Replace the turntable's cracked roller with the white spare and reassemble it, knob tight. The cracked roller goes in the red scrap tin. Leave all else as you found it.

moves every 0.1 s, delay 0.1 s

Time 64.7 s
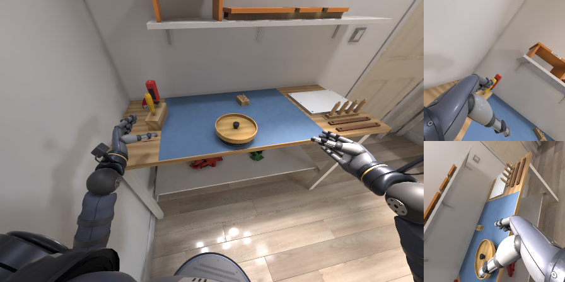C545 R583575329438507578575533557096t515488623i521606624m504606625r487607622l472604602e610614216 L435582352558513580576526441096t515512623i521394624m504394625r487393622l472396602e417631234

hold
R499500500500500501500
R495500501500498503500
R488499502500496508500e500500502
R480497503500493514500e501500504
R472496503500491520500e500500506
R466495502499488525500e500501507
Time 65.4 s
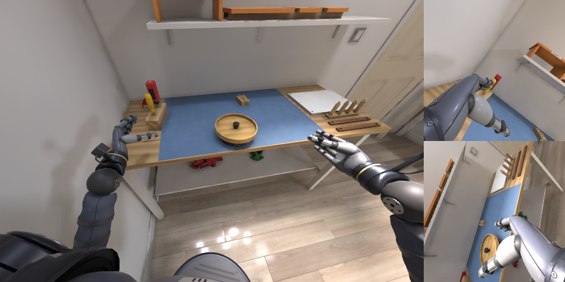C545 R576574330431496573564544563096t515488623i521606624m504606625r487607622l472604602e610614218 L435582352558513580576526441096t515512623i521394624m504394625r487393622l472396602e418631234

R461492500498486531500e500501508
R458490499495484536500e500501510
R457488498492483540500e499500511
R458486496488481545500e500500512
R460486495483480548500e500499513
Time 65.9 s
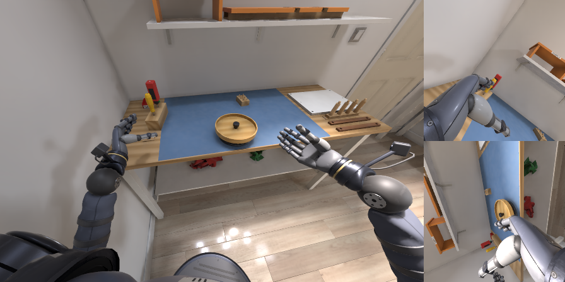C545 R554567329431454555503574567096t515488623i521606624m504606625r487607622l472604602e609615224 L435582352558513580576526441096t515512623i521394624m504394625r487393622l472396602e418631234

R463486496479479550500e500499515
R467488498475479551500e500498515
R471492500470478552500e500498516
R474496502465478551500e500498516
R477502506462479550500e499498516
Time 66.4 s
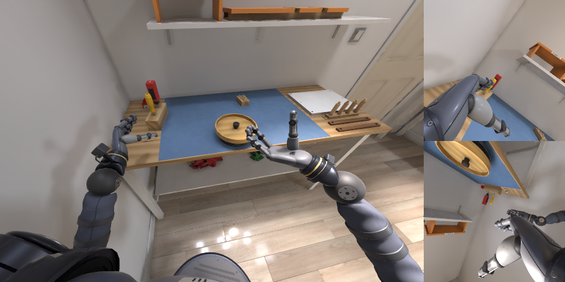C545 R537560328470430565416551516096t515488623i521606624m504606625r487607622l472604602e609614232 L435582352558513580576526441096t515512623i521394624m504394625r487393622l472396602e418631234

R478507508460479548500e498498516
R479514510457480545500e498498516
R478521511456482542500e498498515
R478526509456484539500e499497514
R478531508456486535500e499497513
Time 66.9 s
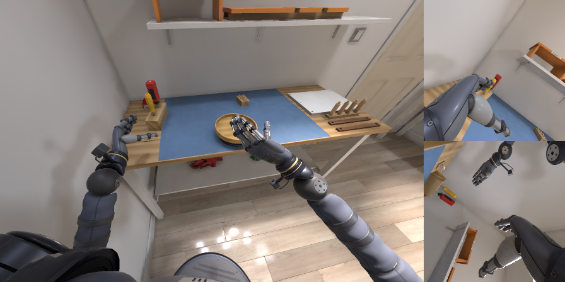C545 R525569335484480597411460477096t515488623i521606624m504606625r487607622l472604602e608613241 L435582352558513580576526441096t515512623i521394624m504394625r487393622l472396602e418631234

R479534505458488531500e500496513
R479535503460491527500e500496512
R481534501463493523500e500496511
R483532498467495520500e500496509
R486529496471497516500
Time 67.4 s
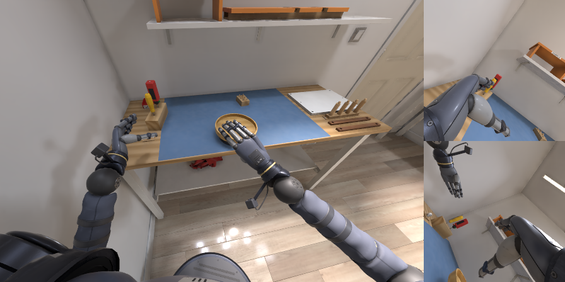C545 R513590336461538584449415514096t515488623i521606624m504606625r487607622l472604602e607611247 L435582352558513580576526441096t515512623i521394624m504394625r487393622l472396602e418631234

R489524496476498512500
R492519496481498509500
R494513497487499506500e501497504
R497508498493500503500e502497503
hold
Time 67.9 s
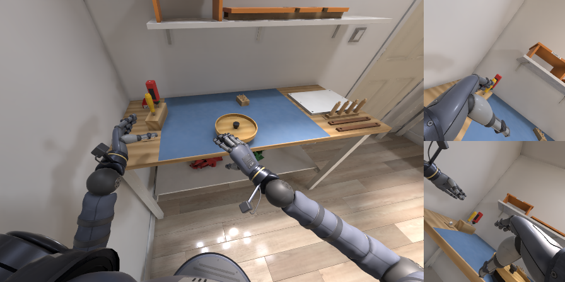C545 R508601334450557565464418544096t515488623i521606624m504606625r487607622l472604602e607610249 L435582352558513580576526441096t515512623i521394624m504394625r487393622l472396602e418631234

hold
hold
hold
L500499500
R500495500e500496500 L500495500e500496500
R500488500e500488500 L500488500e500488499
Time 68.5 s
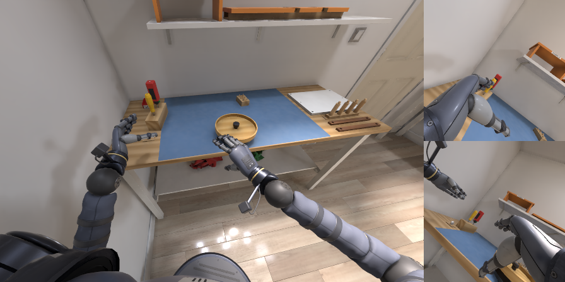C545 R508602334450557565465418545096t515488623i521606624m504606625r487607622l472604602e607610249 L435582352558513580576526441096t515512623i521394624m504394625r487393622l472396602e417631234

R500481500e500481500 L500481500e500481500
R500476499e501477502 L500476499e499479502
R500475500e501477503 L500475499e499480503
R500478500e500479501 L500478500e499480502
R500480500e500480500 L500480501e500480500
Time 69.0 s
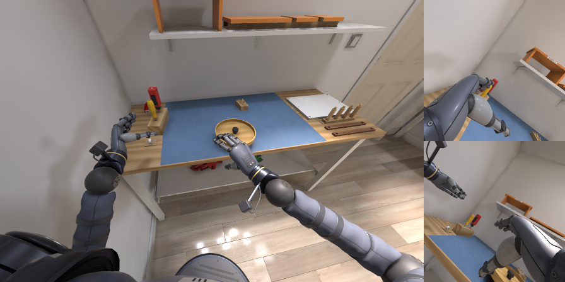C545 R508600334450557565465418545096t515488623i521606624m504606625r487607622l472604602e608609250 L435580352558513580576526441096t515512623i521394624m504394625r487393622l472396602e417631235

R500480500e500480500 L500480500e500480500
R500481500e500481500 L500481499e501480499
R500481500e500481499 L500481500e500480499
R500483500e499482498 L500483500e501480497
R500488500e498486496 L500488500e502482495
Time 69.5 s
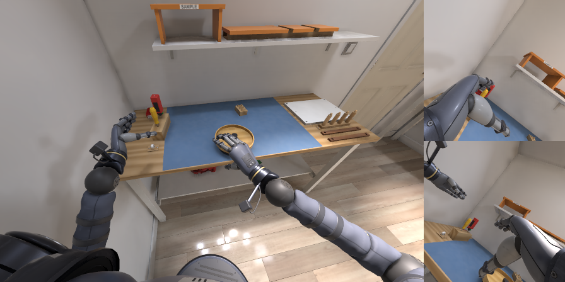C545 R508601334450557565465418545096t515488623i521606624m504606625r487607622l472604602e608609250 L435581352558513580576526441096t515512623i521394624m504394625r487393622l472396602e417631235

hold
hold
R500500500
hold
hold
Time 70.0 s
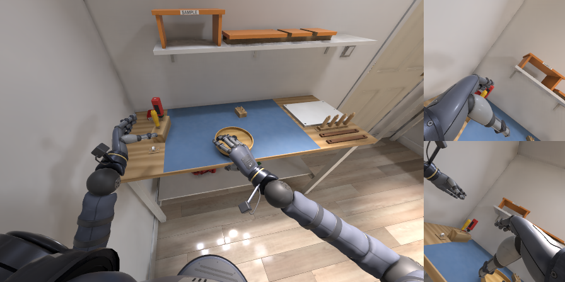C545 R508602334450557565465418545096t515488623i521606624m504606625r487607622l472604602e607610249 L435582352558513580576526441096t515512623i521394624m504394625r487393622l472396602e417631234

B500500503
B500500514
B500500532
R498500500 L498500500 B500500546
B500500548
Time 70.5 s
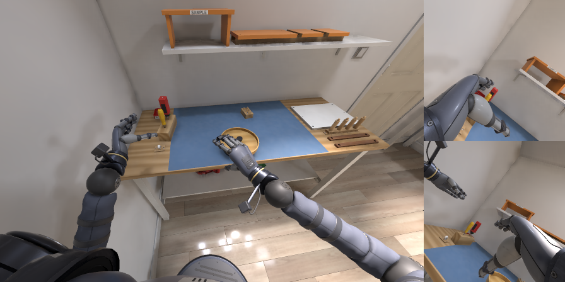C545 R508602334449557565465418545096t515488623i521606624m504606625r487607622l472604602e607610249 L435582352558513580576526441096t515512623i521394624m504394625r487393622l472396602e417631234

B500500539
B500500521
B504500505
R503499500 L503500500 B513500498
B524500498
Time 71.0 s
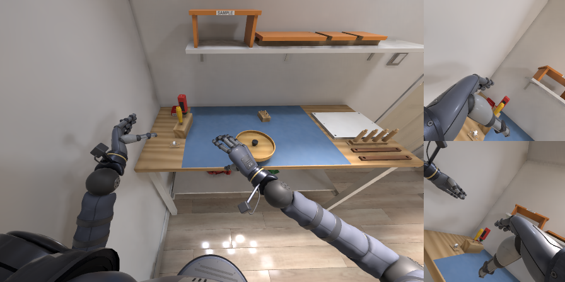C544 R508602334450557565465418545096t515488623i521606624m504606625r487607622l472604602e607610251 L435582352558512580576526441096t515512623i521394624m504394625r487393622l472396602e417631236

B535500499
B544500499
B552500500
B559500500
B563500500
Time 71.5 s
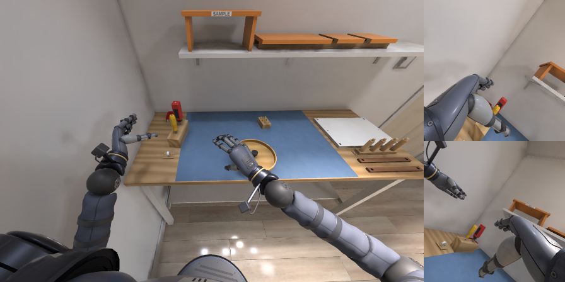C544 R508602334450557565465418545096t515488623i521606624m504606625r487607622l472604602e607610250 L435582352558512580576526441096t515512623i521394624m504394625r487393622l472396602e418631235

B565500500
L500500501 B564500500
B562500500
B558500500
B552500500
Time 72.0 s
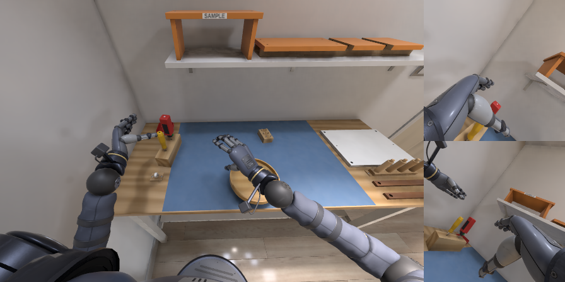C545 R508602333450557565465418545096t515488623i521606624m504606625r487607622l472604602e607610249 L435582352558513580576526441096t515512623i521394624m504394625r487393622l472396602e417631234

B544500500
B535500500
R499499497500500500500 B524500500
B513500500
B503500495
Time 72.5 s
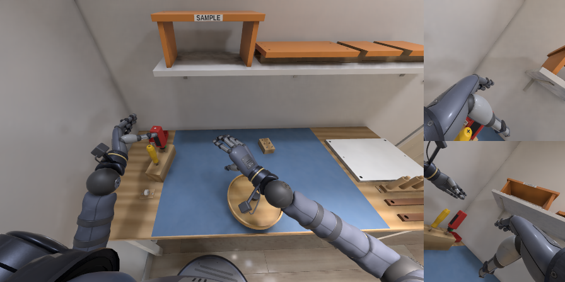C545 R508602333449558564465418545096t515488623i521606624m504606625r487607622l472604602e607610248 L435582351558513580576526441096t515512623i521394624m504394625r487393622l472396602e417631233

B499500481
R501499498 L500499498 B499500463
L502500501 B500500448
B500500443
L502500501 B500500447
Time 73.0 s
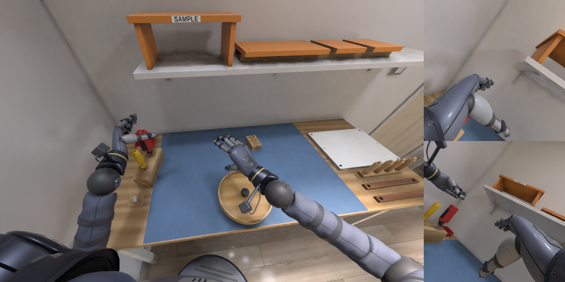C545 R508602333450557564465418545096t515488623i521606624m504606625r487607622l472604602e607610249 L435582352558513580576526441096t515512623i521394624m504394625r487393622l472396602e417631234

B500500459
B500500477
L498500499
R498500501
hold
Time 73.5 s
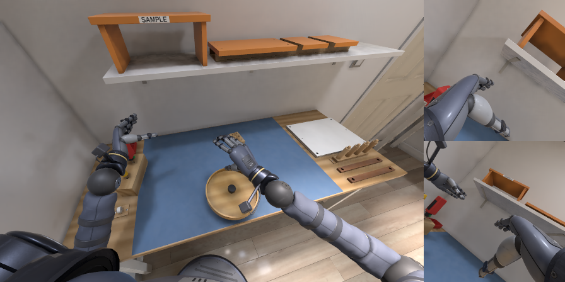C545 R508602334449557564465418545096t515488623i521606624m504606625r487607622l472604602e607610249 L435582352558513580576526441096t515512623i521394624m504394625r487393622l472396602e418631234

hold
hold
hold
L499500500
hold
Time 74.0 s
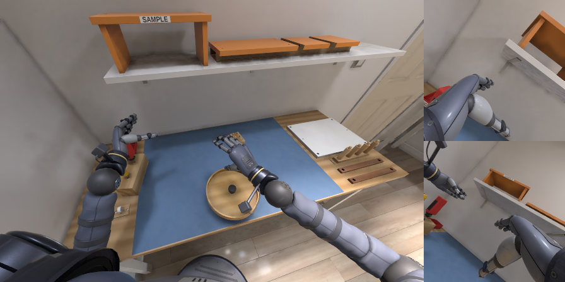C545 R508602334449557564465418545096t515488623i521606624m504606625r487607622l472604602e607610249 L435582352558513580576526441096t515512623i521394624m504394625r487393622l472396602e418631234

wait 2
Lm500501500
Li498500500m500515500r500508501l500501501
Li496500500m500547485r500538496l502520507
Li495500500m501555465r502563471l505552498
Lm502542453r502554450l507563471
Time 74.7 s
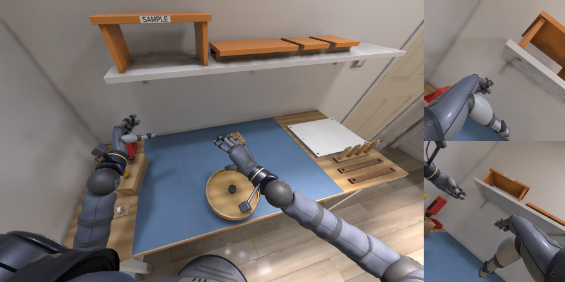C545 R508602334450557564465418545096t515488623i521606624m504606625r487607622l472604602e607610249 L435582352558513580576526441080t515512623i517394624m504439611r487433616l474419609e418631234

Li498500500m502518464r502527451l505542452
Lr501505472l502513461
Ll500500482
hold
R500501499498500499500t500508501i500492501m500492500r500492500l500494503 Lt500492501i500508501m500500499r500500499l501500498
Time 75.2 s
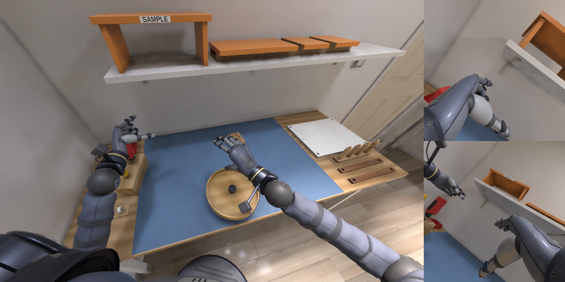C545 R508602334450557564465418545096t515488623i521606624m504606625r487607622l472604602e607610249 L435582352558513580576526441072t515512623i516395624m506456575r490460567l478462561e418631234

R502502497496500497500t500512501i500488501m500488500r500488500l500491505 Lt500488501i500511501
R504503495493500494500t500512501i500487501m500488500r500488500 Lt500487501i500512501
R505506494490499492500t500512500i500489500m500488500r500488500l501494503 Lt500487500i500513500
R506507493488499490500t500512500i500489500m500488500r500488500l501491503 Lt500487500i500514500
R506508492487500489500t500512500i500489500m500488500r500488500l501490502 Lt500487500i500513500
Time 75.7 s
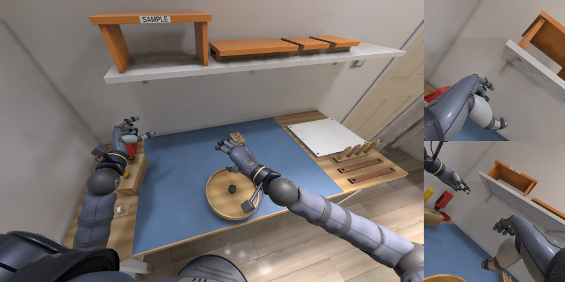C545 R510605331457572554455431556067t515506624i521587626m504588625r488588622l472593608e614599256 L435582352558513580576526441043t515493624i516415625m506456574r490460566l479461560e417631234

R506508490486499488500t500511500i500489500m500488500r500489500l500489501 Lt500488500i500513500
R507508490485499488500t500510500i500496500m500498500r500495500 Lt500489500i500510500
R507508491485499488500t500501500i500498500m500498500r500498500l500498500 Lt500492500i500505500
R506509492486499488500t500501500i500497500m500499500r500498500l500497500 Lt500498500i500503500
R506509492486500489500t501515497i500489498m500493499l500497500 Lt500498500i499501500
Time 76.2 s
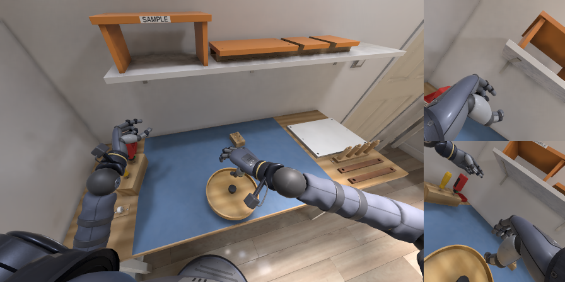C545 R514611325475591532442459571048t515516625i521578626m504579625r488579622l473582609e617584266 L435582352558513580576526441022t515479624i516427625m506456574r490460566l479461560e417631234

R506509491485500489500t500502500i500498500m500497500 Lt500495499i500508499m500500499r500500499l500500499
R506509491485499488500t500498500i500502500 Lt500498500i500501500m500500501r500499500
R506509492486499488500e493481518 Lt501492499i501508499m500500499r500500499
R505515493488499490500e492488514 Lt500502500i500497500m500500501r500500501
R504523495490500492500e493498509 Li499497500
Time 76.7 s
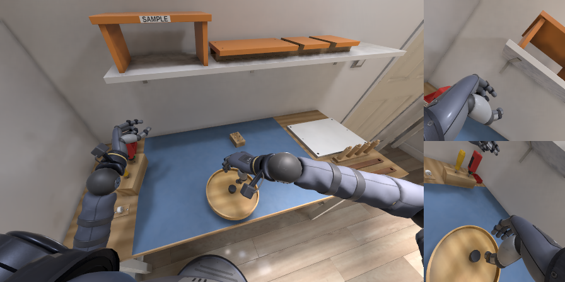C545 R518617319495600506436492577043t515518624i521576625m504576625r488577622l473579609e614574274 L435582352558513580576526441013t516474624i516433625m506457574r490460566l479461559e418631234

R502526496493500495500 Ll500500501
R501525498
R501518499500500499500
R500508499
R499502500500500500500 Lr500500499
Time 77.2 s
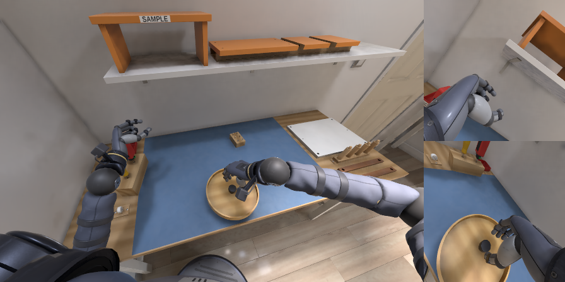C545 R519628318500600500436500577044t515517624i521576625m504576625r488577622l473579609e612578275 L435582352558513580576526441020t515478624i515429625m506457575r490460567l478461560e417631234

hold
hold
hold
R501501500500503500500t500503500i500499500m500499500r500498500l500498500
R500503500500506500500t500508499i500496499m500498499
R499504499500508500500t500503500i500498500m500499500
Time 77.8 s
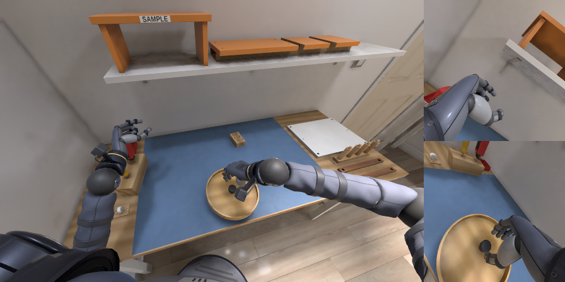C545 R519628318500600500438500579042t515519624i521576625m504576625r488576622l472578609e612579275 L435582352558513580576526441020t515478624i515429625m506457575r490460566l478461560e417631234

R500505499500509500500t500499500
R500505500500509500500i500501501
R499505500500509500500
R499505499500510500500
R500505499500510500500
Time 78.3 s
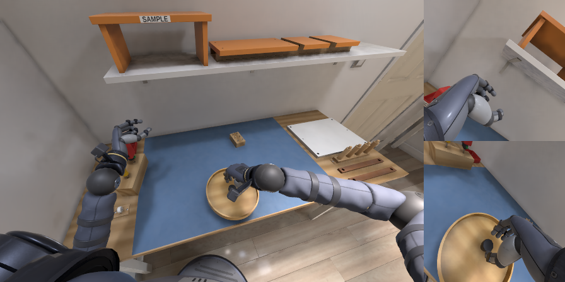C545 R519631318500600500453500588040t515519624i521575626m504575625r488575622l472577609e609584275 L435582352558513580576526441020t515478624i515429625m506457575r490460566l478461560e417631234

R500505500500509500500
R500506500500509500500
R500506500500509499500
R500505500500509499500
R500505500500509500500
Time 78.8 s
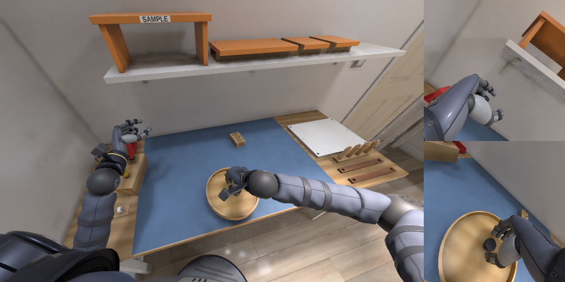C545 R519634318500600500469500595040t515519624i521575626m504575625r488575622l472577609e606589276 L435582352558513580576526441020t515478624i515429625m506457575r490460566l478461560e417631234

R500505500501509500500e494505502
R500506500500509500500
R500505500500509500500
R499504500500508500500
R500503500500506500500
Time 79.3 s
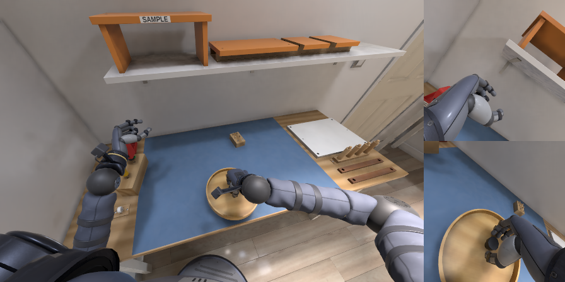C545 R519637318500600500486500599040t515519624i521575626m504575625r488575622l472577609e602592277 L435582352558513580576526441020t515478624i515429625m506457575r490460566l478461560e417631234

R500502500
hold
hold
hold
Rt500508501i500490500m500492500r500491500l500491500
Rt500511501i500487500m500488500r500488500l500488500
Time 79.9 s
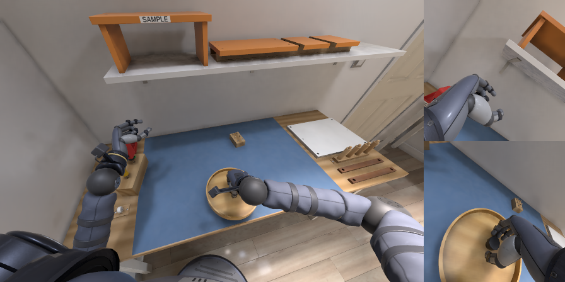C545 R519638318500600500490500599040t515519624i521574626m504575625r488575622l472577609e601593277 L435582352558513580576526441020t515478624i515429625m506457575r490460566l478461560e417631234

R500500500500499500500t500511500i500487499m500488500r500488500l500488500
Rt500503499i500496499m500500499r500494500l500494500
R501502499500499500500t501516495i499491497m500498498
R501503499500498500500t503530488i499484494m500494496
R500504499500497500500t504536485i499480493m500491497
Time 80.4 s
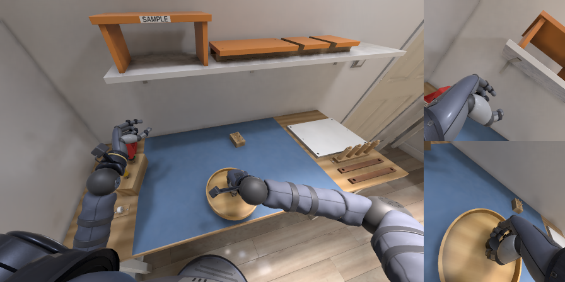C545 R519638318500600500488500599026t515526624i521567626m504568625r488562622l472564609e602593276 L435582352558513580576526441020t515478624i515429625m506457575r490460566l478461560e418631234

R501506500500495500500t503534486i499479492
R501506500500487500500i499477492m501489496r500499500l500499500
R501506500499479499500
R501506500499474499500t501533486e516483496
R500506500499473500500e516482496
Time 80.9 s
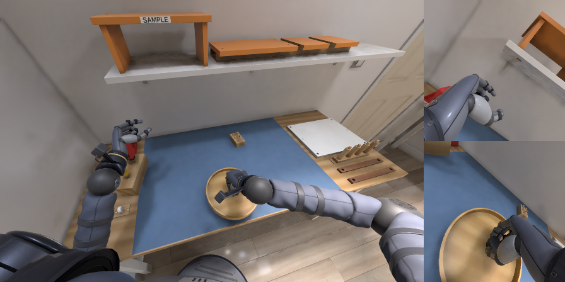C544 R519638318500600501465500594024t520528624i521567626m503567624r488561622l472563609e608588275 L435582352558512580576526441020t515478624i515429625m506457575r490460566l478461560e417631235

R500506500499474500500t495532487m502491498e513483497
R499506499499473500500e510483499
R499506499499473500500e508482502
R500506499499475500500t494533486m501491497e505482504
R500506500500485500500
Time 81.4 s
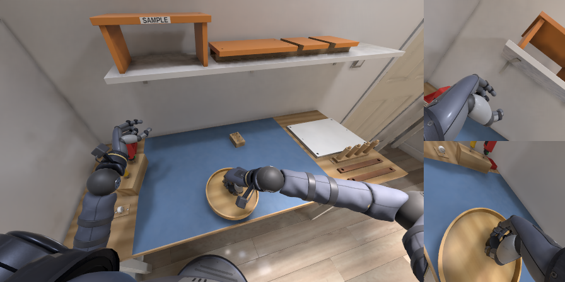C544 R519638318500600500425500566024t517528624i521566626m504568625r488561622l472563609e613577276 L435582352558513580576526441020t515478624i515429625m506457575r490460566l478461560e417631235

R500506501500495500500
R501506502t501534486i499480493m501489496
hold
R501506503499499500500t502531488i499482494m501490497
R501502502499495500500t502525492i498485495m501492498
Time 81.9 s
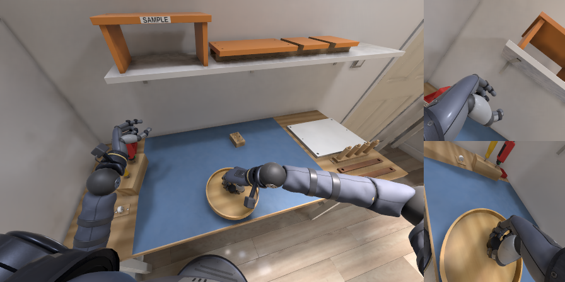C544 R519638317499600500419499559024t513527624i522565626m504568625r488561622l472563609e613576276 L435582352558512580576526441020t515478624i515429625m506457575r490460566l478461560e417631235

R501498502500490499500t501521494i498488496m501493498
R501498502500486499500t501518495i498489497m501493498
R502499502500482500500t501516496i499490497
R502499502500474500500t501515496m500494498
R502499502500468500500i499490497
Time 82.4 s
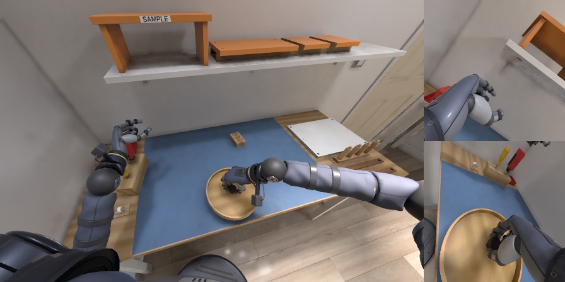C545 R519638317500600500407500537026t513527624i521566626m504569625r488561622l472563609e612570278 L435582352558513580576526441020t515478624i515429625m506457575r490460566l478461560e418631234

R501499502500464500500t501515496
R501499502501461500500
R501499502500458501500
R501499502500455500500
R500499502500453500500e467501524
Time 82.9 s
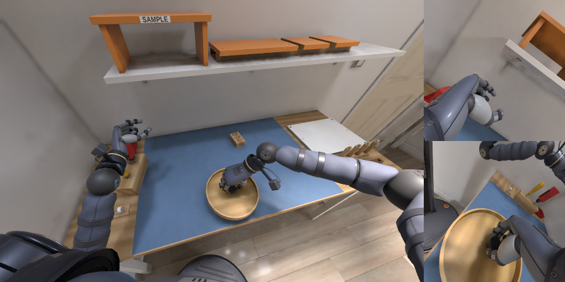C545 R520638317500600500406500466026t514526624i521566626m504569625r488561622l472563609e603573286 L435582352558513580576526441020t515478624i515429625m506457575r490460566l478461560e417631234

R499499502500452500500
R499498502500451500500
R499498502500451500500e459497521
R498499501500452500500
R498499501500452500500e462492516
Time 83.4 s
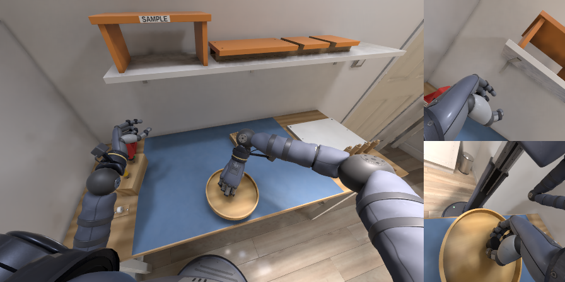C545 R520638318500600500468500405026t515526624i521566626m504568625r488561622l472563609e583573297 L435582352558513580576526441020t515478624i515429625m506457575r490460566l478461560e417631234

R498498501500452500500
R498498500500451500500
R498498500500456499500e474489508
R497498499500464499500
R498498499500476500500
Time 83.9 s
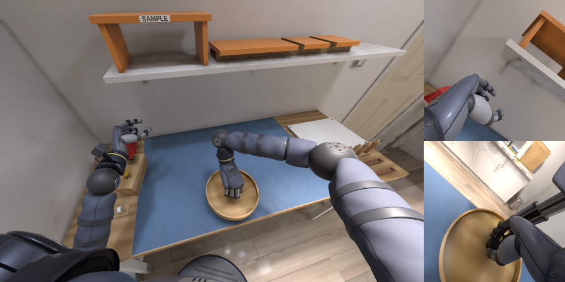C545 R520638318500600500550500413026t515526624i521566626m504568625r488561622l472563609e568568302 L435582352558513580576526441020t515478624i515429625m506457575r490460566l478461560e417631234

R499498499500489500500
hold
hold
R499499499t500508499i500495499m500498500
R499499499500502500500t501500500i500499500m500499500
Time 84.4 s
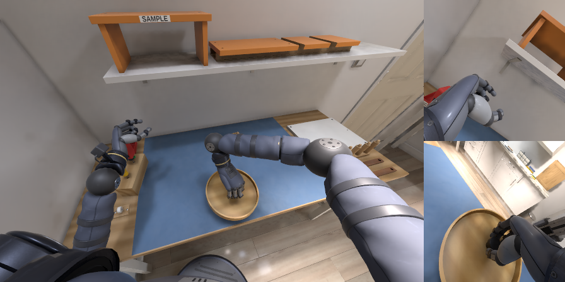C545 R520638318500600500562500422026t515526624i521566626m504568625r488561622l472563609e567567302 L435582352558513580576526441020t515478624i515429625m506457575r490460566l478461560e417631234

R499499498500512500500t500498500i500501500m500501500r500502500l500502500
R500499498500524500500t500497500i500503500m500503500r500503500l500503500
R500499499500536500500t499497500i500504500m500504500r500505500l500505500e517507495
R501500500500545500500t500496500i500507500m500505500r500510500l500510500
R501501499500548501500m500503500r500510500l500510500e530507491
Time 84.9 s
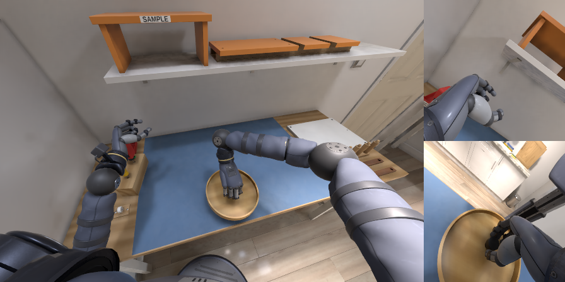C545 R520638318500600500515500401035t515521625i522571626m504572625r488567622l472569609e575571300 L435582352558513580576526441020t515478624i515429625m506457575r490460566l478461560e418631234

R501500499500549501500t500498500i499503500
R500499499500550500500
R500500499500549500500e540504481
R500500499500549500500
R500500499500549500500e540500476
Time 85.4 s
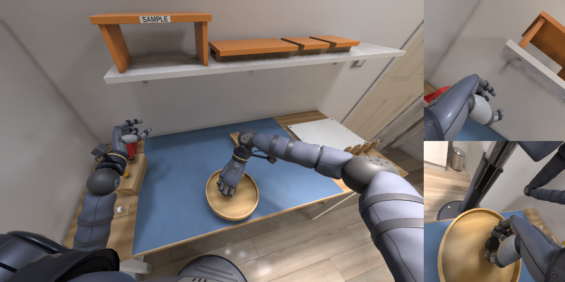C545 R520638317501600500429500430040t515519625i521574626m504574625r488574622l472576609e595573291 L435582352558513580576526441020t515478624i515429625m506457575r490460566l478461560e417631234

R500500499501549501500t500501500
R500500499501549501500e533493477
R499500499500544500500
R499499499500538500500
R499500499501535500500
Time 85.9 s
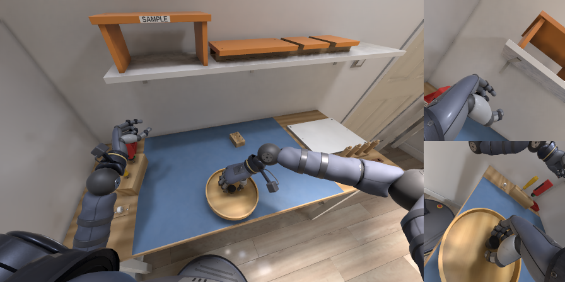C545 R520637317501600500400501507039t515520625i521574626m504574625r488574622l472576609e610569281 L435582352558513580576526441020t515478624i515429625m506457575r490460566l478461560e417631234

R499500499500534500500e509502490
R499500499500534501500
R499500500500536500500
R499500500500539500500
R499500501500543500500
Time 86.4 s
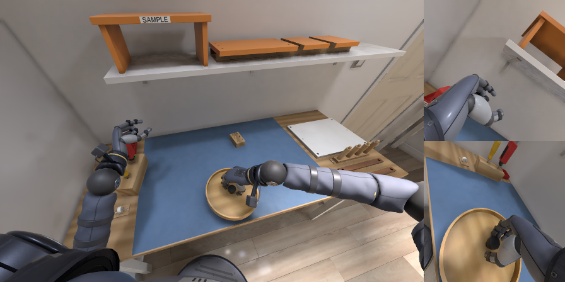C545 R519638317500600499427501568039t515520625i521574626m504574625r488574622l472576609e613577275 L435582352558513580576526441020t515478624i515429625m506457575r490460566l478461560e417631234

R499500502501546500500
R499500502501549499500
R499500502500550499500e464530515
R500500501500549499500
R500500501500541499500
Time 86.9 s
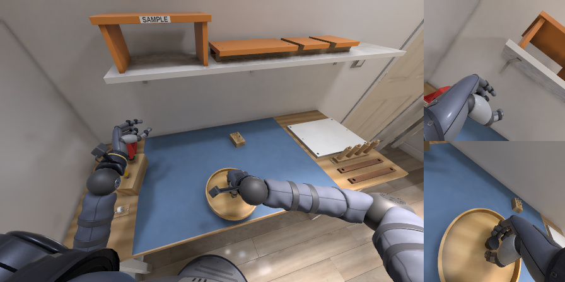C545 R519637318499600500508500600039t515520625i521574626m504574625r488574622l472576609e598594279 L435582352558513580576526441020t515478624i515429625m506457575r490460566l478461560e418631234

R500500500500530499500e470515509
R500500500500517499500
hold
hold
hold
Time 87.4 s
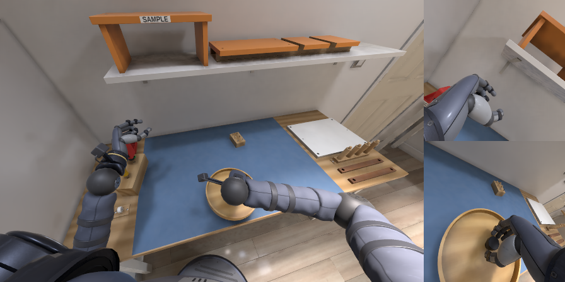C545 R519637318500600500536500593039t515520625i521574626m504574625r488574622l472576609e589598282 L435582352558513580576526441020t515478624i515429625m506457575r490460566l478461560e417631234

Rt500506500i500492500m500495500r500494500l500495500
R500500500500499500500
Ri500492499m500495500r500494500l501495500
R500500499500499500500t499500500i500497499m500495500r500495500l501495500
R500500499500498500500t500504499i500495499m500499500r500493500l500493500
R500500499500495500500t500510497i500492498m500499499l500494500
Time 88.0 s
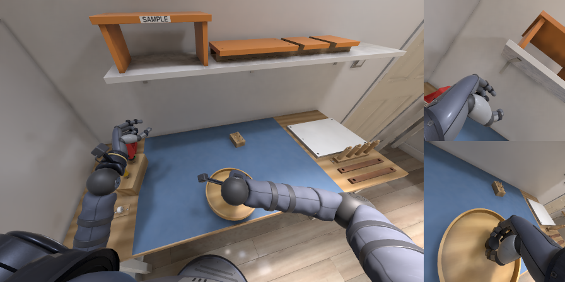C545 R519637318500600500535500594029t515524625i521568626m504568626r488566622l473569609e590598282 L435582352558513580576526441020t515478624i515429625m506457575r490460566l478461560e417631234

R500500499500487500500t501515496i500490497m500498498
R500500499500477500500t500511497i500491498
R500500499500465500500l500499500e532479492
R501500499499456500500
R501500499499452500500t501512498i499490498
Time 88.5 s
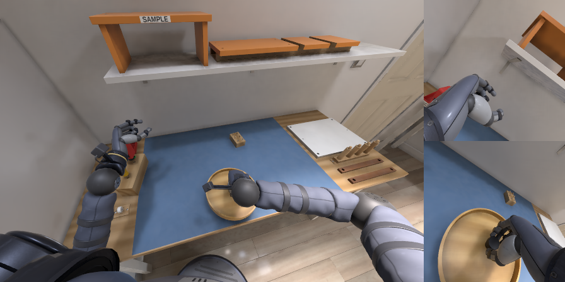C545 R519637318500600500492500600027t515526624i521568626m504568625r488561622l472564609e603589278 L435582352558513580576526441020t515478624i515429625m506457575r490460566l478461560e417631234

R501500499500451501500t501514497i499489497m501497499e531468488
R501500498500452501500t501515496i499488497m501496499
R501500498499454500500t501515496e513461504
R501500499499459500500e504461511
R501500500499465501500
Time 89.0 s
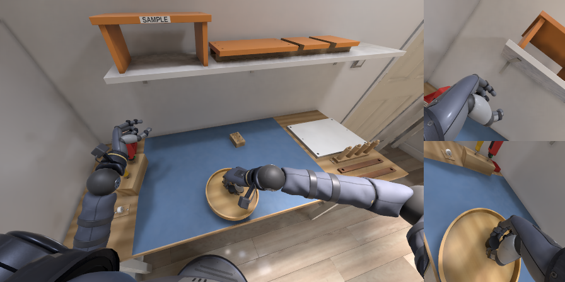C545 R519638317501600500417501556026t515527624i521568626m504569625r488561622l472563609e613570277 L435582352558513580576526441020t515478624i515429625m506457575r490460566l478461560e417631234

R501500500499467501500
R501500500500466500500
R501500500500465500500e488501511
R501500500500464500500
R501500500500459500500t501512497i500488497m500496499
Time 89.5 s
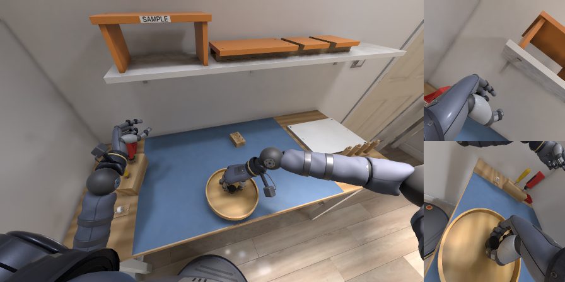C545 R520637317500600500400500495026t516527624i521568626m504568625r488561622l472563609e608567283 L435582352558513580576526441020t515478624i515429625m506457575r490460566l478461560e418631234

R501500500500453500500t501511497i500489497m500497499e471510520
R501500500500450500500t501510498
R501500500500450500500t501509498i499490497e461502524
R501500500500450500500t501510498
R501500500500450500500m500498500e459496520
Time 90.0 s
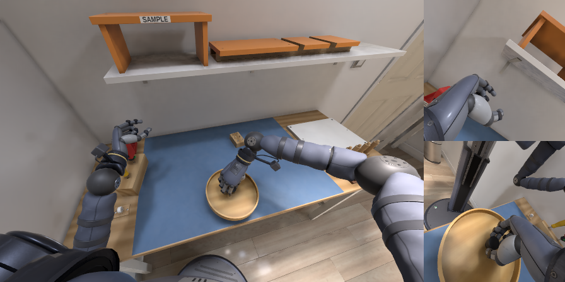C545 R520637317499600500441500419027t516526624i521567626m504568625r488561622l472563609e589570295 L435582352558513580576526441020t515478624i515429625m506457575r490460566l478461560e418631234

R501500501501451499500
R500500501501451499500t501513497
R500500501500451500500e466492511
R500500501500452500500i500490498m500497499
R500500500500460499500t501515496i500489497
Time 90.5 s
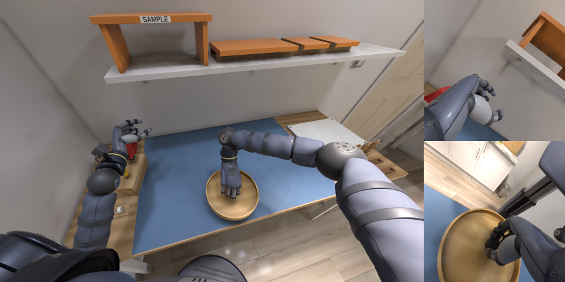C545 R520637318499600500530500405027t516526624i521567626m504568625r488561622l472563609e570567302 L435582352558513580576526441020t515478624i515429625m506457575r490460566l478461560e418631234

R500500500500470499500e485491504
R500500500500484500500t501510498i500491498m500498500
R501500500500495500500
hold
hold
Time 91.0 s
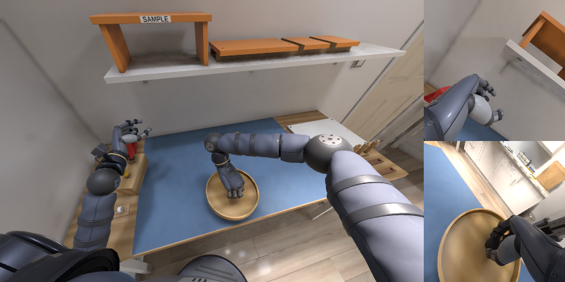C545 R520637318500600500563500422027t516525624i521567626m504568625r488561622l472563609e567564303 L435582352558513580576526441020t515478624i515429625m506457575r490460566l478461560e418631234

Rt500509498i500493498m500499499
R500500500500503500500t500503500i500498500m500499500
R501500499500512500500t500499500i500501500m500501500r500501500l500501500
R501500499500524500500t500498500i500502500m500502500r500503500l500503500
R501500499500537500500t501497500i500503500m500504500r500504500l500504500
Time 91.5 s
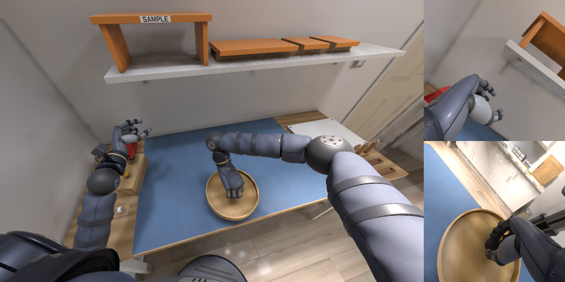C545 R520637318500600500547500412030t515523625i521568626m504569625r488562622l472564609e569566302 L435582352558513580576526441020t515478624i515429625m506457575r490460566l478461560e418631234

R501500499500546501500t501496500i500505500m500505500r500505500l500505500e525508494
R501500499500549501500t500496500i500506500m500504500r500511500l500511500
R500500499500550500500t499498500i500504500l500509500
R500500499500551500500r500506500e540505484
R500500499500551500500i500500499
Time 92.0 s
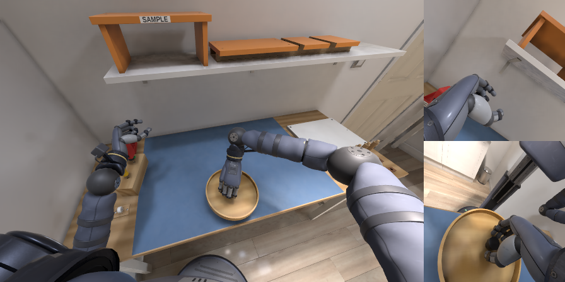C545 R520638317500600500458500409040t515519625i521574626m503574625r488574622l472576609e586570296 L435582352558513580576526441020t515478624i515429625m506457575r490460566l478461560e417631234

R500499499501550500500e542500478
R500500499501550501500
R499500499500551501500e536493477
R499500499500549501500
R499499499501541500500e522482486
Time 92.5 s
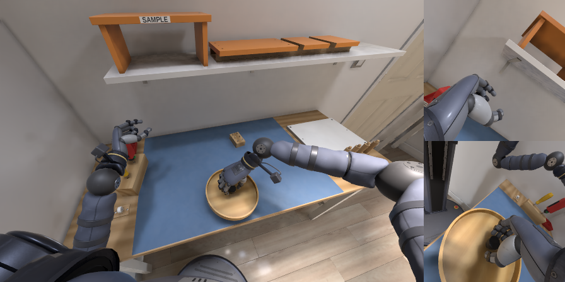C545 R520638317500600500402500482039t515519625i521574625m503574625r488574622l472576609e606568284 L435582352558513580576526441020t515478624i515429625m506457575r490460566l478461560e417631234

R499499499501533500500e513478493
R499499500500530500500
R499500500500528500500e504482499
R499500499500527500500
R499500499500527501500
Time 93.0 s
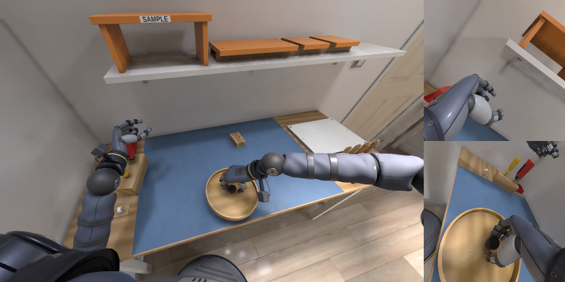C545 R519637317501600500408501538039t515519625i521574625m504574625r488574622l472576609e611558282 L435582352558513580576526441020t515478624i515429625m506457575r490460566l478461560e417631234

R500500499500528501500
R500500500500534500500
R499500501500542499500e494533498
R499500502500547500500
R499500502501550500500
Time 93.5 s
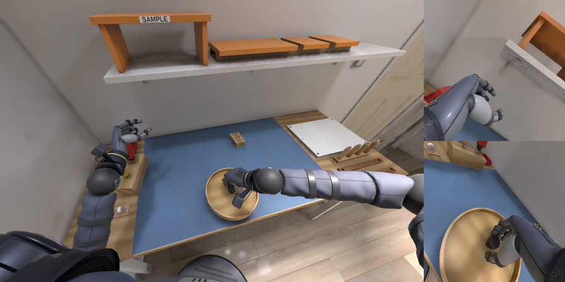C545 R519637317500600499454500589040t515519625i521574625m504574625r488574622l472576609e609575280 L435582352558513580576526441020t515478624i515429625m506457575r490460566l478461560e417631234

R499500502500551499500e465532516
R499500502500551499500
R499500501500545499500e460524516
R500500500500535499500
R500500500500522499500
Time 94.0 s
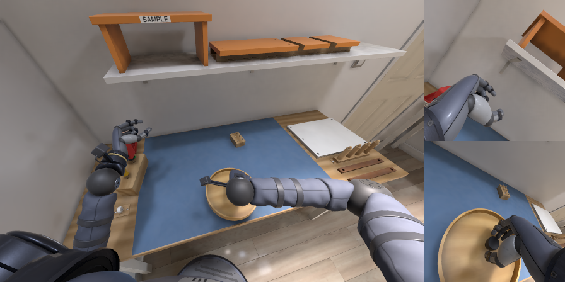C545 R519637318499600500537500593040t515519625i521574625m504574625r488574622l472576609e591589286 L435582352558513580576526441020t515478624i515429625m506457575r490460566l478461560e418631234

R500501499500509499500
hold
hold
Rt500502500m500499500r500498500l500499500
Rt500506500i500492500m500495500r500494500l500495500
Rt500506500i500490500
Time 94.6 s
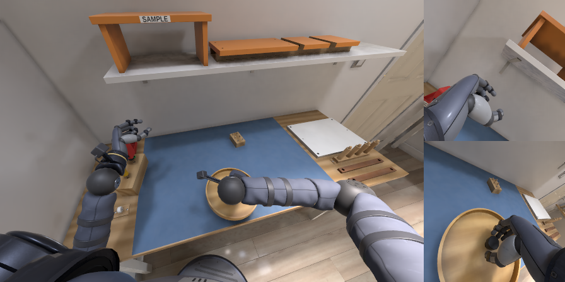C545 R519637318500600500544500590036t515521625i521573625m504572625r488572622l472575609e589591287 L435582352558513580576526441020t515478624i515429625m506457575r490460566l478461560e418631234

Rt500506500i500496500m500495500r500494500l500495500
R500500500500499500500t500505500i499501500m500495500r500495500l500495500
R500500499500498500500t500504499i499498500m500499500r500495500l500494500
R500500499500495500500t501509498i499493499m501499499
R500500500500487500500t501511497i500491498m501498499
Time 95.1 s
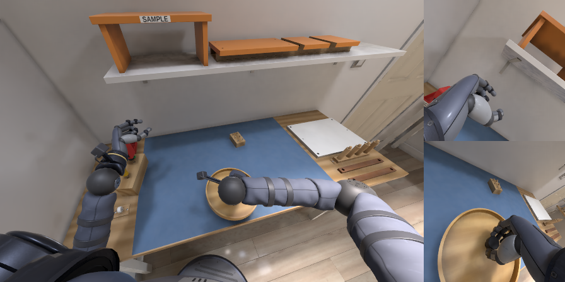C545 R519637318500600500540500592028t515526625i521569626m504568626r488564622l472566609e589590287 L435582352558513580576526441020t515478624i515429625m506457575r490460566l478461560e418631234

R500500500500477500500t500510497i500492498e521485496
R501500499499465500500t500511497i500491498m500496499r500498500l500498500
R501500499499455500500
R500500499500450501500t500512497m500496499e538469484
R501500498500450501500t500514497i500491498
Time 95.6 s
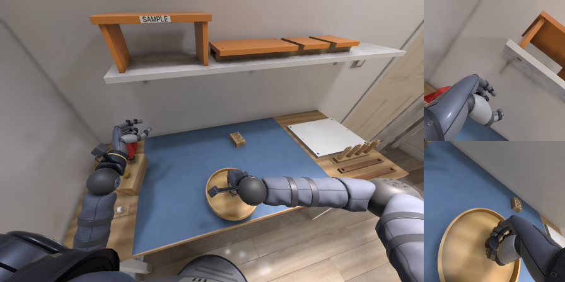C545 R519637317501600500472500596027t515526624i521568625m504568625r488562622l472564609e606578282 L435582352558513580576526441020t515478624i515429625m506457575r490460566l478461560e417631234

R501500498499451500500t501515496i500490497m500495498
R501500498499453500500t501515496i499489497e512462499
R500500499499461501500
R500500499499470501500e496463510
R501500499500475501500t501513497i500490498m501495499
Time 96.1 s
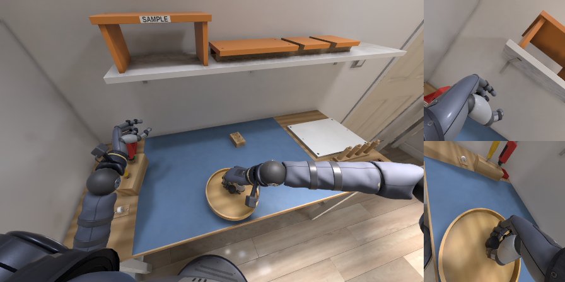C545 R519637317500600500412500548026t515527624i521568625m503568625r488561622l472563609e611559282 L435582352558513580576526441020t515478624i515429625m506457575r490460566l478461560e417631234

R501500500500476500500t501511497i500491498m501496499
R501500500500475500500t501512497e493497506
R501500500500474500500t501510498i499492498e498516501
R501500499500474500500t500512497i499491498
R501500499500472500500t500511498i499492498
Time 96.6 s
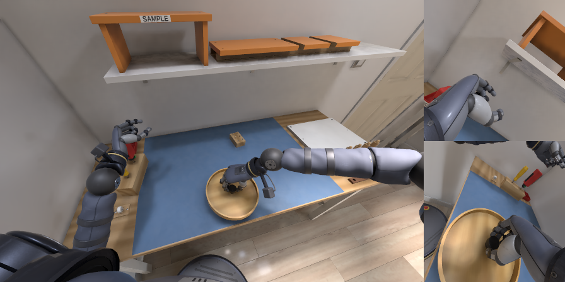C545 R520637317500600500400500504026t515526624i521568626m504568625r488561622l472563609e608558284 L435582352558513580576526441020t515478624i515429625m506457575r490460566l478461560e417631234

R501500499500463500500t500512497i500491498
R501500500500454500500t501511498i500492498
R501500500500450500500t501511497i500491498e468509521
R501500500500449500500i499492498
R500500500500449499500
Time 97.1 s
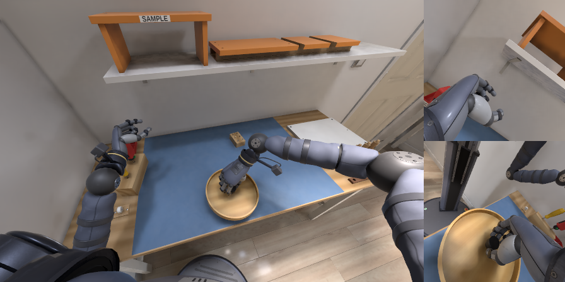C545 R520637317499600500430500428027t514526624i521568625m504568625r488561622l472563609e595566293 L435582352558513580576526441020t515478624i515429625m506457575r490460566l478461560e417631234

R500500500500450499500e458498520
R501500500500450499500t501513497i500492498
R501500500500449499500t501515497i500491498e460495514
R500500500500449500500t501517496i500490498m500496499
R500500500501450500500e469489509
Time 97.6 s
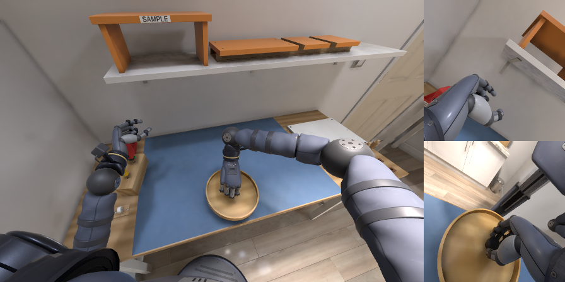C545 R520637318499600499518500402026t515526625i522567625m504567625r488561622l472563609e573566301 L435582352558513580576526441020t515478624i515429625m506457575r490460566l478461560e418631234

R501499500501458499500
R501500500501468499500
R501500500500482499500
R501500499500494500500t501514497i499492498
Rt501512497i499493498m500497499
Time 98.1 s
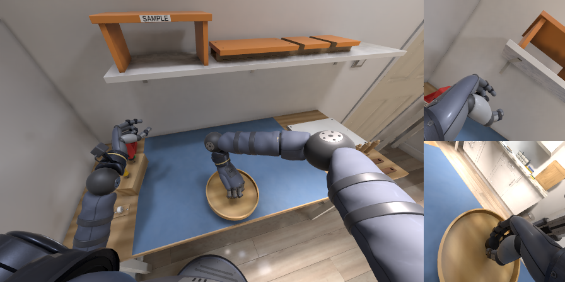C545 R520637318500600500562500422026t515526625i522567626m504567625r488561622l472563609e566562303 L435582352558513580576526441020t515478624i515429625m506457575r490460566l478461560e418631234

Rt501514497i499492498
Rt501512497i500493498
Rt500505499i500498499m500499499
R501500500500502500500t500499500i500501500m500501500r500501500l500501500
R501500500500511500500t500498500i500502500m500502500r500502500l500502500
R501500499501522500500t500497500i500503500m500503500r500504500l500504500
R501500499501536500500t500496500i500504500m500505500r500505500l500505500e518506496
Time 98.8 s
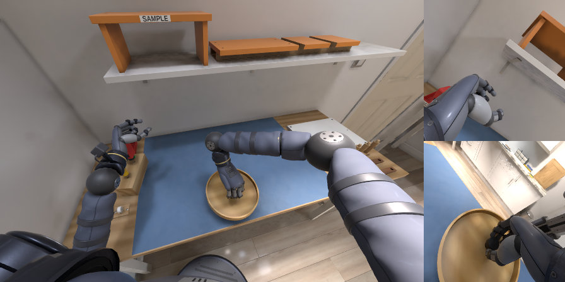C545 R520637318500600500553500415030t515523625i522569626m503569625r488563622l472565609e568563303 L435582352558513580576526441020t515478624i515429625m506457575r490460566l478461560e418631234

R501500500500546500500t500495500i500505500m500505500r500511500l500511500
R501500499500551500500t500497500m501503500e531506492
R501500499500552500500t500499500
R500499499500552501500e542503484
R500500499500551501500t500501500
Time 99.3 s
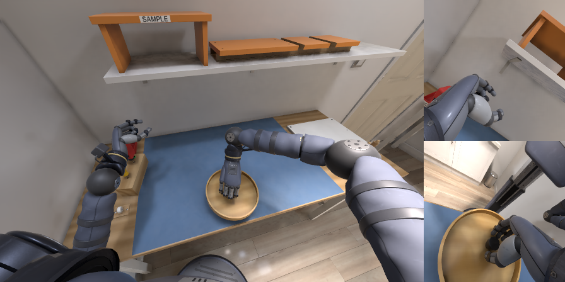C545 R520637317501600500467500406040t515519625i522574626m504574625r488574622l472576609e586566297 L435582352558513580576526441020t515478624i515429625m506457575r490460566l478461560e417631234

R500500499500551500500e543498478
R499500499500552500500
R499499499501551501500e537490477
R499500498501549501500l501500500
R499499499501540500500e518476489
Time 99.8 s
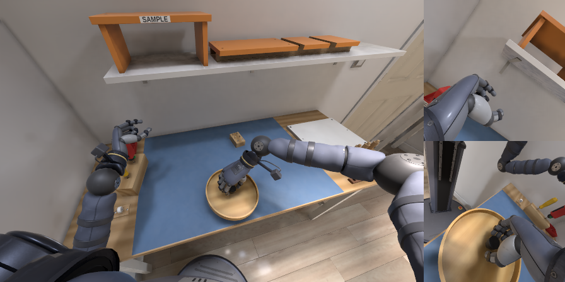C545 R520637317501600500403501474039t515520625i522574626m504574625r488574622l472576609e606563285 L435582352558513580576526441020t515478624i515429625m506457575r490460566l478461560e417631234

R499499499500528500500e507474497
R499499500500522500500
R500500500500522500500
R500500500500522500500e496476503
R500500499500521501500
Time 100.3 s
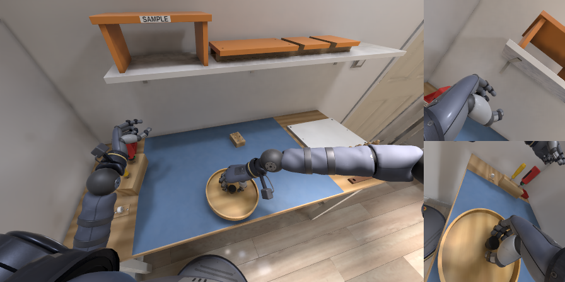C545 R520637317501600500403501526039t515520625i522574626m504574625r488574622l473576609e607550285 L435582352558513580576526441020t515478624i515429625m506457575r490460566l478461560e418631234

R499500499500521500500
R499500499500522500500
R500500501500522500500
R500500501500526500500
R499500501500537500500e498534497
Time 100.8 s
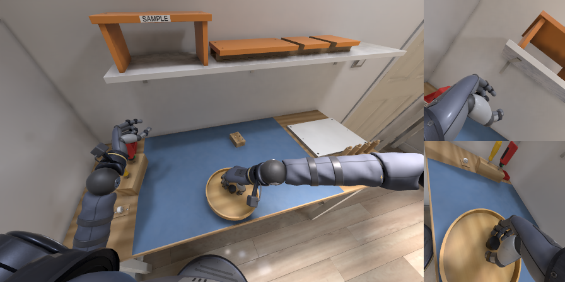C545 R519637317500600500422500562039t515520625i522574626m504574625r488574622l473576609e610561282 L435582352558513580576526441020t515478624i515429625m506457575r490460566l478461560e417631234

R499500501500547500500
R499500502501551500500e476535511
R499500501501552499500
R499500501500552499500e459529519
R499500501500549499500
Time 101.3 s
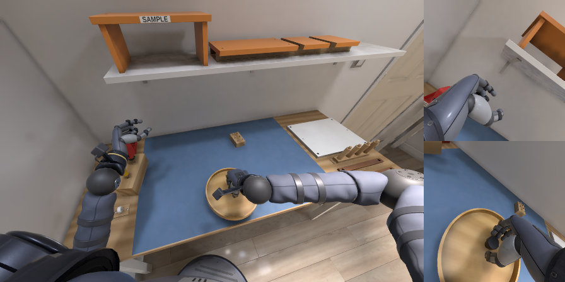C545 R519637318499600500500500600039t515520625i522574626m504574625r488574622l473576609e597579287 L435582352558513580576526441020t515478624i515429625m506457575r490460566l478461560e417631234

R499500500500540499500
R500501499500528499500e474515507
R500501499500514499500
hold
R500500500
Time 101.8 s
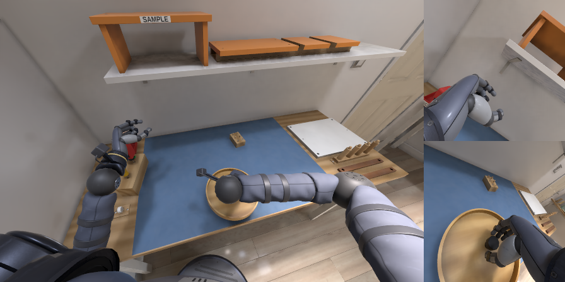C545 R519637318500600501552500585039t515520625i522574626m504574625r488574622l473576609e586586290 L435582352558513580576526441020t515478624i515429625m506457575r490460566l478461560e418631234

hold
Rt500506500i499494500m500495500r500494500l500495500
hold
Rt500506500i500494500m500495500r500494500
R500500500500499500500t500506500i500494500m500495500r500495500l500495500
Rt500502499i500498499m499500500r500495500l500494500
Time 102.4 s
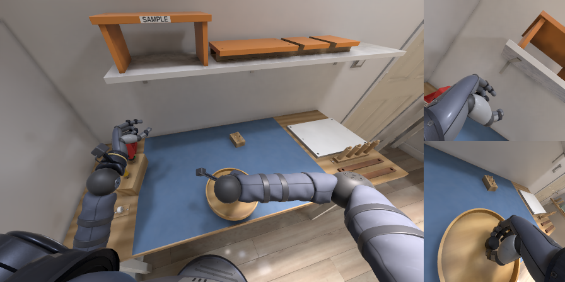C545 R519637318500600500552500586029t515524625i521569626m504569625r488568622l473571609e586586291 L435582352558513580576526441020t515478624i515429625m506457575r490460566l478461560e418631234

R500500500500498500500t501508498i500496499m500499500
R500500499500494500500t501514496i500493498m500498499l500497500
R500500499500485500500t501517496i500491498m501496499
R500500500499475500500
R500500500499462501500i499490497m500495498r500499500l500499500e533476491
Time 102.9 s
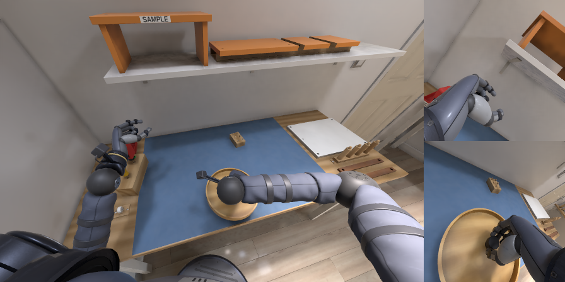C545 R519637318501600500536500593027t515527624i521569626m504568625r488564622l473565609e592583289 L435582352558513580576526441020t515478624i515429625m506457575r490460566l478461560e418631234

R500500500500452501500
R500500499500449501500i499490498e540470482
R500500499500448500500
R500500498500448500500e524463489
R500500498499452501500
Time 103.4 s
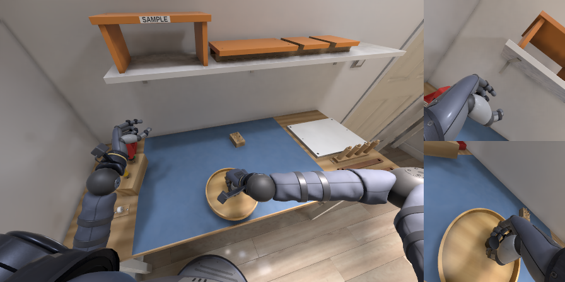C545 R519637317501600500449500586026t515527624i521568626m503568625r488563622l473565609e609565282 L435582352558513580576526441020t515478624i515429625m506457575r490460566l478461560e417631234

R500500499499464501500
R500500499500475501500
R500500499500479501500
R500500499499479500500
R500500500500480499500e488478509
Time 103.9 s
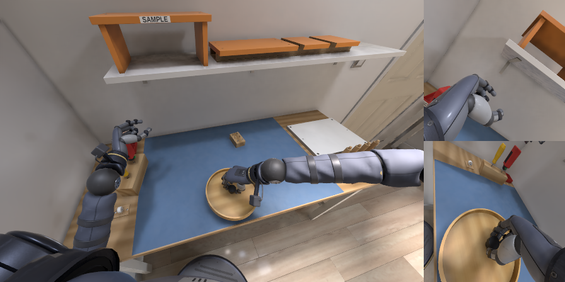C545 R519637317500600500410500543026t514527624i521569626m503568625r488563622l473565609e606548286 L435582352558513580576526441020t515478624i515429625m506457575r490460566l478461560e417631234

R500500500500480500500e499505501
R500500499500479500500e507525496
R500500499500479500500e507532495
R500500499500479500500e503534496
R500500499500475500500e499532498
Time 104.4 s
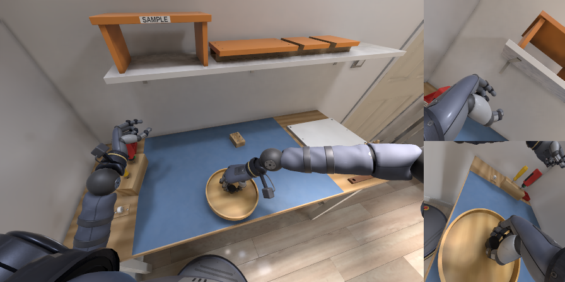C545 R519637317500600500400500506026t515527624i521568626m503568625r488563622l473565609e607558285 L435582352558513580576526441020t515478624i515429625m506457575r490460566l478461560e417631234

R500500499500463500500
R501500500500453500500
R500500500500449500500
R500500500500448500500
R500500500500447500500e456500524
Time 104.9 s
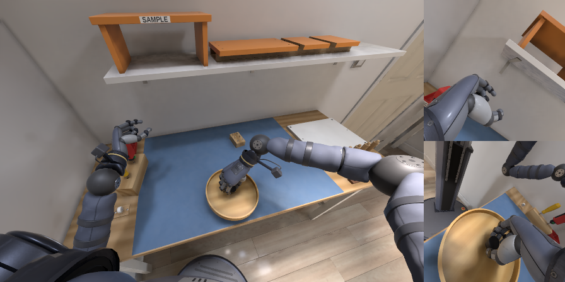C545 R520637317500600500425500434026t515526625i521568626m503568625r488563622l473565609e594569292 L435582352558513580576526441020t515478624i515429625m506457575r490460566l478461560e418631234

R500500500500448499500
R500500500501448499500e459494517
R500500500501448499500e460489515
R500500500501448499500e463486512
R501500500500451499500
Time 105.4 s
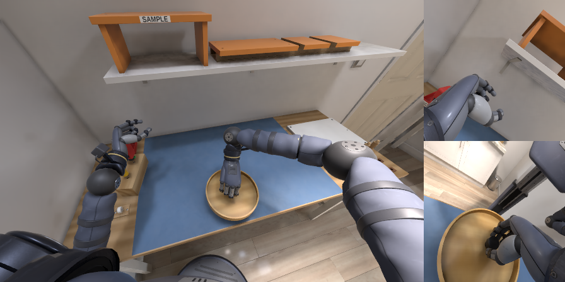C545 R520637318499600500513500401026t516526625i521568626m504567625r488563622l473565609e572565301 L435582352558513580576526441020t515478624i515429625m506457575r490460566l478461560e418631234

R501500500500460499500t499516495e479490505
R501500500501471499500
R501500500501485499500
hold
hold
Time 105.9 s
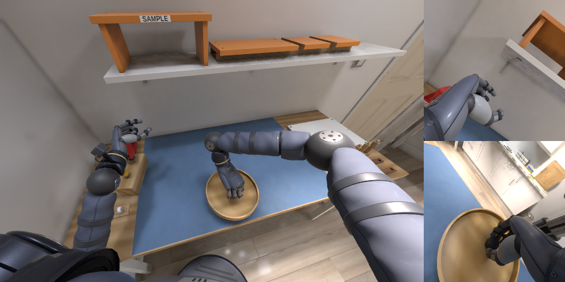C545 R520637318500600499562499422026t516526624i521568626m504567625r488563622l473565609e566562303 L435582352558513580576526441020t515478624i515429625m506457575r490460566l478461560e418631234

Rt499511497i500494498m501498499
R501500500501502500500t500503500i500499500m500499500
R501500499501512500500t500499500i500501500m500501500r500501500l500501500
R502500499501524500500t500498500i500502500m500502500r500503500l500503500
R502500500501537500500t500497500i500504500m500504500r500504500l500504500e519505496
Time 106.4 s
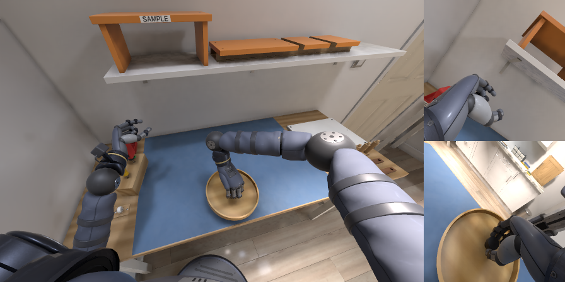C545 R520637318500600500547500412030t515523625i521569626m504568625r488564622l472566609e568563303 L435582352558513580576526441020t515478624i515429625m506457575r490460566l478461560e418631234

R502500500500547500500t501496500i500506500m500506500r500507500l500507500
R501500499500551500500i500504500m500504500r500509500l500509500e533506491
R501500499500552500500t500498500
R500499499500552500500e543503483
R500500499500552500500
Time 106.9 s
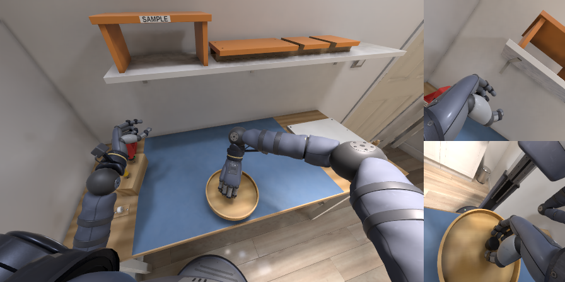C545 R520637317500600500456500410039t516520625i521574626m504574625r488574622l472576609e587566297 L435582352558513580576526441020t515478624i515429625m506457575r490460566l478461560e417631234

R500500499501552500500e543498478
R500500499501551500500
R500500499501550501500e534489479
R499500499501549501500
R499499500501539501500e516477490
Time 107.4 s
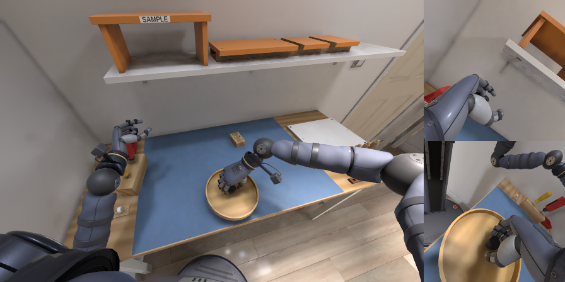C545 R520637317501600500401501485039t515520625i521574626m504574625r488574622l472576609e606562286 L435582352558513580576526441020t515478624i515429625m506457575r490460566l478461560e417631234

R499499500500527501500
R500500500500522500500e502476500
R500500500500522500500
R499499499500522500500e492475505
R499500498500521500500
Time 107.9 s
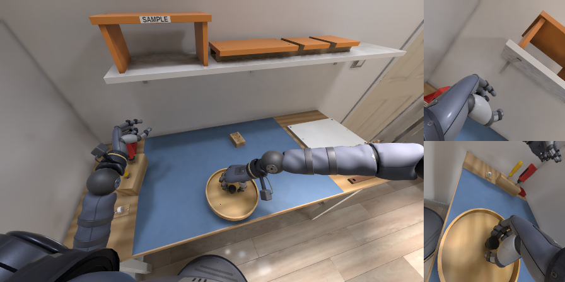C545 R519637317500600500405500531039t515520625i521574626m504574625r488574622l472576609e606548286 L435582352558513580576526441020t515478624i515429625m506457575r490460566l478461560e417631234

R499500499500521500500
R500500500500522500500
R501500501500522500500
R500500501500527500500
R499500501500538500500e498535497
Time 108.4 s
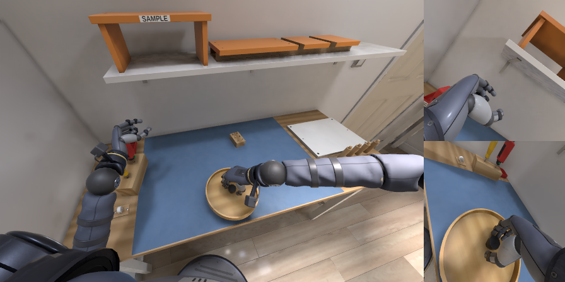C545 R519637317500600500427500568039t515520625i521574626m504574625r488574622l472576609e610560282 L435582352558513580576526441020t515478624i515429625m506457575r490460566l478461560e417631234

R499500501500548500500
R499500502501552500500e475535512
R499500501501552499500
R498500501500552499500e458529520
R499500501500548500500
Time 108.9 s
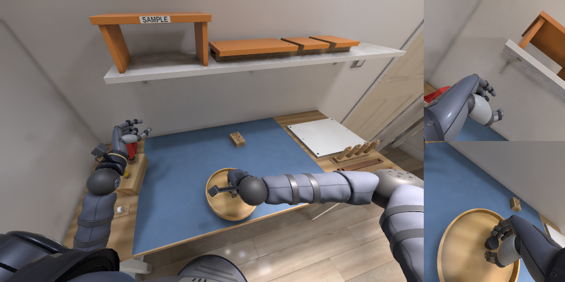C545 R519637318499600500513500599039t515520625i521574626m504574625r488574622l472576609e597579288 L435582352558513580576526441020t515478624i515429625m506457575r490460566l478461560e417631234

R499500500500539499500
R500501499499527499500e475513507
R500501499499512499500
R500500500500503499500
hold
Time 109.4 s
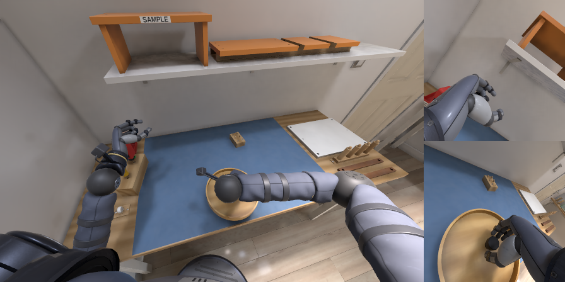C545 R519637318500600500552500585039t515520625i521574626m504574625r488574622l472576609e586586291 L435582352558513580576526441020t515478624i515429625m506457575r490460566l478461560e418631234

hold
Rt500507500i500494500m500496501r500494500l500495500
R500500500500499500500
Ri500494500m500495500r500494500
R500500500500499500500t500501500i500494500m500494500r500495500l500495500
R500500500500498500500t500505499i500497499m500498499r500495500l500494500
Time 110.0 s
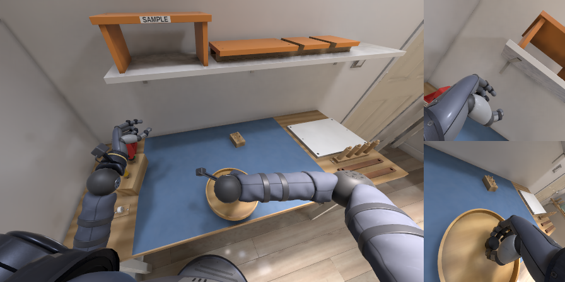C545 R519637318500600500551500586029t515525625i521569626m504569626r488568622l472571609e586585291 L435582352558513580576526441020t515478624i515429625m506457575r490460566l478461560e418631234

R500500499500495500500t500511497i500494498m500498499
R500500499500487500500t501517495i500492497m500498498
R500500500500478500500m500497499
R501500500500466500500i499490498m501496499r500499500l500499500
R501500500499456500500e537475487
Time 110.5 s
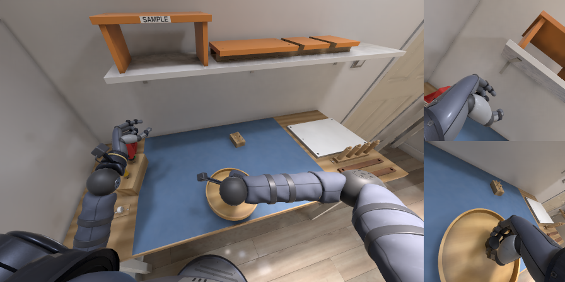C545 R519637318500600500527500596026t516527624i521568625m504568625r488564622l472565609e595581289 L435582352558512580576526441020t515478624i515429625m506457575r490460566l478461560e418631234

R501500499499453500500e538470485
R501500499500452501500
R500500499500452501500e528468486
R500500499499453501500
R500500499499458500500
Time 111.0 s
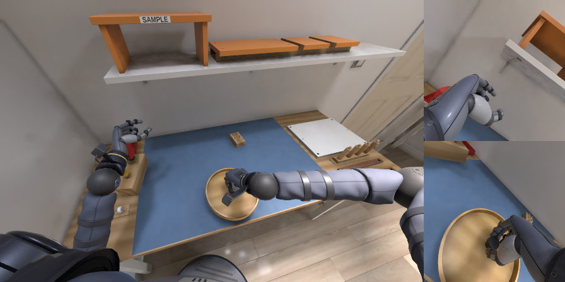C545 R519637317501600500442500581026t516527624i521568626m504568625r488563622l472565609e610563282 L435582352558513580576526441020t515478624i515429625m506457575r490460566l478461560e417631234

R500500499500464501500
R500500498499468501500
R500500499500474500500
R500500501500479500500e489480508
R500500500500480500500e501509500
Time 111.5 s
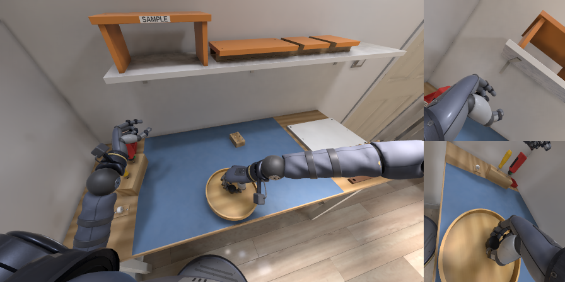C545 R519637317500600500406500534026t515527624i521568626m504568625r488563622l472565609e605546286 L435582352558513580576526441020t515478624i515429625m506457575r490460566l478461560e418631234

R500500500500480500500e507528496
R500500500500478500500e508536494
R500500500500469500500e503545495
R501499500500460500500
R501499500500455500500
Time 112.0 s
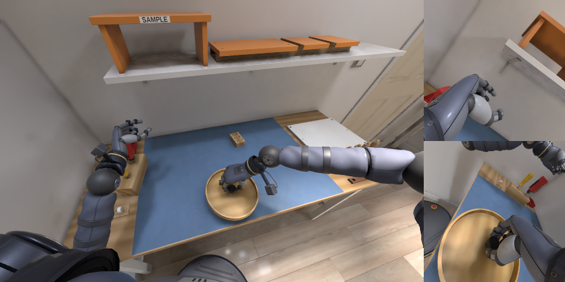C545 R519637317500600500401500486026t516527624i521568626m504568625r488563622l472565609e606564285 L435582352558513580576526441020t515478624i515429625m506457575r490460566l478461560e417631234

R500499500500452500500
R500499500500452500500e465503522
R501499500500453499500
R500498500501462499500
R500497500501474499500
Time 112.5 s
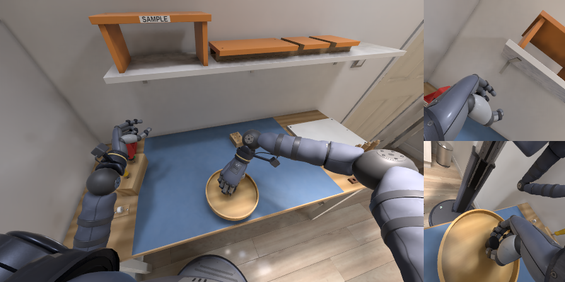C545 R520636317499600500446499416026t515527624i521568626m504568625r488563622l472565609e589568295 L435582352558513580576526441020t515478624i515429625m506457575r490460566l478461560e418631234

R501496500500480499500
R501494500500481499500
R500492500501481500500e486491507
R500491501501482500500e488489506
R500492501500482499500
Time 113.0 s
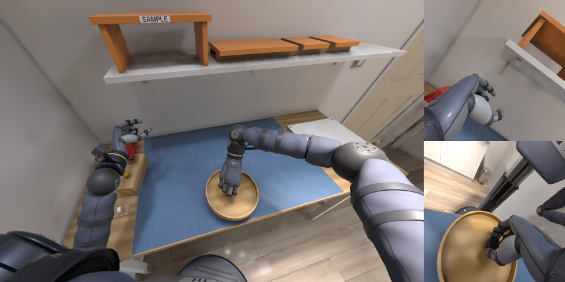C545 R520633317499600500483500402026t515527624i521568626m504568625r488563622l472565609e581565299 L435582352558513580576526441020t515478624i515429625m506457575r490460566l478461560e418631234

R500493500500482499500e487490505
R500496500500489500500e491490504
R500499500500496500500
hold
hold
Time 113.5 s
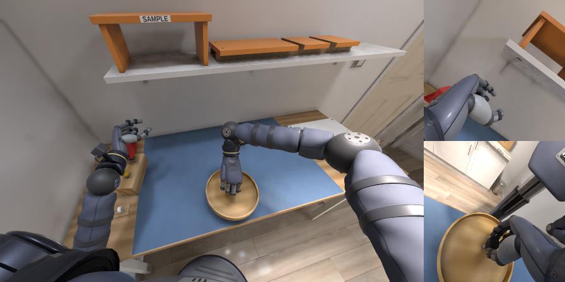C545 R520631318500600500504500400026t515527624i521568626m504568625r488563622l472565609e577561301 L435582352558513580576526441020t515478624i515429625m506457575r490460566l478461560e418631234

R502496500500504500500
R503492500500507500500
R505494501500510500500
R507498501500514500500
R509500501500517500500
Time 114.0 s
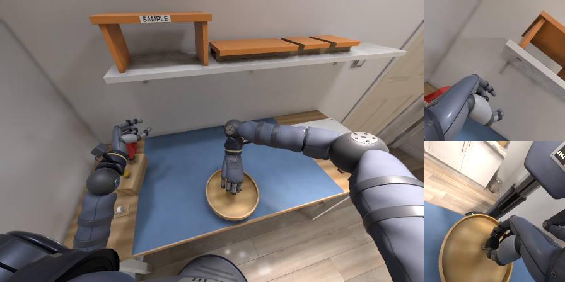C545 R521629318500600500491500400026t515527624i521568626m504568625r488563622l472565609e582561299 L435582352558513580576526441020t515478624i515429625m506457575r490460566l478461560e418631234

R509500501500518500500
R509500501500518500500e519499492
R509500501500518500500e520497491
R509500501500518500500e520500490
R509500501500518500500e519500490
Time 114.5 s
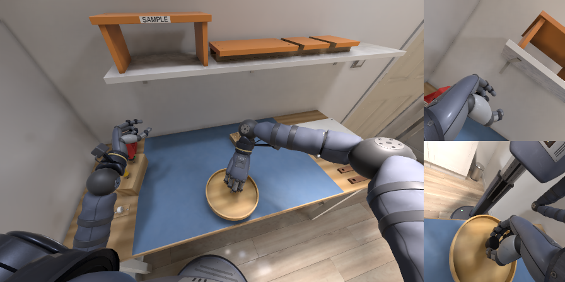C545 R526629319500600500458500409026t515527624i521568626m504568625r488563622l472565609e593561295 L435582352558513580576526441020t515478624i515429625m506457575r490460566l478461560e417631234

R510500501500518501500e521499488
R510501501500518501500
R509500501500519500500
R509500501500519500500
R509500501500518500500t501514497i500490497m500495498
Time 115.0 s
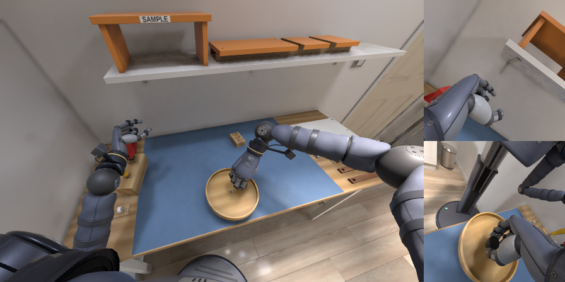C545 R531629319500600500429500429026t515527624i521568626m504568625r488563622l472565609e603561288 L435582352558513580576526441020t515478624i515429625m506457575r490460566l478461560e417631234

R509500501500518500500e517496487
R509500501500518500500
R509500501500518500500
R509500501500518500500
R509500501500518500500
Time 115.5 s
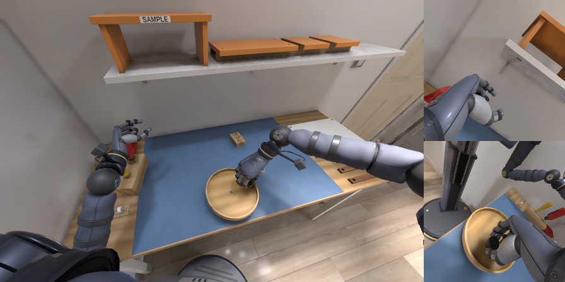C545 R536629320500600500409500458026t515526624i521567625m504568625r488563622l472565609e612560280 L435582352558513580576526441020t515478624i515429625m506457575r490460566l478461560e418631234

R509500501500518500500
R509500501500518500500e514493485
R509499501500518500500
R509499501501518500500
R509500501500518500500
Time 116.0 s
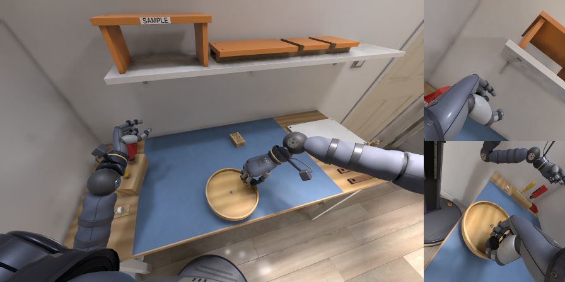C545 R541630321500600500400500492026t515526624i521567625m504568625r488563622l472565609e620558272 L435583352558513580576526441020t515478624i515429625m506457575r490460566l478461560e418631234

R509500501500518500500
R509500501500518500500
R509500501500519500500e508490489
R509500501500519500500
R509500501500518500500
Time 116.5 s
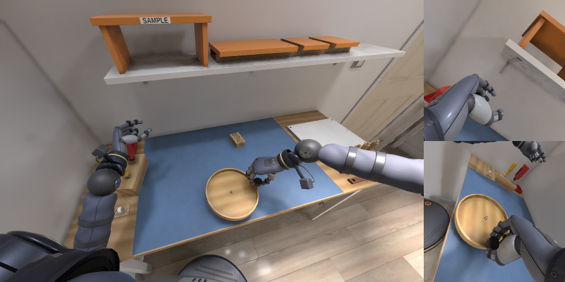C545 R546629321500600500404500527026t515526624i521567625m504568625r488563622l472565609e624554265 L435582352558513580576526441020t515478624i515429625m506457575r490460566l478461560e417631234

R509500502500518500500
R508500501500518500500
R509500501500518500500
R509500501500519500500
R509499501500519500500
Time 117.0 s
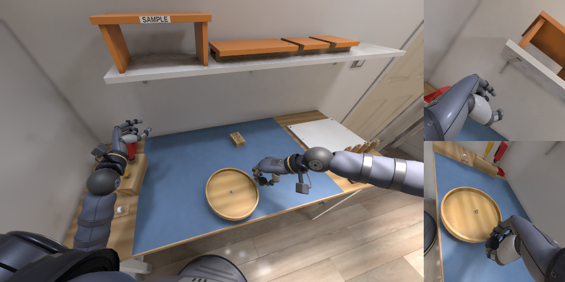C545 R551629322500600500418500558026t515526624i521567625m504568625r488563622l472565609e627551260 L435582352558513580576526441020t515478624i515429625m506457575r490460566l478461560e418631234

R509500501500518500500
R509500501500518500500
R509500501500519500500e503505493
R508500502500519500500 Le500500500
R509502502500518500500
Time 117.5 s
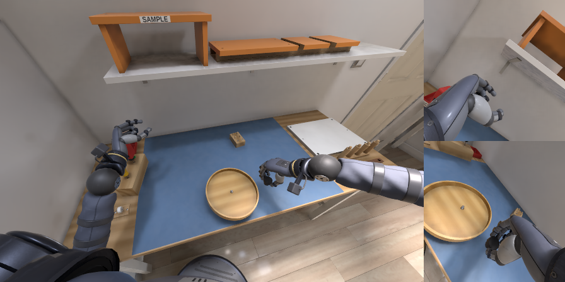C545 R556629323500600500444500583026t515526624i521567625m504568625r488563622l472565609e629552256 L435581352558513580576526441020t515478624i515429625m506457575r490460566l478461560e417630235

R508513501500517500500
R507527500500515500500
R504533501500509500500
R502534501
R500528500t502515496m500496499
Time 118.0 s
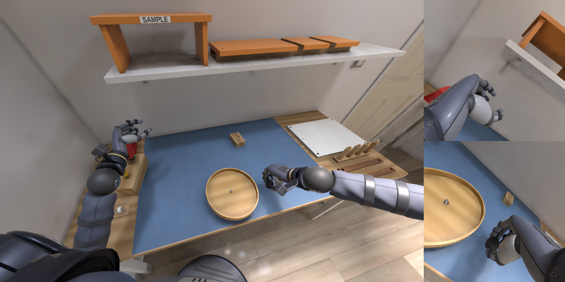C545 R560641323500600500465500594026t515526624i521567625m504568625r488563622l472565609e629562256 L435582352558513580576526441020t515478624i515429625m506457575r490460566l478461560e417631234

R500521499
R500513499
R500508500
R500505500
hold
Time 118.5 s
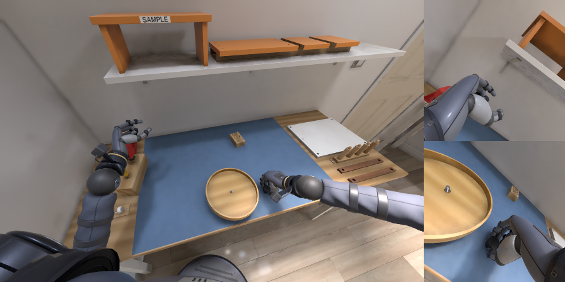C545 R560650323500600500465500594026t516526624i521568625m504568625r488563622l472565609e628567257 L435582352558513580576526441020t515478624i515429625m506457575r490460566l478461560e417631234

hold
Rt501511497i500493498m500497499
Rt500504500i500497500m500499500
Rt500499500i500501500m500501500r500501500l500501500
Rt500498500i500502500m500502500r500503500l500503500
Rt500497500i500503500m500503500r500504500l500504500
Rt500496500i500504500m500504500r500505500l500505500
Rt500494500i500505500m500505500r500511500l500511500
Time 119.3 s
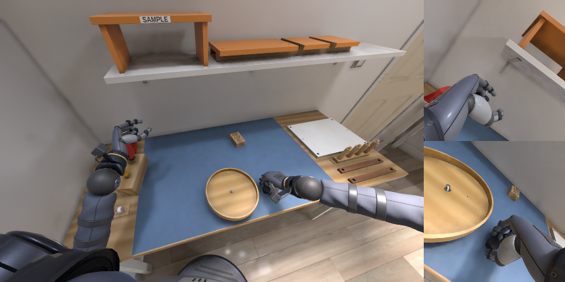C545 R560650323500600500465500594033t516523624i522572626m504572625r488567622l472569609e628567257 L435582352558513580576526441020t515478624i515429625m506457575r490460566l478461560e418631234

hold
hold
Ri499501500
R500498500
R500492500
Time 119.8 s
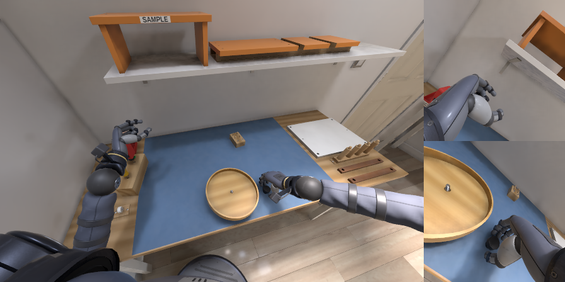C545 R560650323500600500465500594042t515518624i521575626m504575625r488576622l472578609e628567257 L435582352558513580576526441020t515478624i515429625m506457575r490460566l478461560e418631234

R500485500
R501477498501500500500e504485496
R503471494503500501500
R509473483508498502500
R515479472513496504500
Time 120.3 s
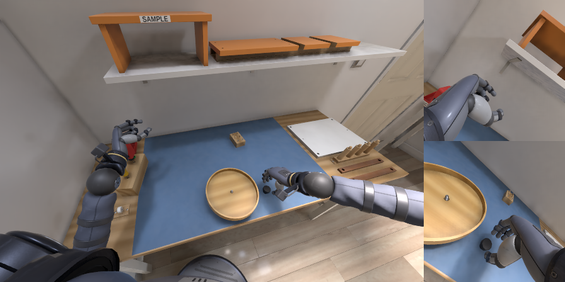C545 R562638320499600506464494593042t515518624i521576626m504575625r488576622l472578609e632561249 L435582352558513580576526441020t515478624i515429625m506457575r490460566l478461560e418631234

R519484466516496505500
R519486466517496505500
R513488471515495505500
R508491476512496505500
R505494479510496504500
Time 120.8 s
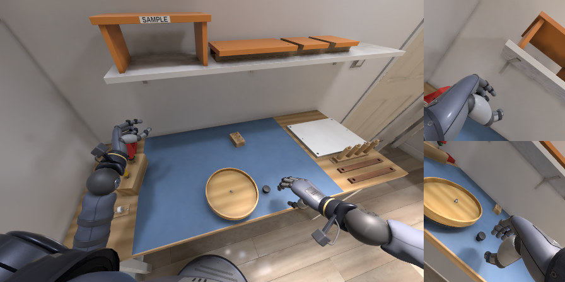C544 R569630305488593534459464584042t515518624i521576626m504575625r488576622l472578609e636559217 L435582352558513580576526441020t515478624i515429625m506457575r490460566l478461560e417631234

R498498483509495504500
R490500486508494505500
R486501489507493505500
R476503490507491506500
R461506491507488508500
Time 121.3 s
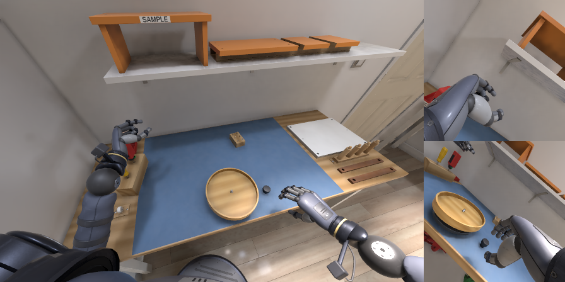C545 R563629297475586545454449572042t515518624i521576626m504575625r488576622l472578609e636559212 L435582352558513580576526441020t515478624i515429625m506457575r490460566l478461560e417631234

R456505490505485507500
R461502491501484503500
R470501493498485499500
R478501495496486496500
R484506499497490496500
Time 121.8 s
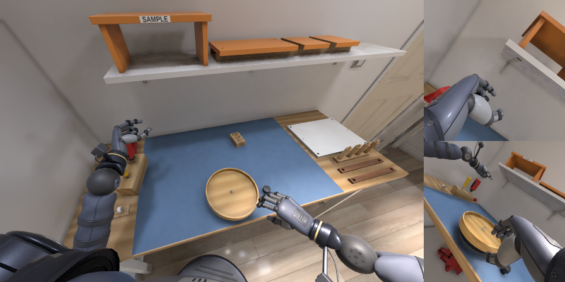C545 R543631293461585536438447557042t515518624i521576626m504575625r488576622l472578609e636567222 L435582352558513580576526441020t515478624i515429625m506457575r490460566l478461560e417631234

R487512503498495498500
R492512505
R497506503
hold
hold
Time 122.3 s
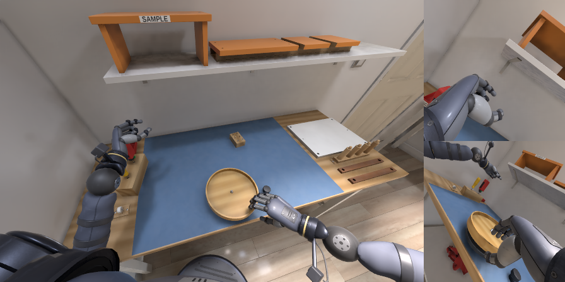C545 R540635294461586533434449555042t515518624i521576626m504575625r488576622l472578609e635570228 L435582352558513580576526441020t515478624i515429625m506457575r490460566l478461560e417631234

R500500500
hold
hold
hold
R499501500t500501500i500498500m500499500r500499500
R497506502t500505500i500494500m500495500r500494500l500495500
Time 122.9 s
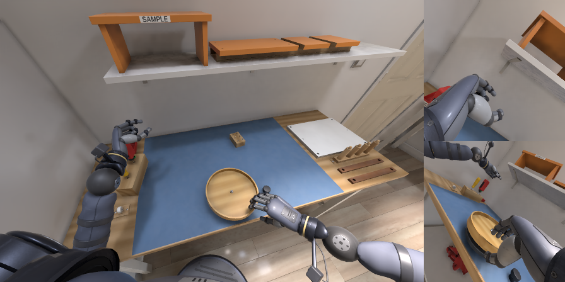C545 R540636294461586533434449555042t515518624i521575626m504575625r488576622l472578609e635570228 L435582352558513580576526441020t515478624i515429625m506457575r490460566l478461560e417631234

R495512504
R493515506t499505500m500495500
R493514506t500504499i500497499m500499499l500497500
R495509503t500501500i500499500m500499500
R499504501
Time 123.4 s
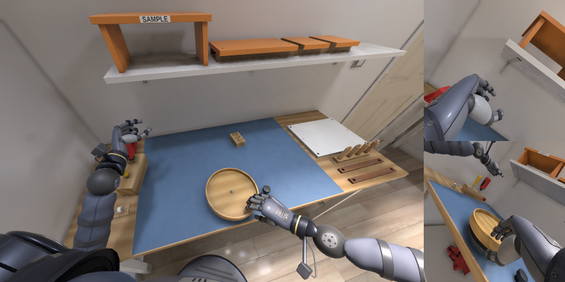C545 R536642296461586533434449555029t515525624i521569625m504570625r488570622l472572609e633576234 L435582352558513580576526441020t515478624i515429625m506457575r490460566l478461560e417631234

hold
hold
hold
Rt500504500i500495500m500496500r500495500l501496500
Ri500494500m500495500r500494500l501495500
Rt500504500i500494500m500495500r500494500l500495500
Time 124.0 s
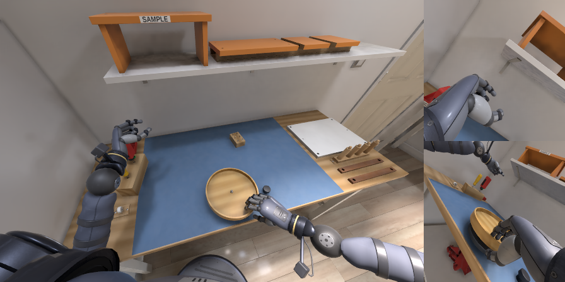C545 R536643296461586533434449555026t515526624i521567626m504568625r488568622l472570609e633576234 L435582352558513580576526441020t515478624i515429625m506457575r490460566l478461560e417631234

Rt500504500i500494500m500495500r500494500l500495500
Rt500504500i500494500m500495500r500494500l500495500
Rt500504500i500494500m500495500r500494500l500494500
Rt500504500i500494500m500495500r500494500l500494500
Rt499504500i500494500m500495500r500494500l500494500
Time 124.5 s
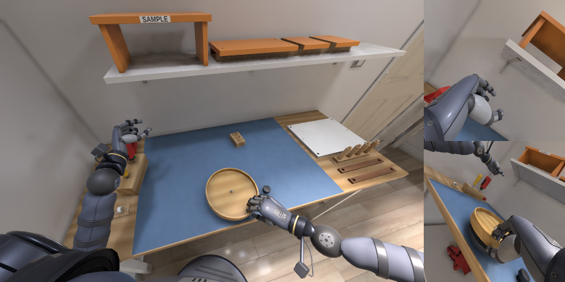C545 R536642296461586533434449555012t516532624i521557626m504560625r488559622l472561609e633576234 L435582352558513580576526441020t515478624i515429625m506457575r490460566l478461560e417631234

Rt499504500i500497499m500494500r500494499l500494500
Rt500504500i500499499m500494500r500495499l500494500
Rt500501500i500496499m500499500r500495500l500499500
Rt502516494i500488496m500497497r500498499l501498499
Rt504531486i499480492m501494496r501495498l501497499
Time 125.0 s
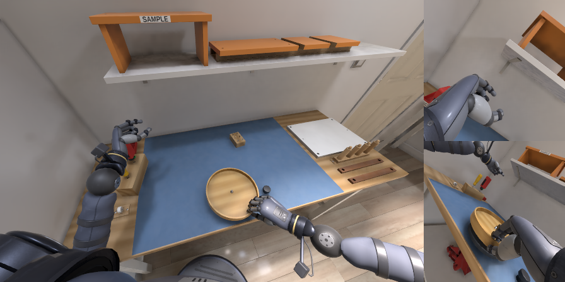C545 R536642297461586533434449555004t515535625i521555626m504553625r487552623l472555610e633576234 L435582352558513580576526441020t515478624i515429625m506457575r490460566l478461560e418631234

Rt505540477i498475487m501491494r501493496
R499499500t505537478
R499494500t504536479i500474487m500491495
R500489500r502493497l500498499
R500485500
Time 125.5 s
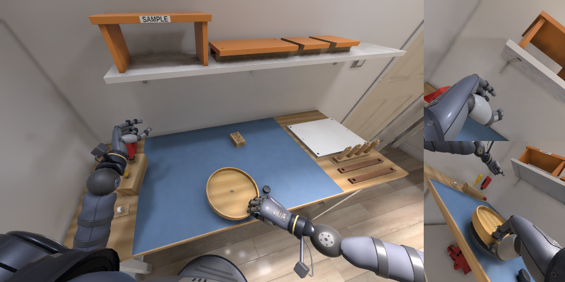C545 R536641296461586532434449555000t517539623i521554626m503551624r487552622l473553609e633574234 L435582352558513580576526441020t515478624i515429625m506457575r490460566l478461560e417631234

R500481500
R499478500
R499477500t501536480l499500501
R499479500501500501500
R499484500
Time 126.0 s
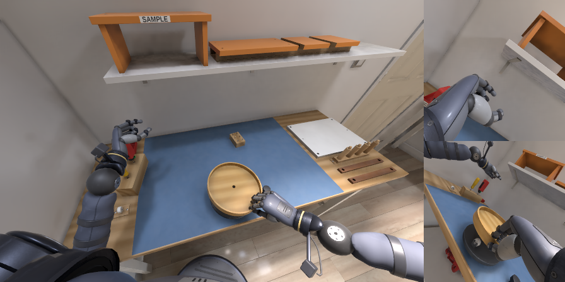C545 R536631296461586533434449555000t518539623i521554626m503550623r488550621l473551609e635567233 L435582352558513580576526441020t515478624i515429625m506457575r490460566l478461560e417631234

R499491499
R499496499i497473486l500499500
hold
hold
R500499500501500501500
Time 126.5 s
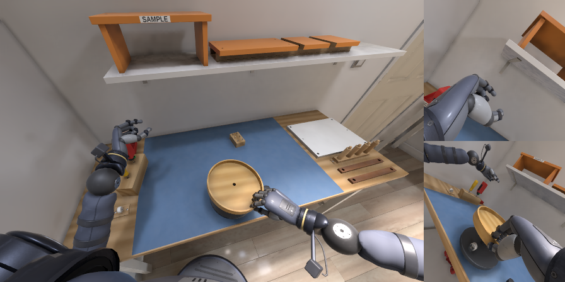C545 R536628296461586533434449555000t518539623i521554626m503550623r488550622l473551609e635565233 L435582352558513580576526441020t515478624i515429625m506457575r490460566l478461560e417631234

R501499501t500536480l499499500
R507499502502502501500
R514499504503504501500
R521500506503507501500t499535480l500498499e501500481
R526501508503509502500e500499481
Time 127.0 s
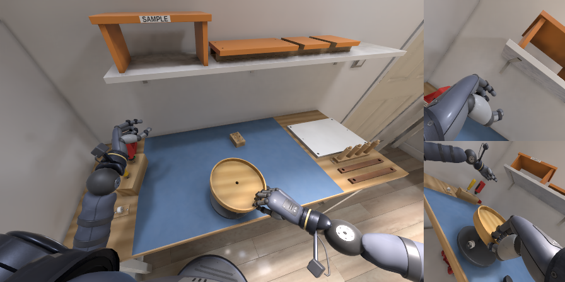C545 R541628298461585536437447557000t518539623i521553626m503550623r488550621l472550609e636566227 L435582352558513580576526441020t515478624i515429625m506457575r490460566l478461560e417631234

R531500512503510502500e501497479
R535501515503511501500e501496481
R537500518503513500500e500495487
R537500521502514500500
R537499525501513500500
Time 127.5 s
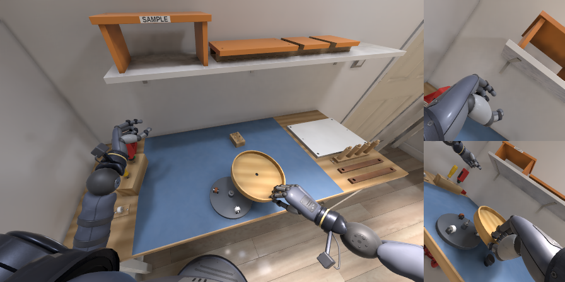C545 R560629306469583547451444567000t518539623i521553626m503550623r488550621l473550609e636564218 L435582352558513580576526441020t515478624i515429625m506457575r490460566l478461560e417631234

R535498527500513499500t498535480m502493497
R533497529499513498500
R531497530498513497500
R528496531497512497500
R524495530497511497500
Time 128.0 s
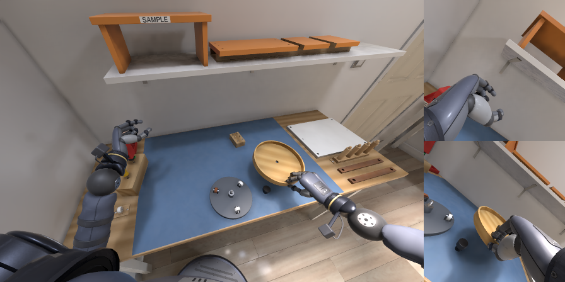C545 R579629322484585550467447578000t517539623i521553626m504550624r488550621l473550609e636563222 L435582352558513580576526441020t515478624i515429625m506457575r490460566l478461560e417631234

R521495526497510497500t497535480m500494496l501499500e500493519
R517496522497508498500
R513496517498506498500
R509497512499504498500
R505498506500503499500
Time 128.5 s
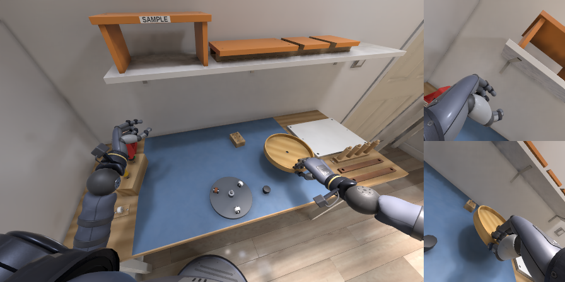C545 R590627334495589546477454586000t517539623i521553626m503550624r488550621l473550609e636560230 L435582352558513580576526441020t515478624i515429625m506457575r490460566l478461560e418631234

hold
R499498499501500500500
R499498500t496535480m501493496r500494497
L501500500
L508502500500504501500
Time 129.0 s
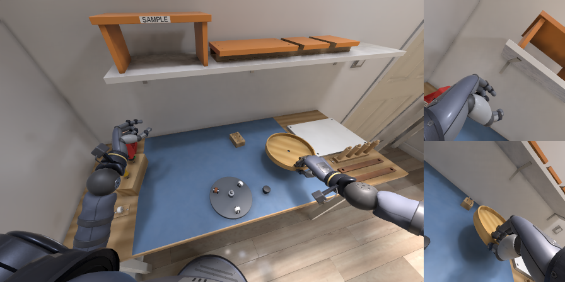C545 R591627335496589546479454586000t517539623i521553626m503550624r488550621l473550609e636560231 L435582352558513580576526441020t515478624i515429625m506457575r490460566l478461560e418631234

L517503500499507502500
Ri497473486r502493497 L525505501498510503500
L531506501499513504500
L536508502499516505500
L539508502498517505500
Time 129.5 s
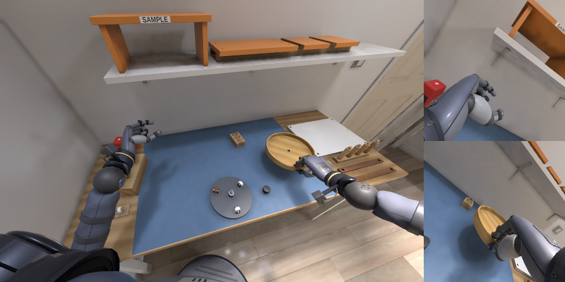C545 R590627335496589546479454586000t517539623i521553626m503550624r488550622l473550609e636560231 L448585352571517569563529428020t515478624i515429625m506457575r490460566l478461560e408627237

Rt495535481r501493496 L540508503497517505500
L541508502498517505500
L540510500498518505500e473483529
L539512498497517506500e474481531
L537516495496516507500
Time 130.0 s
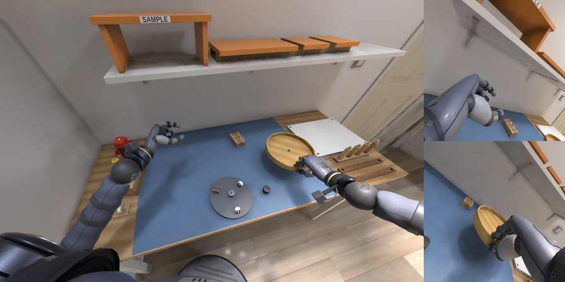C545 R590627335496589546479454586000t516538623i521553626m503550624r487549621l473550609e636560231 L471590352587528542533530411020t515478624i515429625m506457575r490460566l478461560e395620252

L535519491495516508500
L532523486494515510500
L529527483494514511500
L525530479493513511500
L522533476492512512500
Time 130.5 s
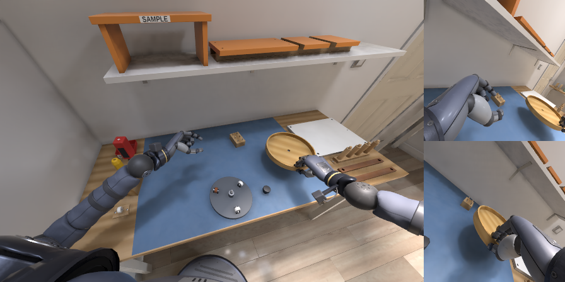C545 R590627335496589546479454586000t516538623i521553626m503550624r487549621l473550609e636560231 L489604344588546513502523403020t515478624i515429625m506457575r490460566l478461560e389612264

L519536473492510512500
L517537472493509513500
Rt494535480l500499499 L517536471493510513500
L516536473493509512500
L512536480494507509500
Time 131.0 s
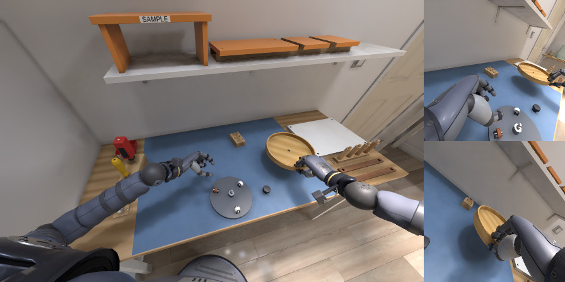C545 R590627335496589546479454586000t516538623i521553626m503550623r487549621l472550609e636560231 L499625328575565490480507402020t515478624i515429625m506457575r490460566l478461560e391612268

L508533487496505506500
L504528492498502504500
L501521496
L500512499
hold
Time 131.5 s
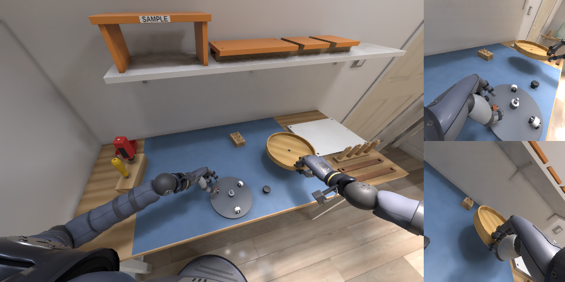C545 R590627335496589546479454586000t516538623i521553626m503550623r487549621l472550609e636560231 L502640322568571482474500403020t515478624i515429625m506457575r490460566l478461560e393615266

L500501500
hold
hold
hold
L499507500500501500500t500498500i500502500m500500499l500500499
L500514501t500492499i501508499m500500498r500499498l500500498
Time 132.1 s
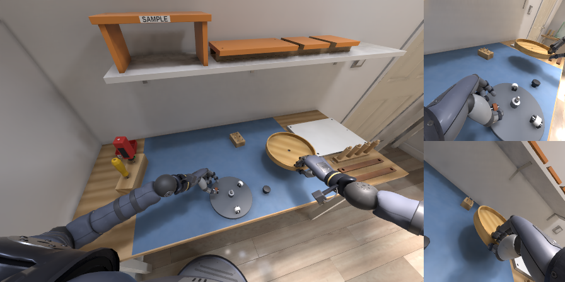C545 R590627335496589546479454586000t516538623i521553626m503550623r487549621l472550609e636560231 L502641322568571482474500403020t515478624i515429625m506457575r490460566l478461560e393615266

L500515501t500497500i500503500m500500499r500499500l501500500
L500513499t500501501i500498501m500500501r500500501
L500510499t500504501
L500507500i500497500
hold
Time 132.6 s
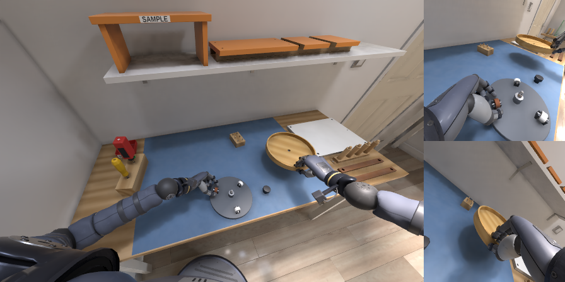C545 R590627335496589546479454586000t516538623i521553626m503550623r487549621l472550609e636560231 L502648322568571481473500404018t515476625i515430626m506457574r490460566l479461560e394616265

hold
hold
hold
Lt500490500i500507500
Lt500489500i500511500
Rr502493496l499500500 Lt500494500
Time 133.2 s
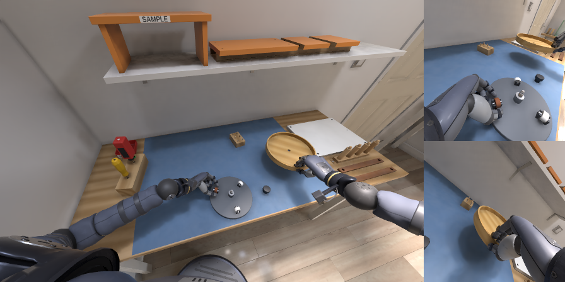C545 R590627335496589546479454586000t516538623i521553626m503550623r487549621l472550609e636560231 L502649322568571481474500404011t515472625i515435625m506457575r490460566l479461560e394616265

Lt500500499i500505500
Lt500494498i500503499m500500499
Lt501488497i501507497m500500497r500500498l500500498
Lt502483496i502511496r500500497l500500497
Li502512496m500500497l501500497
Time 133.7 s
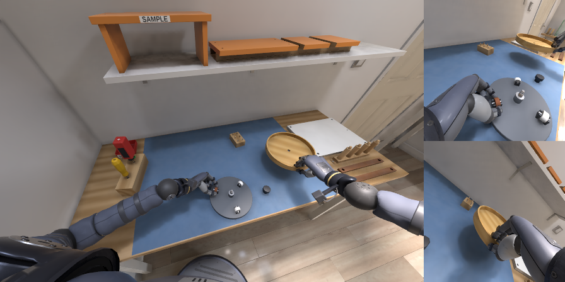C545 R590627335496589546479454586000t516538623i521553626m503550624r489549621l472550609e636560231 L502649322568571481473500404009t515471625i515437625m506456572r490460565l479461558e394616265

L500498500t501485496m500500497r500500497l501500497
L500494500m500500497r500500497
Ri497473485r500494496l500499500 L500489500m500500497l500500497
L499485500m500500497r500500497
L499484500
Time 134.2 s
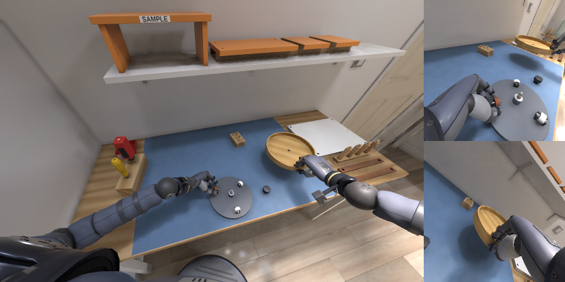C545 R590627335496589546479454586000t516538623i521553626m503550624r488550621l472550609e636560231 L502644322568571482474500404009t515470625i515437625m507456568r490460560l479461554e394616265

L500486500m500500497r500499497l500499498
L500490499
Lm500500497
Lm500499498r499499498l500499499
Rl501498499
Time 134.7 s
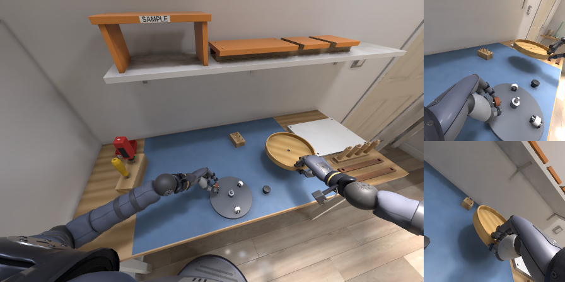C545 R590627335496589546479454586000t516538623i521553626m503550624r487550621l472551609e636560231 L502640322568571482474500404009t515470625i515437625m507456564r490459557l479460552e393615266

hold
L500495500m500499499r500498499l500499499
L499484500
L494478506500501501500e492488513
L484479515501502503500e486479519
L475484524502503506500e481473520
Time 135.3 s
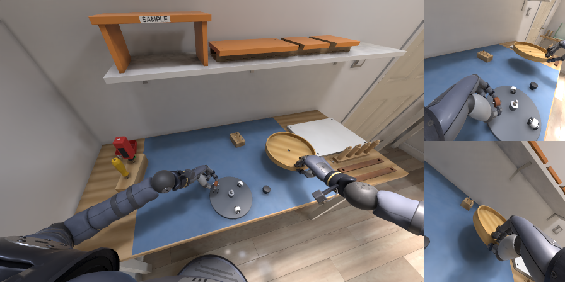C545 R590627335496589546479454586000t516538623i521553626m503550624r488550621l472550609e636560231 L500634324567572481473500404009t515470625i515437625m507454563r490457556l478458551e390610272

L468487530503504507500
L465488533503505508500
L464488533503505508500
L464488533504504508500
L464489533504504508500
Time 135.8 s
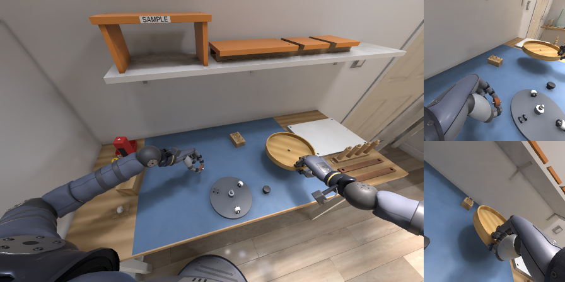C545 R590627335496589546479454586000t516538623i521553626m503550624r488550621l472550609e636560231 L482627341555581480465501406009t515470625i515437625m507454563r490457556l478458551e381594280

L464489533503504508500
L464488534503504508500
L464489533503505508500
L463490532504505508500
L462491531504504508500
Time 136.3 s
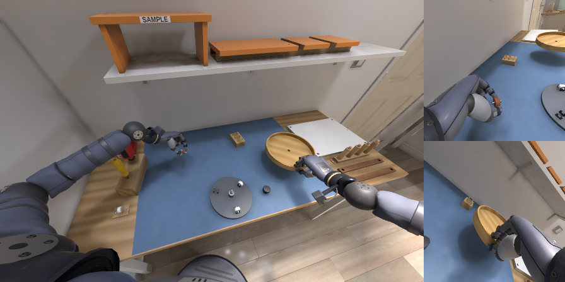C545 R590627335496589546479454586000t516538623i521553626m503550624r488550621l472550609e636560231 L461621360540590482457501410009t515470625i515437625m507454563r490457556l478458551e380586286

L460492529504504508500
L458495526504505508500
L456498523504505508500
L455500519504505507500
L454502516504505507500
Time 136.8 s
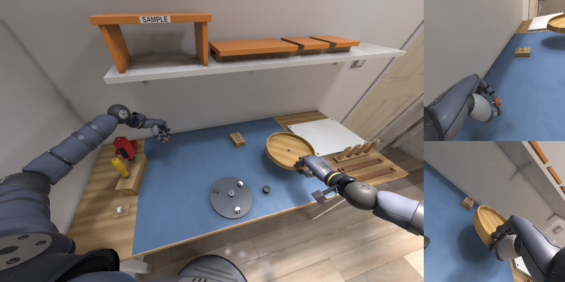C545 R590627335496589546479454586000t516538623i521553626m503550624r488550621l472550609e636560231 L438619375525596486449501414009t515470625i515437625m507454563r490457556l478458551e381582289

L453505513504505507500
L452507510504505506500
L451509508504505506500
L451510506504505506500
L451510505505504505500
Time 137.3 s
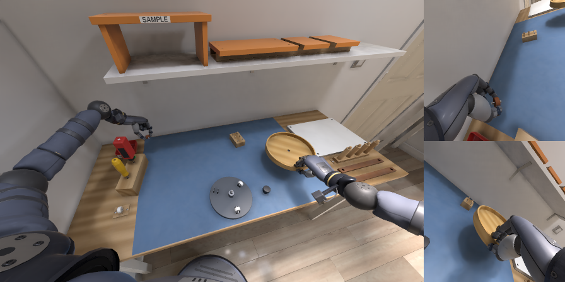C545 R590627335496589546479454586000t516538623i521553626m503550624r488550621l472550609e636560231 L411623381513599491441500419009t515470625i515437625m507454563r490457556l478458551e380581290

L451510505505504505500
L452510505504505506500
L453510506504505506500
L459514505503504505500
L467519503502503504500
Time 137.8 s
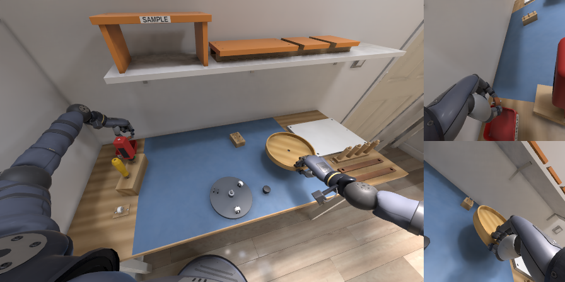C545 R590627335496589546479454586000t516538623i521553626m503550624r488550621l472550609e636560231 L384628385504600498434501425009t515470625i515437625m507454563r490457556l478458551e383580294

L479522502502503503500
Ri497472485 L490521501
L497516500
L500508500
L500502500500500501500
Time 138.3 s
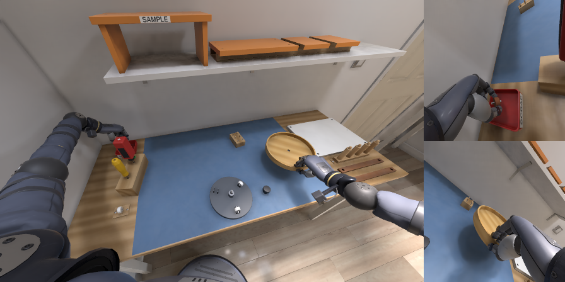C545 R590627335496589546479454586000t516538623i521553626m503550624r488550621l472550609e636560231 L377639386501600500432500427009t515470625i515437625m507454563r490457556l478458551e388581299

hold
hold
hold
L499507498
L499515497
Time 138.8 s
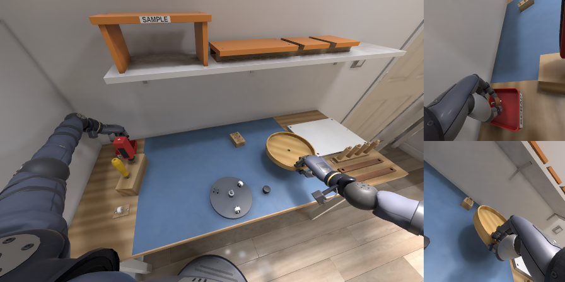C545 R590627335496589546479454586000t516538623i521553626m503550624r488550621l472550609e636560231 L377639386500600500432500427009t515470625i515437625m507454563r490457556l478458551e388581299

L500520498
L499521498
L499518499
L500513500
L500506500
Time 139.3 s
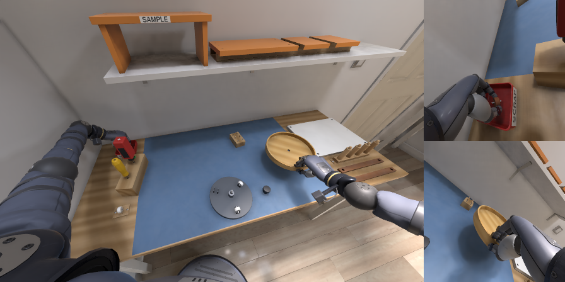C545 R590627335496589546479454586000t516538623i521553626m503550624r488550621l472550609e636560231 L376649385500600500432500427009t515470625i515437625m507454563r490457556l478458551e393583303

hold
hold
hold
hold
Lt502489497i501509497
Lt500496499i500503499
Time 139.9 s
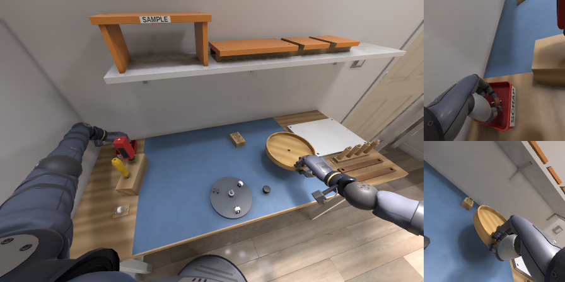C545 R590627335496589546479454586000t516538623i521553626m503550624r488550621l472550609e636560231 L376650385500600500432500427009t515470625i515437625m507454563r490457556l478458551e393583303

Lt500501500i500499500
Lt500503500i500498500
Lt500504500i500497500
Lt500504500i500496500
Lt500505500i500495500m500501505r500502504l500501504
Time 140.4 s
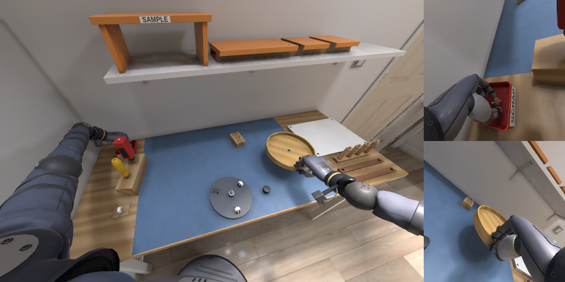C545 R590627335496589546479454586000t516538623i521553626m503550624r488550621l472550609e636560231 L376650385500600500432500427015t515474625i515433625m507454563r490457556l478458551e393583303

Lm500501506r500501504l500501503
Lm500500506r500502507l501502506
Lm499500506r500500504l500500503
Lm499501505r500500503l500500503
Lm500500502r500500502l500500502
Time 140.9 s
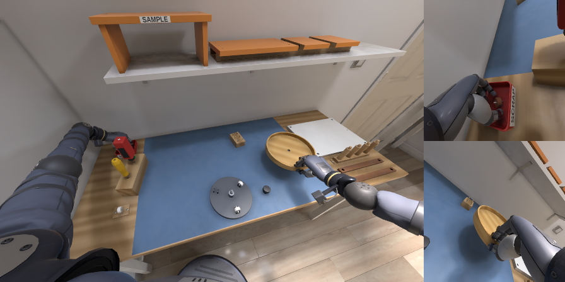C545 R590627335496589546479454586000t516538623i521553626m503550624r488550621l472550609e636560231 L376650385500600500432500427020t515478625i515429625m506456571r490459563l478460556e393583303

L500498500m500500502r500500502
L500492500m500500502
L500484499r500500502l501500501
L502475499500500499500r500501501
Ri498471484m502493496r501494497 L505467500499500497500r500501501e487491490
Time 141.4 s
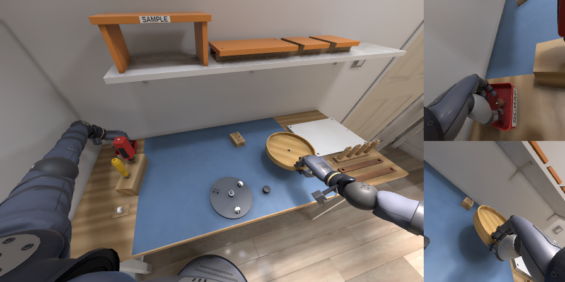C545 R590627335496589546479454586000t516538623i521553626m503550624r488550621l472550609e636560231 L376645385500600500432500427020t515478625i515429625m506456574r490459565l478460559e389583299

L516465503498499492500l500501501e492489497
L529466505496498487500
Rm500495498 L536468506495498484500
L539469506495499482500
L539470506495499482500
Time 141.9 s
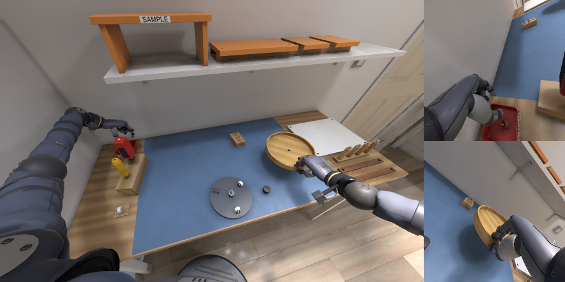C545 R590627335496589546479454586000t515538623i520553626m505551624r487550621l472550609e636560231 L390627387521598494434509425020t515478625i515429625m506456574r490460566l478461560e389579301

L540470506495498482500
L540471505495498482500
L539471504496499481500
L538469502498499481500
L536469499499499481500
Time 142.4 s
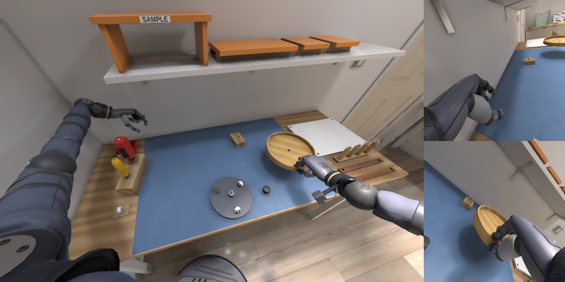C545 R590627335496589546479454586000t515538623i520553626m504550624r487550621l472550609e636560231 L414610389553584487442524422020t515478625i515429625m506456574r490460566l478461560e392581303

L533468493501500482500e495512489
L530467488504501482500
L523468482508502483500
L517470477511502484500
L511472473513502487500
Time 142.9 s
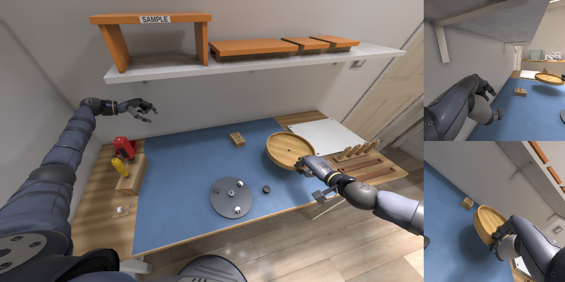C545 R590627335496589546479454586000t515538623i520553626m504550624r487550621l472550609e636560231 L431592384577564491452548426020t515478625i515429625m506456574r490460566l478461560e388590293

L506474471515502489500
Rm500494496l503498499 L502476469516502490500
L500479469516502490500
L499479469516502491500e498517476
L500479469516502491500e500516478
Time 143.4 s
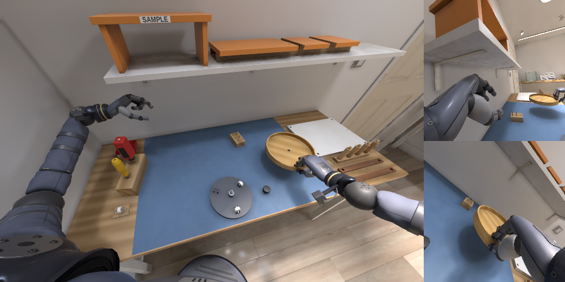C545 R590627335496589546479454586000t515538623i520553626m504550624r487550621l473550609e636560231 L434578368588547505463575445020t515478625i515429625m506456574r490460566l478461560e385600279

Rm501493496l501499500 L500479468517502491500
L499480467517502492500
L498484462517500493500
L497490457516497494500
Rl500498499 L495502452512493498500
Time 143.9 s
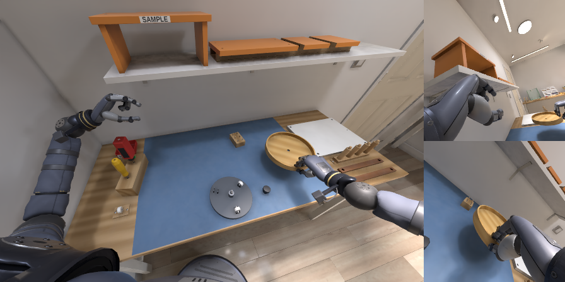C545 R590627335496589546479454586000t515538623i520553626m504550624r487550621l473550609e636560231 L433567349593531517474593473020t515478625i515429625m506456574r490460566l478461560e389612265

L494515451508489502500e511522443
L493527457503487505500
L493534464498486508500
L493537471494485509500
L494537475493485508500
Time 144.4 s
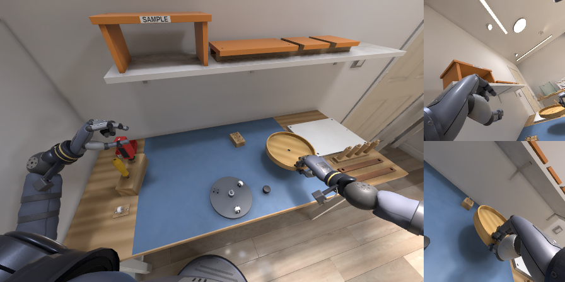C545 R590627335496589546479454586000t515538623i520553626m504550624r487550621l473550609e636560231 L429579327584536541472593474020t515478625i515429625m506456574r490460566l478461560e397620233

Ri498471484l499499500 L494536476493486508500e519498448
L494536477493486509500
L494536477493485509500
L494536477493485509500
L495536477492486508500
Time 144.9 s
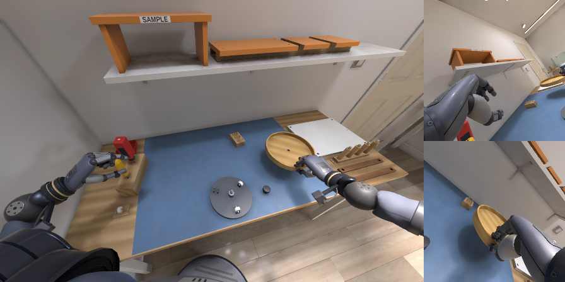C545 R591627335496589546479454586000t515538623i521552626m504550624r487550621l473550609e636560231 L425599315562555557469583454020t515478625i515429625m506456574r490460566l478461560e411618206

L494536478492486508500
Rl498498499 L493535480491486507500e530487465
L493533482490486506500e526485470
L492530484489486505500
L491527487488486503500
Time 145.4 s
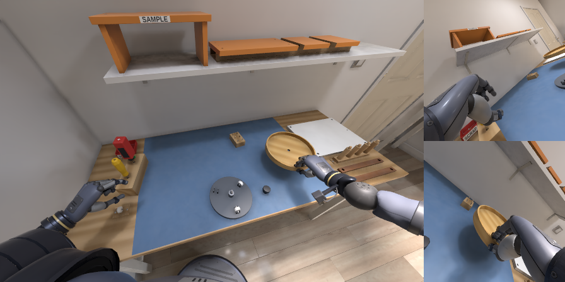C545 R590627335496589546479454586000t515538623i521552626m504550624r487550621l473550609e636560231 L420619304537571559474569433020t515478625i515429625m506456574r490460566l478461560e427611189

L490523491486487501500
L489520494486489499500
L488516497486490497500
L488512501485490495500
L488509503485491494500
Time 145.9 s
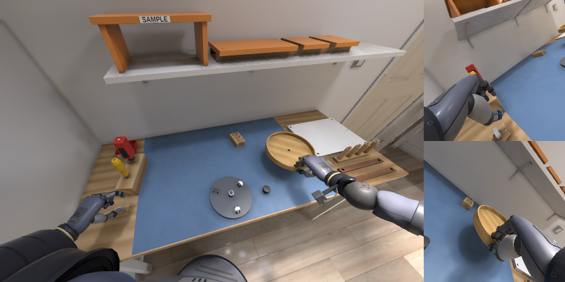C545 R590627335496589546479454586000t515538623i521552626m504550624r487550621l473550609e636560231 L414631300526585545492549413020t515478625i515429625m506456574r490460566l478461560e424606184

L487506505485491493500
L487505505485491492500
Rm501494497l497498500 L488506506485491492500
L488506506486492492500
L488506505486492492500
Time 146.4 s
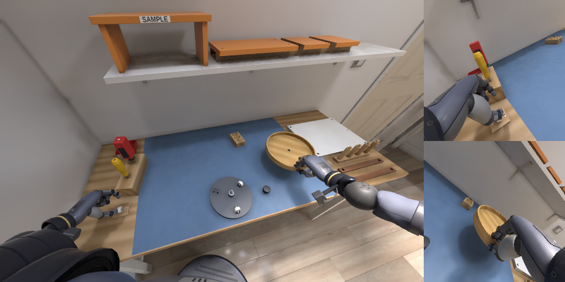C545 R590627335496589546479454586000t515538623i521552626m504550624r487550621l473550609e636560231 L408635302533591525512522403020t515478625i515429625m506456574r490460566l478461560e411607191

L489507504487492493500
L490508504489493494500
L494513503493496496500
L497517501496498498500
L499512500
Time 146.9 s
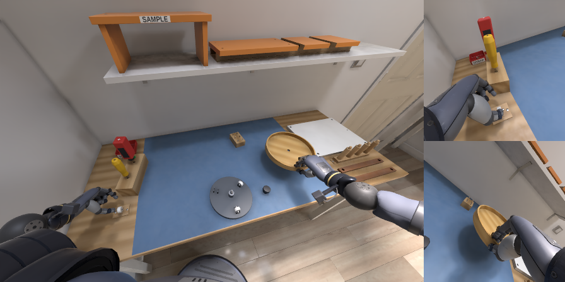C545 R591627335496589546479454586000t515538623i521552626m504550624r487550621l473550609e636560231 L403641303541591511525501403020t515478625i515429625m506456574r490460566l478461560e405608197

L500505500
hold
hold
hold
L501507497
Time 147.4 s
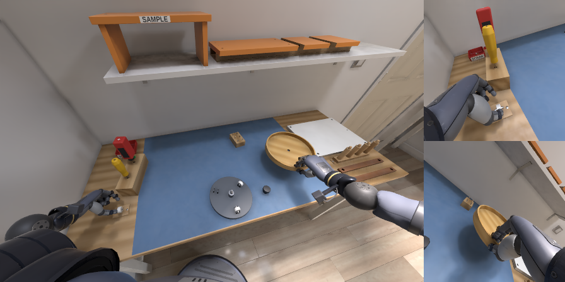C545 R590627335496589546479454586000t515538623i521552626m504550624r487550621l473550609e636560231 L403643304541591511525500403020t515478625i515429625m506456574r490460566l478461560e406609197

L502514495
L501515496
L501513497e508505500
Rt496535481m500495497l496498499 L500510499
L500508500
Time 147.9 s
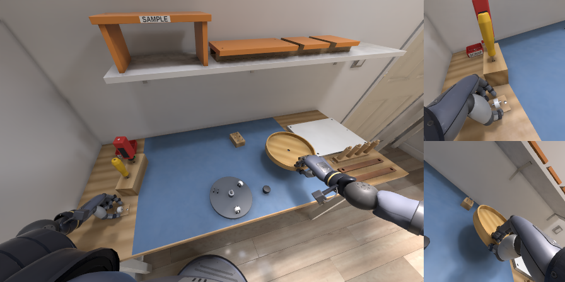C545 R590627335496589546479454586000t515538623i521552626m504550624r487550621l473550609e636560231 L404650302541591511525500403020t515478625i515429625m506456574r490460566l478461560e409610196

hold
hold
hold
Lt500491500i500508500
Lt500488500i500511500
Lt500492500i500509500
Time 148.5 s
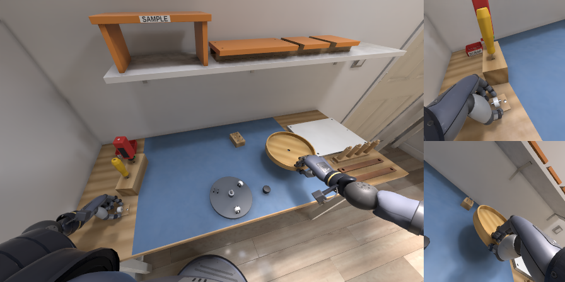C545 R590627335496589546479454586000t515538623i521552626m504550624r487550621l472550609e636560231 L404651302541591511525500403011t515471625i515434626m506456574r490460566l478461560e410611196

Lt501495499i501504499m500500499l500500499
Lt501491497i501508497m500500497r500500497l501499498
Lt502487496i502511496l501499497
L499498499t501488496m500500497r500500497
L499494499t501487496i502513496m500500497r500500497l501500498
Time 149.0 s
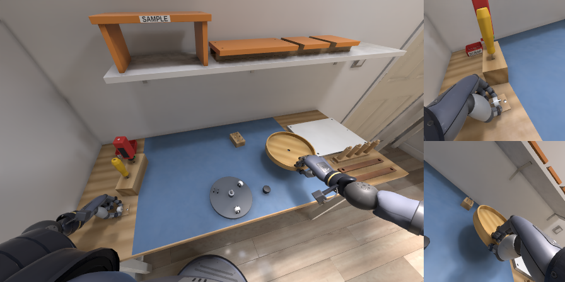C545 R590627335496589546479454586000t515538623i521552626m504550624r487550621l472550609e636560231 L404650302541591511525500403008t515469624i516436625m506456571r490460563l479460557e410611196

L500490500m500500497r500500497l500500498
Rm501494497l495498500 L500486500m500500497r500500497l500500498
L500484500
L500486500m500500497r500499497l500499498
L500490500
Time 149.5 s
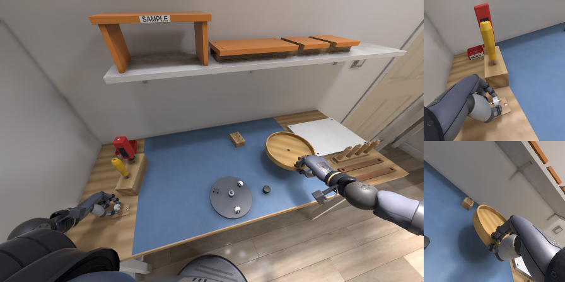C545 R590627335496589546479454586000t515538623i521552626m505550624r487550621l472551609e636560231 L404643302541591511525500403008t515469624i515436625m506456567r490460559l479460554e407609196

Rm500495497 L500495500m500500497r500499497l500499498
hold
Lt501488497m500499498r500499498l500499498
hold
L500494500
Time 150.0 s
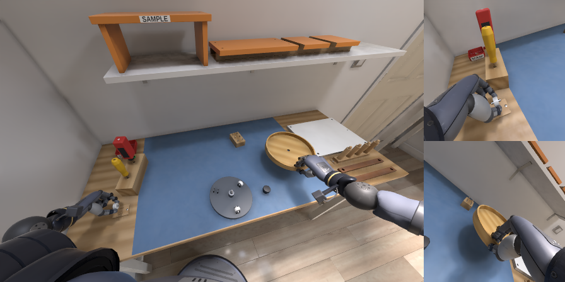C545 R590627335496589546479454586000t515538623i521552626m505550624r487550621l472551609e636560231 L404642302541591511525500403009t515469624i515436625m506455563r490458556l478458551e407609196

L500484500m500500499r499498500
L509482501499502499500
L525488504498506497500
L538496507497510495500
L546502508496513494500
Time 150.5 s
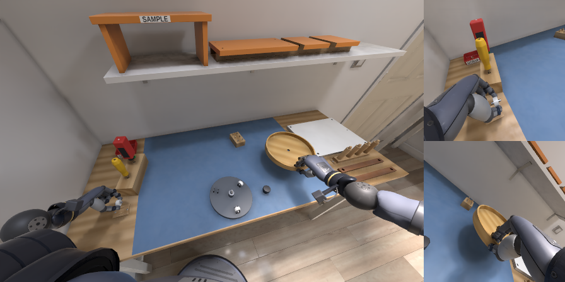C545 R590627335496589546479454586000t515538623i521552626m505550624r487550621l472551609e636560231 L414636304545589505517497402009t515469624i515436625m506455563r490457556l478458551e403608199

L550505508496514494500
L551506508496513493500
Rt497535481r502494497l496497499 L551505509496513493500
L551504509497513495500e498516532
L551502510498511496500
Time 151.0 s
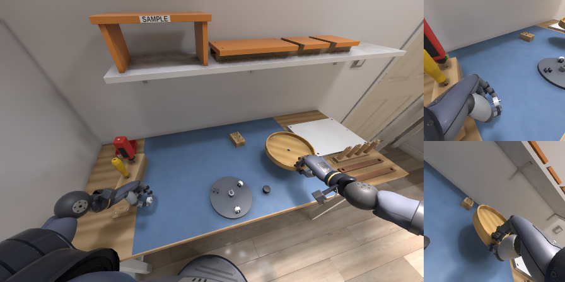C545 R590627335496589546479454586000t515538623i521552626m505550624r488550621l472551609e636560231 L442639307553583485491489401009t515469624i515436625m506455562r490457556l478458551e398615214

Rr500495498 L551500511499510497500
L551498512501508499500
L551496513502506501500
Rr501494497l497497499 L551493515504505502500e523521539
L550490516505503504500e529521539
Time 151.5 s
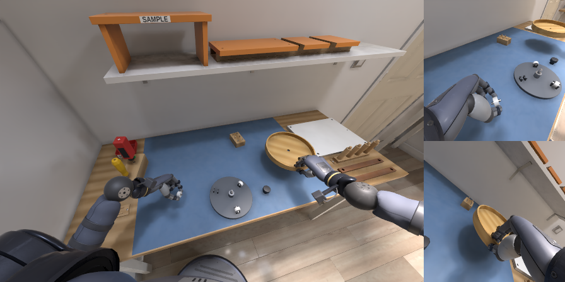C545 R591627335496589546479454586000t515538623i521552626m505550624r487550621l472551609e636560231 L470638314551583479476491403009t515469624i515436625m506455562r490457556l478458551e405625234

L549489516506502505500e533518539
L548488515507501506500e536515538
L543494514506501505500
L534504511505501504500
L522513507504501503500
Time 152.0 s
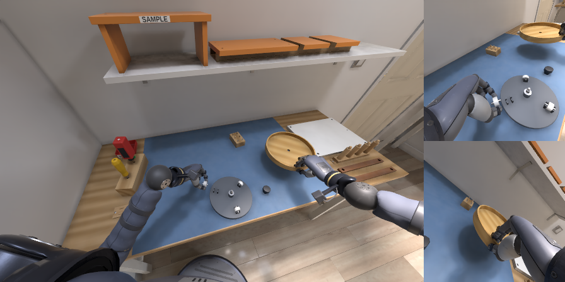C545 R590627335496589546479454586000t515538623i521552626m505550624r487550621l472551609e636560231 L494635322542590487474498403009t515469624i515436625m506455562r490457556l478458551e422633252

L510517503
L502515500
L499508499
hold
hold
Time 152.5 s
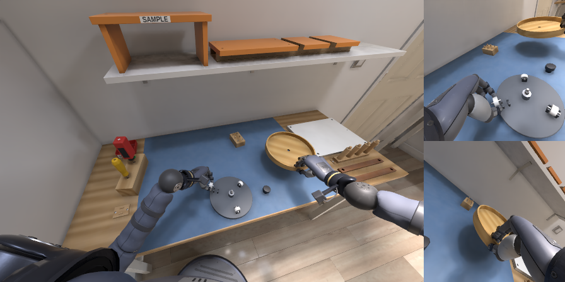C545 R590627335496589546479454586000t515538623i521552626m505550624r487550621l472551609e636560231 L497641323541590489474500404009t515469624i515436625m506455562r490457556l478458551e424633250

hold
hold
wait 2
L505502499
L511504498
L513506497
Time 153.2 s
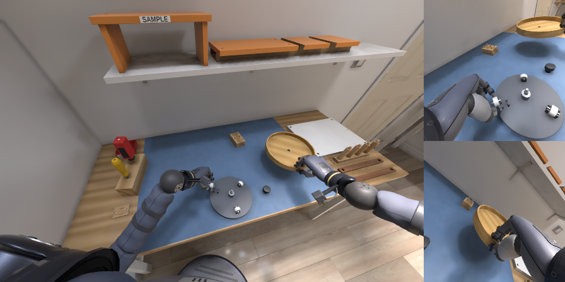C545 R590627335496589546479454586000t515538623i521552626m505550624r487550621l472551609e636560231 L499642323541590489474500404009t515469624i515436625m506455562r490457556l478458551e425634250

L512507497
L507507498
L502507499
L500506500
L500505500
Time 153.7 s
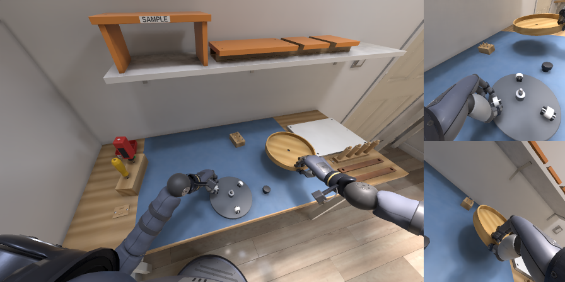C545 R590627335496589546479454586000t515538623i521552626m505550624r487550621l472551609e636560231 L503645322541590489474500404009t515469624i515436625m506455562r490457556l478458551e427634248

Rl498497499 L500504500
hold
hold
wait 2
L500502499
L500505499
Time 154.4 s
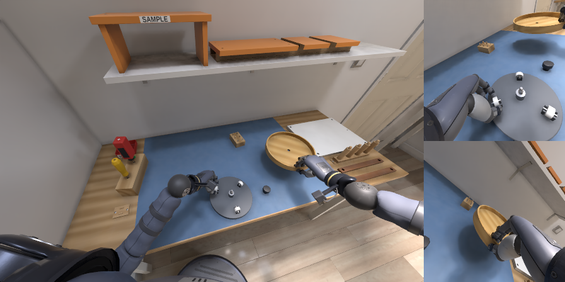C545 R590627335496589546479454586000t515538623i521552626m505550624r487550621l472550609e636560231 L503647322541590489474500404009t515469624i515436625m506455562r490457556l478458551e427634248

L500507500
L500506500
L499504500
Lt500487496i502512497
L500502500
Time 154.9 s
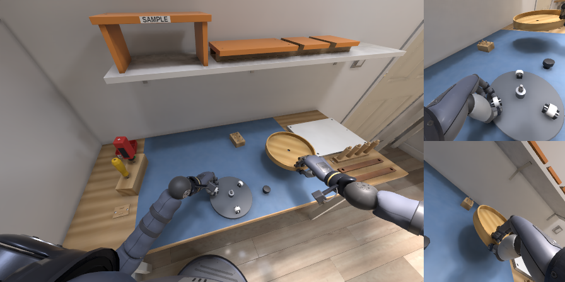C545 R590627335496589546479454586000t515538623i521552626m505550624r487550621l472550609e636560231 L503649322541590489474500404009t515470624i516436625m506455562r490457556l478458551e427634247

hold
hold
L500500500
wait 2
Rt498535482r502494497l499496499
L500500500
hold
Rr500496498
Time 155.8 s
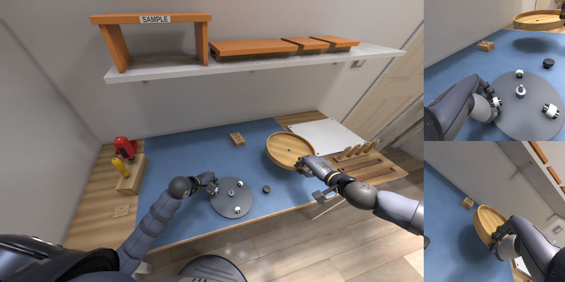C545 R590627335496589546479454586000t515538624i521552626m505550624r489549621l472550609e636560231 L503649322541590489474500403009t515470624i516436625m506455562r490457556l478458551e427634247

hold
Lt500491498i501508498
Lt500497499i500502499
Lt500501500i500499500
Lt500502500i500498500
Lt500503500i500497500
Lt500505500i500496500m500500501
Lt500505500i500496500m500501505r500500503l500501501
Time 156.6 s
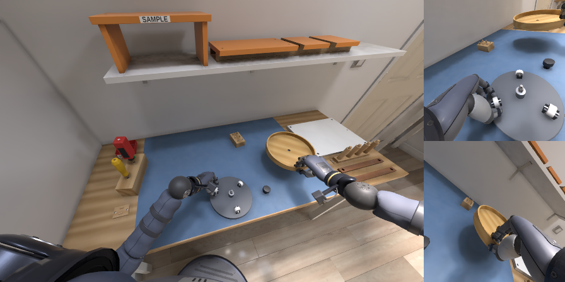C545 R590627335496589546479454586000t515538624i521552626m505550624r488549621l472550609e636560231 L503649322541590489474500404014t515473624i516433625m506455562r490457556l478458551e427634247

Lm500502507r500502506l501502505
Lm500502508r501504505l500502504
Li499499500m500500506r500502505l501502504
Lm500499504r500500502l501502503
Lm500500502r500499503l501501503
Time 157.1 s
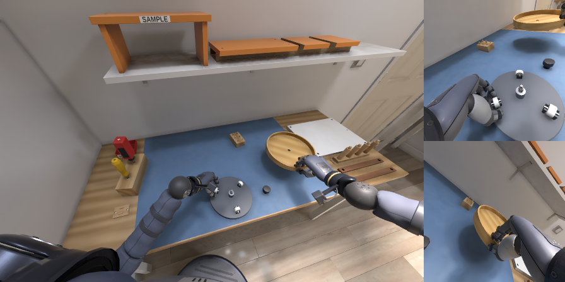C545 R590627335496589546479454586000t515538624i521552626m505550624r488549621l472550609e636560231 L503649322541590489474500404019t515477624i515430625m506457572r490460563l478461556e427634247

L499498500m500500502r500500502
L499494500
L499488500r500501501l500499501
L499478501
L496471504501499501500
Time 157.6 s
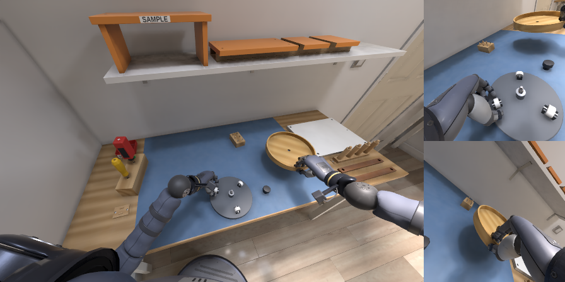C545 R590627335496589546479454586000t515538624i521552626m505550624r488549621l472550609e636560231 L502645322541590489474500404019t515477624i515429625m507457574r490460565l479461559e427634249

L487471512505496502500l500500501
Rt498535481r501495498l500497499 L477473520509493504500
L469475525511492505500
L466478529512491506500
L465479530513491506500
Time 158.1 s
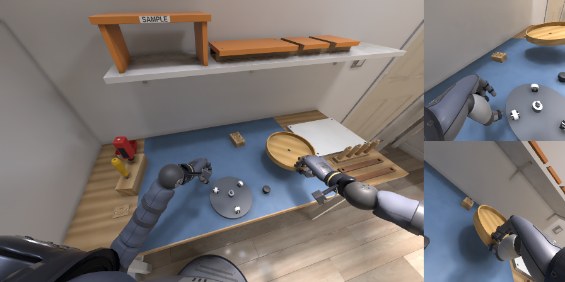C545 R590627335496589546479454586000t515538624i521552626m505550624r488549621l472549609e636560231 L491630333536593506484512402019t515477624i515429625m507457574r490460566l479461560e424633256

L465479529514491506500
L465480528514491505500
L464480526514491505500
L463480525514491506500
L462479524515491506500
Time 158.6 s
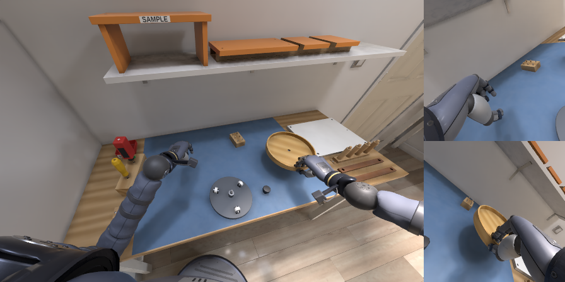C545 R590627335496589546479454586000t515538624i521552626m505550624r488549621l472549609e636560231 L471619349522591535498536407019t515477624i515429625m507457574r490460566l479461560e417630259

L461479522515491506500
L460480520515492506500
L459480519516492506500
L459481518516492505500
L460481517515493505500e489496492
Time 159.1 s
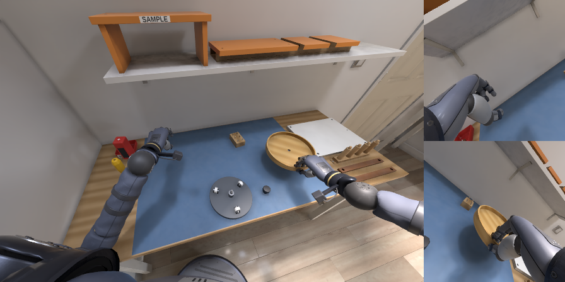C545 R590627335496589546479454586000t515538624i521552626m505550624r488549621l472549609e636560231 L449607362505578562506562421019t515477624i515429625m507457574r490460566l479461560e411628256

L462481515515493506500e491497493
L466484513514494505500
L472487511511495504500
L478490509508496503500
L485493507506497502500
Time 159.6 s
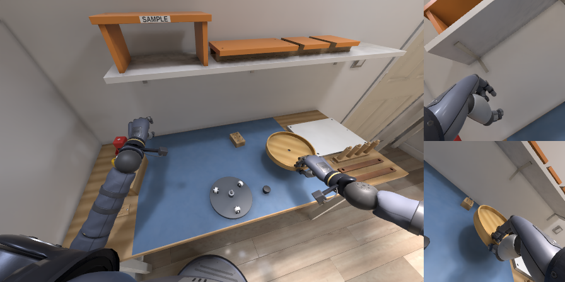C545 R590627335496589546479454586000t515538624i521552626m505550624r488549621l472549609e636560231 L430598371492561579507579439019t515477624i515429625m507457574r490460566l479461560e408627253

L492496503504498501500
hold
hold
R499499499l501497499
R492499496501498500500
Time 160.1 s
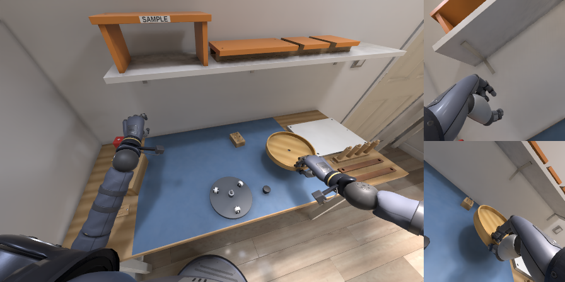C545 R590627335496589546479454586000t515538624i521552626m505550624r488549621l472549609e636560231 L427596372489557581508582443019t515477624i515429625m507457574r490460566l479461560e409628253

R485500494500495501500
R478500491500493501500
R472501488500492502500
R466502486499490503500
R463502484499489503500
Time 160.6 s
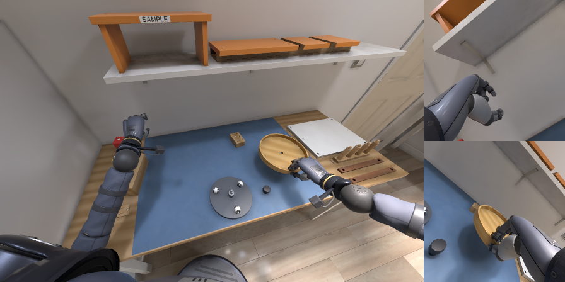C545 R579628331489589544470455584000t515538624i521552626m505550624r488549621l473549609e636561232 L427596372489557581508582443019t515477624i515429625m507457574r490460566l479461560e409628253

R460501482499488503500
R459501480499487502500
R461501477500487501500
R463501474500487500500e499500507
R465500471500487499500
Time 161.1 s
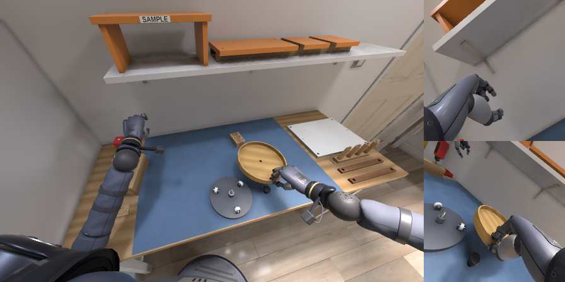C545 R557630319476590537453456576000t515538624i521552626m505550624r488549621l473549609e635563236 L427596372489557581508582443019t515477624i515429625m507457574r490460566l479461560e409628253

R467498469501487498500
R470498467501487497500
R473497467501488497500
R477498471501490497500
R480501476501491498500 L500500500
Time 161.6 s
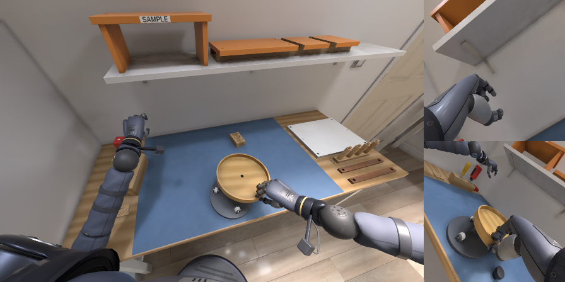C545 R540629302473591531434459563000t515538624i521552626m505550624r488549621l473549609e634562239 L427596372489557581508582443019t515477624i515429625m507457574r490460566l479461560e409628253

R486506484501494499500
R492511490501496499500e498506506
R497510495e498505504
R499507499e499506500
R500504500
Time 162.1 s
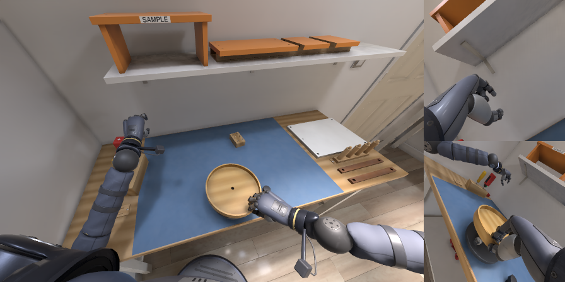C545 R535634295473592530428461556000t515538624i521552626m505550624r488549621l473549609e633565242 L427596372489557581508582443019t515477624i515429625m507457574r490460566l479461560e409628253

hold
hold
hold
hold
R500502500500500501500
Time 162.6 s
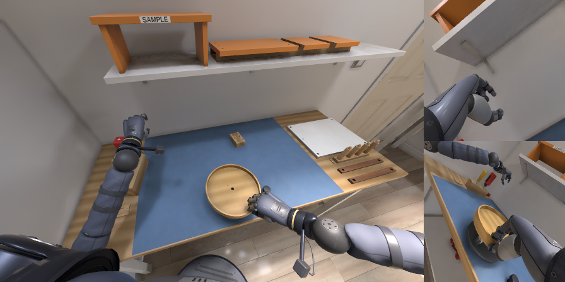C545 R535635295473592530428461557000t515538624i521552626m505550624r488549621l473549609e633565242 L427596372489557581508582443019t515477624i515429625m507457574r490460566l479461560e409628253

R500505501
R500506501
R500506501i497472485l502497498
R500506500
R500506500
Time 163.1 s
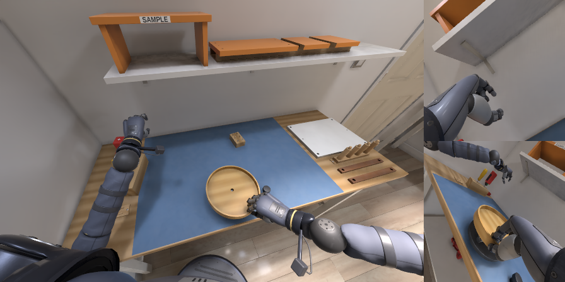C545 R535638296473592529428461557000t515538624i521552626m505550624r488549621l473549609e633568243 L427596372489557581508582443019t515477624i515429625m507457574r490460566l479461560e409628253

R500506500
R500506500
R500505500
R500505500
hold
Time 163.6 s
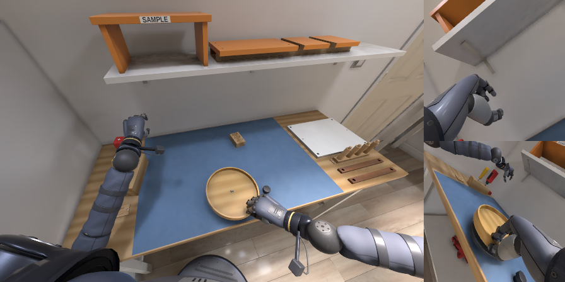C545 R535642296473592529428461557000t515537624i521552626m505550624r488549621l473549609e632571242 L427596372489557581508582443019t515477624i515429625m507457574r490460566l479461560e409628253

hold
hold
R500499499
R500500499500500500500t499528487i498479489m500497498r500497498l501498499
Rt499510497i499492497m500499499r500499499l500499500
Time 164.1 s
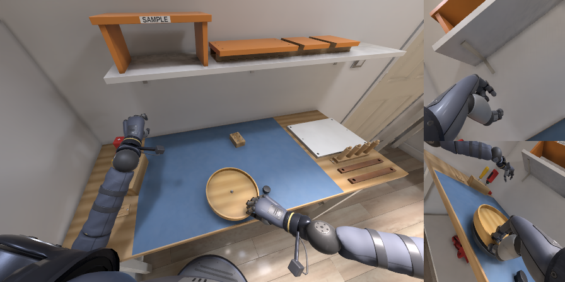C545 R535642296473592529428461557000t515537624i521552626m505550624r488549621l473549608e632571243 L427596372489557581508582443019t515477624i515429625m507457574r490460566l479461560e409628253

Rt500499500i500501500m500501500r500501500l500501500
R500499500t500498500i500502500m500502500r500502500l500502500
Rt499497500i500503500m500503500r500503500l499503500
Rt499496500i500503500m500504500r500504500l499505500
Rt499488500i500515500m500513501r500514500l499514501
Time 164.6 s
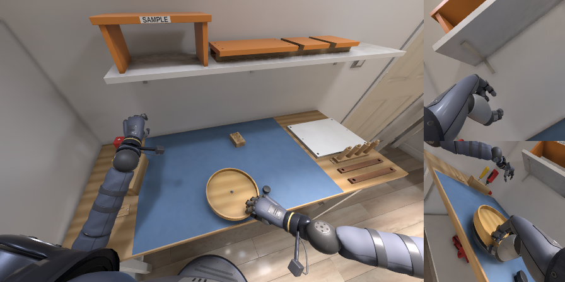C545 R535642296473592529428461557006t516533624i521556626m505554624r488553621l472552609e632571243 L427596372489557581508582443019t515477624i515429625m507457574r490460566l479461560e409628253

Rt499481500i500518500m500517501r500524500l500525501
Rt500486500i500518499m500515501r500520500l500522501
Rm499513500r500513500l500513500
Rm499508500l500506499
hold
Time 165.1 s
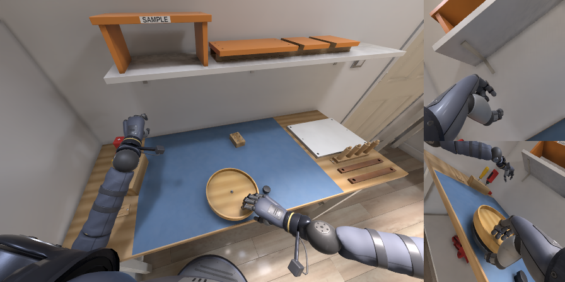C545 R535642296473592529428460557044t515517624i521577625m504575625r488577621l472577610e632571242 L427596372489557581508582443019t515477624i515429625m507457574r490460566l479461560e409628253

hold
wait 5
R500499500
R501494498
R503489497
R506482495
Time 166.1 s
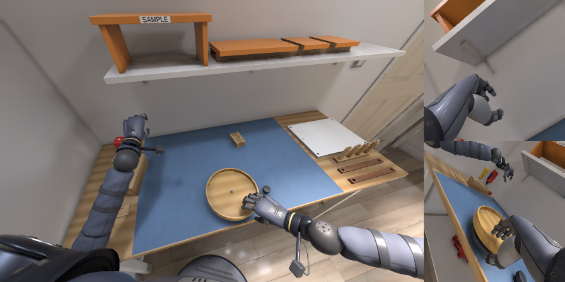C545 R536640295473592529428460557045t515517624i521577625m504577625r488577621l472579609e633569241 L427596372489557581508582443019t515477624i515429625m507457574r490460566l479461560e409628253

R509478495499501500500
R514483507496505498500
R518492521493508496500
R521499529491511494500e497478520
R522501532490512493500e495482521
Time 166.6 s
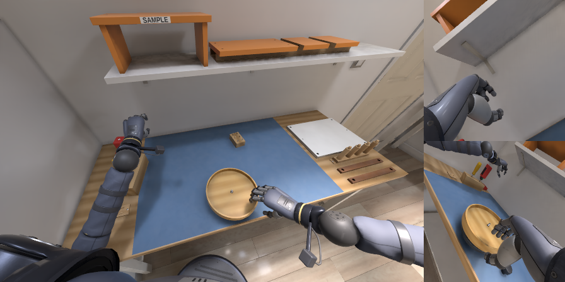C545 R544633301481595523433470568045t515517624i521577625m504577625r488577621l472579609e634557243 L427596372489557581508582443019t515477624i515429625m507457574r490460566l479461560e409628253

R521501532489512494500e494484522
R520500531490512494500e493485522 Le501500499
R519498530490512494500e492488520
R518498528490512494500e493489518
R515503524492510495500e492498517
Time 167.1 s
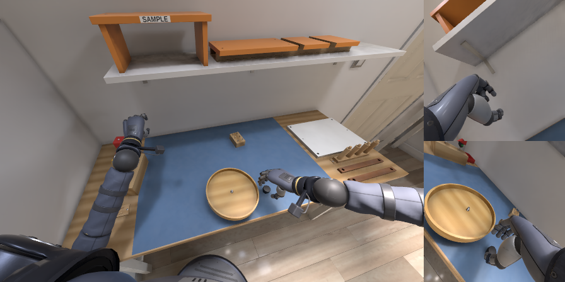C545 R556633318495600507448492585045t515517624i521577625m504577625r488577621l472579609e630549254 L427596372489557581508582443019t515477624i515429625m507457574r490460566l479461560e409628253

R512509519493508496500e494504514
R508515511496505497500
R504516504
R501511501
R500505500500500500500
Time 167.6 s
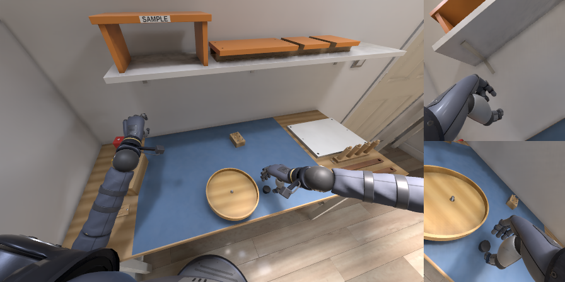C545 R560639323500600500455500589045t515517624i521577625m504577625r488577621l472579609e628553259 L427596372489557581508582443019t515477624i515429625m507457574r490460566l479461560e409628253

hold
hold
hold
R500506499t500504500i500499500r500499500l500499500
R499513499t500509500i500496500m500498500
R499517500t500504500i500498500m500499500
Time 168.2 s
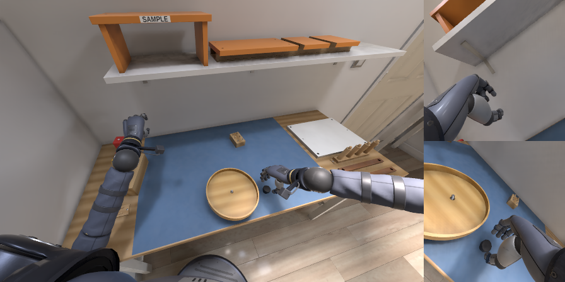C545 R560642323500600500455500589043t515518624i521577625m504577625r488577621l472579609e628555260 L427596372489557581508582443019t515477624i515429625m507457574r490460566l479461560e409628253

R500518500t500498500
R500516500i500501500
R500511500
R500505499
hold
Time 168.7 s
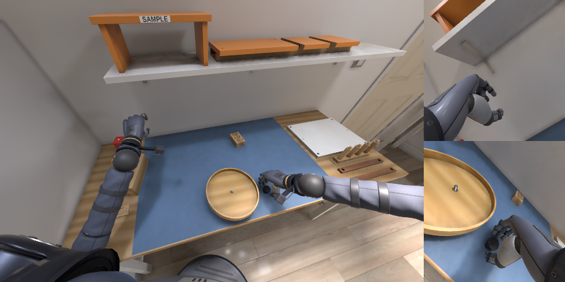C545 R559650323500600500455500589042t515519624i521575625m504575625r488576621l472579609e627560260 L427596372489557581508582443019t515477624i515429625m507457574r490460566l479461560e409628253

R500500500
hold
Rt500504500i500496500m500496500r500496500l500495500
Rt500511500i500488500m500489500r500488500l500487500
Rt500511500i500488500m500489500l500487500
Rt500510500i500489500m500489500r500489500l500492500
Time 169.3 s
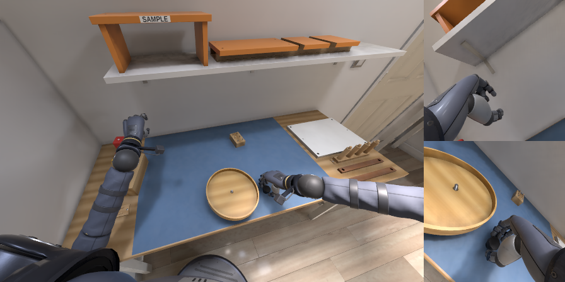C545 R560650323500600500455500589028t515524625i521567626m504568625r488567622l472568609e627560260 L427596372489557581508582443019t515477624i515429625m507457574r490460566l479461560e409628253

Rt500502499i500498499m500500499r500496500l500497500
Rt501511497i500496498m500499499
Rt502519494i499493497m501498498
Rt502520494i499491497m501496498
R500499500t501519495i499488497m501493498r500498500l500498500
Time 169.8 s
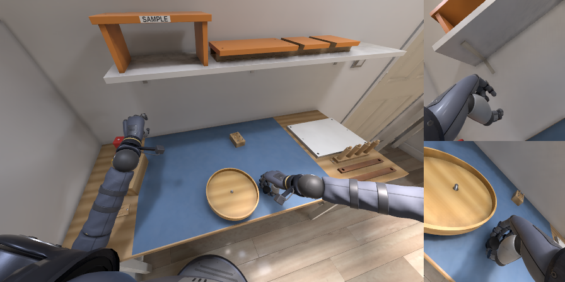C545 R560650323500600500455500589026t516527624i521567625m504569625r488563622l472565609e627560260 L427596372489557581508582443019t515477624i515429625m507457574r490460566l479461560e409628253

R500495500
R500490500m500492498
R500485500
R500482500
R500482500e501486499
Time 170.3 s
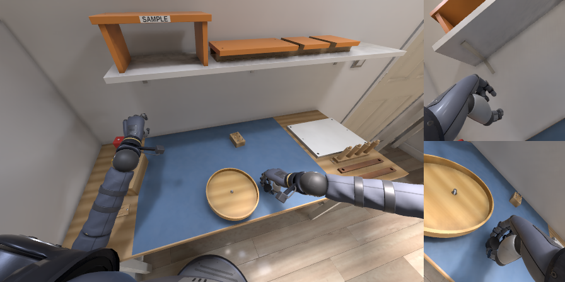C545 R560644323500600500455500589025t515527624i521567626m504568626r488561622l472563609e628557259 L427596372489557581508582443019t515477624i515429625m507457574r490460566l479461560e409628253

R499486499e501487500
R500492500
hold
hold
hold
R499489499
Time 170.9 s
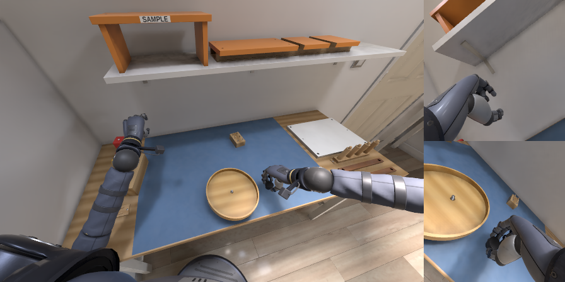C545 R560640323500600500455500589025t515527624i521567626m504568626r488561622l472563609e628553259 L427596372489557581508582443019t515477624i515429625m507457574r490460566l479461560e409628253

R498478499500499500500
R492473499500495500500
R485474498500490500500e499487501
R477480497500485500500e496490507
R474487496500483500500
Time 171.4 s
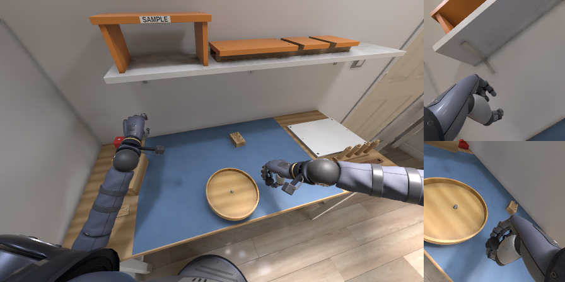C545 R555628322500600500446500584025t515527624i521567626m504568626r488561622l472563609e627546260 L427596372489557581508582443019t515477624i515429625m507457574r490460566l479461560e409628253

R472490496500482500500
R472492496500481500500e488490518
R472494496500481500500e489497517
R472496496500482500500
R472499496500482501500
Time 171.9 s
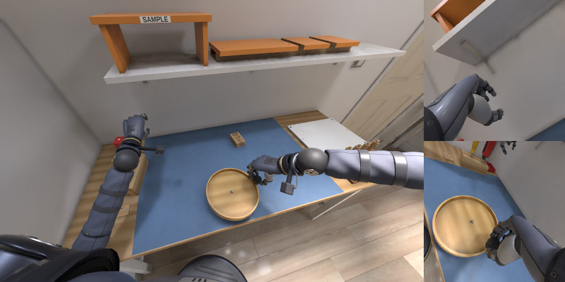C545 R540624320500600500420500560025t515527624i521567626m504568626r488561622l472563609e621542270 L427596372489557581508582443019t515477624i515429625m507457574r490460566l479461560e409628253

R472502496500481501500
R473505496500481500500
R474505496500482500500
R476505496500484500500
R480505497500487500500
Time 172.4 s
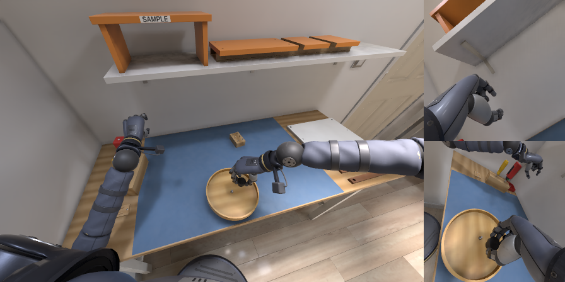C545 R525625318500600500404500529025t515527624i521567626m504568626r488561622l472563609e612545280 L427596372489557581508582443019t515477624i515429625m507457574r490460566l479461560e409628253

R487509498500491500500
R492512499500495500500
R496509499
hold
R501500500
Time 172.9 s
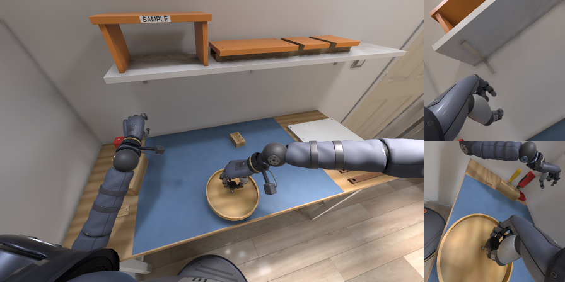C545 R519630317500600500402500518025t515527624i521567626m504568626r488561622l472563609e609549284 L427596372489557581508582443019t515477624i515429625m507457574r490460566l479461560e409628253

hold
R500500500
hold
R500500500500499500500
hold
hold
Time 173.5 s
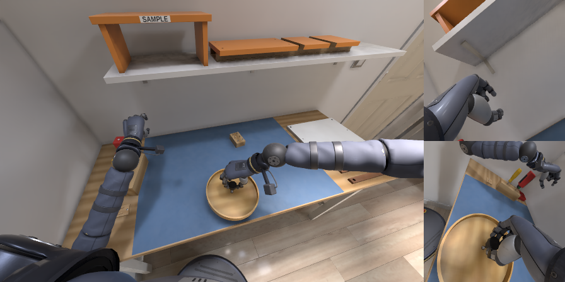C545 R519630317500600500401500517025t515527624i521567626m504568626r488561622l472563609e609550284 L427596372489557581508582443019t515477624i515429625m507457574r490460566l479461560e409628253

R501503500e499497501
R501507500e499501501
R501508500e499504501
R501508499
R501507500
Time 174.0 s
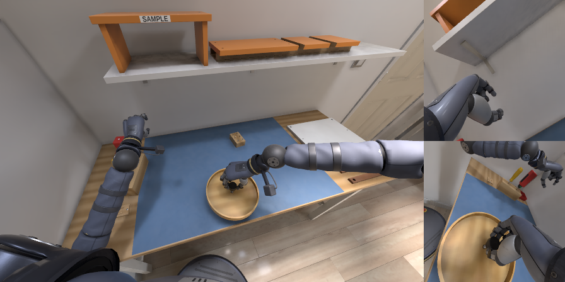C545 R520633317500600500401500517025t515527624i521567626m504568626r488561622l472563609e608551284 L427596372489557581508582443019t515477624i515429625m507457574r490460566l479461560e409628253

R500507499
R500506500
R500505500
R500504500
R500504500
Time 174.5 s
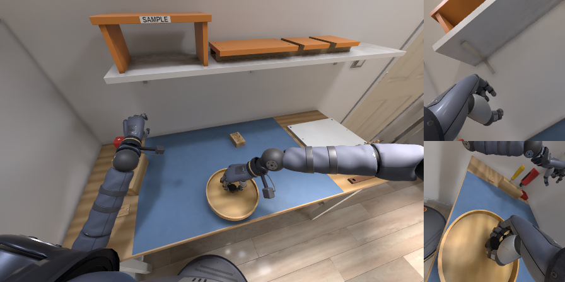C545 R520636317500600500401500517025t515527624i521567626m504568626r488561622l472563609e608553285 L427596372489557581508582443019t515477624i515429625m507457574r490460566l479461560e409628253

hold
R501501500
hold
hold
R500500500500505500500t501517496m501492497
R499500501500510500500t501516496i500489497
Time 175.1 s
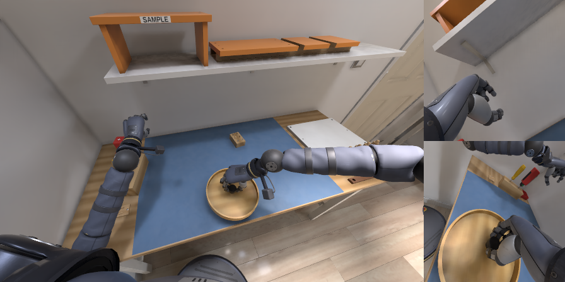C545 R520637317500600500402500518025t515527624i521567626m504568625r488561622l472563609e608552285 L427596372489557581508582443019t515477624i515429625m507457574r490460566l479461560e409628253

R499500501500514500500t501515496m501493497e497491502
R499500500500518500500i499490498
R499500499500523500500
R499500500500526500500
R499501500500532500500t503515496i499491497
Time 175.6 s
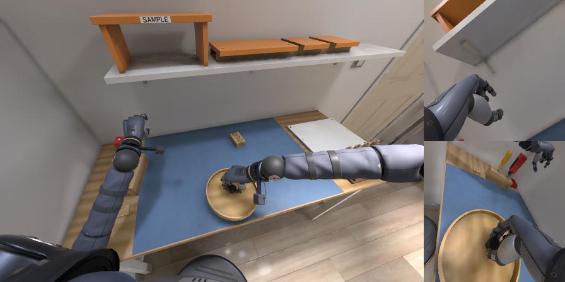C545 R519637317500600500413500550026t514526624i521566626m504568625r488561622l472563609e610556283 L427596372489557581508582443019t515477624i515429625m507457574r490460566l479461560e410628253

R499501500500542500500
R500500501500549500500e488540502
R500500501500552500500m500493498
R499500501500553500500
R500500501500554500500e458531519
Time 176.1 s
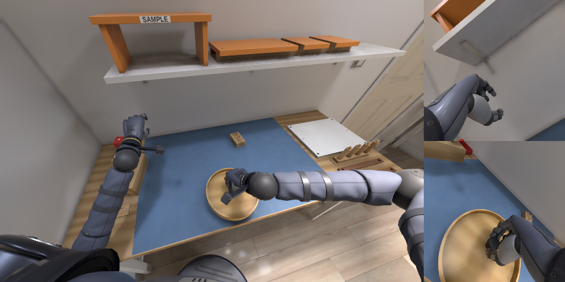C545 R519637317499600500479500598026t515526624i521566626m504568625r488561622l472563609e602577285 L427596372489557581508582443019t515477624i515429625m507457574r490460566l479461560e409628253

R500500500500550499500
R500500500500539499500
R500500499499526499500
R500500499499513499500
hold
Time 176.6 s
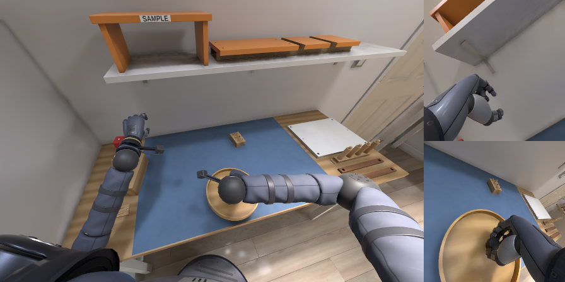C545 R519637318500600500549500587026t515526624i521567626m504568625r488561622l472563609e587587289 L427596372489557581508582443019t515477624i515429625m507457574r490460566l479461560e409628253

R500500498500500500500
Re500496501
hold
hold
R500500499t500509498i500494499m500496499
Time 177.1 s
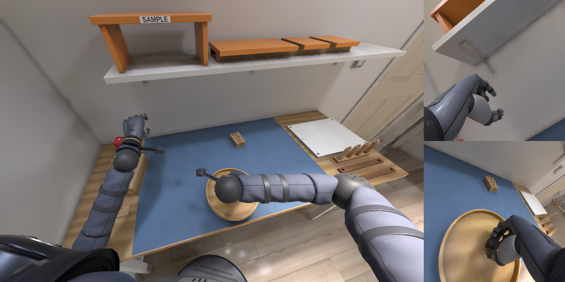C545 R519637318500600501550500586026t516526624i521567626m504568625r488561622l472563609e587587290 L427596372489557581508582443019t515477624i515429625m507457574r490460566l479461560e409628253

R500500499499497500500t500501500i500499500m500499500
R500500499499487500500t500499500i500501500m500501500r500501500l500501500
R500500499500476500500t500497500i500502500m500503500r500503500l500503500
R501500498500463500500t500496500i500503500m500504500r500505500l500505500e532479491
R501500498500454500500t500495500i500506500m500505500r500509500l500508500
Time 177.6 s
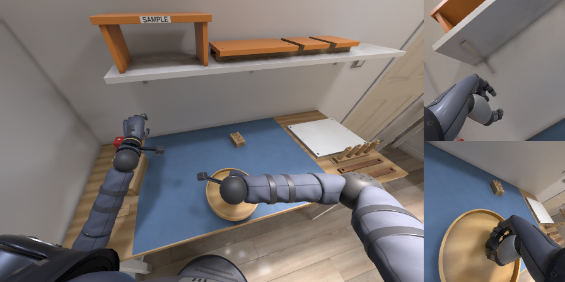C545 R519637318500600500526500596031t516524624i521569626m504570626r488562622l472565609e595582288 L427596372489557581508582443019t515477624i515429625m507457574r490460566l479461560e409628253

R501500499500450501500t499496500m500503500r500511500l500511500e541471482
R501500499500449501500t499498500
R500499499500449501500i500500499e525465488
R500499499500451501500
R501499501500461501500
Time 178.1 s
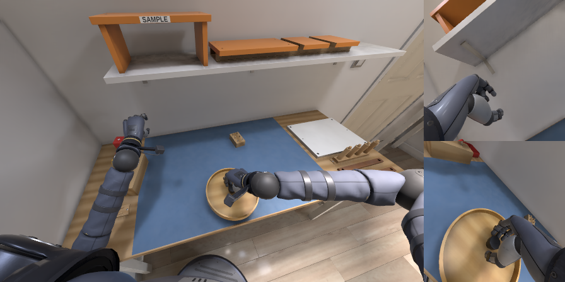C545 R519637317501600500437501578039t515520624i521574625m504574626r488574622l472576609e610564281 L427596372489557581508582443019t515477624i515429625m507457574r490460566l479461560e409628253

R501499501500472501500
R500499500500477501500e489463511 Le499500500
R500499500500478500500
R501499502500480500500e482467512
R501500502500481500500e494494504
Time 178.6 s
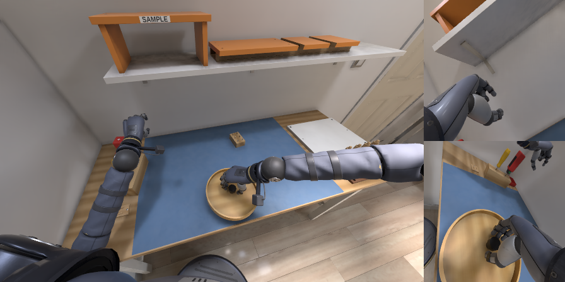C545 R519637317500600500407500536039t515520624i521574625m504574626r488574622l472576609e605545287 L427596372489557581508582443019t515477624i515429625m507457574r490460566l479461560e409628253

R501500501500481500500e506521497
R501500499500481500500e510531495
R501500498500481500500e506533495
R500500499500479500500e503532496
R500500500500468500500
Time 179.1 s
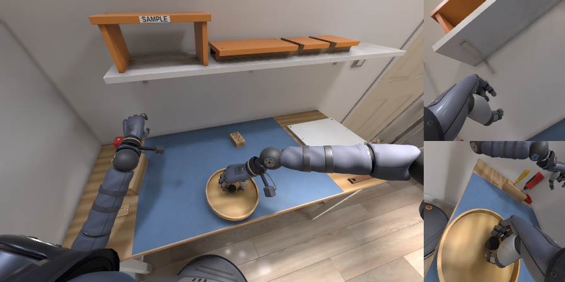C545 R519637317500600500400500501039t515520624i521574625m504574626r488574622l472576609e607560285 L427596372489557581508582443019t515477624i515429625m507457574r490460566l479461560e409628253

R501500501500455500500
R500500501500450500500
R500500501500449500500
R500500500500449500500e461502522
R500500500501449500500
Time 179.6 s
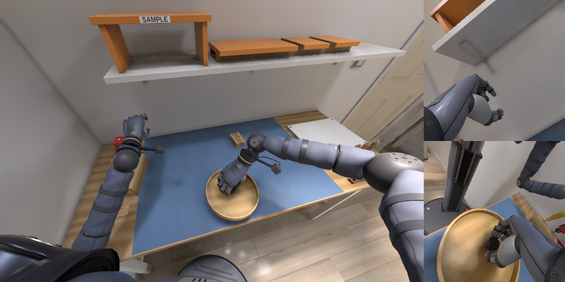C545 R520637317499600500433499426039t515520624i521574625m504574626r488574622l472576609e591568294 L427596372489557581508582443019t515477624i515429625m507457574r490460566l479461560e409628253

R500500501501449499500e457495519
R501500502501449499500
R501500502501449499500e460488514
R500501501501450499500
R500500501501458499500e474488507
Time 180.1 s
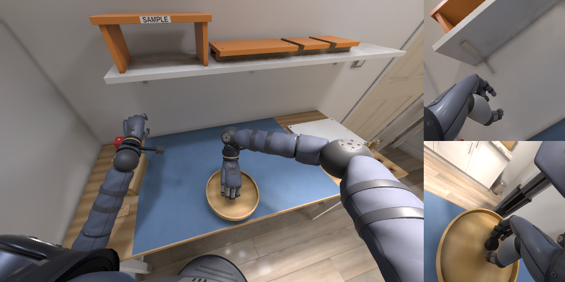C545 R520637318499600500523500403039t515520624i521574625m504574626r488574622l472576609e571564302 L427596372489557581508582443019t515477624i515429625m507457574r490460566l479461560e409628253

R500500500501470499500
R501499501501484499500
hold
R501500500500499500500
hold
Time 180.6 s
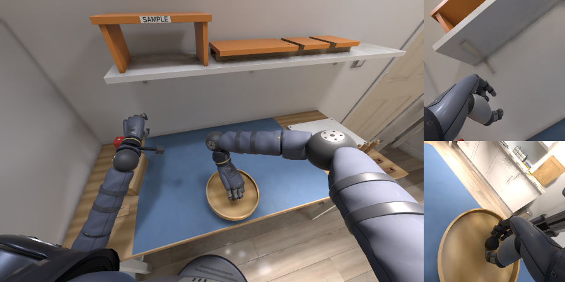C545 R520637318500600500557500418039t515520624i521574625m504574626r488574622l472576609e567562303 L427596372489557581508582443019t515477624i515429625m507457574r490460566l479461560e409628253

hold
R500500500500501500500t500505500i500497500m500495500r500496500l500495500
Rt500506500i500491500m500494500r500495500
R500500500500501500500m500494500r500495500l500495500
Rt500505500i500496500m500494500r500495500l500495500
R500500499500502500500t500503499i500500499m500499499r500494500l500494500
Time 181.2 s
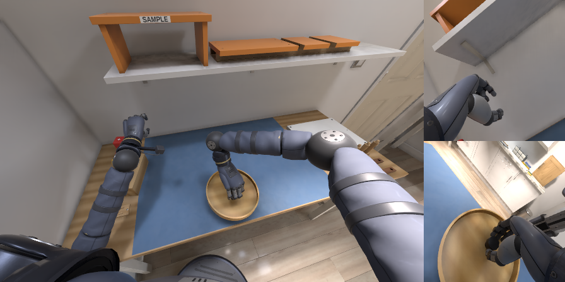C545 R520637318500600500557500418029t515524625i521568625m504568626r488569622l472571609e567562303 L427596372489557581508582443019t515477624i515429625m507457574r490460566l479461560e409628253

R500500500500505500500t501509498i500497499m500498499
R500500500500513500500t501511497i500495499
R501500499500523500500
R501500499500535500500t501510498i499494499m501496499r500498500l500498500e520505495
R501500498500545500500t501511498i499494499
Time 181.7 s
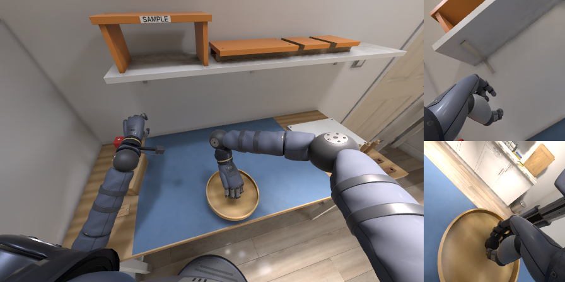C545 R520637318500600500533500406027t515525624i522568625m504568625r488564622l472566609e572564302 L427596372489557581508582443019t515477624i515429625m507457574r490460566l479461560e409628253

R501500498500550500500t502513497i499493498e536505489
R500500498500550501500t502515496i499493498
R500500499500550501500t503516496i499493498m500496498e542502483
R500500499500551500500
R500500498500551500500i500492498e542496478
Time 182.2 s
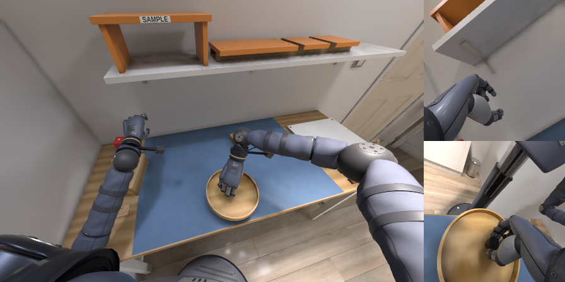C545 R520637317500600500443500418026t514526624i521568625m504568625r488562622l472564609e592566294 L427596372489557581508582443019t515477624i515429625m507457574r490460566l479461560e409628253

R500500498500550501500
R499500498500549501500e533488479
R499500499500547500500
R499500499501537500500e513475492
R499500499501525501500e505473498
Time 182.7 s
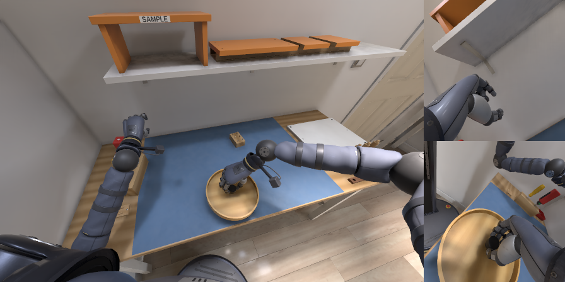C545 R520637317500600499400500494026t514526624i522568625m504568625r488562622l472564609e607558285 L427596372489557581508582443019t515477624i515429625m507457574r490460566l479461560e409628253

R499500499500519500500
R499500499500518500500t503510498i499494499m500496499
R499500499500518500500t504511497e492471505
R499500499500519500500t504513497i499493498
R499501498500520500500t503515496i499491498m500495499
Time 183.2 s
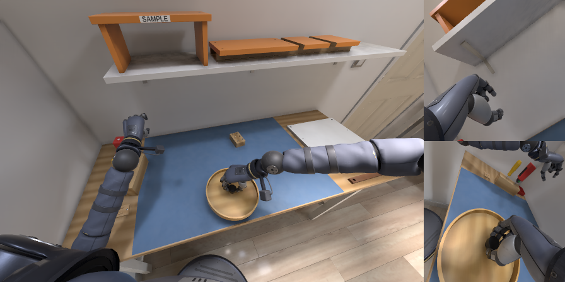C545 R519637317500600500405500531027t515526624i521568625m504568625r488562622l472564609e604545287 L427596372489557581508582443019t515477624i515429625m507457574r490460566l479461560e409628253

R499500498500520500500
R500500499500521500500i500492498
R499501500500522500500t504515497
R499501499499530499500e504535494
R499501500499541499500
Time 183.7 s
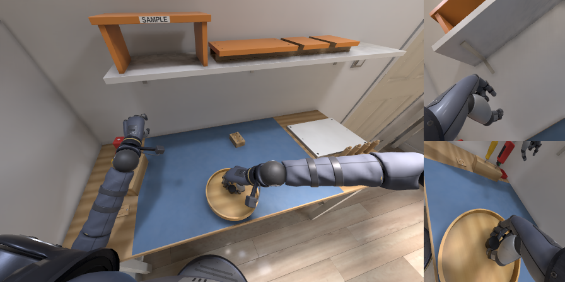C545 R519637317500600500425500566026t514526624i521567625m503568626r488562622l472564609e610561282 L427596372489557581508582443019t515477624i515429625m507457574r490460566l479461560e409628253

R499501500500549500500e485538506
R499501500501552500500
R499501501500552500500e465530518
R500500501500551499500
R500500501500545499500
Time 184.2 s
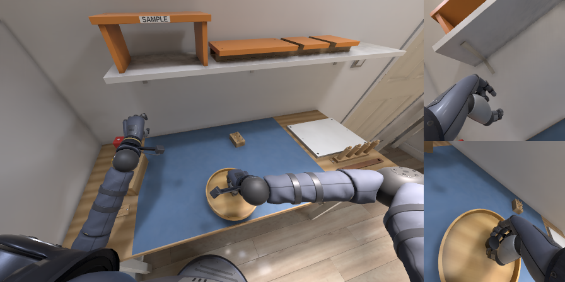C545 R519637318499600500506500600026t515526624i521568625m503568626r488562622l472564609e596578289 L427596372489557581508582443019t515477624i515429625m507457574r490460566l479461560e409628253

R500500500500536499500
R500500500499523499500
R500500500499510499500
hold
hold
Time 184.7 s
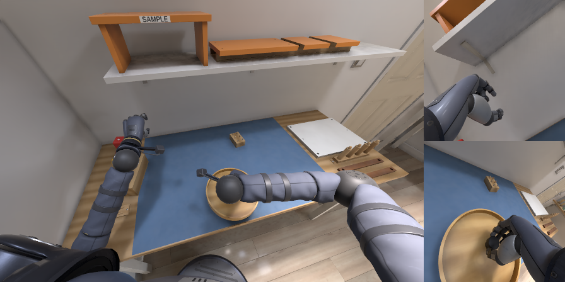C545 R519637318499600500550500587026t515527624i521568625m503568626r488562622l472564609e587585291 L427596372489557581508582443019t515477624i515429625m507457574r490460566l479461560e409628253

Rt503510498i499494499m501496499
R500500500500498500500t501503500i500498500m500499500e502496501
R500500500500488500500t500499500i500501500m500501500r500501500l500501500e509489500
R500501499500476500500t500498500i500502500m500502500r500503500l500503500
R500501499500464500500t500497500i500503500m500504500r500504500l500504500
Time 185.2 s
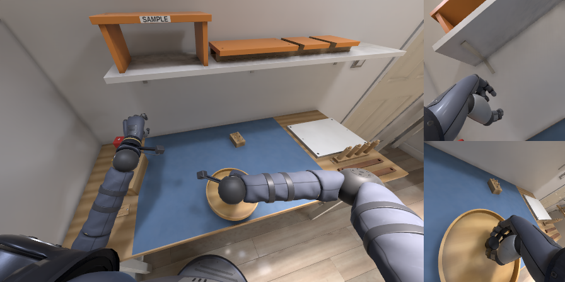C545 R519637318500600500533500594030t515525625i521570626m503569626r488563622l472565609e592581290 L427596372489557581508582443019t515477624i515429625m507457574r490460566l479461560e409628253

R501500499500454500500t500495500i500504500m500504500r500506500l500506500e538473486
R501500499500450500500t500495500i500504500m500504500r500510500l500510500
R501500498500449500500i500502500l500508500
R501500498499449500500t500499500e527467486
R501499499499451501500e514459495
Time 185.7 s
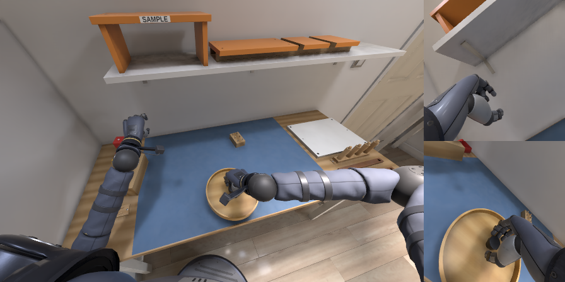C545 R519638317501600500445501583039t515520625i521574626m503574626r488574622l473576609e609566283 L427596372489557581508582443019t515477624i515429625m507457574r490460566l479461560e409628253

R501499501500462501500m501500499
R501499502501474501500
R500499500500479501500e489468509
R501499500499480500500
R501500501500481500500e483468511
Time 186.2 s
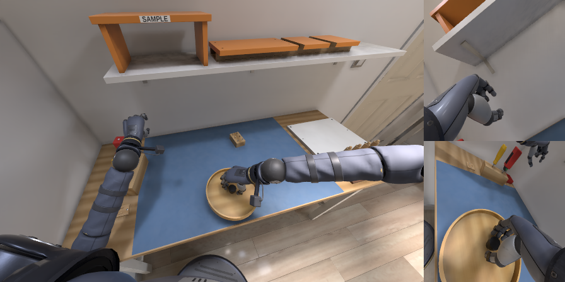C545 R519637317500600500409500542039t515520625i521574626m504574625r488575622l473576609e605546286 L427596372489557581508582443019t515477624i515429625m507457574r490460566l479461560e409628254

R500500502500482500500e493489505
R500500500500482500500
R501500499500482500500e511529494
R501500499500482500500
R501500499500482500500e506532495
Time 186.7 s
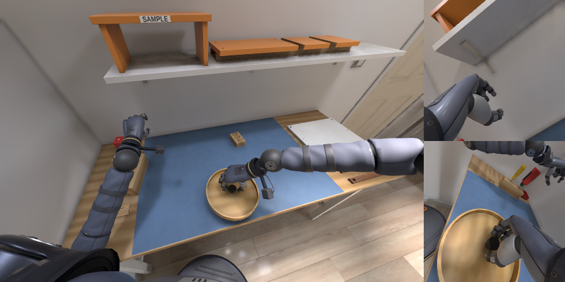C545 R519637317500600500400500510039t515520625i521574626m504574625r488575622l473576609e606552286 L427596372489557581508582443019t515477624i515429625m507457574r490460566l479461560e409627254

R500500500500478500500e503534496
R501501500500466500500
R501500500500455500500
R500500501500450500500
R499500501500449500500e462506523
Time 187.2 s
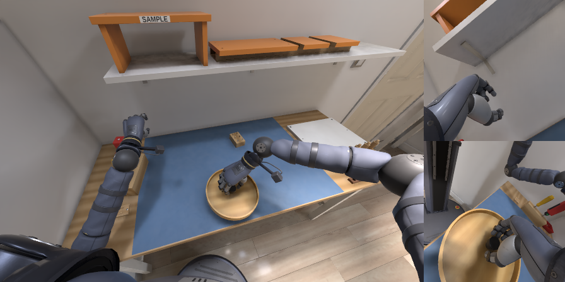C545 R520637317500600500417500445039t515520625i521574626m504574625r488575622l473576609e599566290 L427596372489557581508582443019t515477624i515429625m507457574r490460566l479461560e409628253

R499500500500449500500
R500499501501449499500e456497522
R501500501501449499500
R501500501501449499500e460493515
R501501501501449499500e460487514
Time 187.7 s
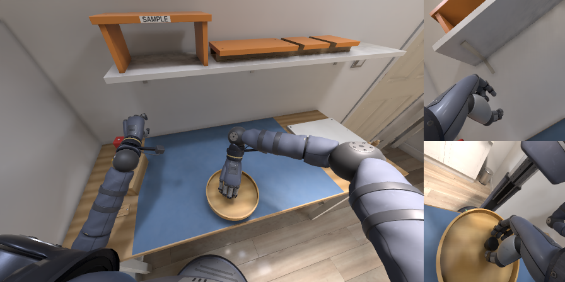C545 R520637317499600500498500400039t515520625i521574626m504574625r488575622l473576609e578566300 L427596372489557581508582443019t515477624i515429625m507457574r490460566l479461560e409628253

R501500502501451499500
R500500501501460499500e476490506
R500500500500472499500
R501500500500486499500
hold
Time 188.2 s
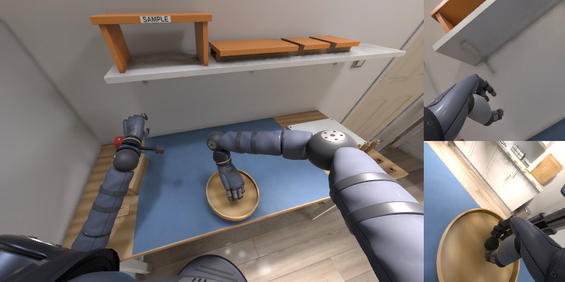C545 R520637318500600500558500418039t515520625i521574626m504574625r488575622l473576609e567561303 L427596372489557581508582443019t515477624i515429625m507457574r490460566l479461560e409628253

hold
hold
Rt500506500i500494500m500495500r500495500l500495500
R500500500500501500500m500490500
Rt500506500i500494500m500495500r500495500l500495500
R501500500500501500500t500501500i500495500m500495500r500495500l500495500
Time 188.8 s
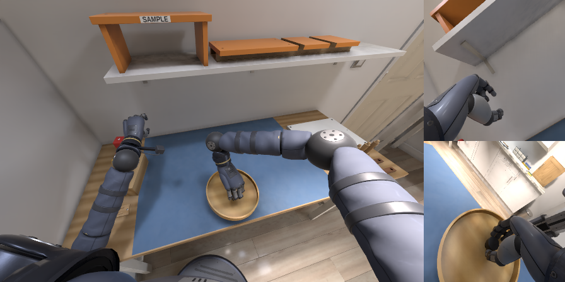C545 R520637318500600500557500418029t515524625i521569626m504568625r488570622l473572609e566561303 L427596372489557581508582443019t515477624i515429625m507457574r490460566l479461560e409628253

R501500500500502500500t500505499i500497499m500500499r500493500l500493500
R500500500500505500500t501511497i499495498m500498499
R500500500500513500500t502517496i499493498m500497499
R501500499500523500500t502517496i499492498m500496499
R501500499500535501500i500491498m500495499e520504496
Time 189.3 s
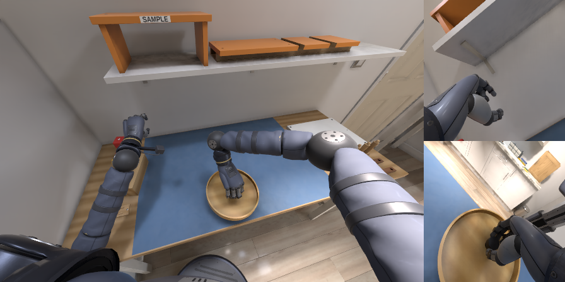C545 R520637318500600500544500410027t515526624i521568625m504568625r488563622l473565609e570563302 L427596372489557581508582443019t515477624i515429625m507457574r490460566l479461560e409628253

R501500498500545500500r500499500l500499500
R501500498500550500500e536505489
R500500498500550500500
R500500498500550500500e542501483
R500500498500551501500
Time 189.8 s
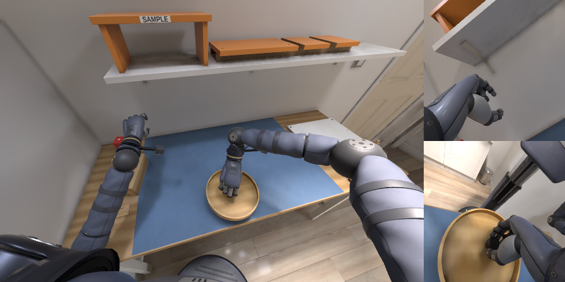C545 R520637317501600500460500408026t514526625i522567625m504567625r488562621l473564609e588565296 L427596372489557581508582443019t515477624i515429625m507457574r490460566l479461560e409628253

R500500499500551501500e542497478
R500500499500551500500
R500500499501550500500e533488479
R499500499501547501500e526480483
R500500499500538501500e513473492
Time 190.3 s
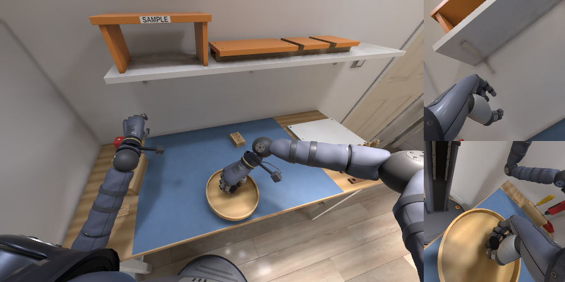C545 R520637317501600500402501479026t514526624i522567625m504568625r488562621l473564609e606560286 L427596372489557581508582443019t515477624i515429625m507457574r490460566l479461560e409628253

R500500499500528500500
R500500500500522500500t504515496
R500500499500521500500e495477503
R500500499500521500500t503514496i499491498e499489500
R499500498500522500500t502510497i499493498m500496498
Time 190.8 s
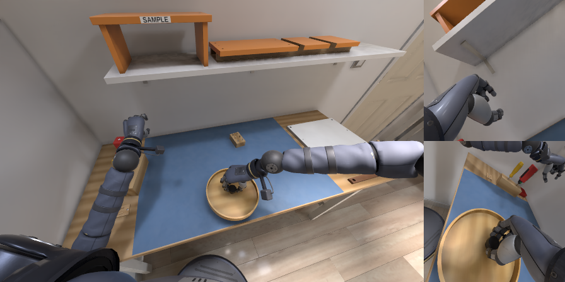C545 R520638317500600500404500529026t515526624i522568626m504568625r488562621l473564609e606548286 L427597372489557581508582443019t515477624i515429625m507457574r490460566l479461560e409628253

R499500498500523500500t503512497i499492498m500495498
R500500499500523500500t503514496i499491497
R500500499500524500500t504516496i499491498
R500501499500533499500
R499500500500544499500e493539500
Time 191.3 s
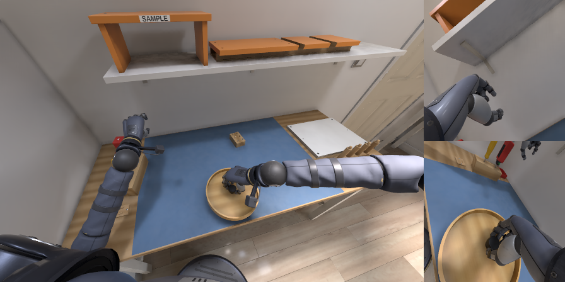C545 R519637317500600500426500568026t515527624i521568625m504568625r488562621l473564609e611563281 L427596372489557581508582443019t515477624i515429625m507457574r490460566l479461560e409627253

R499500500500550500500t503514496m501494498
R499500501500551500500e471533514
R500500501500552500500
R500500501500551499500e458528518
R500500500499543499500
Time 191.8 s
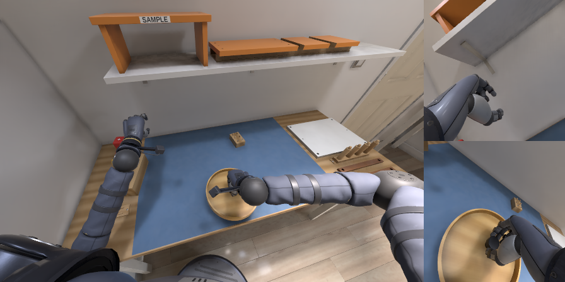C545 R519637318498600500510500599026t516526624i521568626m504567625r488562621l473564609e596581288 L427596372489557581508582443019t515477624i515429625m507457574r490460566l479461560e409628253

R500500500499533499500t501515496
R500500499499520499500
R500500499500508499500
hold
hold
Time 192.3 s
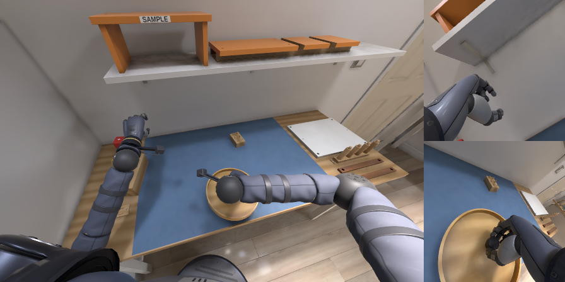C545 R519637318499600501550500587026t515526624i521568626m504567625r488562621l473564609e587587290 L427596372489557581508582443019t515477624i515429625m507457574r490460566l479461560e409628253

hold
Rt501513497i500492498m500496499
R500500499499498500500t500505499i500497499m500498499
R500500499499488500500t500499500i500501500m500501500
R500500499500476500500t500498500i500502500m500502500r500502500l500502500e520484497
R500500499500464500500t500497500i500503500m500503500r500504500l500504500
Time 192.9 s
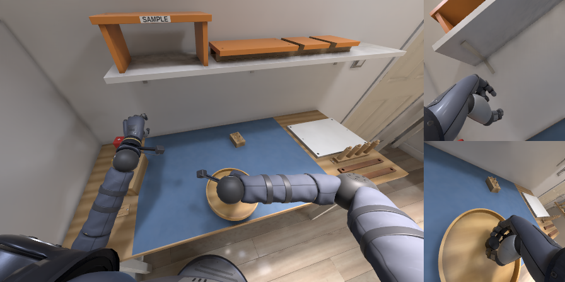C545 R519637318500600500538500592029t516525624i521569626m504569625r488562621l473564609e592584289 L427596372489557581508582443019t515477624i515429625m507457574r490460566l479461560e409628253

R501500499500454500500t500496500i500504500m500504500r500505500l500505500e539473486
R501499499500450500500t500495500i500504500m500504500r500510500l500511500
R501499499500449501500r500509500e535470482
R501500498500449501500t499498500m500501500
R501500499500451501500e515460495
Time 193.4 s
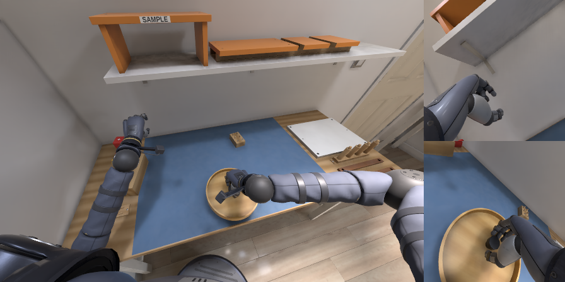C545 R519638317501600500453500588039t516520624i521574626m504574625r488573622l473575609e609568281 L427596372489557581508582443019t515477624i515429625m507457574r490460566l479461560e409628253

R501499501500461501500
R500498502500472501500
R500499500499477500500
R501500500500478500500
R501500501500479500500e486473510
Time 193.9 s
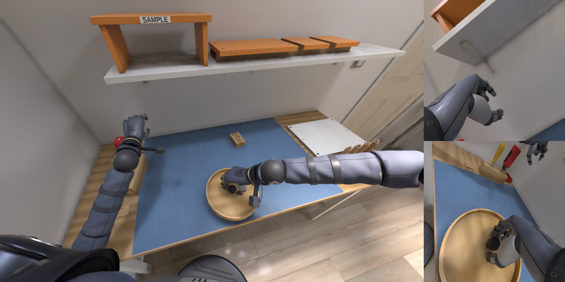C545 R519638317500600500410500543039t515519624i521574626m504574625r488574622l473576609e607549285 L427596372489557581508582443019t515477624i515429625m507457574r490460566l479461560e409628253

R501499502500480500500e496496503
R500499501500481500500e507520496
R500500499500481500500
R501500499500480500500e506531495
R500500499500476500500e502537496
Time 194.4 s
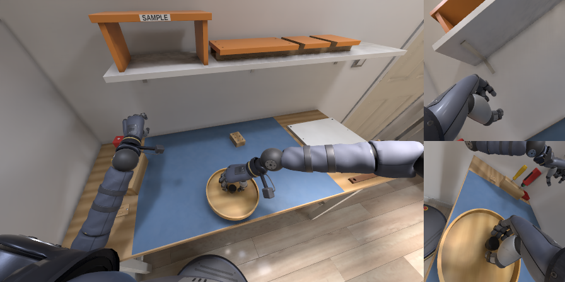C545 R519636317500600500400500508039t515519624i521574626m504574625r488574622l473576609e607556285 L427595372489557581508582443019t515477624i515429625m507457574r490460566l479461560e409627253

R501501500500465500500e492537502
R501501500500454500500
R500500501500450500500
R500500501500449500500e463504523
R500500500500449500500
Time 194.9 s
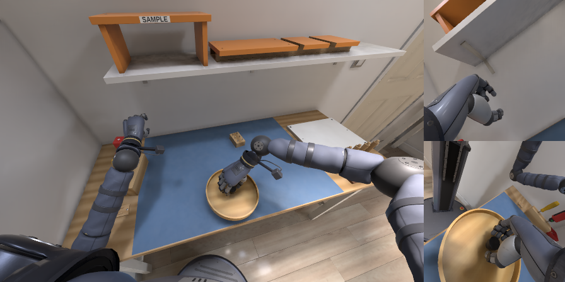C545 R520637317499600500423500437039t515519624i521574626m504574625r488574622l473576609e595569292 L427596372489557581508582443019t515477624i515429625m507457574r490460566l479461560e409628253

R500499501501449499500
R500500501501449499500e457494519
R500500501501449499500e457487518
R501500501501449499500
R501500501500452499500e469488509
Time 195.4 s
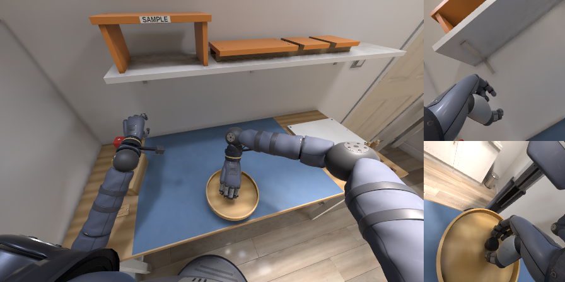C545 R520637317499600500508500400039t515519624i521574626m504574625r488574622l473576609e574566301 L427596372489557581508582443019t515477624i515429625m507457574r490460566l479461560e409628253

R500500501500461499500
R500500501501472499500
R500500501501486500500
hold
hold
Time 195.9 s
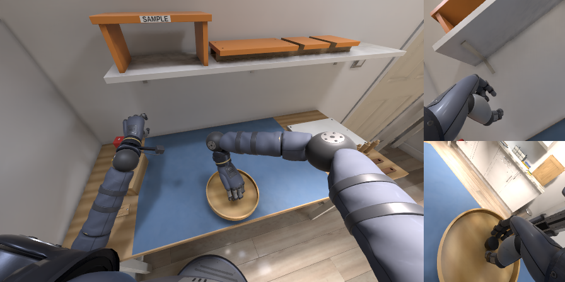C545 R520637318499600500557500418039t515519624i521574626m504574625r488574622l473576609e567563303 L427596372489557581508582443019t515477624i515429625m507457574r490460566l479461560e409628253

hold
Rt500506500i500494500m500495500r500495500l500495500
hold
Ri500494500m500495500r500495500l500495500
R501500500500501500500t500504500i500494500m500495500r500495500l500495500
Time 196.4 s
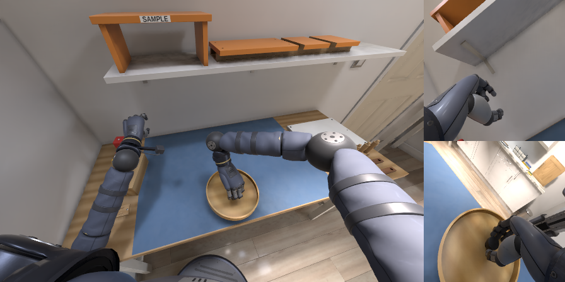C545 R520637318499600500557500418030t515524624i521569626m504569625r488570622l473572609e567563303 L427596372489557581508582443019t515477624i515429625m507457574r490460566l479461560e409628253

R501500499500502500500t500499500i500498500m500495500r500495500l500495500
R500500499500505500500t501505499i500496499m500500499r500495500l500495500
R500500500500513500500t501512497i499494498m500500499
R500500500500523500500t502517496i499492498m500499499
R501500499500535500500t502513497i499494498e518504496
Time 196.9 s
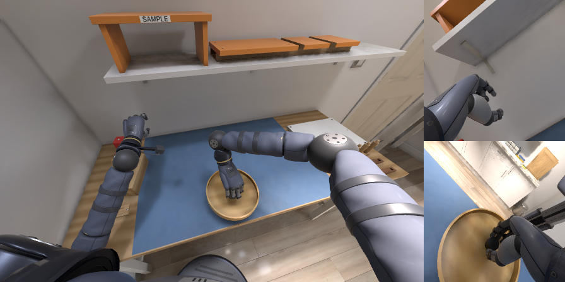C545 R520637318500600500539500408027t514525624i521567626m504568625r488564622l473566609e570564302 L427596372489557581508582443019t515477624i515429625m507457574r490460566l479461560e409628253

R501500499500545500500t502510498m500497499r500498500l500498500
R500500498500549500500t502511497i500493498e533506490
R500500498500550501500t502512497i500491498
R500500499500551501500t502515497e542503483
R500500498500551501500i499491498m501496500
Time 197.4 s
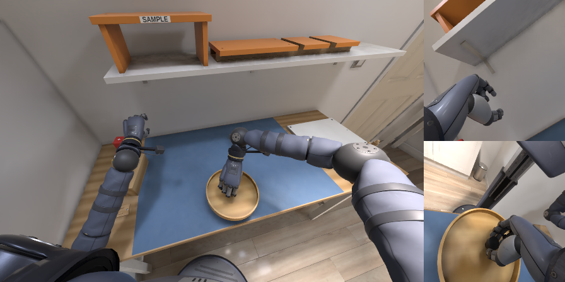C545 R520637317500600500451500413026t514526624i522567625m504568625r488562622l473564609e588567296 L427596372489557581508582443019t515477624i515429625m507457574r490460566l479461560e409628253

R500500498500550500500t503515497e541498478
R500500499500550500500t503515496m500496499
R499501499500550501500e533489479
R499501499500548501500
R499500499501538500500e515476491
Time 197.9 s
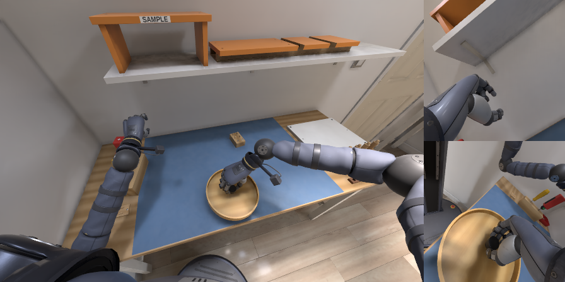C545 R520637317500600500401500488026t514526624i521568626m503568625r488562621l473564609e607562285 L427596372489557581508582443019t515477624i515429625m507457574r490460566l479461560e409628253

R499500499500527500500e505476498
R500500500500522500500
R500500500500521500500e495473504
R500500499500521500500
R499501499499521500500
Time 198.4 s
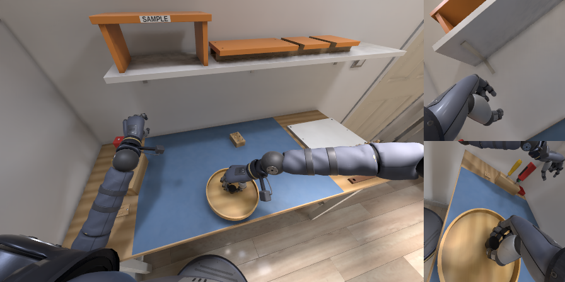C545 R520637317500600500405500532026t514527624i521568626m503568625r488562621l473564609e607549286 L427596372489557581508582443019t515477624i515429625m507457574r490460566l479461560e409628253

R499501499499522500500
R500500499500523500500
R500500500500524500500
R499501500500532500500t505514496i499490497m501495498
R499501500500544500500e495540498
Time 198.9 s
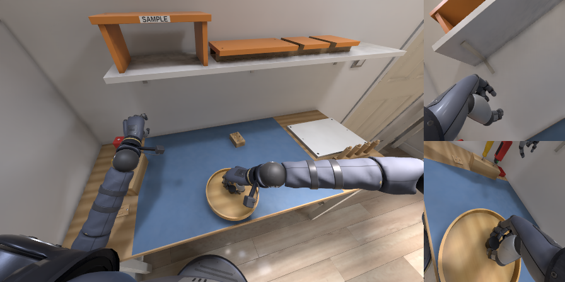C545 R519637317500600500430500572026t514526624i521567626m503568625r488562621l473564609e611563281 L427596372489557581508582443019t515477624i515429625m507457574r490460566l479461560e409628253

R500500500500550500500
R499500501500551499500e472534514
R499500501500552499500
R500500501500552499500e458529518
R500500500500544499500
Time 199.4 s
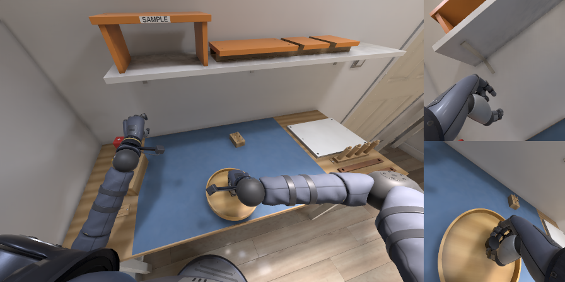C545 R519637318499600500518500598026t516526624i521568625m504568625r488562621l473564609e596581288 L427596372489557581508582443019t515477624i515429625m507457574r490460566l479461560e409628253

R500500500500535499500
R500500500499522499500t502514497m500496499
hold
hold
hold
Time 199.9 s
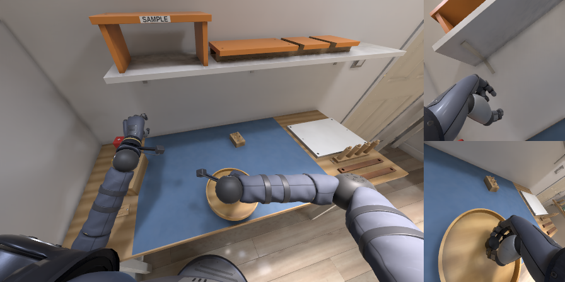C545 R519637318500600500550500587026t515526624i521568625m504568625r488562621l473564609e587587290 L427596372489557581508582443019t515477624i515429625m507457574r490460566l479461560e409628253

R500500499500500500500t501509498i500493499m500497500
R500500499500498500500t500502500i500498500m500499500
R501500499500488500500t500499500i500501500m500501500r500501500l500501500
R500500499500477500500t500497500i500502500m500502500r500503500l500503500e521484497
R500500499500464500500t500496500i500503500m500504500r500504500l500504500
R501500499500454500500t500495500i500504500m500505500r500507500l500507500e539473486
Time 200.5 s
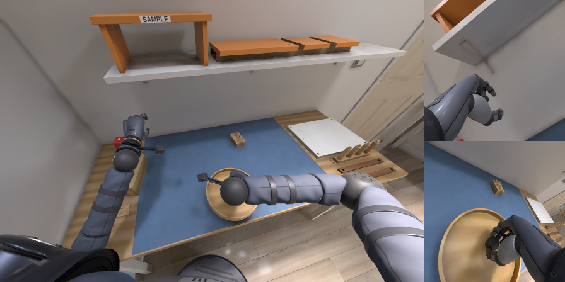C545 R519637318500600500526500596031t515524624i521570626m503570625r488563621l473566609e595581288 L427596372489557581508582443019t515477624i515429625m507457574r490460566l479461560e409628253

R501500499500450500500r500510500l500510500
R501500499500449500500t500498500m501502500e535469483
R501500499499449500500
R501499499499451501500e515460495
R501499501500461502500
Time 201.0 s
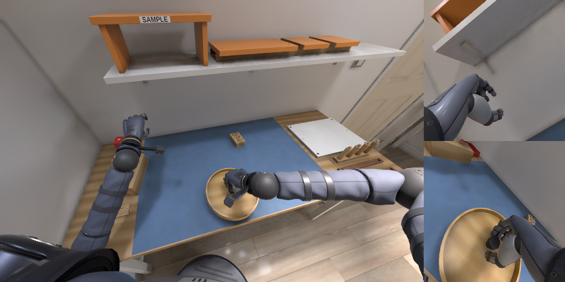C545 R519638317501600499437501578039t515520624i521574626m504574625r488574622l473576609e610563282 L427596372489557581508582443019t515477624i515429625m507457574r490460566l479461560e409628253

R501498502500472501500
R500499500500477500500
R500500500500478501500
R501500501500479500500
R501499502501480500500e494495504
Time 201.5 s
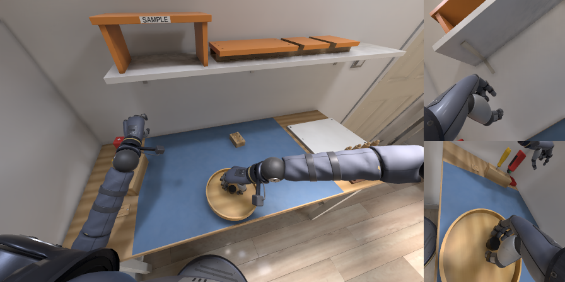C545 R519638317500600500407500536039t515520624i521574626m504574625r488574622l473576609e605546287 L427596372489557581508582443019t515477624i515429625m507457574r490460566l479461560e409628253

R500500501500481500500
R501500499499481500500e509532494 Le499500501
R501499499500480500500e507534494
R500500499500476500500e502536496
R500501500500465500500e491535503
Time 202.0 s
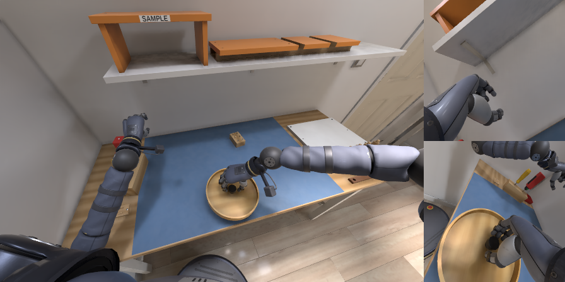C545 R519637317500600500400500499039t515520624i521574626m504574625r488574622l473576609e607561285 L427596372489557581508582443019t515477624i515429625m507457574r490460566l479461560e409628253

R501501500500454500500
R500500501500450500500
R500500501500449500500e462505523
R500500500500449500500
R500499500501449499500e457496522
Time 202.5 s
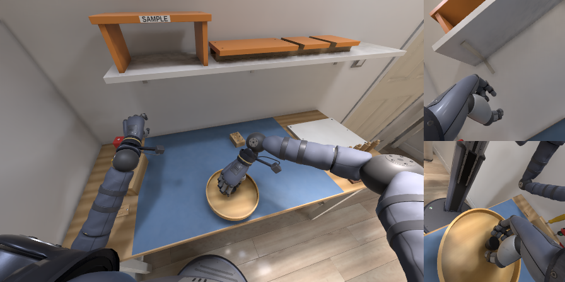C545 R520638317499600500436499423039t515520624i521574626m504574625r488574622l473576609e591569294 L427596372489557581508582443019t515477624i515429625m507457574r490460566l479461560e409628253

R501500501501449499500
R501500502501449499500e458491517
R500501501501449499500e461486514
R500500501501452499500
R501500501501460499500
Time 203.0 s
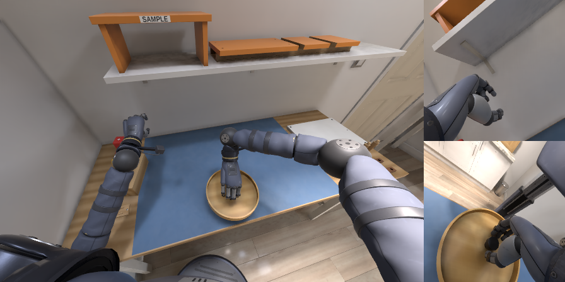C545 R520637317499600500526500404039t515520624i521574626m504574625r488574622l473576609e571565302 L427596372489557581508582443019t515477624i515429625m507457574r490460566l479461560e409628253

R501500501501472499500e484493504
R501500500500486499500
hold
hold
hold
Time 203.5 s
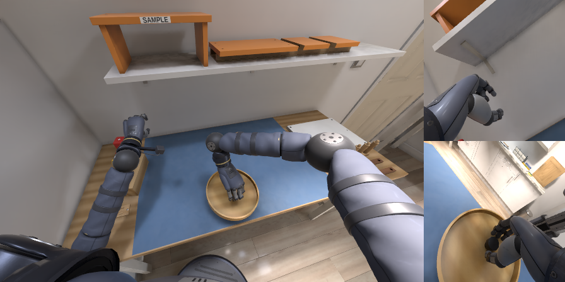C545 R520638318500600500558500418039t515520624i521574626m504574625r488574622l473576609e567563303 L427596372489557581508582443019t515477624i515429625m507457574r490460566l479461560e409628253

Rt500505500i500493500m500495500r500495500l499495500
hold
R500500500500501500500t500505500i500493499m500495500r500495500l500495500
R500500500500502500500t500499500i500495499m500495500r500495500l500495500
R500500500500502500500t500501500i500498500m499500500r500494500l500494500
R500500500500504500500t500507498i500495499m500499499r500494500l500494500
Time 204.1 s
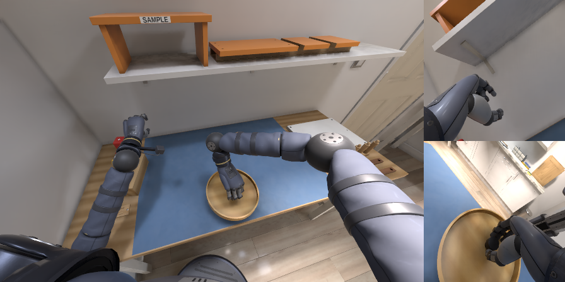C545 R520638318500600500556500417030t515523624i521567626m504568626r488567622l472569609e567563303 L427596372489557581508582443019t515477624i515429625m507457574r490460566l479461560e409628253

R500500500500513500500t501514497i499493498m500499499
R501500500500523500500t502516496i499491497m500497499
R501500499500536501500i499491497e522503495
R500500498500548501500i500490498m500496499l500499500
R500499498500553500500
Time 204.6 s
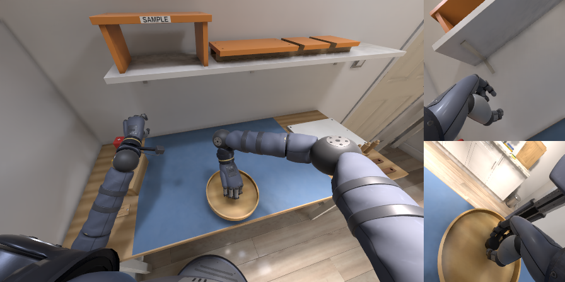C545 R520638318500600500515500401027t515525624i521567625m504568625r488562622l473564609e576565301 L427596372489557581508582443019t515477624i515429625m507457574r490460566l479461560e409628253

R500499498500553500500e541505485
R500500498500553500500t502515497i499490497
R500500498500553500500e544498479
R500500499500553500500
R500500499500552501500e539492476
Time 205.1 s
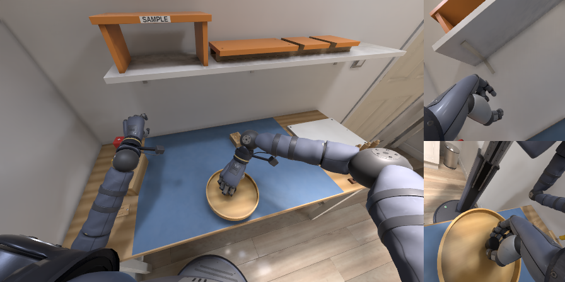C545 R520637317501600500424500435026t514525624i522566626m504567625r488562622l473563609e598566290 L427596372489557581508582443019t515477624i515429625m507457574r490460566l479461560e409628253

R500500499501548501500
R500500499501543500500t504515497e519477488
R500500499500538500500
R500500500500531500500
R500500499500526500500e503483499
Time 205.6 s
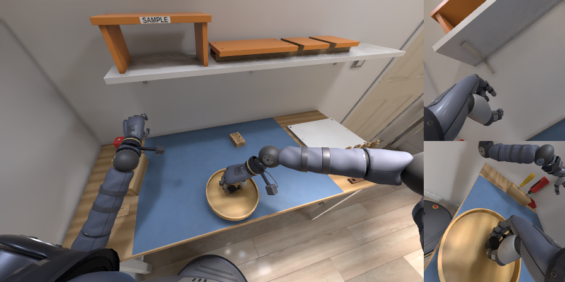C545 R520638317500600500401500512026t514526624i522567626m504568625r488562622l473563609e608555284 L427596372489557581508582443019t515477624i515429625m507457574r490460566l479461560e409628253

R500500498500525500500e506502495 Le499501501
R499500498500527500500e511527488
R499501498500532500500t505514496i499489497e512551481
R499501499500538500500e506563479
R500500500500539500500
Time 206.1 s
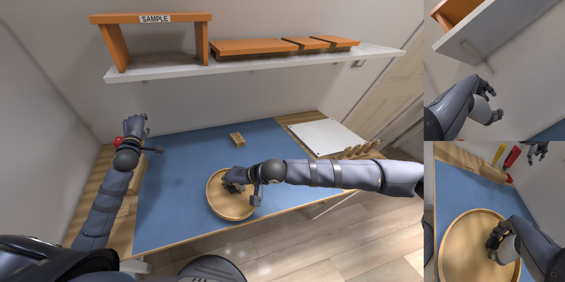C545 R519638317500600500421500562026t514526624i521567626m504568625r488562622l473563609e612572277 L427596372489557581508582443019t515477624i515429625m507457574r490460566l479461560e409627253

R500500500500534499500
R499500500501524499500
R500500499501511500500
hold
hold
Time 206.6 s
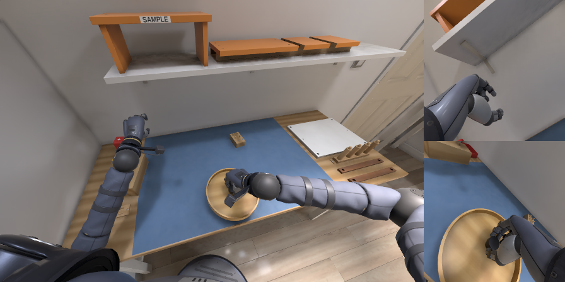C545 R519638317499600501455499589026t516526624i521567626m504568625r488562622l473563609e610581276 L427596372489557581508582443019t515477624i515429625m507457574r490460566l479461560e409628253

hold
Rt501507499i499494499m500498500
R500500499499498499500t500501500i500500501m500499500
R500500499499488499500t500498500i500501500m500502500r500502500l500502500
R500500499500477500500t500497500i500502500m500503500r500503500l500503500
R501501499500468500500t500496500i500503499m500504500r500505500l500505500
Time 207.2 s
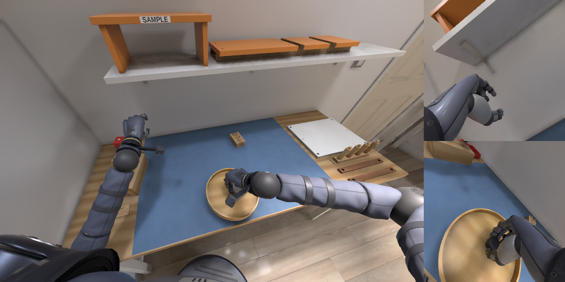C545 R519638317500600500444500583030t516525624i521569626m503570625r488563622l473564609e612578276 L427596372489557581508582443019t515477624i515429625m507457574r490460566l479461560e409628253

R501500499500463500500t500495500i500506499m500505500r500509500l500509500
R501499500500464500500i500504500r500509500l500510500e501464511
R501499501500468501500t500498500i500502500m501501500
R501499502500470500500
R501499501500469500500t499500500
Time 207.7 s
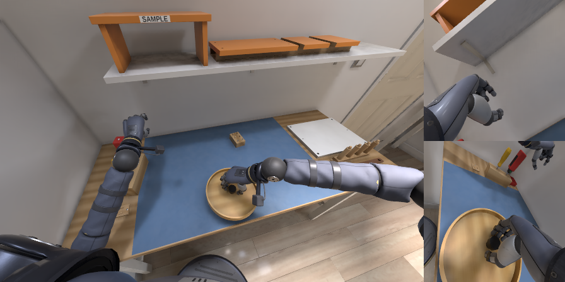C545 R520638317500600500406500533039t516520624i521574626m504575626r488574622l473576609e611563281 L427596372489557581508582443019t515477624i515429625m507457574r490460566l479461560e409627253

R500500500500469500500
R500500499500470501500
R500500499500472501500
R500499499500481501500
hold
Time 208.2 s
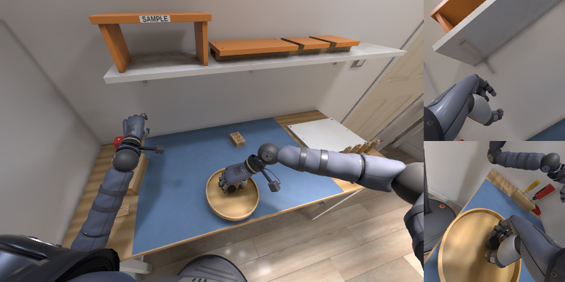C545 R520637317499600500402499480039t515520624i521574626m504574626r488574622l473576609e607568284 L427596372489557581508582443019t515477624i515429625m507457574r490460566l479461560e409627253

R500500500
hold
hold
hold
R500500500500500499500t500507500i500492500m500493500r500493500l500494500
Rt500504500i500497500m500499500r500494500
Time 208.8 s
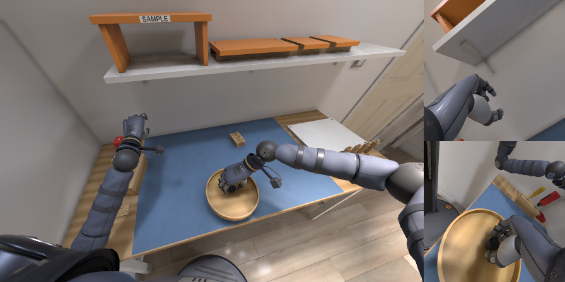C545 R520637317499600500403499477039t515520624i521574626m504574626r488574622l473576609e606568284 L427596372489557581508582443019t515477624i515429625m507457574r490460566l479461560e409627253

R500500500500501500500t501517497i499491498m500495499r500494500l500493500
Rt500499500i500494500m500494500r500495500l500495500
R500500499500501500500i500499500m500495500r500495500l500495500
R500500500500502500500t501507498i500497499m500499499r500497500l500497500
R501502500500503500500t503526493i499490497m500497498l500499500
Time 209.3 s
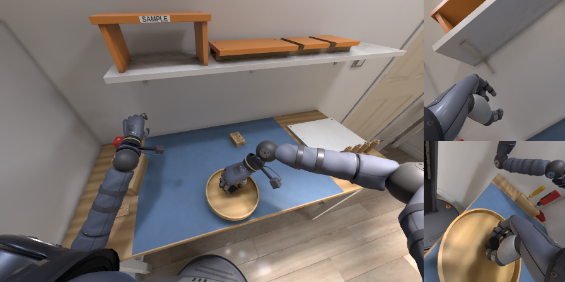C545 R520637317500600500402500479029t515523624i521567626m504568626r488564622l473567609e607568284 L427596372489557581508582443019t515477624i515429625m507457574r490460566l479461560e409627253

R501504500500506500500t504537485i499483494m500493496e502497499
R500504500500518500500t503531489i499485496m500493498e507490496
R499504500500529499500t504534486i499481494m500490497e510486494
R498505500500533499500t504536483i499479492m501489496
R499506500500532500500e508502492
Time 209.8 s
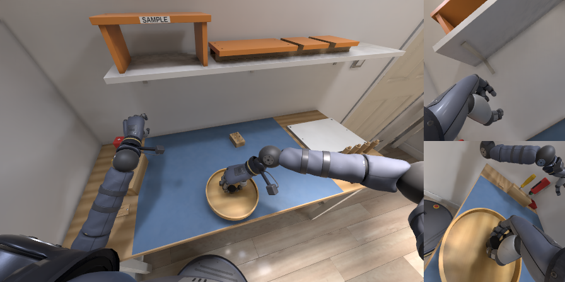C544 R520638317500600500401500511025t515528624i521568625m504569625r488564622l473566609e610562283 L427596372489557581508582443019t515477624i515429625m507457574r490460566l479461560e409628254

R499506500499530501500e510523486
R499507500499529500500i500479493e507532486
R499507501500528499500
R499507501500528499500
R499507501500528500500
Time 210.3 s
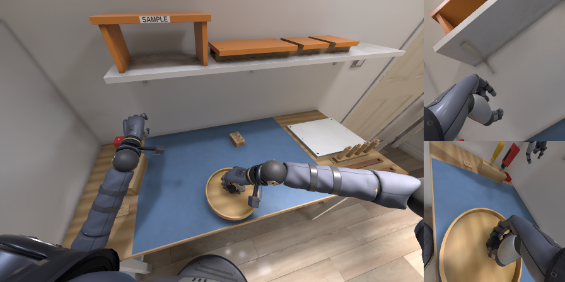C544 R519638317500600500421500561025t514529623i522567625m505570625r488564622l473566609e613574277 L427596372489557581508582443019t515477624i515429625m507457574r490460566l479461560e408628254

R500507502499528500500
R500507502499528500500t509536484i498480493m500488496
R500507503500528499500
R501506503500528499500
R501506503499528500500t513536484m500487496e482518506
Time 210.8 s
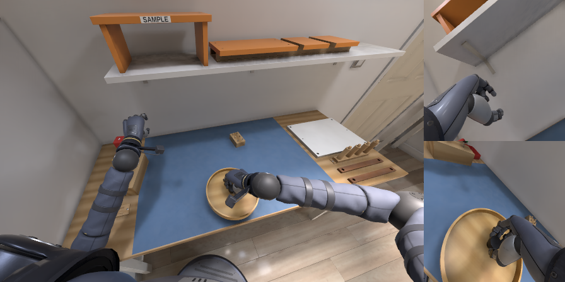C544 R519638317499600501461499592024t509529623i523566625m505570625r488564622l473566609e607586277 L427596372489557581508582443019t515477624i515429625m507457574r490460566l479461560e409628254

R502506503499525500500e483514506
R502506502499515499500
R502506502499503499500t516536484m499486496
R503506502500494499500
R503505501500488499500t518536483
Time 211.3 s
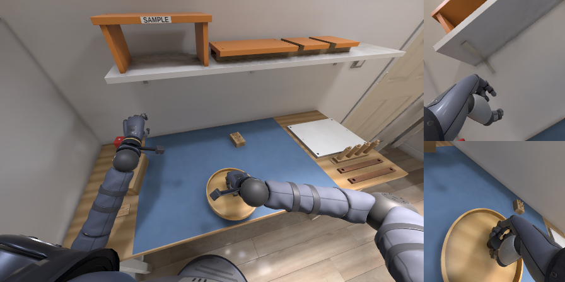C544 R519639317499600501484499599023t508529622i523565624m504570625r488564622l473566609e604589278 L427596372489557581508582443019t515477624i515429625m507457574r490460566l479461560e409628254

R503503501499485499500
R502502501499487500500
R501502501500493500500
hold
R500502501t512536484i497479493m501489496
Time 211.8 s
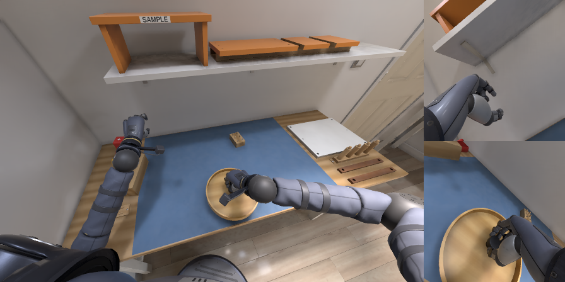C544 R519638317499600501464499593024t515529623i523567625m503569625r488564622l473566609e608586276 L427596372489557581508582443019t515477624i515429625m507457574r490460566l479461560e409628253

hold
R500500501500500500500
hold
hold
hold
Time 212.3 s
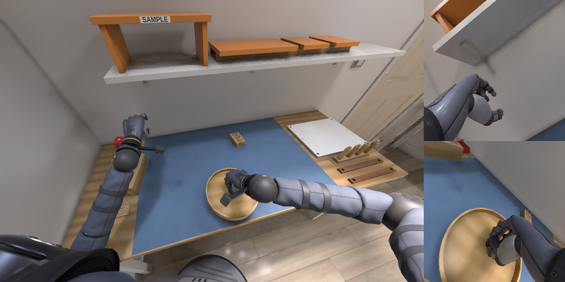C545 R519638317499600501463499593024t516529623i523568625m504569625r488564622l473566609e608586276 L427596372489557581508582443019t515477624i515429625m507457574r490460566l479461560e409627253

R500500500500500500500
hold
Rt510534484i497477491
hold
Rt508530488i498480493m501490496
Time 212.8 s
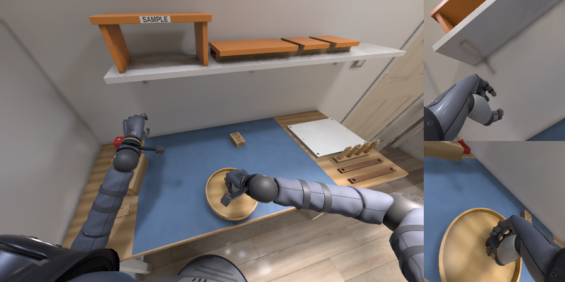C545 R519638317499600501462499593024t517529623i521568625m504569625r488564622l473566609e608585275 L427596372489557581508582443019t515477624i515429625m507457574r490460566l479461560e409628253

R500501500t504513496i499491498m500496498
R500502500499502499500t500499500i501500500m500501500
Rt500498500i501502500m500502500r500502500l500502500
Rt500497500i501503500m500503500r500504500l500504500
Rt500497500i500504500m500504500r500505500l500505500
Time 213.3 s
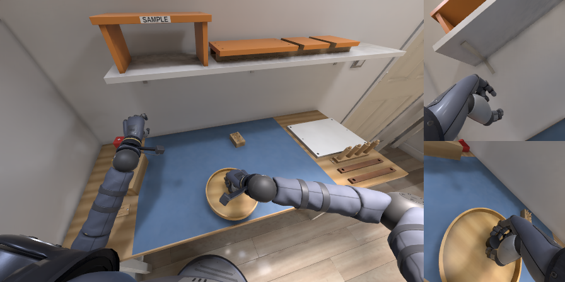C545 R519638317500600500464500593030t517526624i523571625m503572625r488565622l473568609e608586276 L427596372489557581508582443019t515477624i515429625m507457574r490460566l479461560e409628253

Rt499488500i499510500m500510500r500512500l500513500
Rt499487501m501509500r500512500
Ri499506500m501505500r500511500l500510500
hold
Rt499499500i499500500
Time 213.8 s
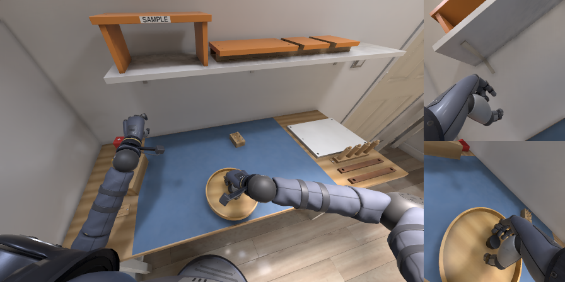C545 R519639317500600500464500593052t516513624i522581625m504581625r488580622l473582609e608586276 L427596372489557581508582443019t515477624i515429625m507457574r490460566l479461560e409628253

hold
R500499500
hold
R500498500
R500494500
R501490500
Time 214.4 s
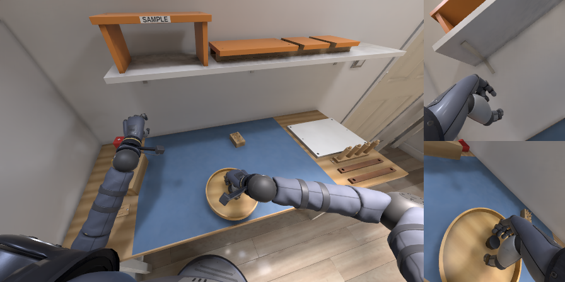C545 R519637317500600500464500593052t515513624i521580625m504581625r488581622l473583610e608585276 L427596372489557581508582443019t515477624i515429625m507457574r490460566l479461560e409628253

R501482500
R503475500501500501500
R514473502504500502500
R528476503508501503500
R538481505512501504500e536486463
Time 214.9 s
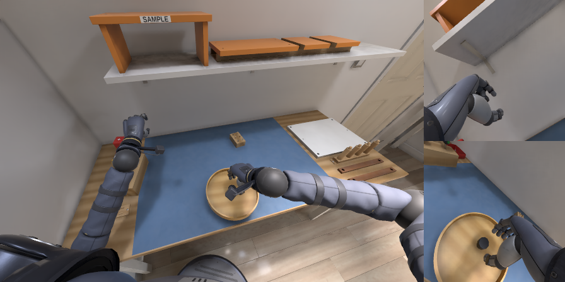C545 R526625318497600507464493593052t515513624i521580625m504581625r488581622l473583610e615579272 L427596372489557581508582443019t515477624i515429625m507457574r490460566l479461560e409627253

R544485505514500505500e538486451
R545487505514500506500e535487445
R543488505513500506500
R538490505511500504500
R532491504510501503500
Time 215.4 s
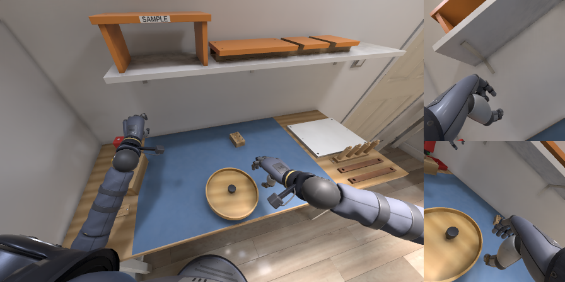C545 R548617322488594531466467588052t515513624i521580625m504581625r488581622l473583610e631572244 L427596372489557581508582443019t515477624i515429625m507457574r490460566l479461560e409627253

R525493504508501503500
R519495503506500503500
R511497502
hold
hold
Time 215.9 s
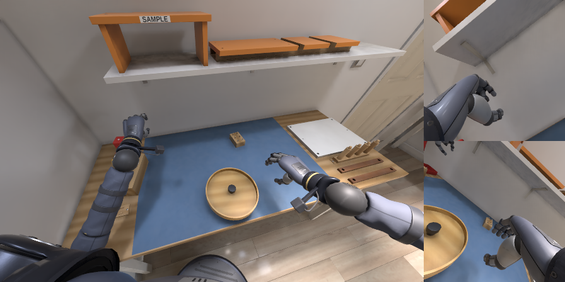C545 R557615324485591539468458585052t515513624i521580625m504581625r488581622l473583610e634569234 L427596372489557581508582443019t515477624i515429625m507457574r490460566l479461560e409627253

hold
hold
hold
hold
hold
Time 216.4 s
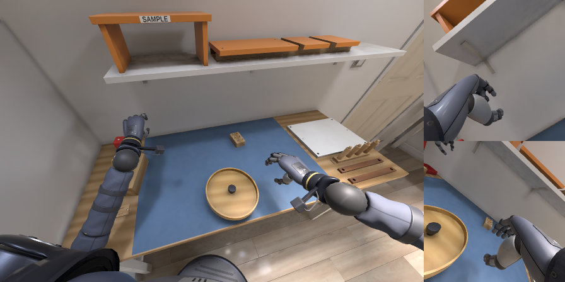C545 R557615324485591539468458585052t515513624i521580625m504581625r488581622l473583610e634569234 L427596372489557581508582443019t515477624i515429625m507457574r490460566l479461560e409627253

hold
hold
hold
hold
hold
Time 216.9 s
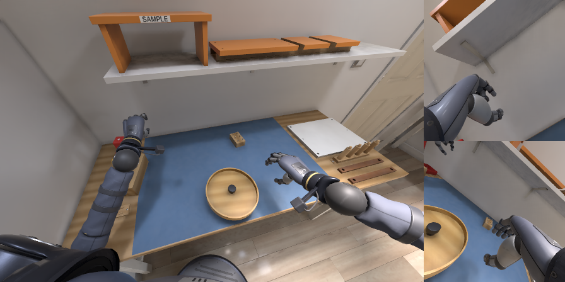C545 R557615324485591539468458585052t515513624i521580625m504581625r488581622l473583610e634569234 L427596372489557581508582443019t515477624i515429625m507457574r490460566l479461560e409627253

done
